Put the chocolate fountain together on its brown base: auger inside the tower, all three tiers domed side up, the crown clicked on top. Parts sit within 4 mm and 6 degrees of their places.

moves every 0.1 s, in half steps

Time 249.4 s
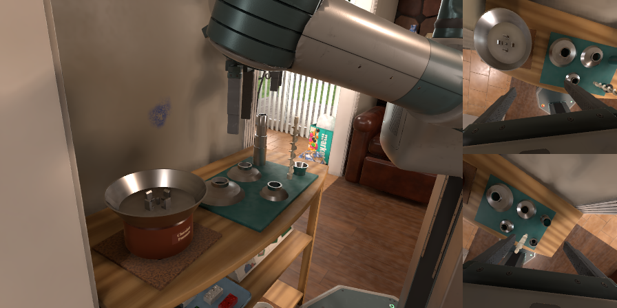C521 R542542520500600500524500597128e593487586 L508550422500600500524500597128e510495339

R501498499 L501498499
B495502500
B484505500
B469510500
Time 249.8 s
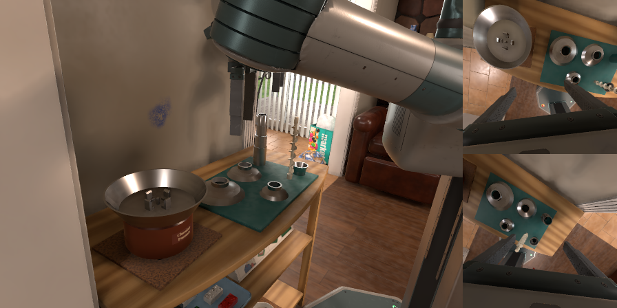C521 R544543518501600500524500597128e596487585 L510551421501600499524501597128e512495337

B457514500
R512492492 B451517500
B452516500
B459514500
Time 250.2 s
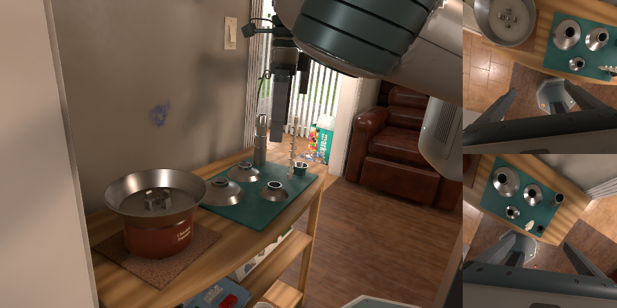C521 R565541505500600500524500597128e613487574 L531549408500600500524500597128e530495326

B472509500
B487504500
hold
hold
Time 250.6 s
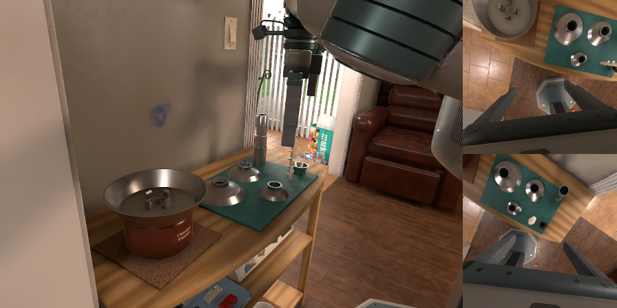C521 R568542503500600500524500597128e619487569 L534550405500600500524500597128e537496322

hold
hold
hold
hold
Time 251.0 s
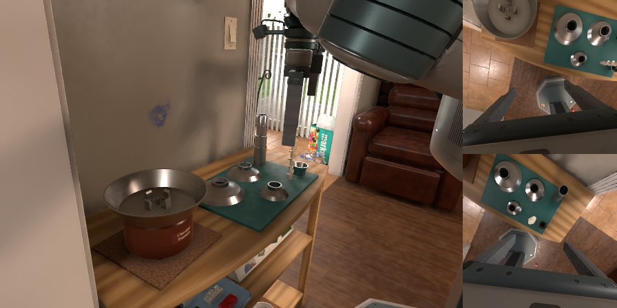C521 R569542503500600500524500597128e620487569 L535550405500600500524500597128e537495322

hold
hold
hold
hold
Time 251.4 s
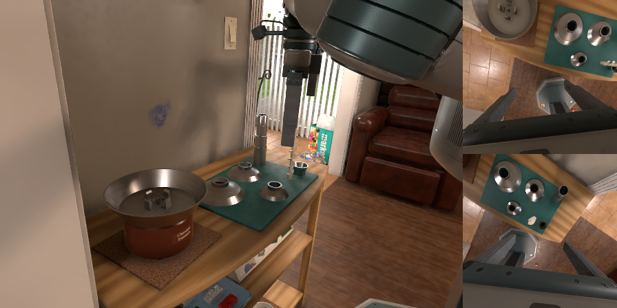C521 R568542503500600500524500597128e620487569 L534550405500600500524500597128e537495322

R512498510 L511498515501500501460
R525498524 L519498535501502501460
R542498545 L533498565503504506460
R556498563 L545496587505508512460
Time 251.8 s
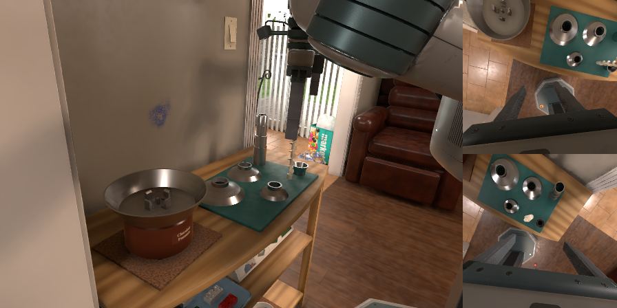C521 R573542508500600500524500597128e624488572 L537550412498600501525500597061e535495326

R568498576 L553496604509514519468e481476588
R576498585 L554498611515520525500e485474593
R579498588 L553498609517524528500
R578496586 L550500604519524529500
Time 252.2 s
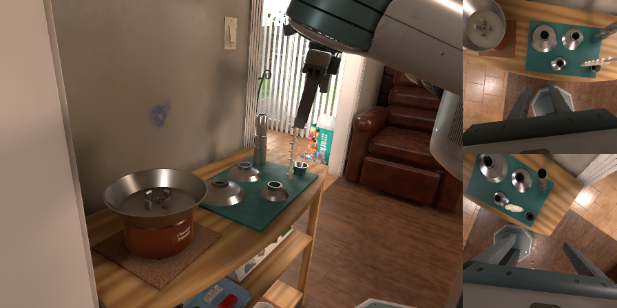C521 R583542521500600499524501597128e642495579 L545550429486599507535498594044e532490342

R572496580 L545500598519524529500
R567498572 L540500596520524530500
R553498557 L539500595519526532500
R538498541 L540500596519526532500e505486594
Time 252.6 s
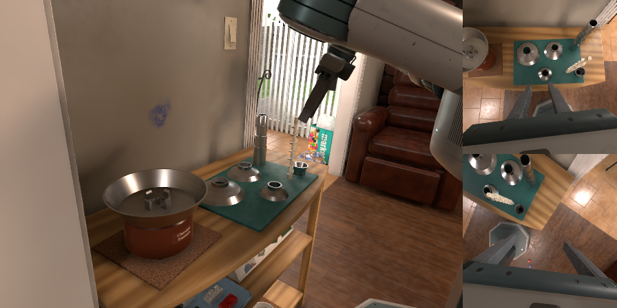C521 R595542534500600499524501597128e658503583 L552550446470593521548496587044e531487358

R523498522 L540502599517526530500e508490599
R511498509 L542504603519524529500e512492604
L541506612519524529500
L544510618517522528500
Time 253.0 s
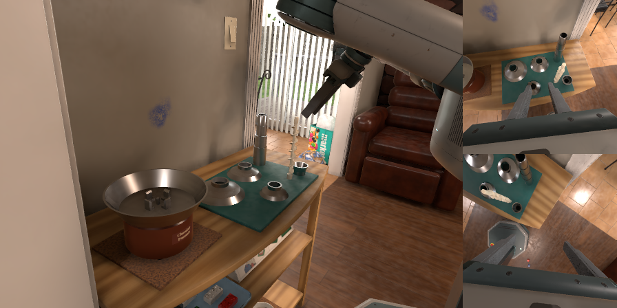C521 R597542537500600500524500597128e661505583 L559551467457583536563498578044e533485376

L540514616512518522500
L533516609509512516500
L521516587
L512514563
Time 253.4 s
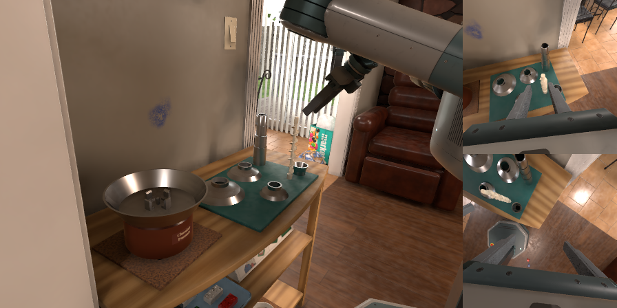C521 R598542537500600500524500597128e661505583 L564554486453577543568501574044e537487395

L504510534
hold
hold
hold
hold
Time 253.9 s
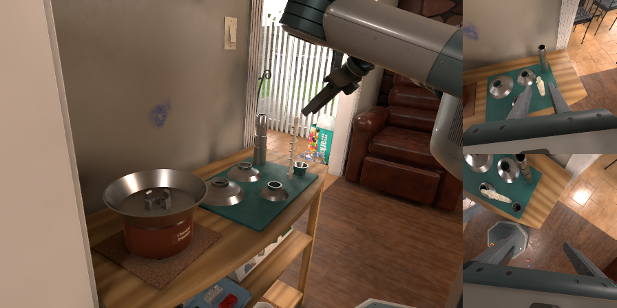C521 R597542537500600500524500597128e661505583 L565556489453577543568500573044e538489399

hold
hold
R503496494 L503496494
hold
hold
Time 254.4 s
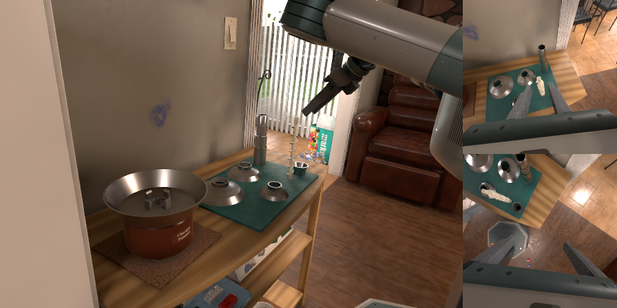C521 R598541537500600500524500597128e661505583 L565555488453577544568500573044e538489399

hold
hold
L493506504
L484516512
L472528526
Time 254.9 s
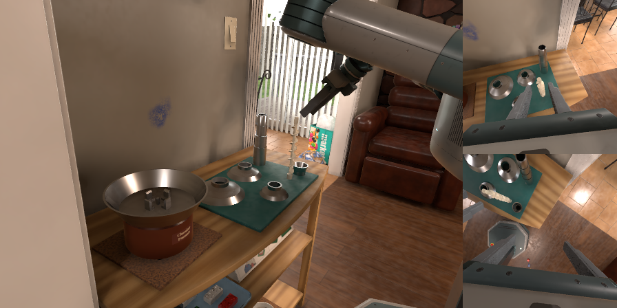C521 R598541537500600500524500597128e661505583 L563557490453577543568500573044e538490399

L465536533
L465538533
L468532527501502501500
L475524520
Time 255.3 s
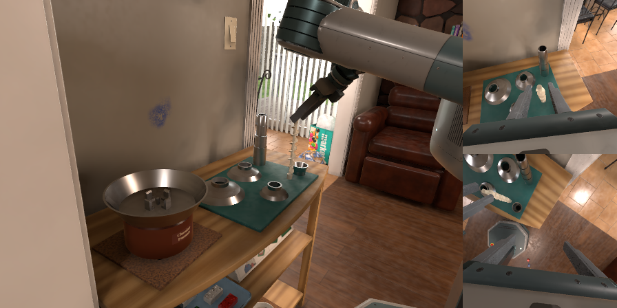C521 R598541537500600500524500597128e661505583 L557563496453577544568500573044e537495401

L483516514
L493508507
hold
hold
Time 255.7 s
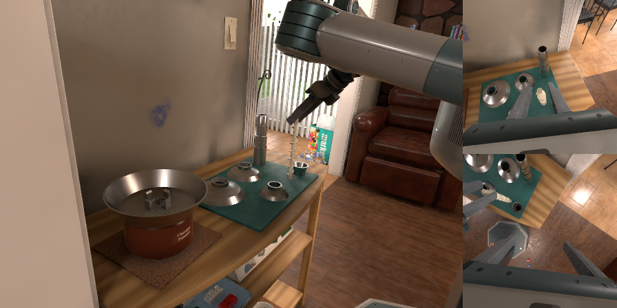C521 R598541537500600500524500597128e661505583 L555565497453576544569500573044e537497401

hold
L500498497500500500460
L500498497500500500460
L500498497500500500468
hold
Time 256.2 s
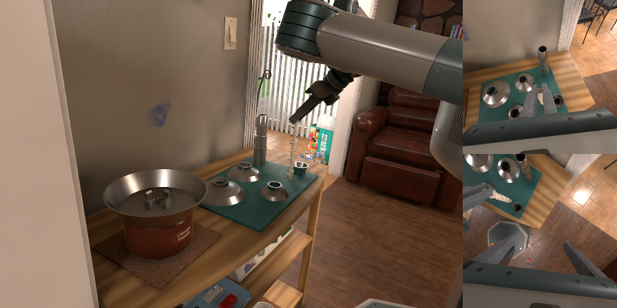C521 R598541537500600500524500597128e661505583 L555565497453577544569500573012e537497401

hold
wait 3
L501482499
L501462499
L499434496
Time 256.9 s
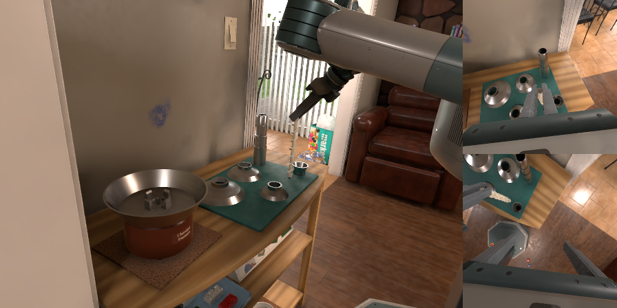C521 R598541537500600500524500597128e661505583 L555562497453577544569500573012e537496401

L495416488
L478406474
L459404456
L436412437
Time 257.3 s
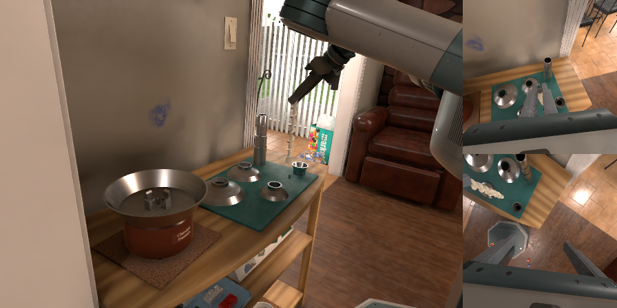C521 R598541537500600500524500597128e661505583 L551546493453577544569500573012e537487394

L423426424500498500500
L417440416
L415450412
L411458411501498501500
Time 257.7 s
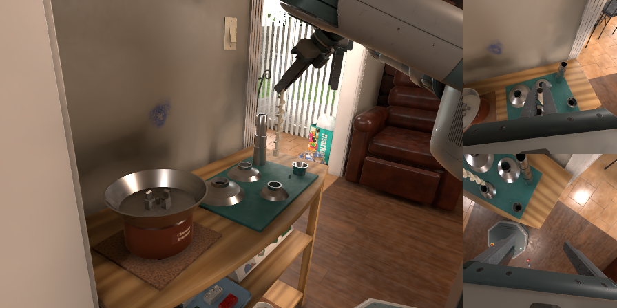C521 R598541537500600500524500597128e661505583 L536536479453577544568500573012e534483374

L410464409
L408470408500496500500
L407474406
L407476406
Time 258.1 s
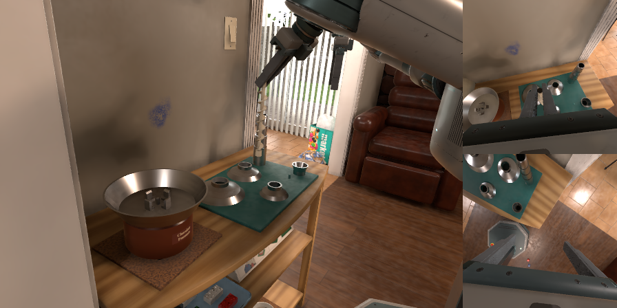C521 R598541537500600500524500597128e661505583 L520531463452577543567500574012e533484354

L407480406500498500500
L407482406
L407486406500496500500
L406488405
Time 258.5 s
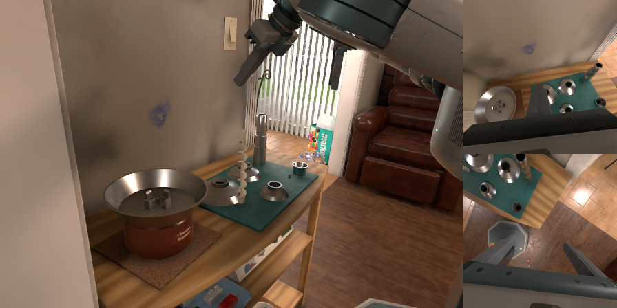C521 R598541537500600500524500597128e661505583 L504529447452577543566500575000e534489336

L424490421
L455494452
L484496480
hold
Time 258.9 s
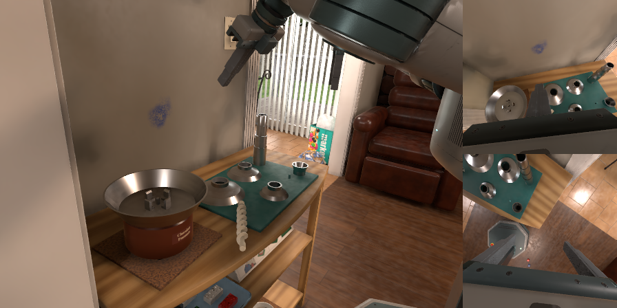C521 R598541537500600500524500597128e662505583 L496528439452577542566500575000e536492327

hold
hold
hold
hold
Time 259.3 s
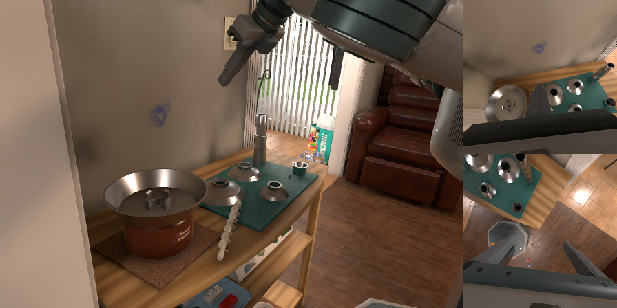C521 R598541537500600500524500597128e661505583 L496528439452577542566500575000e536492327

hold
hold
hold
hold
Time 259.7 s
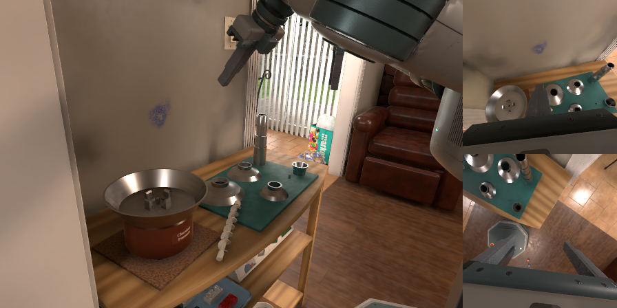C521 R598541537500600500524500597128e661505583 L496528439452577542566500575000e536492327

L501514483501498499528
L501530469502496496500
L503552451505490487500
L508564441508482479500
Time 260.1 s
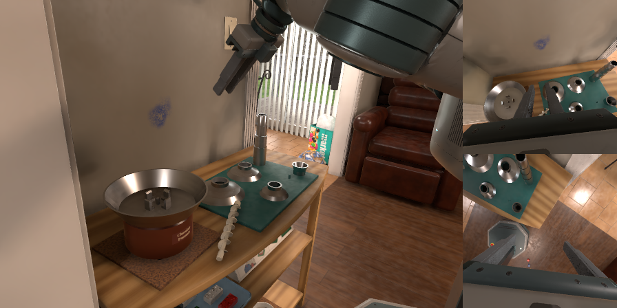C521 R598541537500600500524500597128e661505583 L496534434453578542563496578028e536495324

L512568440509476472500
L513562444510472469500
L514554451510472466500
L514548457510472466500
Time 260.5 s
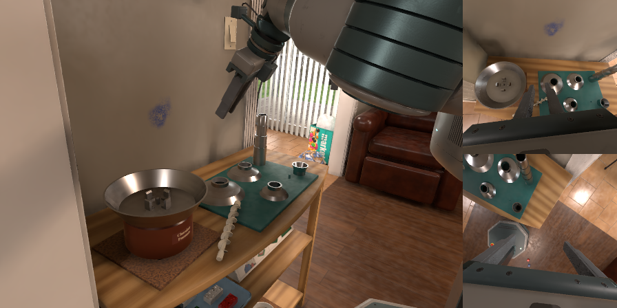C521 R598541537500600500524500597128e661505583 L498545425462583540547481586028e538501316

L514544459510470466500
L515542464511470468500
L515538467513470466500
L517538468513472466500
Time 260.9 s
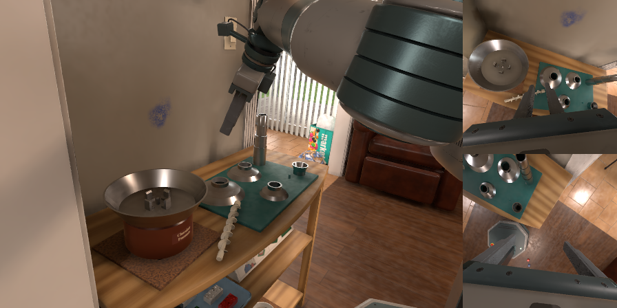C521 R598541537500600500524500597128e661505583 L500552419472587540526467591028e539506311

L515534469510472466500
L515534469510470466500e509520478
L515532472510470466500e511516476
L515532472511470468500
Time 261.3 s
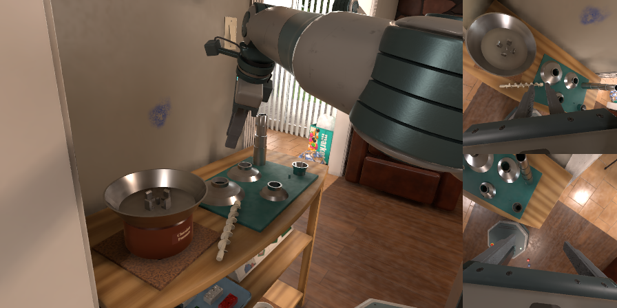C521 R598541537500600500524500597128e661505583 L503558414482589541503458591028e541510307

L515532472511472468500
L517532474513472466500
L515530475513472466500
L515530475511470468500
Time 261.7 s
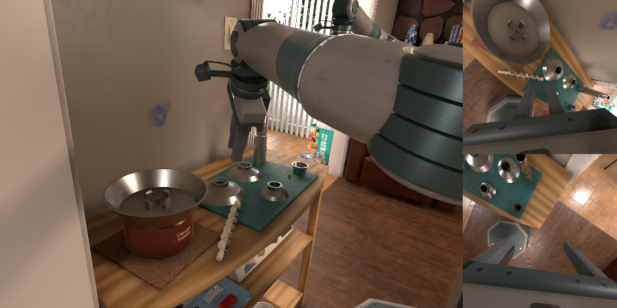C521 R598541537500600500524500597128e661505583 L505564410492589546478454586028e543514302

L514530474510470466500
L514530474510470466500
L512530475511472468500
L511530476511472468500
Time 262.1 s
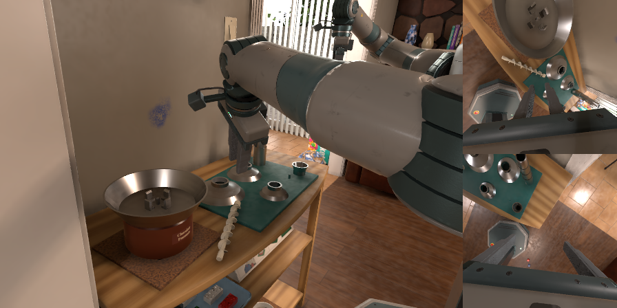C521 R598541537500600500524500597128e661505583 L507569406501586550455455577028e546519298

L511530476511472468500
L511530476513470466500
L508530476513470466500
L507532475511472468500
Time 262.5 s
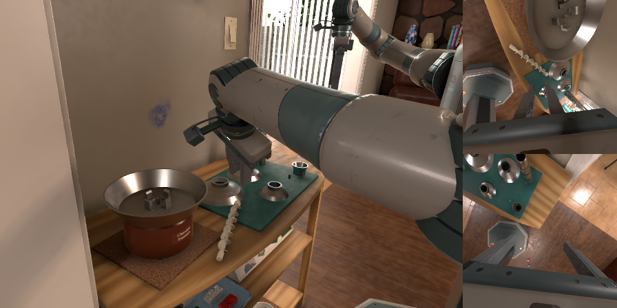C521 R598541537500600500524500597128e661505583 L509575402508581557434462564028e550524293

L504532475511472468500
L504534475511472468500
L501536475511470468500
L495538474510470466500
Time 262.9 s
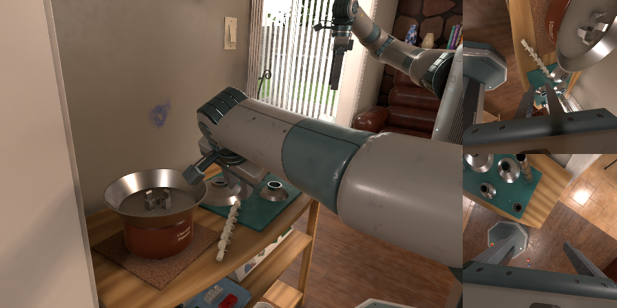C521 R598541537500600500524500597128e661505583 L509581398513575564417472549028e554528289

L491540473510470466500e516522485
L487544471511470468500e516522485
L483548470511470468500
L476556468511472468500
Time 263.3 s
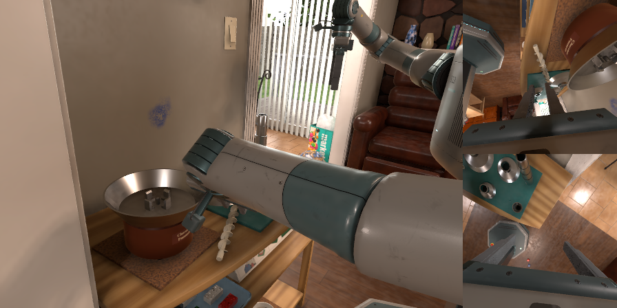C521 R598541537500600500524500597128e661505583 L506589393516568572406488532028e557532286

L466566466511474471500
L459576465509478475500
L466572472506484483500
L477558481
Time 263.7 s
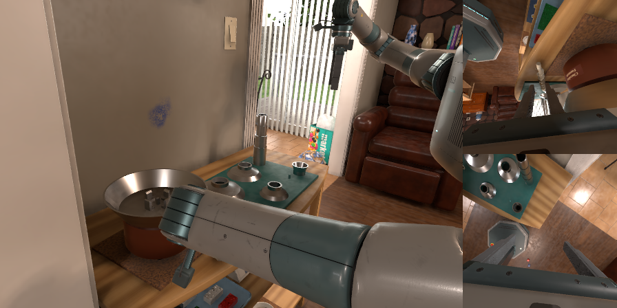C521 R597541537500600500524500597128e661505583 L500601388516562577402500520028e557540287

L489536491
hold
hold
hold
hold
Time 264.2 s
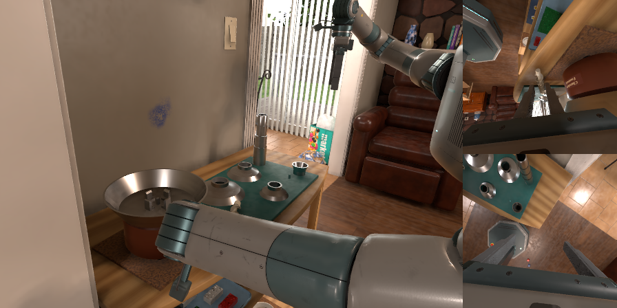C521 R598541537500600500524500597128e661505583 L499605387516562577402500520028e557542288

L501498499
hold
L503498500
hold
L501498501
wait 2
L503514503
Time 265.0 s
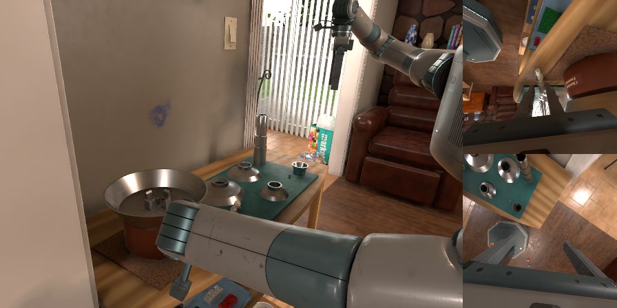C521 R598541537500600500524500597128e661505583 L499605387516562577402500520028e557542288

L505534509
L505554514
L504560516
L504552513
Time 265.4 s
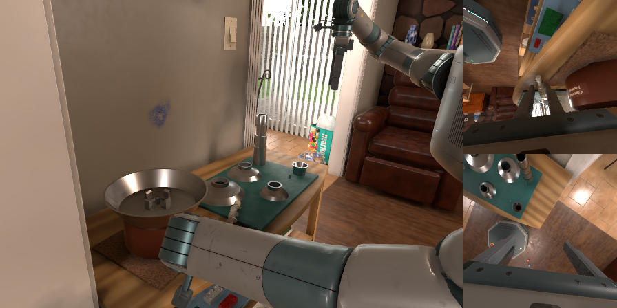C521 R598541537500600500524500597128e661505583 L499611389516562577402500520028e556546291

L504538507
L504520504
hold
hold
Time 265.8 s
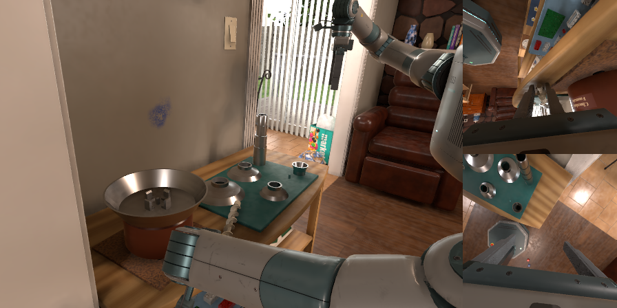C521 R598541537500600500524500597128e661505583 L499618390516562577402500520028e555549292

hold
L501498499500500500472
hold
hold
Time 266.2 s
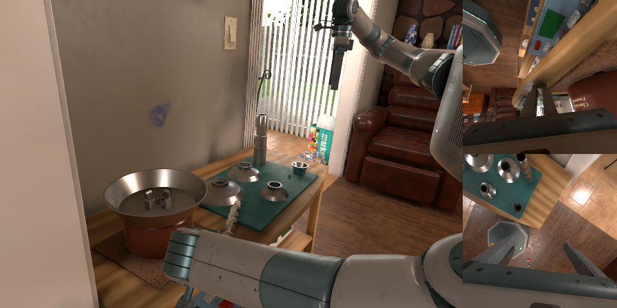C521 R598541537500600500524500597128e661505583 L499618390516562577402500520012e555549292

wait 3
L503482500
L504464499e500480494
L507440499e502466487
L510422499
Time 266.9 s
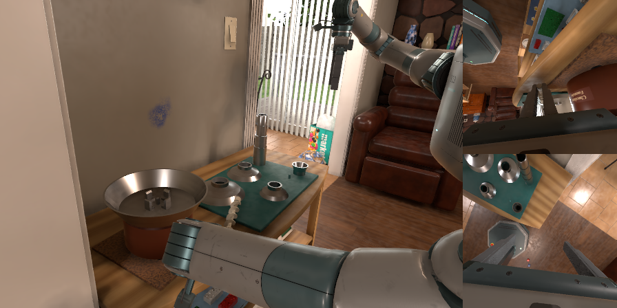C521 R598541537500600500524500597128e661505583 L500613390515562577402500519012e556546291

L511406498
L510400496
L509414497
L509434497
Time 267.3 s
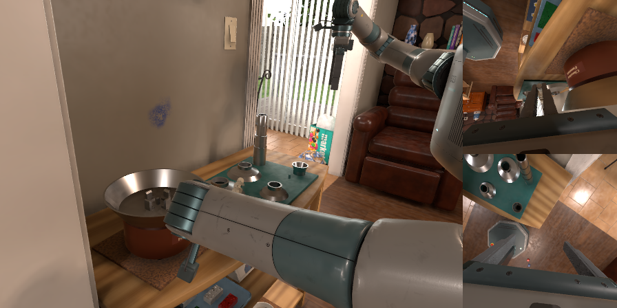C521 R598541537500600500524500597128e661505583 L501597390515562577402500519012e557539287

L506462500
hold
L501492499
L501496499
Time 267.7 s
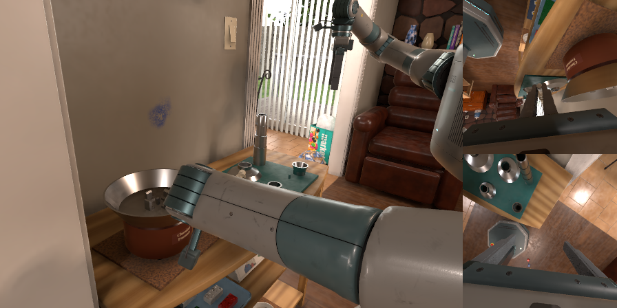C521 R598541537500600500524500597128e661505583 L502593390516562577402500520012e558537286

hold
hold
L503480500500502503500
L501460499498504504500
L500438500495508510500
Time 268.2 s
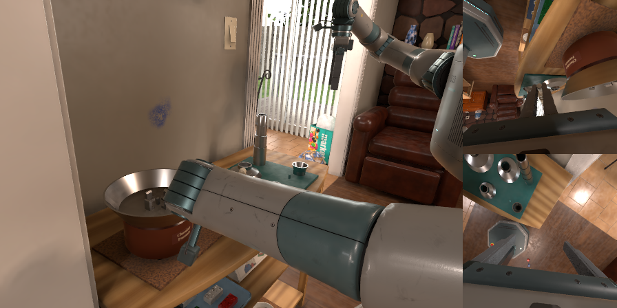C521 R598541537500600500524500597128e661505583 L502590390516562577402499521012e558536286

L499426499491514517500e490458504
L499422499488520525500
L497424497485524531500
L497432497483526532500
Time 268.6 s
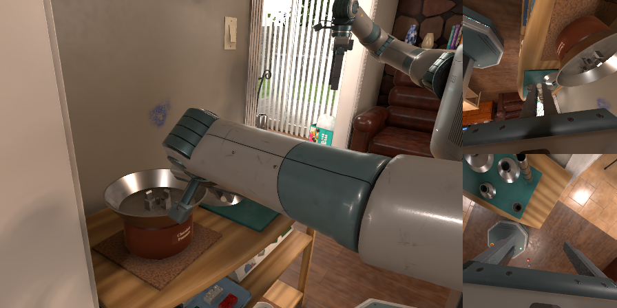C521 R598541537500600500524500597128e661505583 L501578390515569571406489531012e556529286

L494438497483526532500
L493444498483528532500
L493448498483528532500
L493452498482528533500
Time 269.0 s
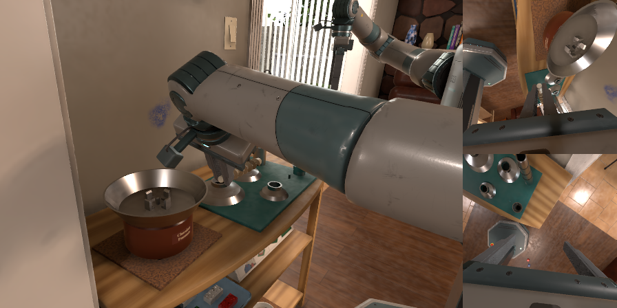C521 R598541537500600500524500597128e661505583 L500569389512577562414477545012e553522289

L494454497482526533500
L493454498482526533500
L493456498483526532500
L490456498483526532500
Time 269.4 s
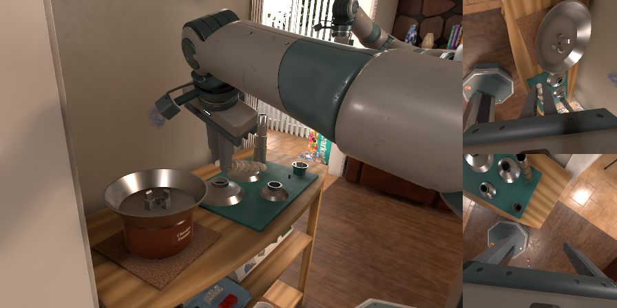C521 R598541537500600500524500597128e661505583 L498560389504586551430466563012e551517291

L490458498483526532500e491466514
L490456498482526533500e489462518
L490456498482526533500
L489458500483526532500
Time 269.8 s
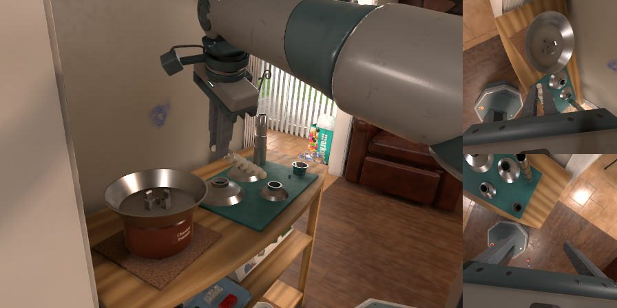C521 R598541537500600500524500597128e661505583 L496553389494591541448461577012e550511294

L489458500483528532500
L486458499483528532500
L486456499482526533500
L484456501482526533500
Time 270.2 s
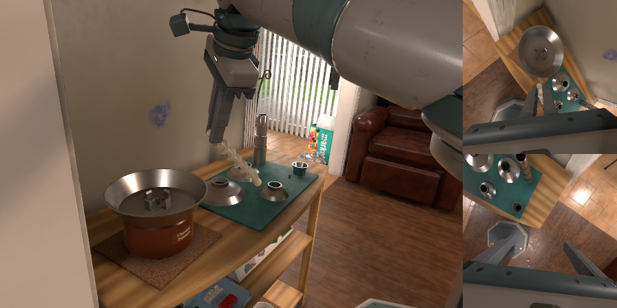C521 R598541537500600500524500597128e661505583 L494546389482592534469462587012e549506296

L483454502483526535500
L483454502485526533500
L481454504483526532500
L480454505483526532500
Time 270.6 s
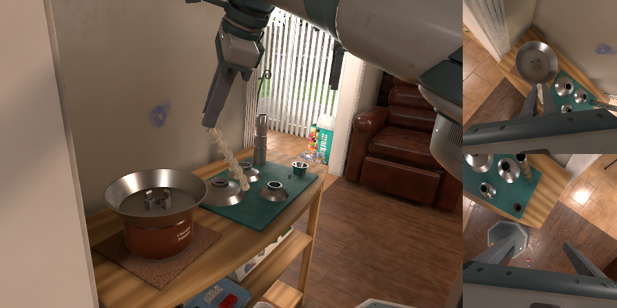C521 R598541537500600500524500597128e661505583 L490539389469591528491468594012e549502298

L477454508482528533500
L473454509483528535500
L467454512485526533500e495476515
L463458516485524531500
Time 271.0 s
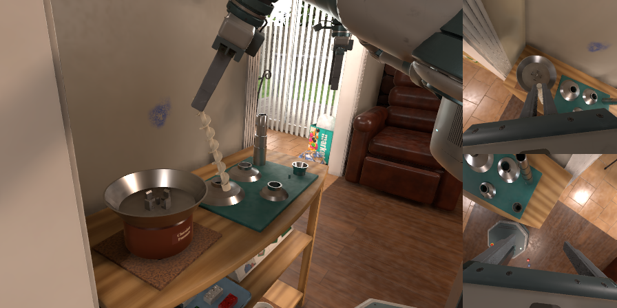C521 R598541537500600500524500597128e661505583 L485531391455586525512478597012e548499299

L458464517485524531500
L450474522485524531500
L438486528485524531500
L424504535485522528500
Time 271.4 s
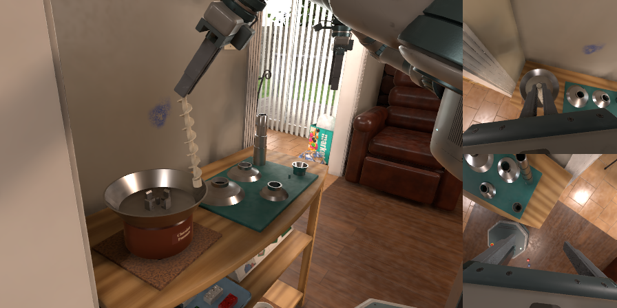C521 R598541537500600500524500597128e661505583 L477527395444579524529491595012e546497303

L417520539488518525500
L424526535494512517500
L444526528497506508500
L468516516
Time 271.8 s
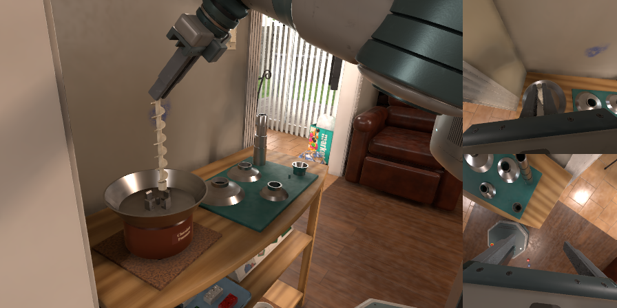C521 R597541537500600500524500597128e661505583 L463531401439575525538500593012e541500310

hold
hold
hold
hold
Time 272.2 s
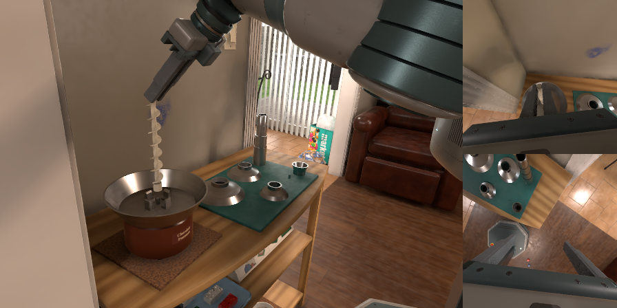C521 R598541537500600500524500597128e662505583 L462532402438575525538500593012e540501311

hold
L500512497
L500524497
L500528497
L501524499
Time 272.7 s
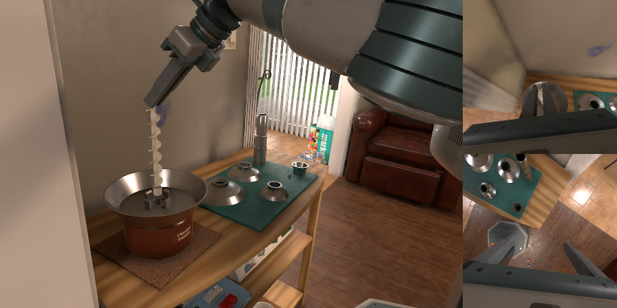C521 R598541537500600500524500597128e662505583 L461535402438575525538500593012e540502311

L501518499
L501516499
hold
hold
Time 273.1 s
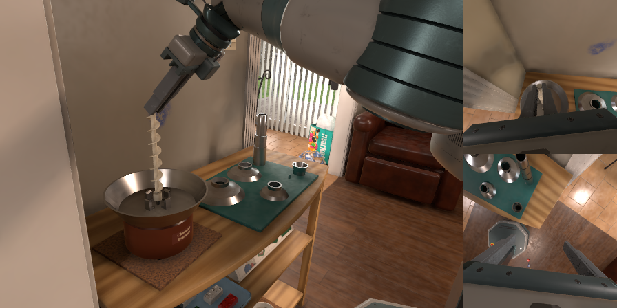C521 R598541537500600500524500597128e661505583 L461538402438575525538500593012e540504310

L501498499501500501500
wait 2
L501504499
L501510499
L501514499
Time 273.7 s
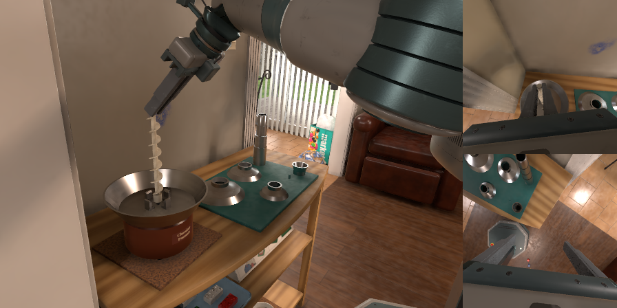C521 R598541537500600500524500597128e661505583 L461539402438575525538500593012e540504310

L501512499
hold
hold
hold
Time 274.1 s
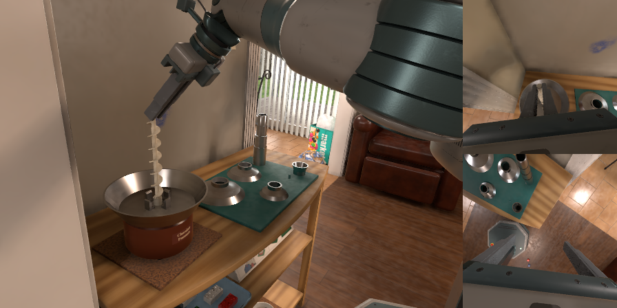C521 R598541537500600500524500597128e661505583 L461541402438575525538500593012e540505310

hold
L501498499501500501532
hold
hold
hold
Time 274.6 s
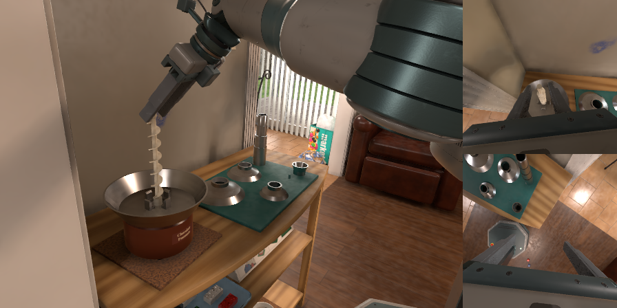C521 R598541537500600500524500597128e661505583 L461541402438574525538500593044e540505310

hold
hold
L519490491
L539478486
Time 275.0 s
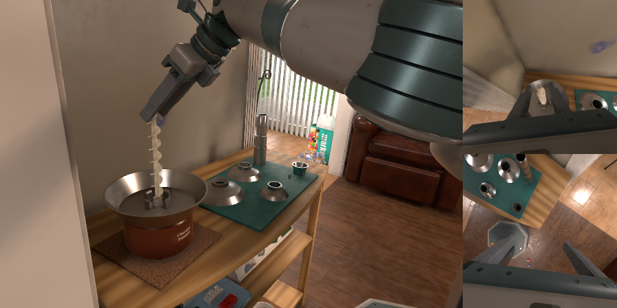C521 R598541537500600500524500597128e661505583 L462541402438574525538500593044e540505309

L567466481e521476472
L588462486
L606472511499502499500
L613490542499504499500
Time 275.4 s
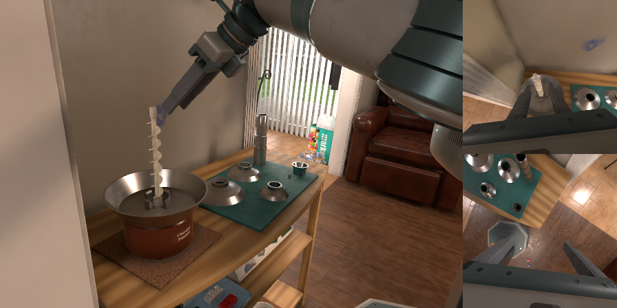C521 R598541537500600500524500597128e662505583 L475535400437574525538500593044e544501304

L609510570499506499500
L603524590499508499532
L596534600500508497500
L590540605500510497500
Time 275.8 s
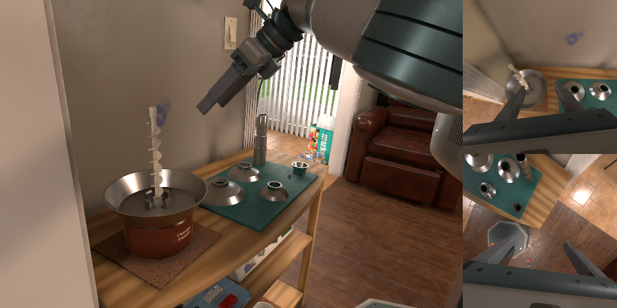C521 R598541537500600500524500597128e661505583 L493538414439574527541501591076e540500312

L584544608500510497500e458498593
L580546609499512499500
L574546612499512499500
L572548613500514497500
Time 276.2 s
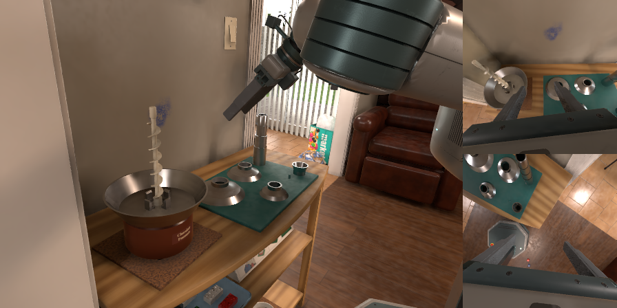C521 R598541537500600500524500597128e661505583 L506546434441575530547501588076e533500329

L570550613500514497500
L567552613501514499500
L565552614500514500500
L565552614500514500500
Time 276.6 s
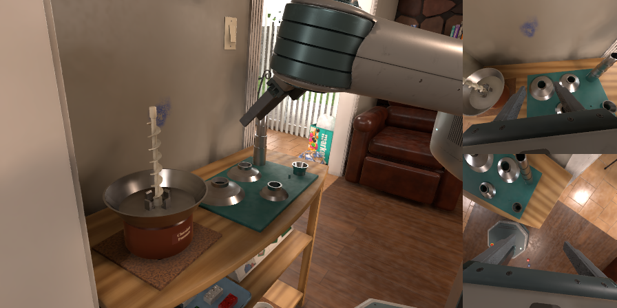C521 R598541537500600500524500597128e661505583 L517555454444576535554501584076e528503350

L562552614501514499500
L560554614500514497500
L558556615501514499500
L557556617500512500500
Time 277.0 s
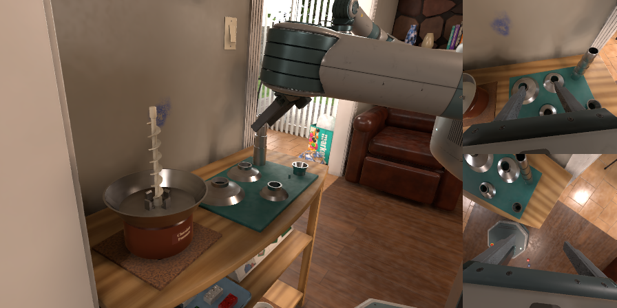C521 R598541537500600500524500597128e661505583 L527565474448576538560500580076e527509371

L557556617500512500500
L554556617500510500500
L551554616501508499500
L550556615501508499500
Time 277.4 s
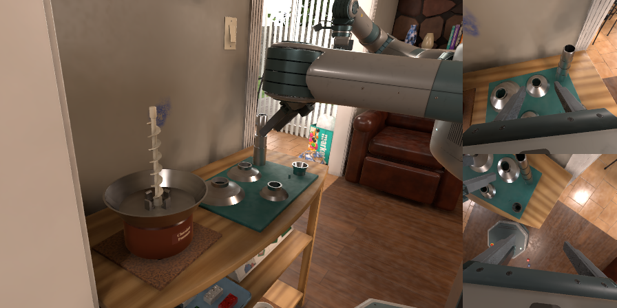C521 R598541537500600500524500597128e661505583 L536575495451577541565501576076e531516392

L544554612
L539552603
L528542586501502501500
L519530564
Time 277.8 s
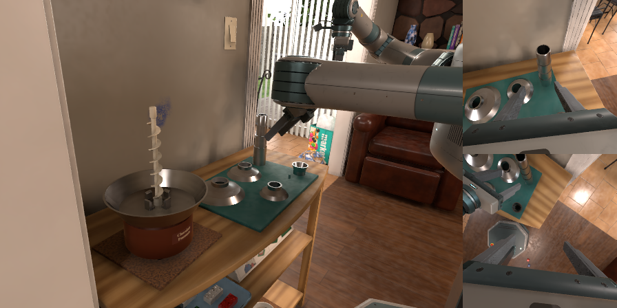C521 R598541537500600500524500597128e661505583 L543585514452577542566500575076e538522409

L509516536
hold
hold
hold
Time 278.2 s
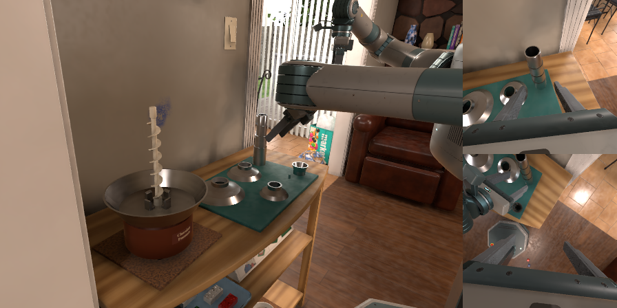C521 R598541537500600500524500597128e661505583 L544587518452577542567500575076e540524413

hold
L490504507
L478514518
L459526533
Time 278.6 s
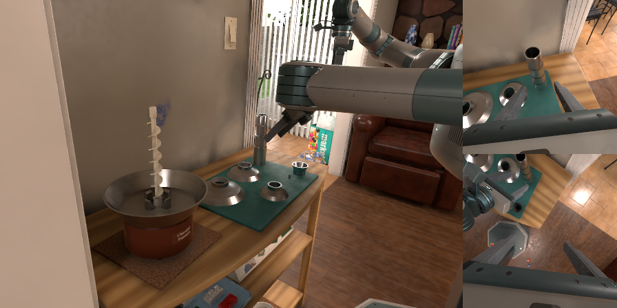C521 R598541537500600500524500597128e661505583 L542588520452577543567500574076e540525414

L449532542
L446532545
L453528541
L465520530
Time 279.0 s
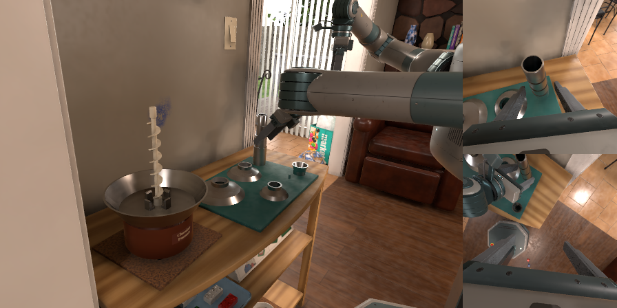C521 R598541537500600500524500597128e661505583 L533594527452577542567500575076e542528418

L477514519
L490506510
hold
L500498500
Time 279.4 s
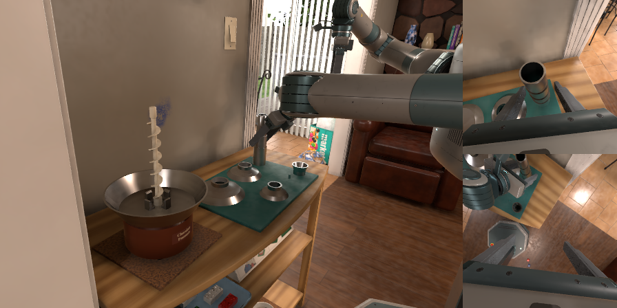C521 R598541537500600500524500597128e661505583 L530596530452577543567500574076e544530419

hold
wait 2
L500496497500500500460
L500496497500500500460
L500496497500500500460
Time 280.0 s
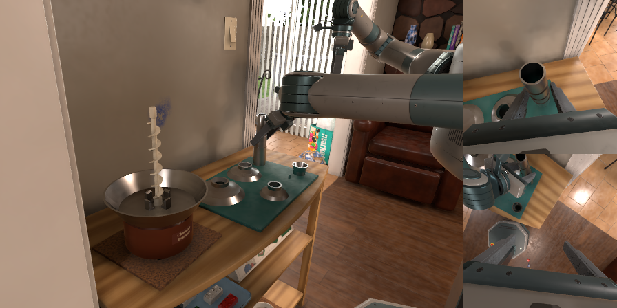C521 R598541537500600500524500597128e661505583 L530596530452577542567500574045e544530419

L503498497500500500460
L503498497501500501490
L503498497501500501490
L501498499500500500490
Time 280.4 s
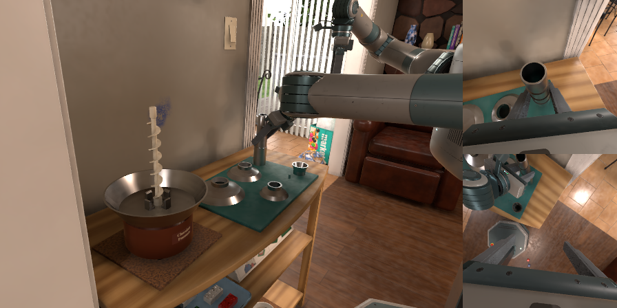C521 R598541537500600500524500597128e661505583 L530596530452576543567500574045e544530419

hold
hold
hold
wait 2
L503480497
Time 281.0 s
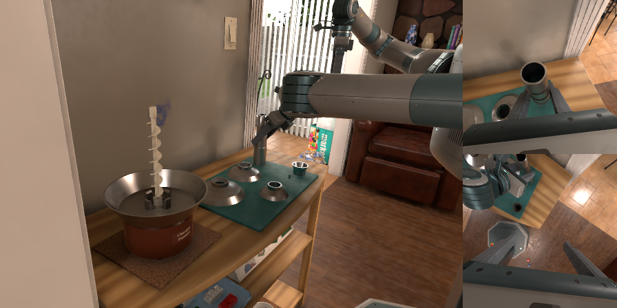C521 R598541537500600500524500597128e661505583 L530596530452577542567500574045e544530419

L502460496
L499430493
L496410487
L487394471e481446471
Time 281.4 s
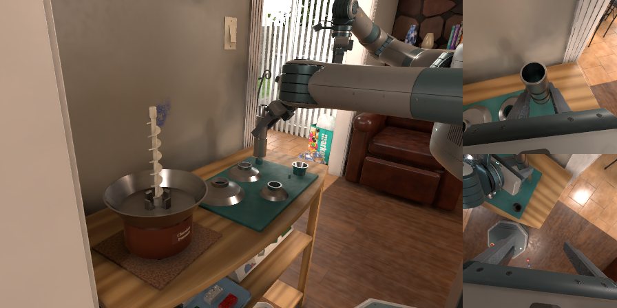C521 R598541537500600500524500597128e661505583 L530587530452577543567500574045e543524418

L476386454500498500500
L464386435501496501500
L457392425500494500500
L455398416500494500500
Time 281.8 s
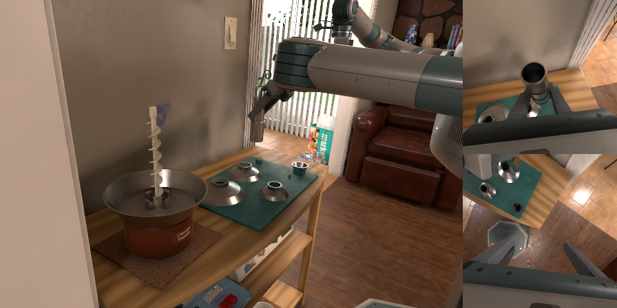C521 R598541537500600500524500597128e661504583 L523566519451577542565500576045e538513409

L452400413500492500500
L451406409500492500500
L448410406500490500500
L447414402500490500500
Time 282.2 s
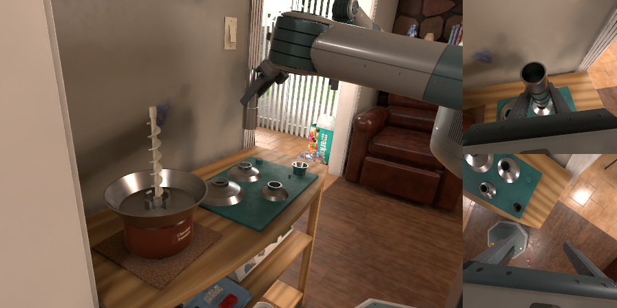C521 R598541537500600500524500597128e661504583 L515550503449577539562500579045e533503395

L446416400500488500500
L444418399500488500500
L443422397500488500500
L443426395500488500500
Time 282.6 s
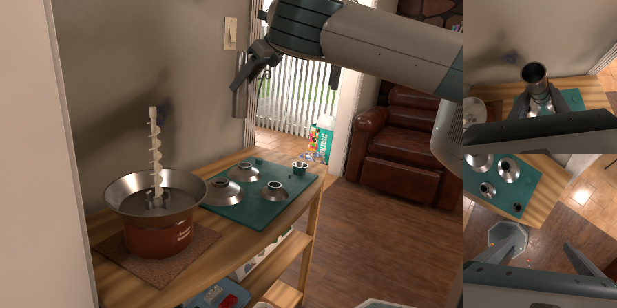C521 R598541537500600500524500597128e662504583 L505537486447577536556500583045e531495380

L442428393500488500500
L442432393500488500500e499482416
L442436390500488500500e502484417
L440440389501488501500
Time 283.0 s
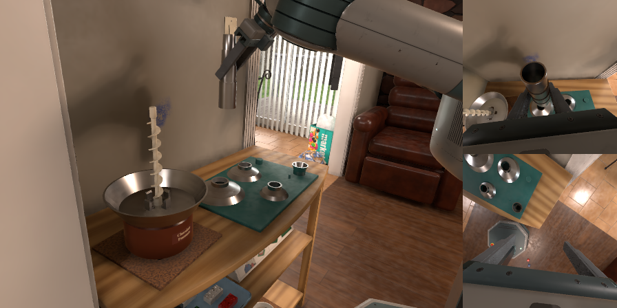C521 R598541537500600500524500597128e661505583 L495526468445577532550500586045e530491364

L439440387501486501500
L439446385500488500500
L439450385500488500500
L436454385500490500500
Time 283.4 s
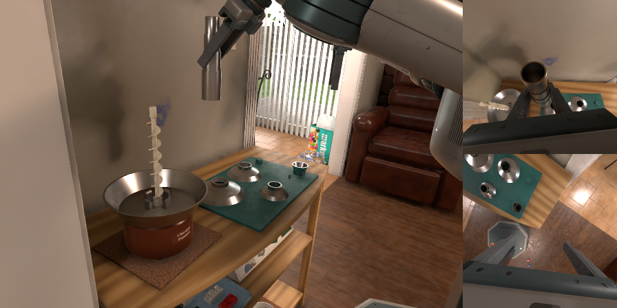C521 R598541537500600500524500597128e661505583 L484517449443577529544499590045e532488349

L435460383499490501500
L435466380499490501500
L435470380500492503500
L435476380501492501500
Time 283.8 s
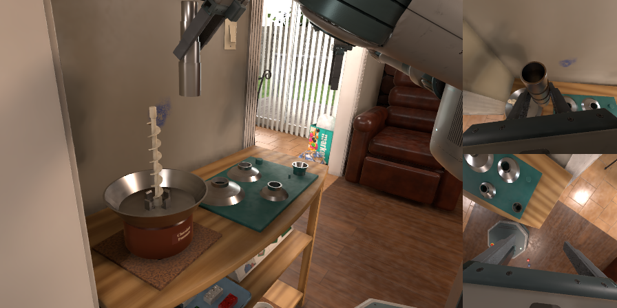C521 R598541537500600500524500597128e662505583 L472512429441576525539500592045e534488336

L435482380
L439490385500496500500
L443494392
L454498412
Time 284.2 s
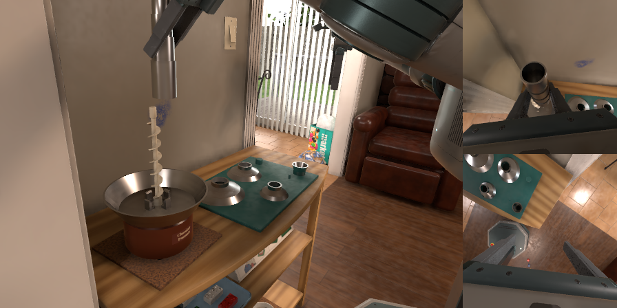C521 R598541537500600500524500597128e662505583 L462511409441577525538500593045e537491324

L467500435
L482500463
hold
hold
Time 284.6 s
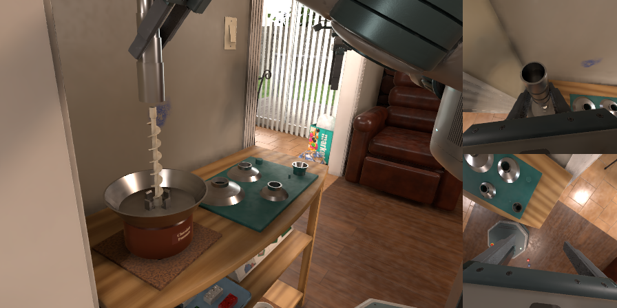C521 R598541537500600500524500597128e662505583 L458511403440577524537500593045e538493319

hold
L503514497
L503530497
L503548497
L503554497
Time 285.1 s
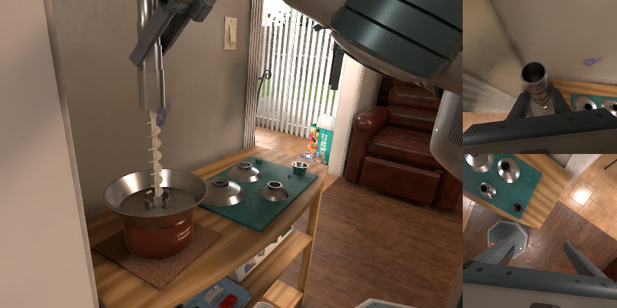C521 R598541537500600500524500597128e662505583 L458516403440576524537500593045e538495318

L504560499
L504566499
L504578499
L503594497
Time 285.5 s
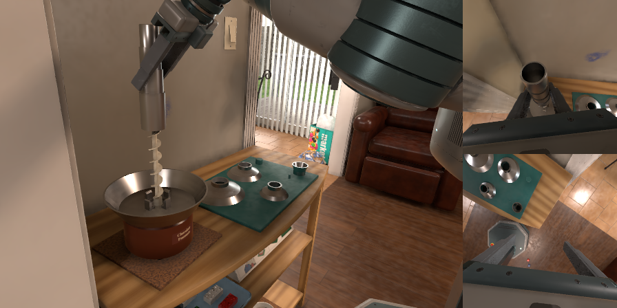C521 R598541537500600500524500597128e662505583 L458527403440576524537500593045e538501316

L503610497
L503620497
L504624499e499558487
L503622497e500554489
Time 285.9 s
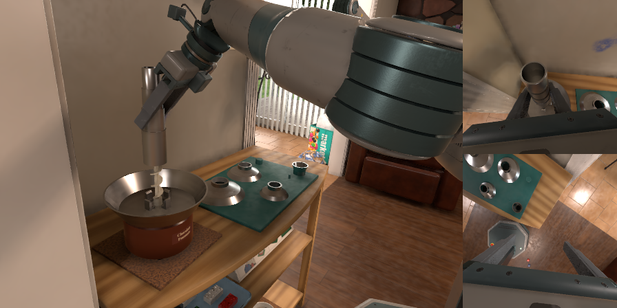C521 R598541537500600500524500597128e662505583 L458548403440576524537500593045e538511313

L504606499
L504588499
L504564499
L503546497
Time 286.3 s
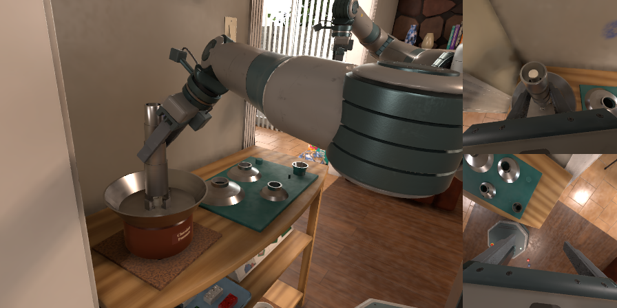C521 R598541537500600500524500597128e662505583 L458564403440576524537500593045e538519311

L503532497
L503522497
L501514499
hold
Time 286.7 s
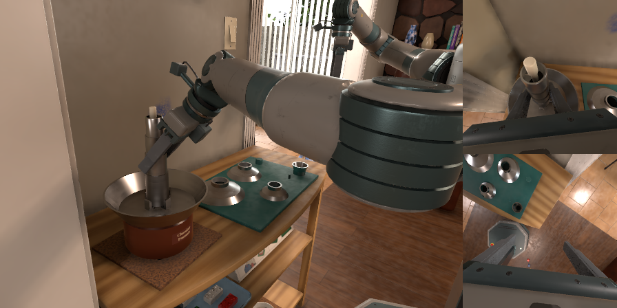C521 R598541537500600500524500597128e662505583 L458570403440577524537500593045e538521311

hold
hold
L501498499500500500531
hold
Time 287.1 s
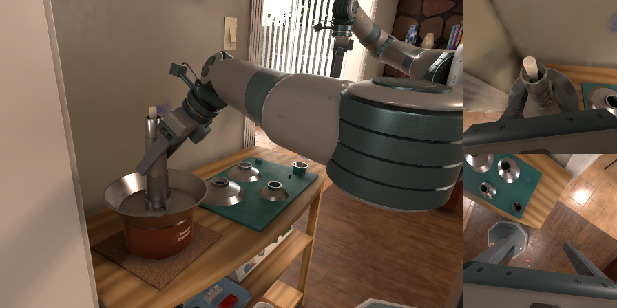C521 R598541537500600500524500597128e662505583 L458570403440577524537500593076e538521311

hold
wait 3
L517490492
L534480487
L557468482
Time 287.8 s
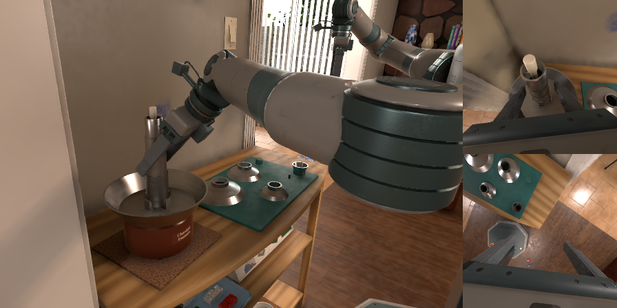C521 R598541537500600500524500597128e661505583 L460569403440577524537500593076e539521310

L575464487
L592470510500502500500
L602480536500504500500
L601496564500506500500
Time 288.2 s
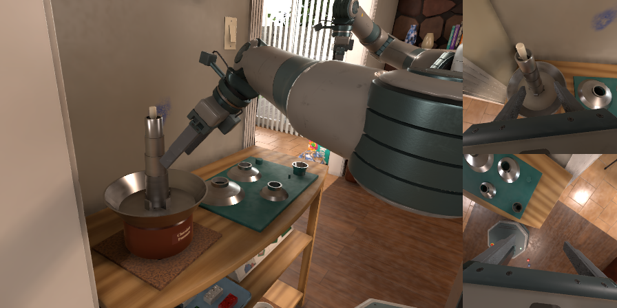C521 R598541537500600500524500597128e662505583 L475564403440576525538500593076e541519306

L595510584499508499506
L583526598500510497500
L570538604500512497500e462516579
L557552605500512500500e463522586
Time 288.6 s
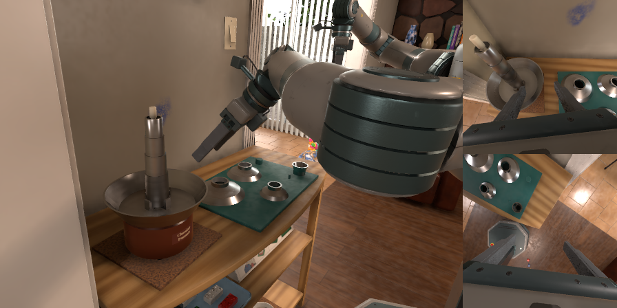C521 R598541537500600500524500597128e661505583 L489567419442577528543500590076e536520316

L547560606500512500500
L537566605500512500500
L529568604500512500500
L525574603500510500500
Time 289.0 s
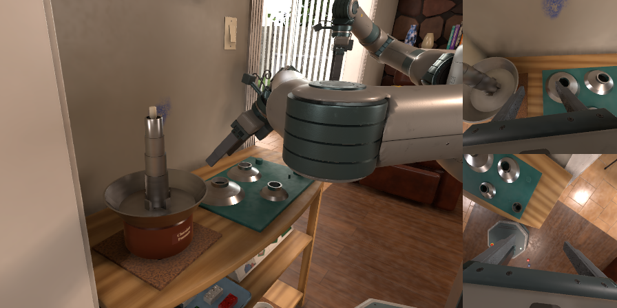C521 R598541537500600500524500597128e661505583 L495578438444577531549500587082e530526332

L520576601500508500500
L516576594501506501500
L511568585503506500500
L510556567
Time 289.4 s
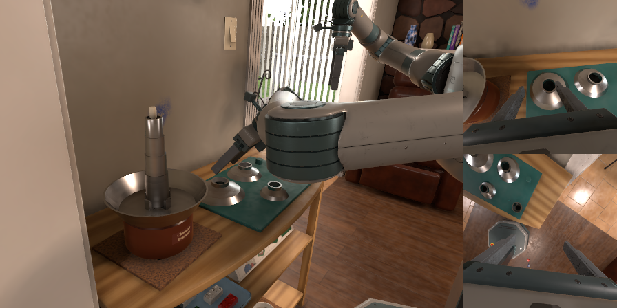C521 R598541537500600500524500597128e661505583 L498591455445577533552500585082e527534348

L508542547
L506522527
hold
hold
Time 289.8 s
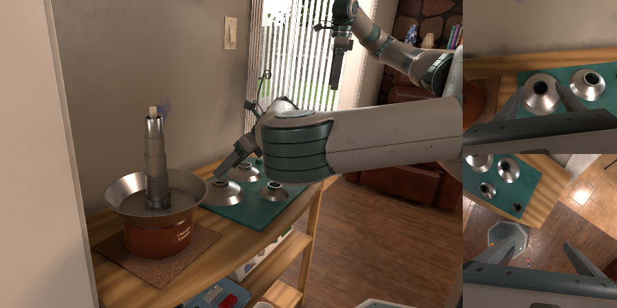C521 R598541537500600500524500597128e661505583 L499597462446577534553500585082e527538354

hold
L494512503
L486528508
L478544512
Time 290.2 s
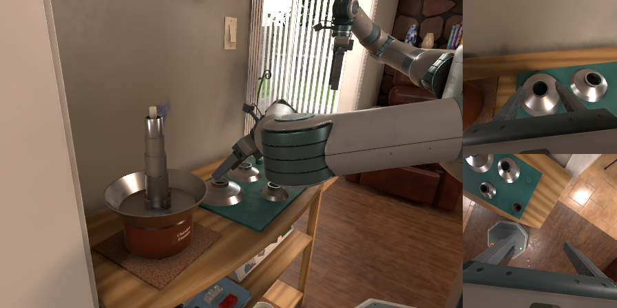C521 R598541537500600500524500597128e661505583 L497600463446577534553500585082e528540355

L476548512
L481542509
L487530507
L493514504
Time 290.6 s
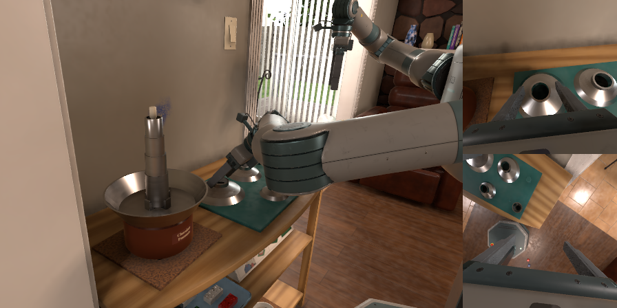C521 R598541537500600500524500597128e661505583 L494607465446577534553500585082e528544357

hold
hold
hold
L500498497500500500460
L500498497500500500460
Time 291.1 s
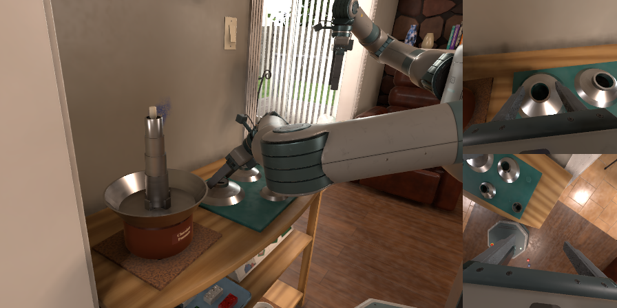C521 R598541537500600500524500597128e661505583 L494608465446577534553500585073e528544357

L501498499500500500460
L501498499499500501490
L501498499500500500490
L501498499500500500490
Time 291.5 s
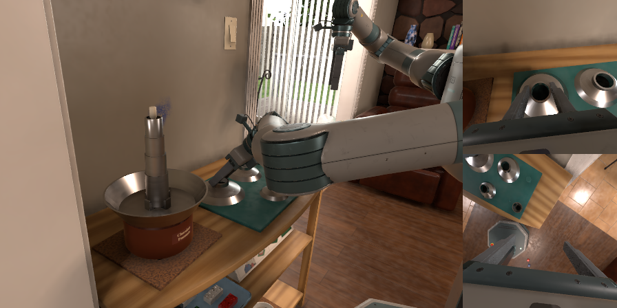C521 R598541537500600500524500597128e661505583 L494608465446577534553500585055e528544357

hold
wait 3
L502480496
L502458496
L499426493
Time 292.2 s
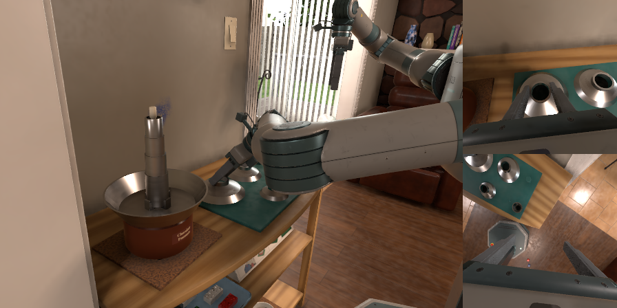C521 R598541537500600500524500597128e661505583 L494605465446577534553500585055e528543357

L493404487500498500500
L489384477
L486372470500496500500
L482364463500494500500
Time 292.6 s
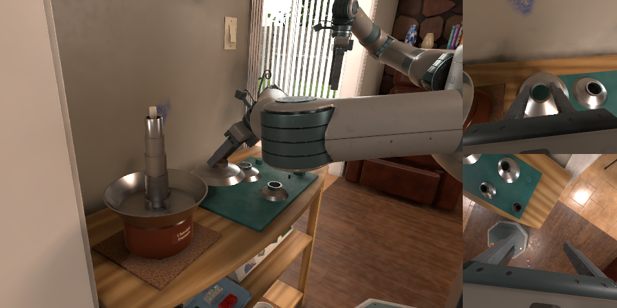C521 R598541537500600500524500597128e661505583 L492588462445577533552500585055e527531354

L480362461500494500500
L476362457500492500500
L476364454500492500500
L475368450501492501500
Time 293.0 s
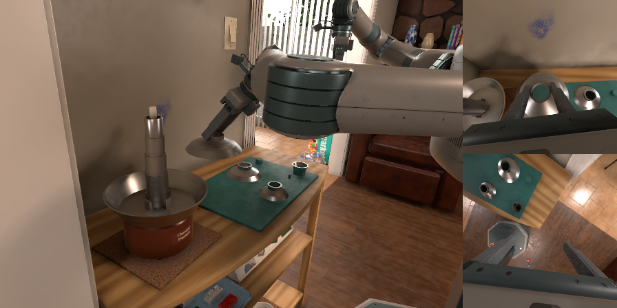C521 R598541537500600500524500597128e661505583 L488564455444577531549500587055e527517349

L474368445501492501500
L470372441500492500500
L467374435500490500500
L461380429500490500500
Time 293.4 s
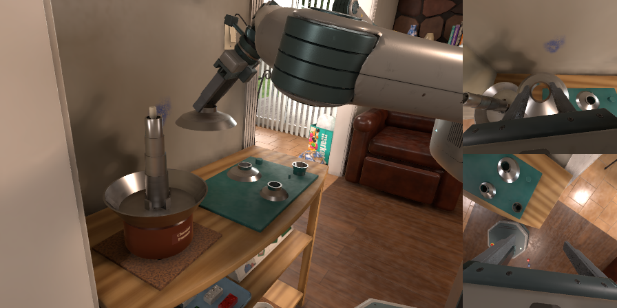C521 R598541537500600500524500597128e661505583 L483542446443577529544500590055e529505342

L459388421500490500500
L452400411500492500500
L447414399499492501500
L440436389
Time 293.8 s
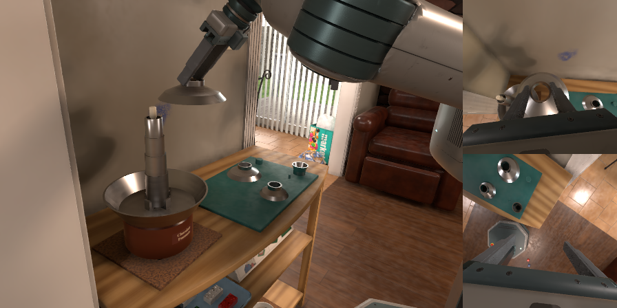C521 R598541537500600500524500597128e661505583 L475525431442577525540500592055e532497334

L436458382501494501500
L438484380
L440502386501496501500
L452514408
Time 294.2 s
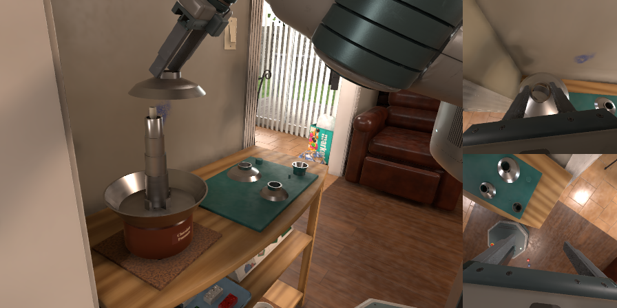C521 R598541537500600500524500597128e661506583 L464521411441577525538499593055e536498321

L466516434
L482510463
hold
hold
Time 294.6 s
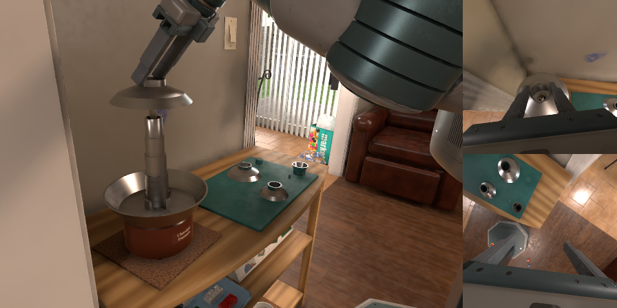C521 R598541537500600500524500597128e661506583 L459523403441577524537499593055e538500316

L503498497
hold
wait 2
L503514497
L503534497
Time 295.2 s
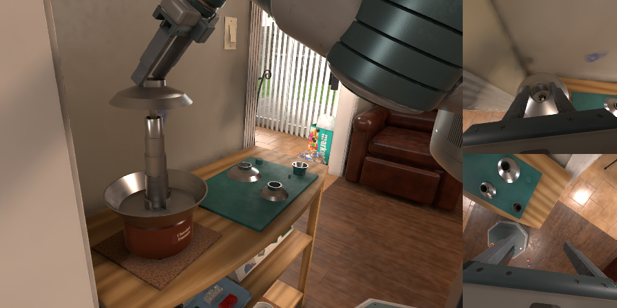C521 R598541537500600500524500597128e661505583 L459523403440577524537500593055e538501316

L503564497
L503586497
L504606499
L503612500
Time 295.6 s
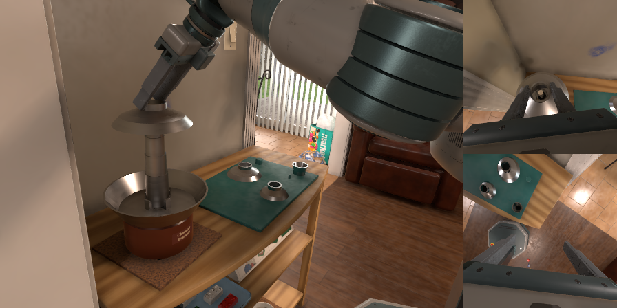C521 R598541537500600500524500597128e661506583 L459537403440577524537500593055e538508314

L504606499
L503592497
L504570499
L504550499
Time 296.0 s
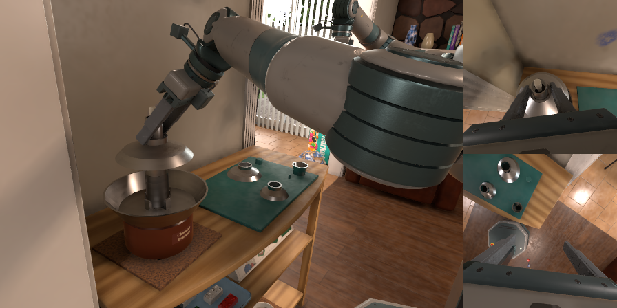C521 R598541537500600500524500597128e661506583 L459554403440577524537500593055e538516311

L501530499
L501520499
L501514499
L503510497
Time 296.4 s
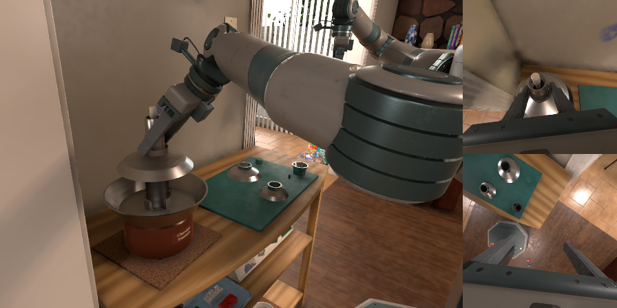C521 R598541537500600500524500597128e661506583 L459559403440577524537500593055e538519311

L503506497
hold
hold
hold
L501512499
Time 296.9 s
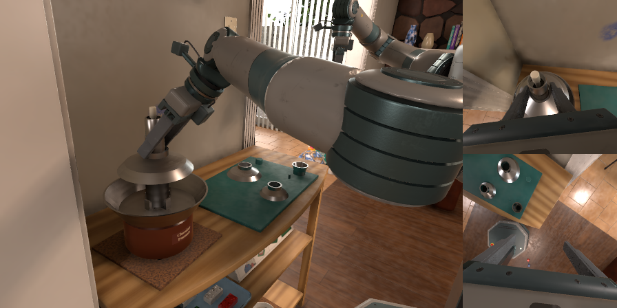C521 R598541537500600500524500597128e661506583 L460560403440577524537500593055e538520311

L501526499
L501540499
L503544497
L503538497
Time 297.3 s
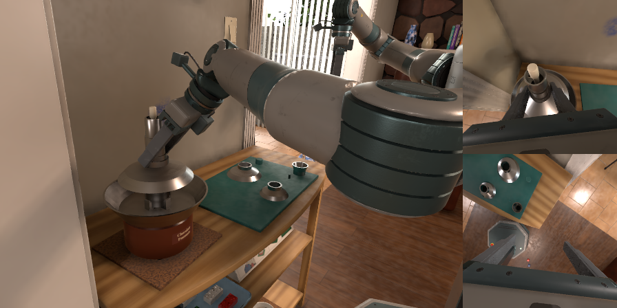C521 R598541537500600500524500597128e661506583 L459566403440577524537500593055e538523311

L503528497
L501514499
L501504499
hold
hold
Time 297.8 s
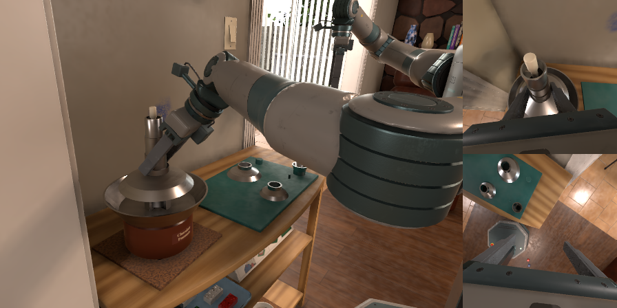C521 R598541537500600500524500597128e661505583 L459570403440577524537500593055e538524311

hold
L501500499500500500527
hold
hold
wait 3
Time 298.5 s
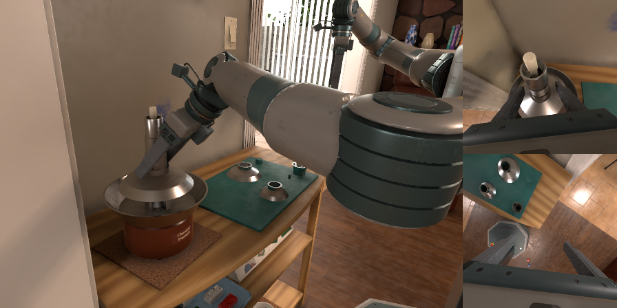C521 R598541537500600500524500597128e661506583 L459570403440577524537500593082e538525311

L517488492
L534478487
L557468482
L575464487e515478472
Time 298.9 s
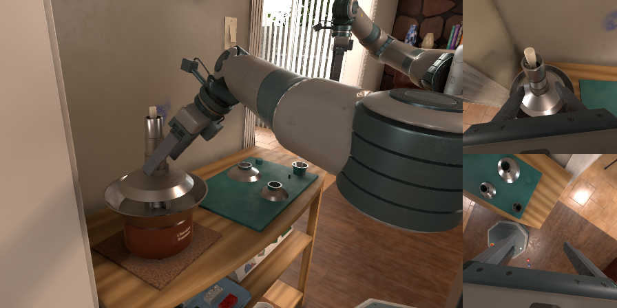C521 R598541537500600500524500597128e661505583 L466567401440576524537500593082e540523308

L589472513500502500500e506482486
L596486544499504499500e492486512
L592504575499506499500
L584516594499508499495
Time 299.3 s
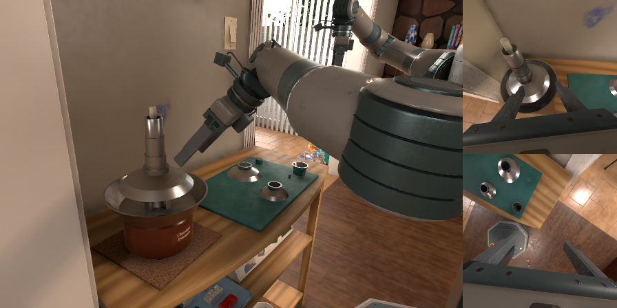C521 R598541537500600500524500597128e661505583 L481565409441577525539500592082e540521308

L578524605500508500500
L571528609501510499500
L568532611501512499500
L564536613500512500500
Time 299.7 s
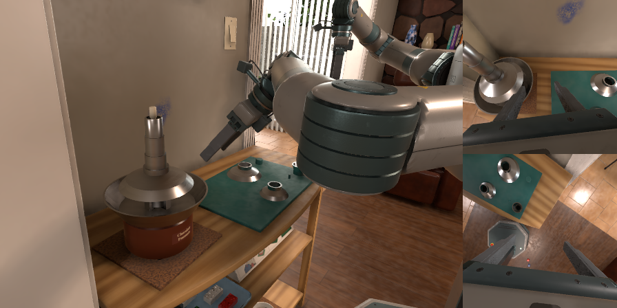C521 R598541537500600500524500597128e661505583 L493570428443577528544500590077e533523322

L560538614500514500500
L555538615500514500500
L553538615500514500500
L553540615500514500500
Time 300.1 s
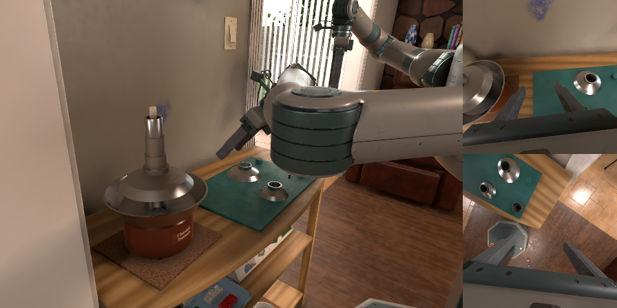C521 R598541537500600500524500597128e661505583 L502577448445577532551501586077e528528340

L551542616501514501500
L550542615501512501500
L548544616503512500500
L547544615500510500500
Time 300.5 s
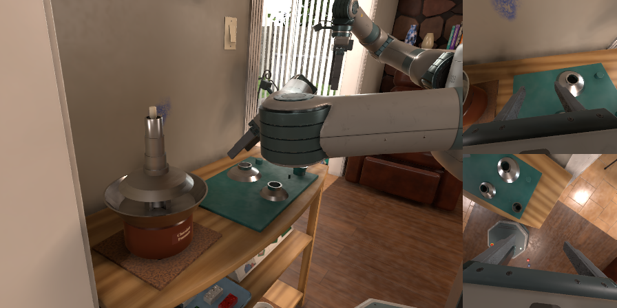C521 R598541537500600500524500597128e661505583 L510585469447577537557500582077e527533359

L545548613500510500500
L543546613501508501500
L539546606
L535544599503504500500
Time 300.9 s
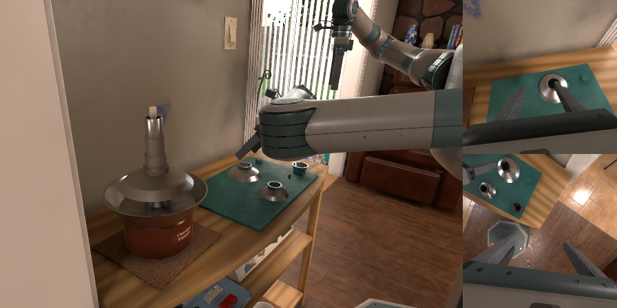C521 R598541537500600500524500597128e661505583 L517593489449577538560501580077e529538378

L528538577
L519530556
L512518530
hold
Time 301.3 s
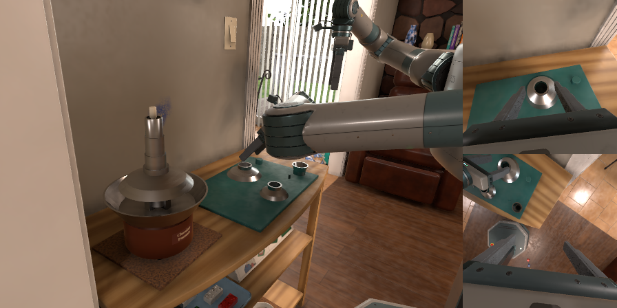C521 R598541537500600500524500597128e661505583 L520599498449577539561500579077e532542389

hold
hold
L494512503
L487528509
L480542513
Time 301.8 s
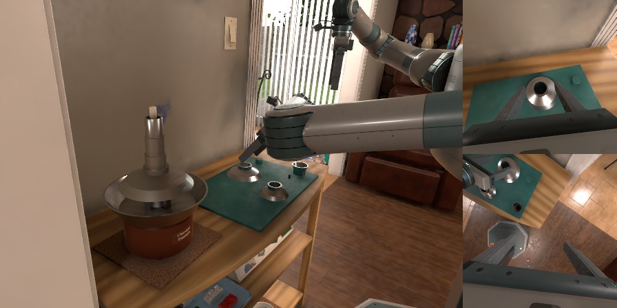C521 R598541537500600500524500597128e661505583 L519601499449577539561500579077e532544390

L478548515
L483542514
L488530508
L493514504
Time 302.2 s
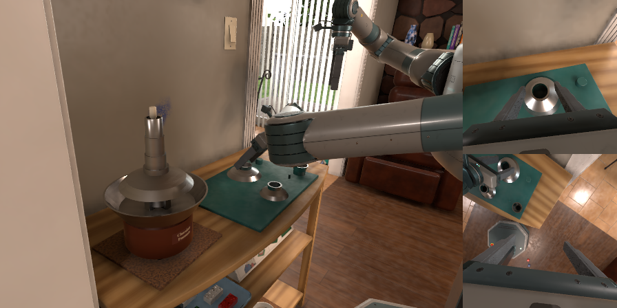C521 R598541537500600500524500597128e661505583 L515608502449577539561500579077e534547392

hold
hold
hold
L503498497500500500460
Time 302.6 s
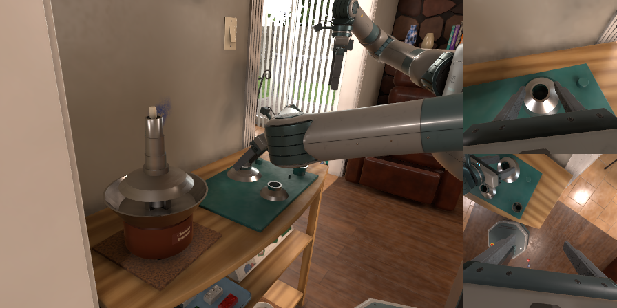C521 R598541537500600500524500597128e661505583 L515609502449576540561500579077e534548392

L503498497500500500460
L503498497500500500460
L501498499500500500460
L501496499500500500490
L501496499500500500490
L501496499500500500490
hold
L500498497
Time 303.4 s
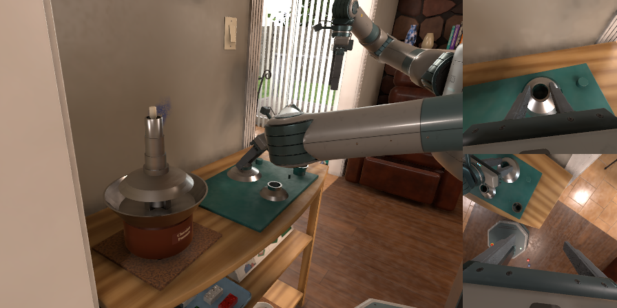C521 R598541537500600500524500597128e661505583 L515609502449577539561500579050e534548392

hold
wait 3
L503480497
L502460496
L497434491
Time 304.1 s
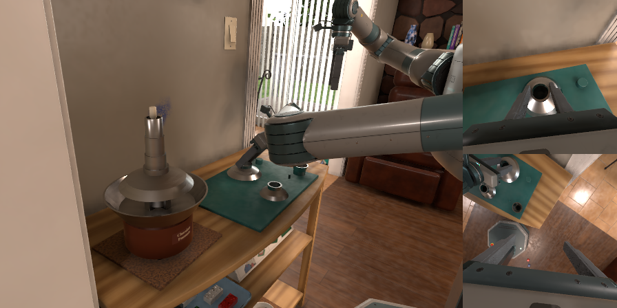C521 R598541537500600500524500597128e661505583 L515607502449577539561500579050e534546392

L492416483e485454484
L483398467e481444474
L476388454500498500500e479438462
L468384442500496500500
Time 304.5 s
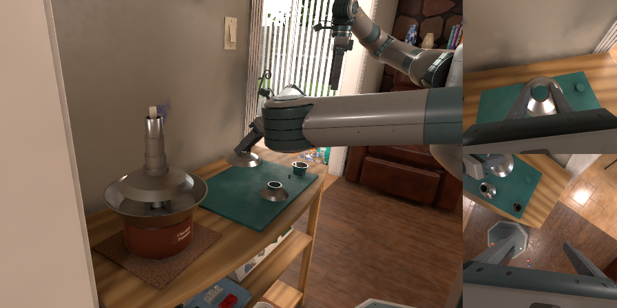C521 R598541537500600500524500597128e661505583 L512591498449577539561500579050e530537387

L465384437500494500500
L463388431500492500500
L462390426500492500500
L459394424500490500500
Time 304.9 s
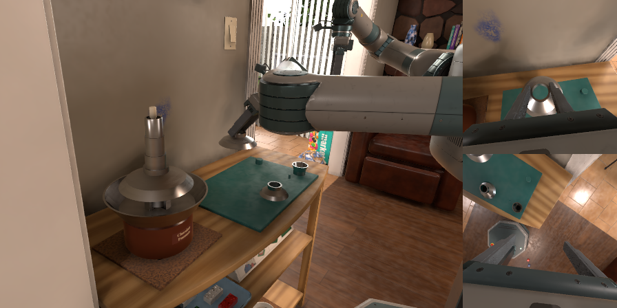C521 R598541537500600500524500597128e661505583 L506572486448577537558500582050e527525377

L457396422500490500500
L455398419500490500500
L454402415499490501500
L452404411499490501500
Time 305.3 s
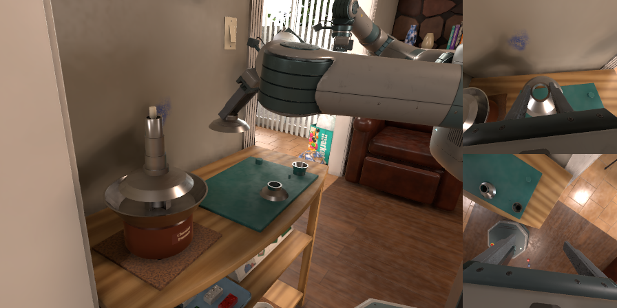C521 R598541537500600500524500597128e661505583 L498555473446577534553500585050e526514365

L451410409500488500500e502460435
L451414406500488500500
L448418403500488500500
L446424400500488500500
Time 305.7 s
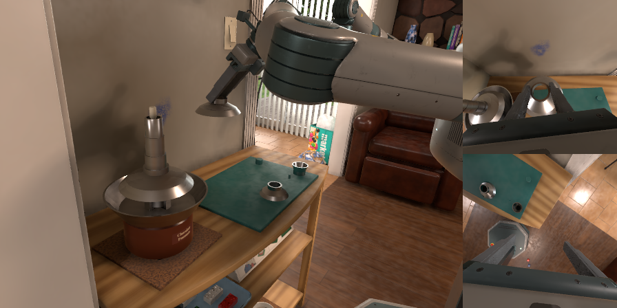C521 R598541537500600500524500597128e661505583 L490540457444577530547500588050e527507353

L444426396500490500500
L442434393500490500500
L442440390500490500500
L440450389500490503500
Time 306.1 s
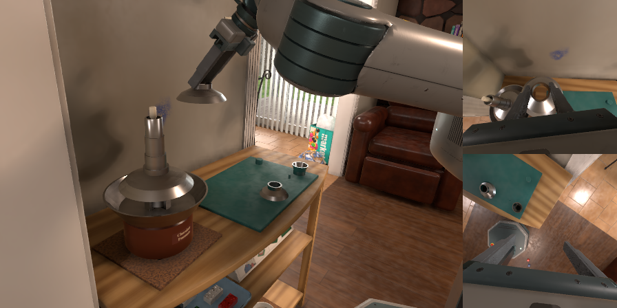C521 R598541537500600500524500597128e662505583 L480529439442577527542500591050e530502340

L439456385500492503500
L438466383499492501500
L438476383500494500500
L439490387
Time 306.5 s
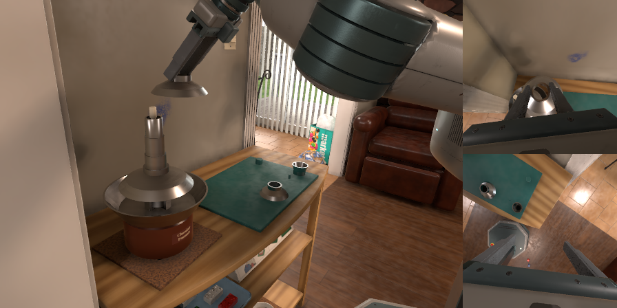C521 R598541537500600500524500597128e662505583 L469523420441577524538500592050e533501327

L444502396
L456510415
L468512437
L483508464
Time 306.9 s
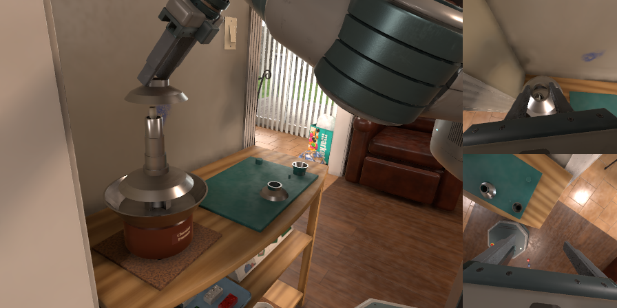C521 R598541537500600500524500597128e662505583 L460524405441577524538500593050e536504318

L493502484499498501500
hold
L501498499
hold
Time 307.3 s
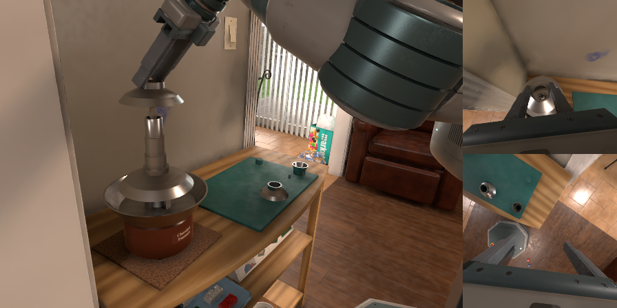C521 R598541537500600500524500597128e662505583 L459524403440576523537501593050e537504317

hold
hold
L503514497
L504534499
L504564499
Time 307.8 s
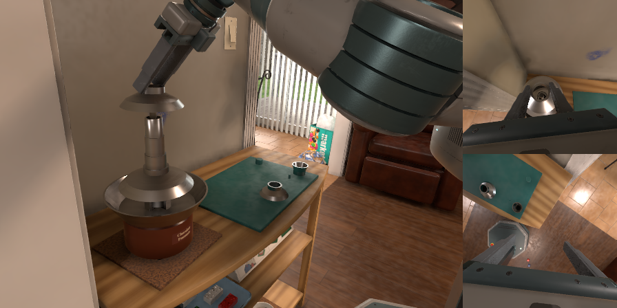C521 R598541537500600500524500597128e662505583 L460528403440577523537501593050e537506316

L501582499
L501588499
L503584497501502499500
L504566499
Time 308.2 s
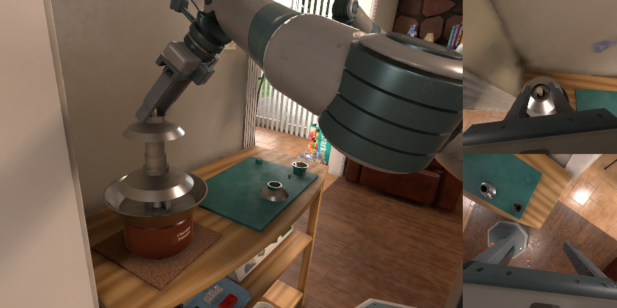C521 R598541537500600500524500597128e662505583 L459543403440577524537500593050e537513314

L503548497
L503530497
L501520499
L501514499
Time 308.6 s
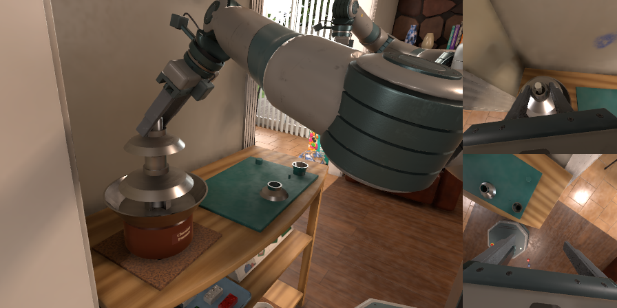C521 R598541537500600500524500597128e662505583 L459549403441577524537500593050e537517313

L501510499
hold
hold
hold
L503512497
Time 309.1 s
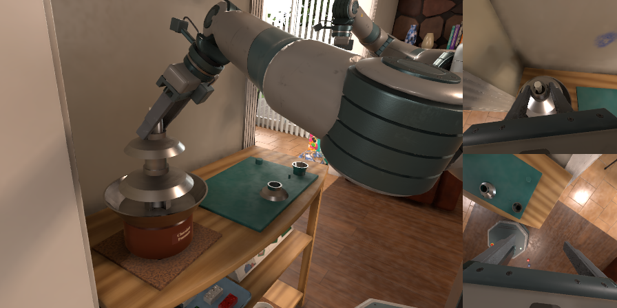C521 R598541537500600500524500597128e662505583 L459550403441577524537500593050e537518313

L503524497
L501536499
L503538500
L503532500
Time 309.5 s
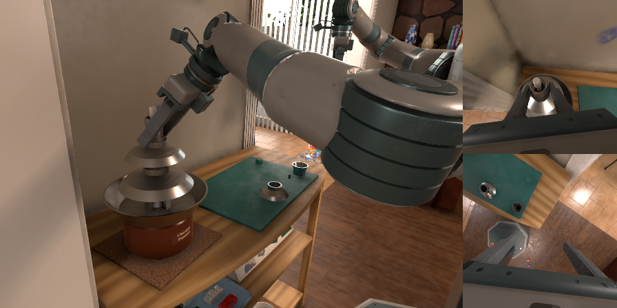C521 R598541537500600500524500597128e662505583 L459555403441577524538500593050e538521312

L503524497
L503514497
hold
hold
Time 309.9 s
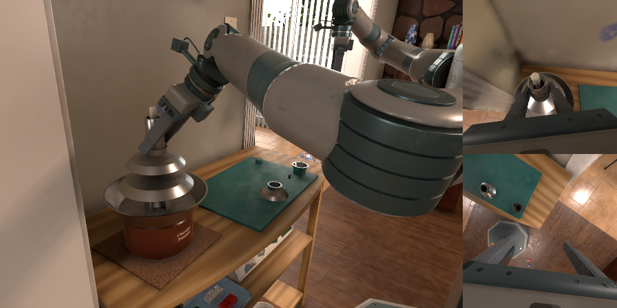C521 R598541537500600500524500597128e662505583 L460559403440577524537500593050e538522312

hold
hold
L501500499500500500527
hold
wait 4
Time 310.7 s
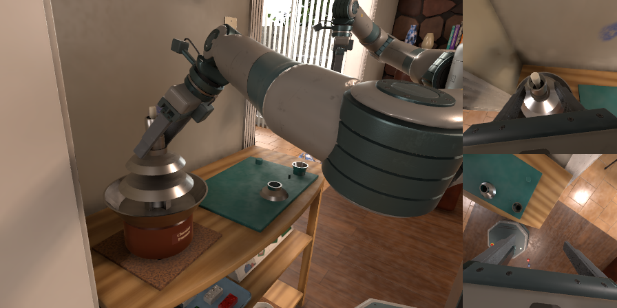C521 R598541537500600500524500597128e662505583 L460559403441577524537500593077e538522312

L517488492
L536478486
L562468481
L581468482
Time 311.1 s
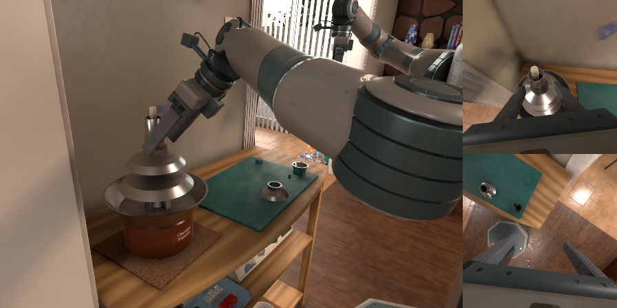C521 R598541537500600500524500597128e662505583 L466555401440576524537500593077e539521309

L602480501500502500500
L612500524500504500500
L617520547500506500500
L614534561499508499495
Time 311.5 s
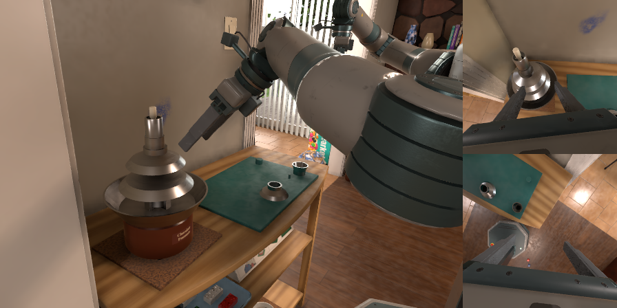C521 R598541537500600500524500597128e662505583 L485556405440576525539500592076e541521306

L609544570500510497500
L603548576500512497500
L599552577500512497500
L596554580500514500500
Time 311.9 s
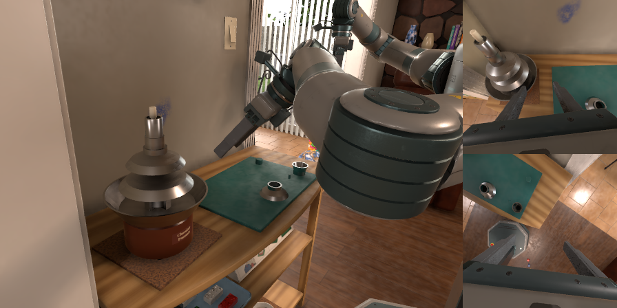C521 R598541537500600500524500597128e661505583 L502564419443577529545500589072e537524314

L592558581500514500500
L590560582500514500500e470534580
L589562584501514499500e474540590
L586562584501514499500
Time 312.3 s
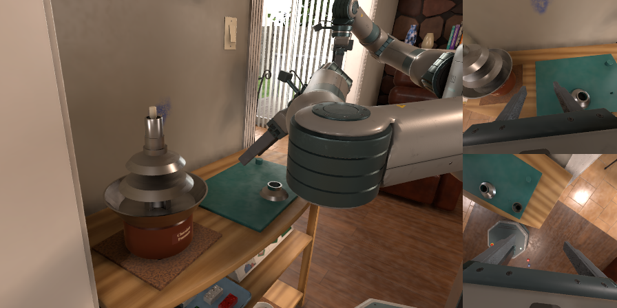C521 R598541537500600500524500597128e661505583 L515574431444576533551500586072e532531327

L583564584500512500500
L583566584500512500500
L582568585500510500500
L578568583501510499500
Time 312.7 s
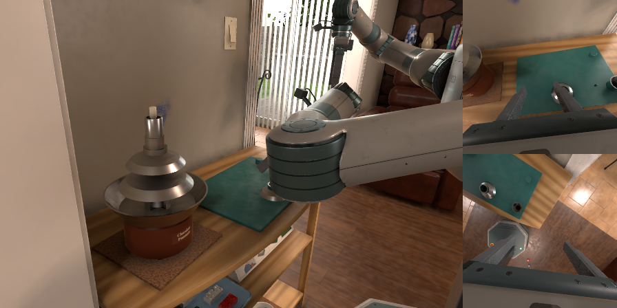C521 R598541537500600500524500597128e661505583 L531587448447577537558501582072e529540345

L574568579
L565564573
L552552558500502500500
L537540542
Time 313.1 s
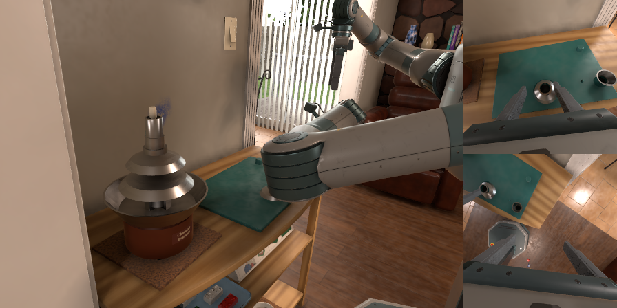C521 R598541537500600500524500597128e661505583 L541597461448577538560500580072e530550363

L522524521
hold
hold
L501498499
hold
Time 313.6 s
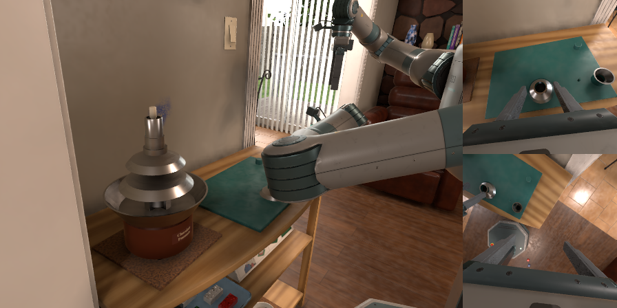C521 R598541537500600500524500597128e661505583 L543600463448577538560500580072e531552366

hold
L494512503
L486528508
L478544512
L477548516
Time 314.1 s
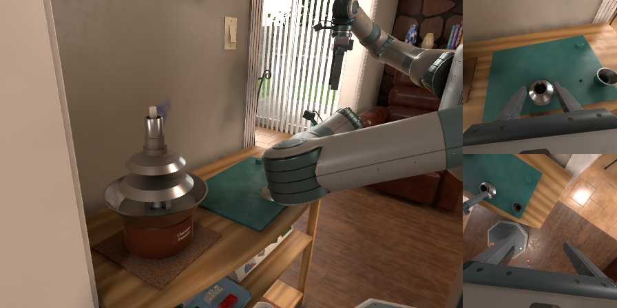C521 R598541537500600500524500597128e661505583 L540604464448577538560500580072e531554366

L481542512
L487530509
L493516504
hold
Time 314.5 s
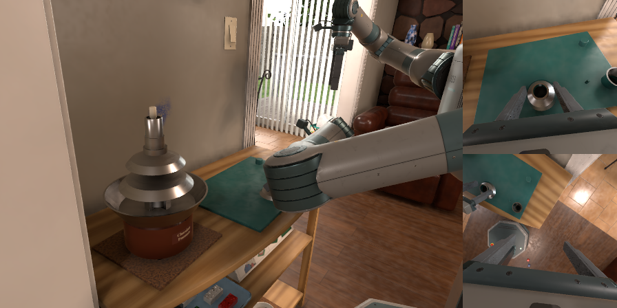C521 R598541537500600500524500597128e661505583 L538610466448577538560500580072e532557366

hold
hold
L501498499500500500460
L501498499500500500460
L501498499500500500460
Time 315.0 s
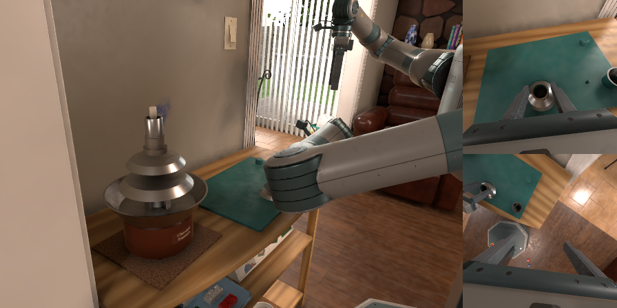C521 R598541537500600500524500597128e661505583 L537610466448577538560500580045e532557366

L501498499501500501460
L501498499501500501490
L503498497500502500490
L502498496500500500490
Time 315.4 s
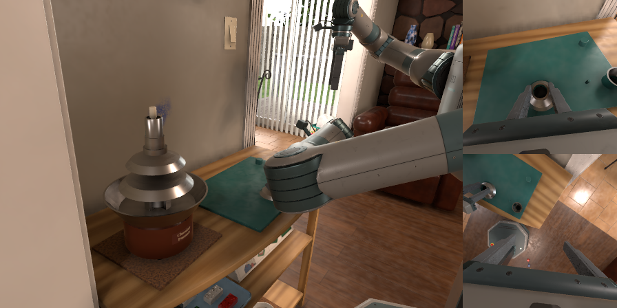C521 R598541537500600500524500597128e661505583 L537610466449577538560500580045e532557366

hold
hold
L501498499
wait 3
L501480499
L500462497
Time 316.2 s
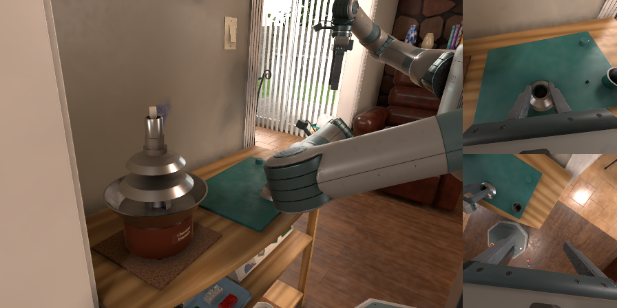C521 R598541537500600500524500597128e661505583 L537610466448577538560500580045e532557366

L496434496
L492416491e486452499
L481396482
L468386472500498500500
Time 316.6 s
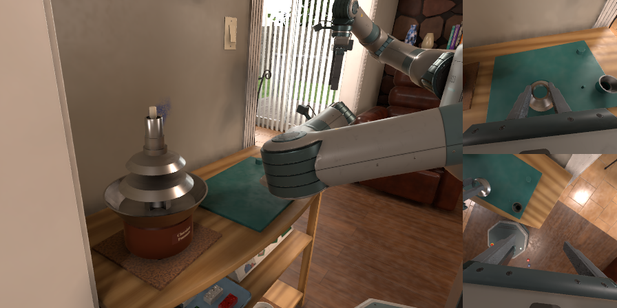C521 R598541537500600500524500597128e661505583 L536597465448577538560500580045e530549365

L456382462500494500500
L449384454500494500500
L442388450500492500500
L440390447500492500500
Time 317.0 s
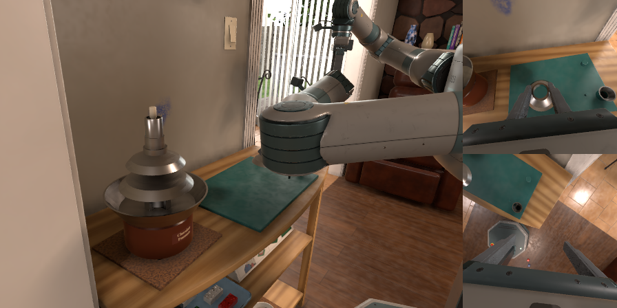C521 R598541537500600500524500597128e661505583 L528577458447577537557500582045e527534357

L434394444500490500500
L431398441500490500500
L429402438500490500500
L424404436500488500500
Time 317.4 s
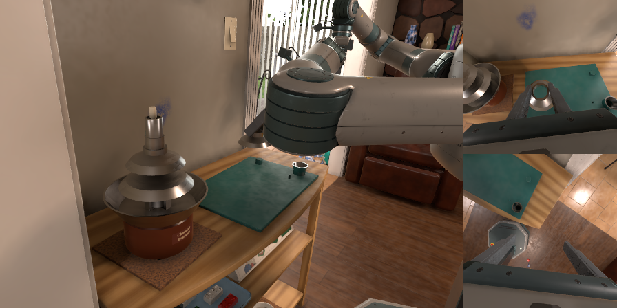C521 R598541537500600500524500597128e661505583 L516560449446577534553500585045e527522346

L423408435500488500500
L422410434501488501500e512462442
L419414431500488503500
L416418428500488503500
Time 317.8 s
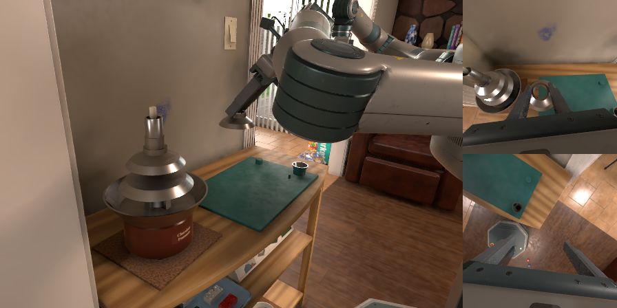C521 R598541537500600500524500597128e662505583 L502544438444577530547500588045e529514336

L415424426499490501500
L414426425500490500500
L409432423500490500500
L407438420501492501500
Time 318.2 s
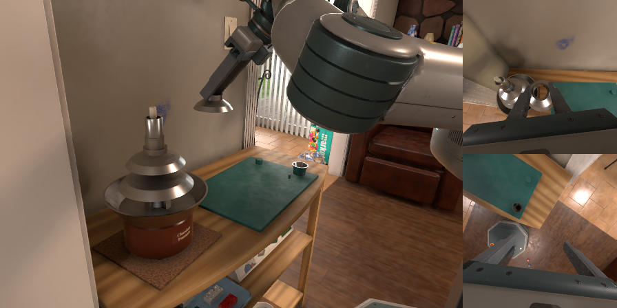C521 R598541537500600500524500597128e662505583 L487532425442577526541500591045e532508328

L405448419501492501500
L404458417
L405472419
L411488425500496503500
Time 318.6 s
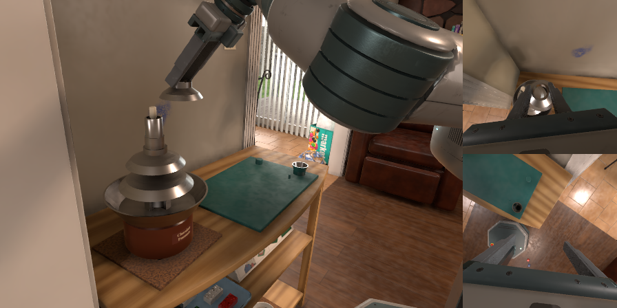C521 R598541537500600500524500597128e662505583 L470525412442577525539500592045e535507321

L429500438
L448508456
L471506472
hold
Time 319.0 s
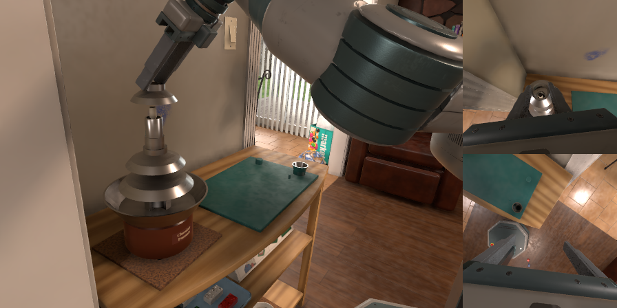C521 R598541537500600500524500597128e662505583 L460526403441577524537500593045e536508318

hold
hold
hold
L501514499
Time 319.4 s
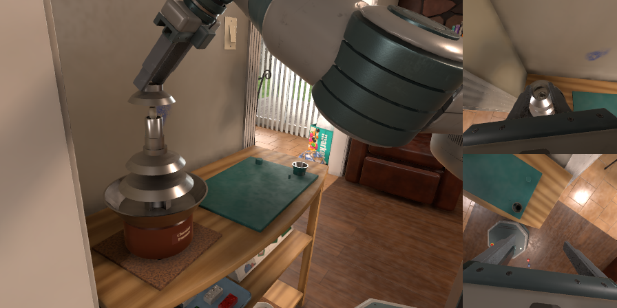C521 R598541537500600500524500597128e662505583 L459526403440577524537500593045e536508317

L503530500
L504548499
L504556499
L503550497
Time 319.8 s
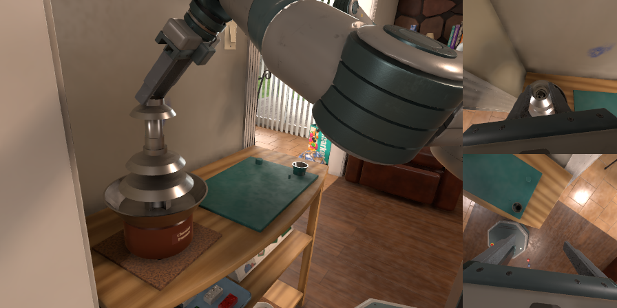C521 R598541537500600500524500597128e662505583 L460534403440577524537500593045e536512316

L503540497
L503524497
L503516500
L501512499
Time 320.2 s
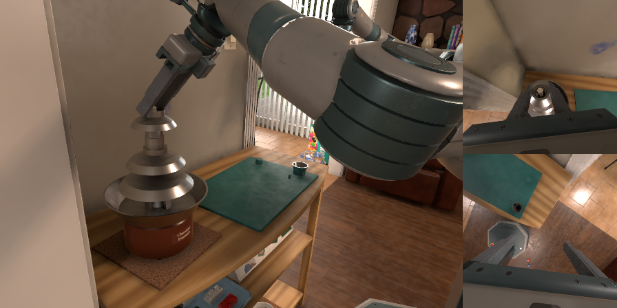C521 R598541537500600500524500597128e662505583 L460539403440577524537500593045e536515315

L501512499
hold
hold
hold
hold
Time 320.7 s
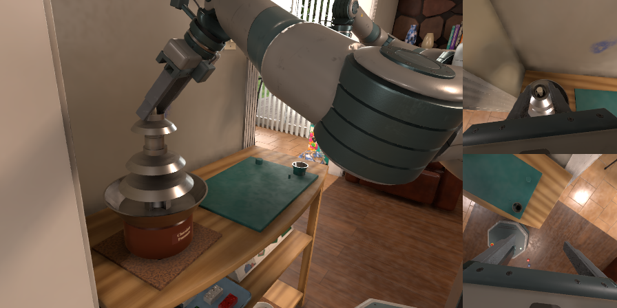C521 R598541537500600500524500597128e662505583 L460540403440577524537500593045e536516315

L503510497
L503524497
L503536497
L501538499
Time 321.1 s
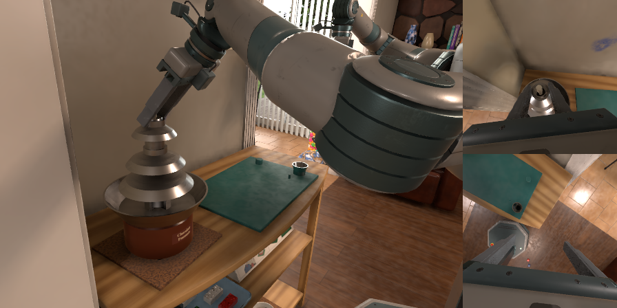C521 R598541537500600500524500597128e662505583 L460544403440577524537500593045e537518314

L501534499
L501524499
L503512497
L503504497
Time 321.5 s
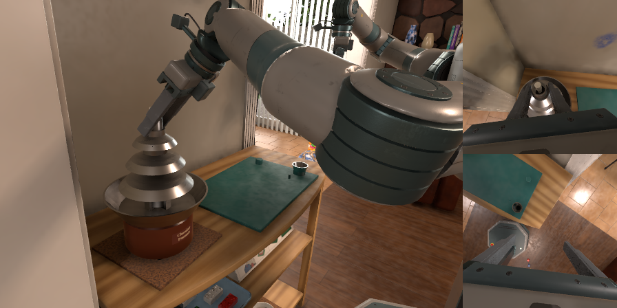C521 R598541537500600500524500597128e662505583 L460549403440577524537500593045e537520313

hold
hold
L501500499499500499527
hold
hold
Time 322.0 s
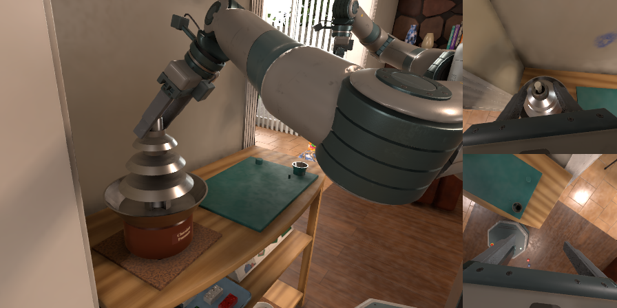C521 R598541537500600500524500597128e662505583 L460549403441577523537500593070e537520314

hold
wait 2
L517488492
L536478486
L559472484
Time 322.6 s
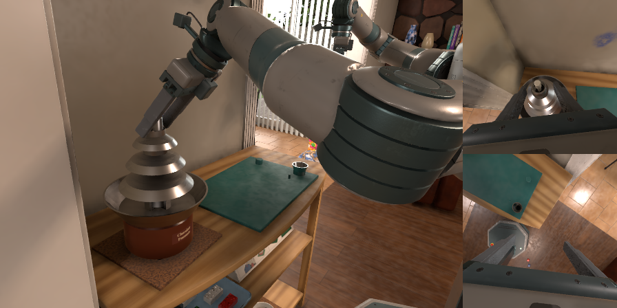C521 R598541537500600500524500597128e662505583 L462548402441577523537501593072e537520312

L575472490
L592486513501502499500
L602502539501504499500
L607520562500506500500
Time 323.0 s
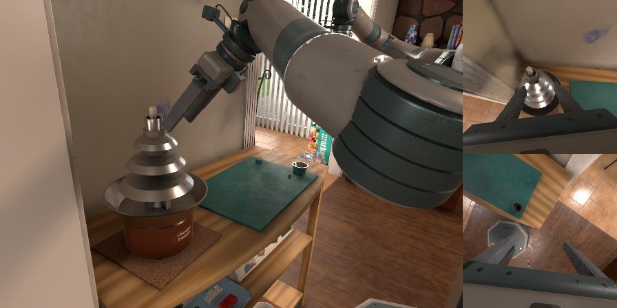C521 R598541537500600500524500597128e662505583 L476545403441577524538500593072e539518309

L606530576500508500514
L606536582500508500500
L603538584500510497500
L600542587500510497500
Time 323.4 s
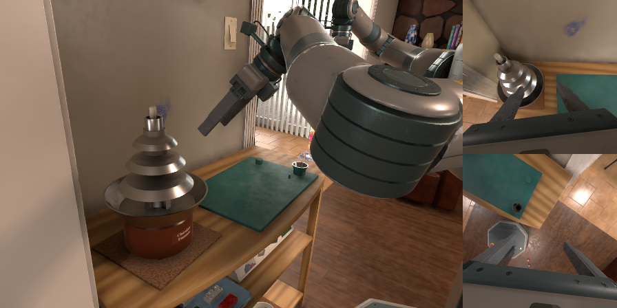C521 R598541537500600500524500597128e662505583 L494551417441577527542500591086e535520317

L596544588500512500500
L594546590500514500500
L594546590500514500500
L593546588501514499500
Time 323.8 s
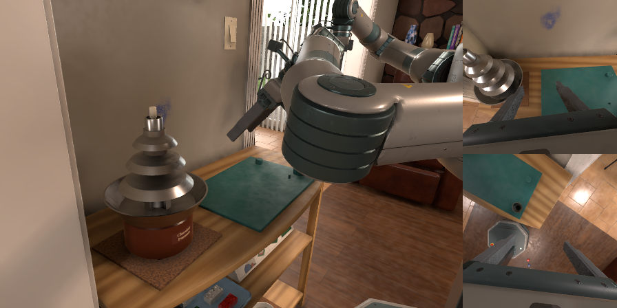C521 R598541537500600500524500597128e662505583 L510558433443577531548501587086e530524331

L593548591501514499500
L590548591501516499500
L590550591500516500500
L590550591500516500500
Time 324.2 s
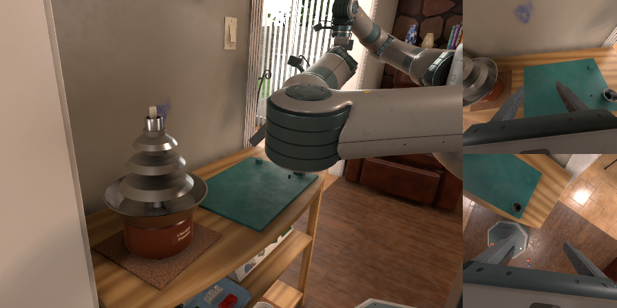C521 R598541537500600500524500597128e661505583 L525567449447577536556500583086e527530349

L589550592500514500500
L589550592501514499500
L586552592501514499500
L586554592500514500500
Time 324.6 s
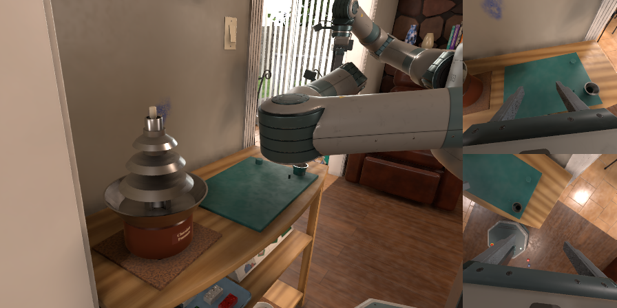C521 R598541537500600500524500597128e661505583 L538575464449577539562500579086e527536369

L584554594500514500500
L584554594501512501500
L583556592503510500500e536548606
L582558591501508499500e542550603
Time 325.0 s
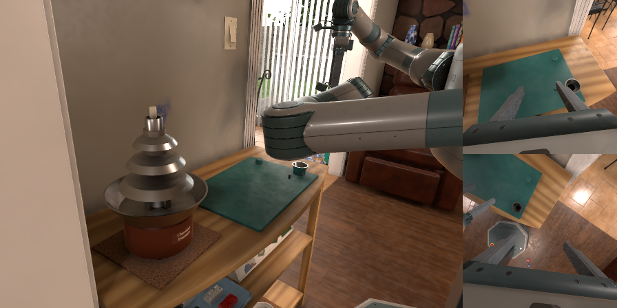C521 R598541537500600500524500597128e661505583 L554586482452577543568501574086e532543389

L579558591501508499500e547548601
L573558588e550544595
L566556580e551542584
L551546564
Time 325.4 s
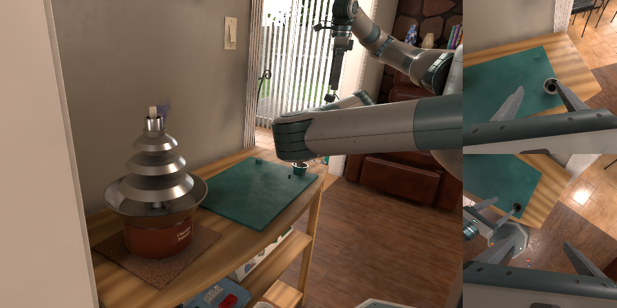C521 R598541537500600500524500597128e661505583 L566597498454577545570500571086e540550406

L537536545501502501500
L520520525
hold
L504500502
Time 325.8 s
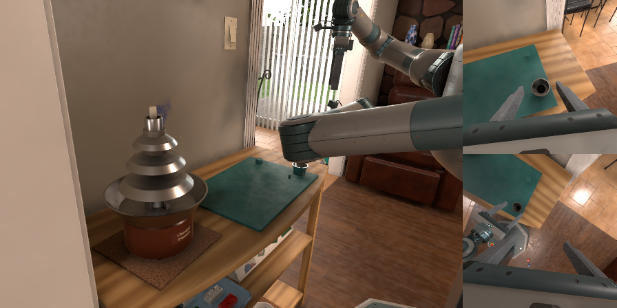C521 R598541537500600500524500597128e661505583 L571602504454576545570501571086e544553412

hold
hold
L496512504
L490528510
L484544515
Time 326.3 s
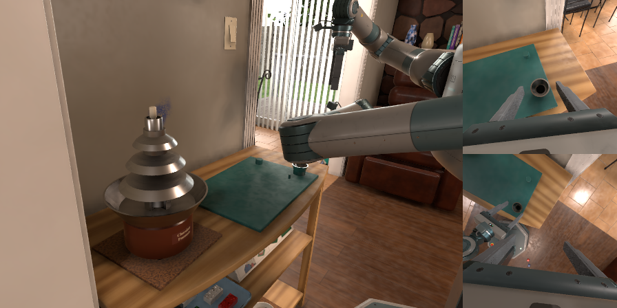C521 R598541537500600500524500597128e661505583 L570604505454576545571500571086e545554412

L481548518
L484542515
L488530511
L494516505
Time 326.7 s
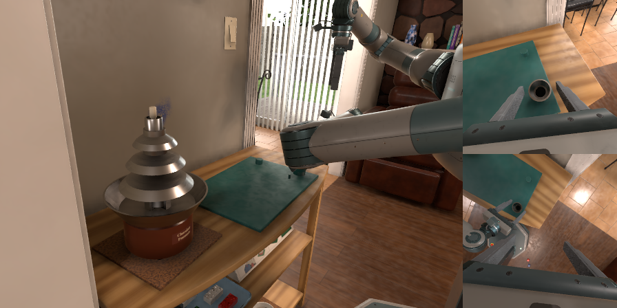C521 R598541537500600500524500597128e661505583 L567612508454576545571500571086e546557411

hold
hold
hold
L501498499500500500460
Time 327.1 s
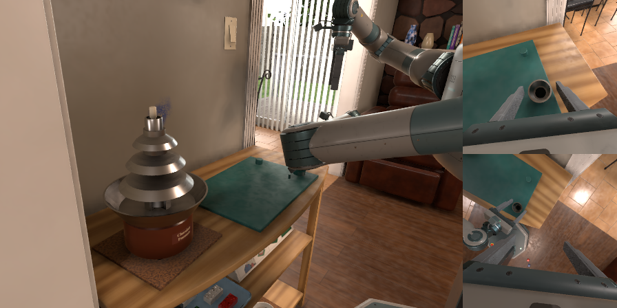C521 R598541537500600500524500597128e661505583 L567612509454576545571500571086e546557411

L501498499500500500460
L501498499500500500460
L501498499500500500490
L501498499500500500490
L501498499500500500490
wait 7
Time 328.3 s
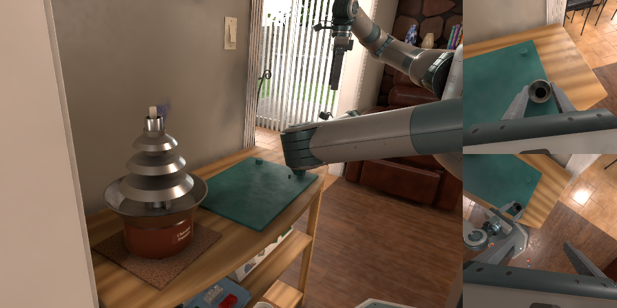C521 R598541537500600500524500597128e661505583 L567612509454577545571500571057e546557411

L502480496e499498499
L500460494
L492434488
L481416480
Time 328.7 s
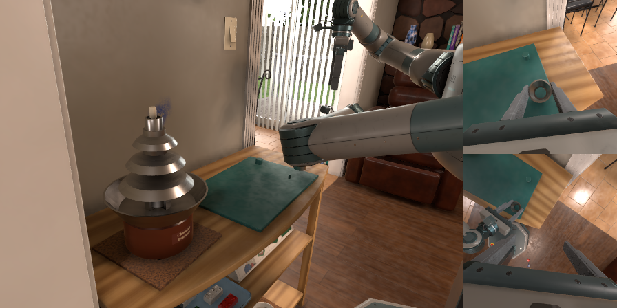C521 R598541537500600500524500597128e661505583 L566605508454577545571500571057e545555411

L464402465500498500500e466446472
L451398450500496500500
L440398438500494500500
L433400431500494500500
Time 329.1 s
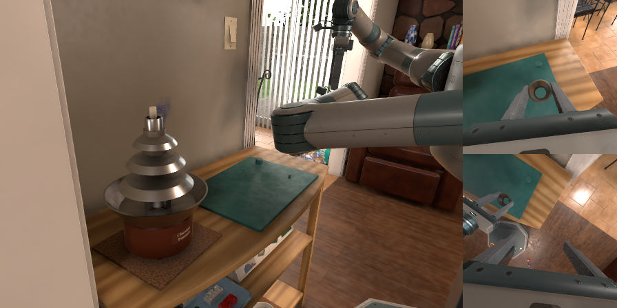C521 R598541537500600500524500597128e661505583 L558588500454577544569500572057e538545404

L429404427500492500500
L426408427500492500500e463444425
L425412425500490500500e466450420
L422414422499488501500e472452423
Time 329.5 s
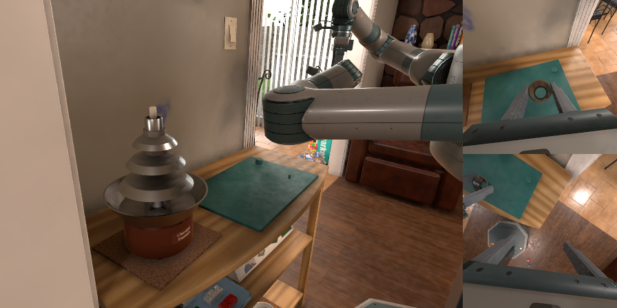C521 R598541537500600500524500597128e661505583 L545573487452577542566500575057e531535391

L421416421499488501500
L421418418499488501500
L419422416500486500500
L418424415500486500500
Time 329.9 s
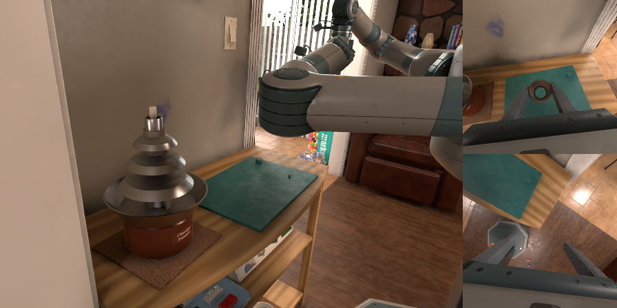C521 R598541537500600500524500597128e661505583 L531559473449577538560500580057e527526376

L415428415500486500500
L414430413500486500500
L413434412501486501500
L411436411501486501500e502474411
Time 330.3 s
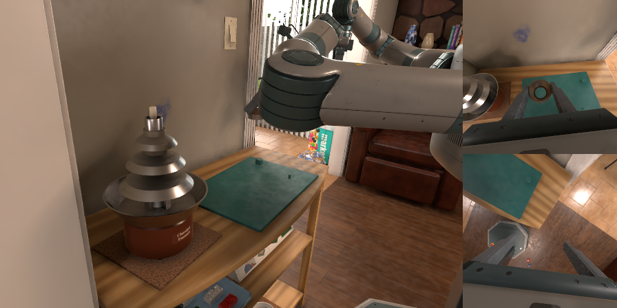C521 R598541537500600500524500597128e661505583 L516548459446577534553500585057e526519360

L411438411499486501500e504478419
L413442409499486501500
L411446408499486501500
L410448406501488501500
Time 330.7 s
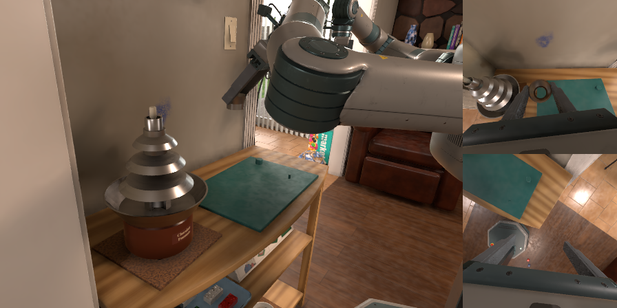C521 R598541537500600500524500597128e661505583 L500538443443577529546501589057e527515346

L407452406501488501500
L407456406501490501500
L406460405500490500500
L406462405500492500500
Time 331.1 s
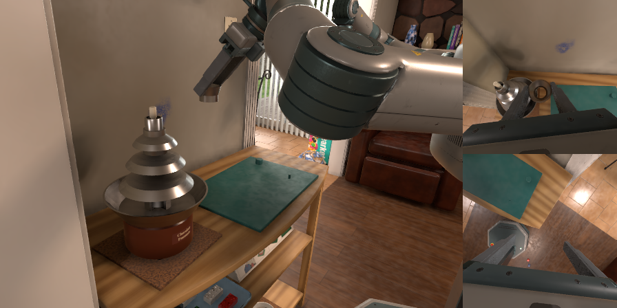C521 R598541537500600500524500597128e661505583 L484531427442577526541500591057e530512333

L406468402499492501500
L407474403500494503500
L409482405
L415488412501496501500
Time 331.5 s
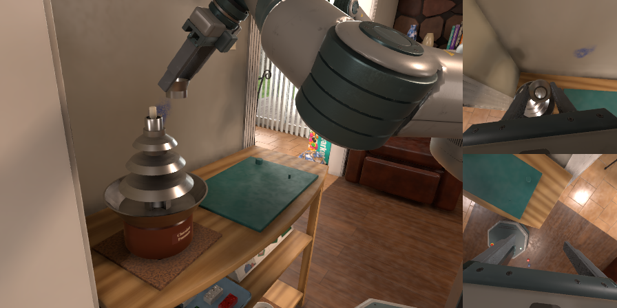C521 R598541537500600500524500597128e662505583 L468527411441577525539500592057e533511323

L432498430
L451504447
L473504471
L489502485
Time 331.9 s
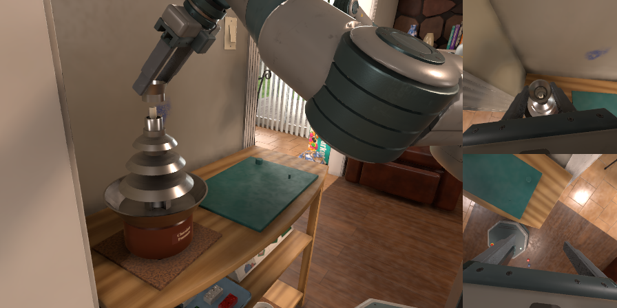C521 R598541537500600500524500597128e662505583 L459528403441577524538500593057e535512318

hold
hold
hold
L503516497
L503532497
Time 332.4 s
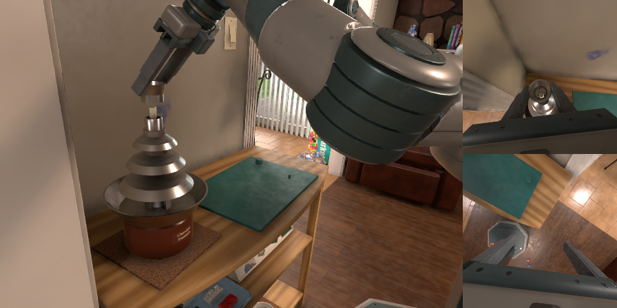C521 R598541537500600500524500597128e661505583 L459528403440577524537500593057e535513318

L503544497
L501540499
L501534499
L501526499
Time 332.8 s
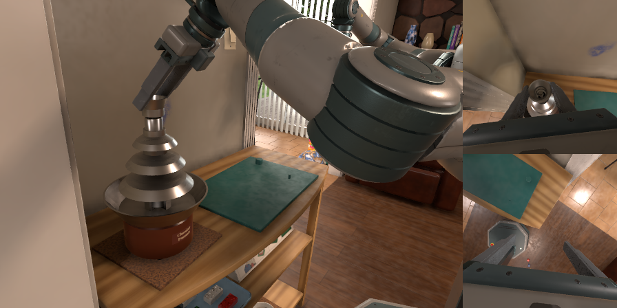C521 R598541537500600500524500597128e661505583 L459536403440577524537500593057e535517317

L503522497
L503522497
L503520497
L501518499
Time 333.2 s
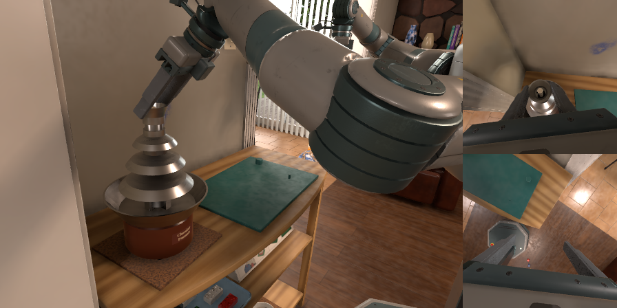C521 R598541537500600500524500597128e661505583 L459539403440576524537500593057e536519316

L501518499
hold
hold
L500508497
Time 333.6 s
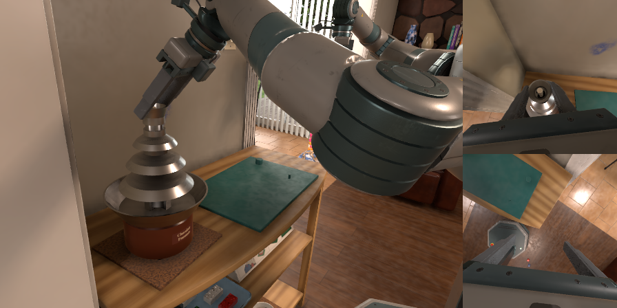C521 R598541537500600500524500597128e661505583 L459539403439575524537500593057e536519315

L500498497
L501492499
L503486497
hold
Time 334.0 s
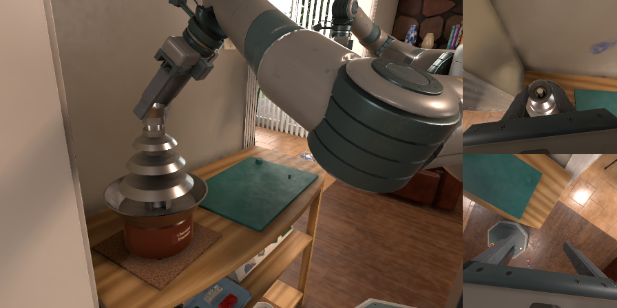C521 R597541537500600500524500597128e661505583 L459539403441577524537500593057e536519316

hold
hold
hold
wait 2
L501500499
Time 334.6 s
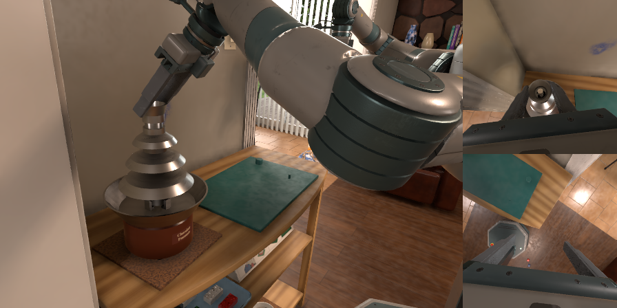C521 R598541537500600500524500597128e662505583 L459538403440577524537500593057e536518316

L503506500
hold
L503502497
hold
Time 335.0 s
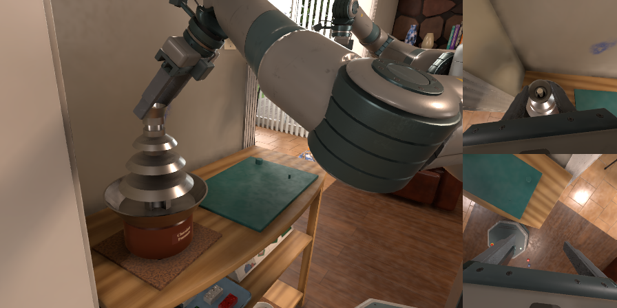C521 R598541537500600500524500597128e662505583 L459539403440577524537500593057e536519316

hold
L503498497500500500529
hold
hold
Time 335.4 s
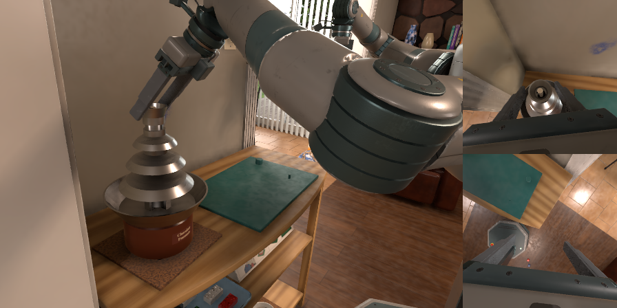C521 R598541537500600500524500597128e662505583 L459539403440576524537500593086e536519316

hold
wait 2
L517490492
L536480486
L562462472
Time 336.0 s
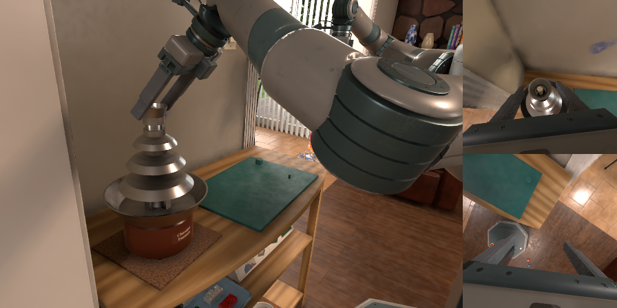C521 R598541537500600500524500597128e661505583 L462538402440577524537500593086e536518314

L582452465
L593446459
L595448461
L579456467
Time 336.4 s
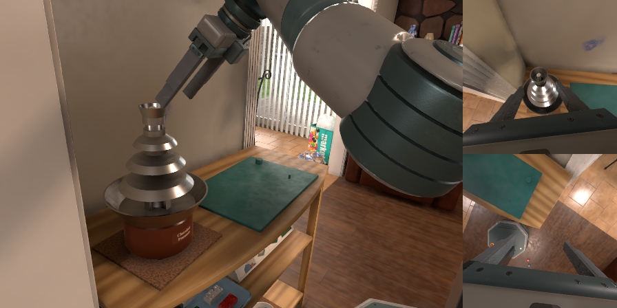C521 R598541537500600500524500597128e662505583 L476530396440576524537500593086e541514306

L560468474
L535482484
L517490492
hold
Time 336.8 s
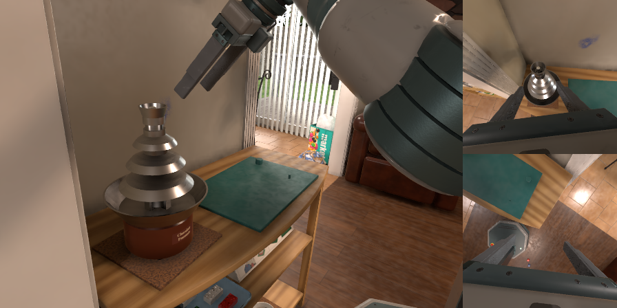C521 R598541537500600500524500597128e661505583 L484526393440576524537500593086e543512303

hold
hold
hold
hold
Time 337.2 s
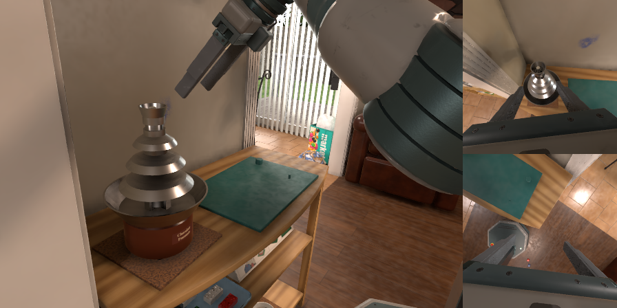C521 R598541537500600500524500597128e661505583 L484525393440576524537500593086e543512303

hold
hold
hold
hold
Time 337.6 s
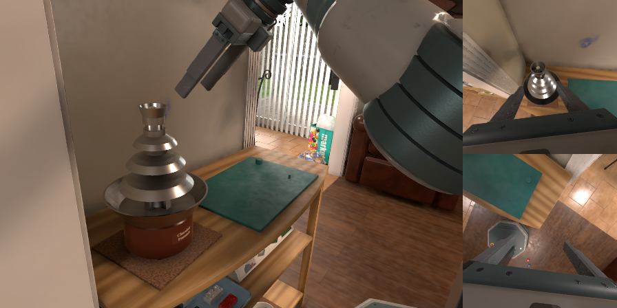C521 R598541537500600500524500597128e661505583 L484525393440577524537500593086e543512303

done
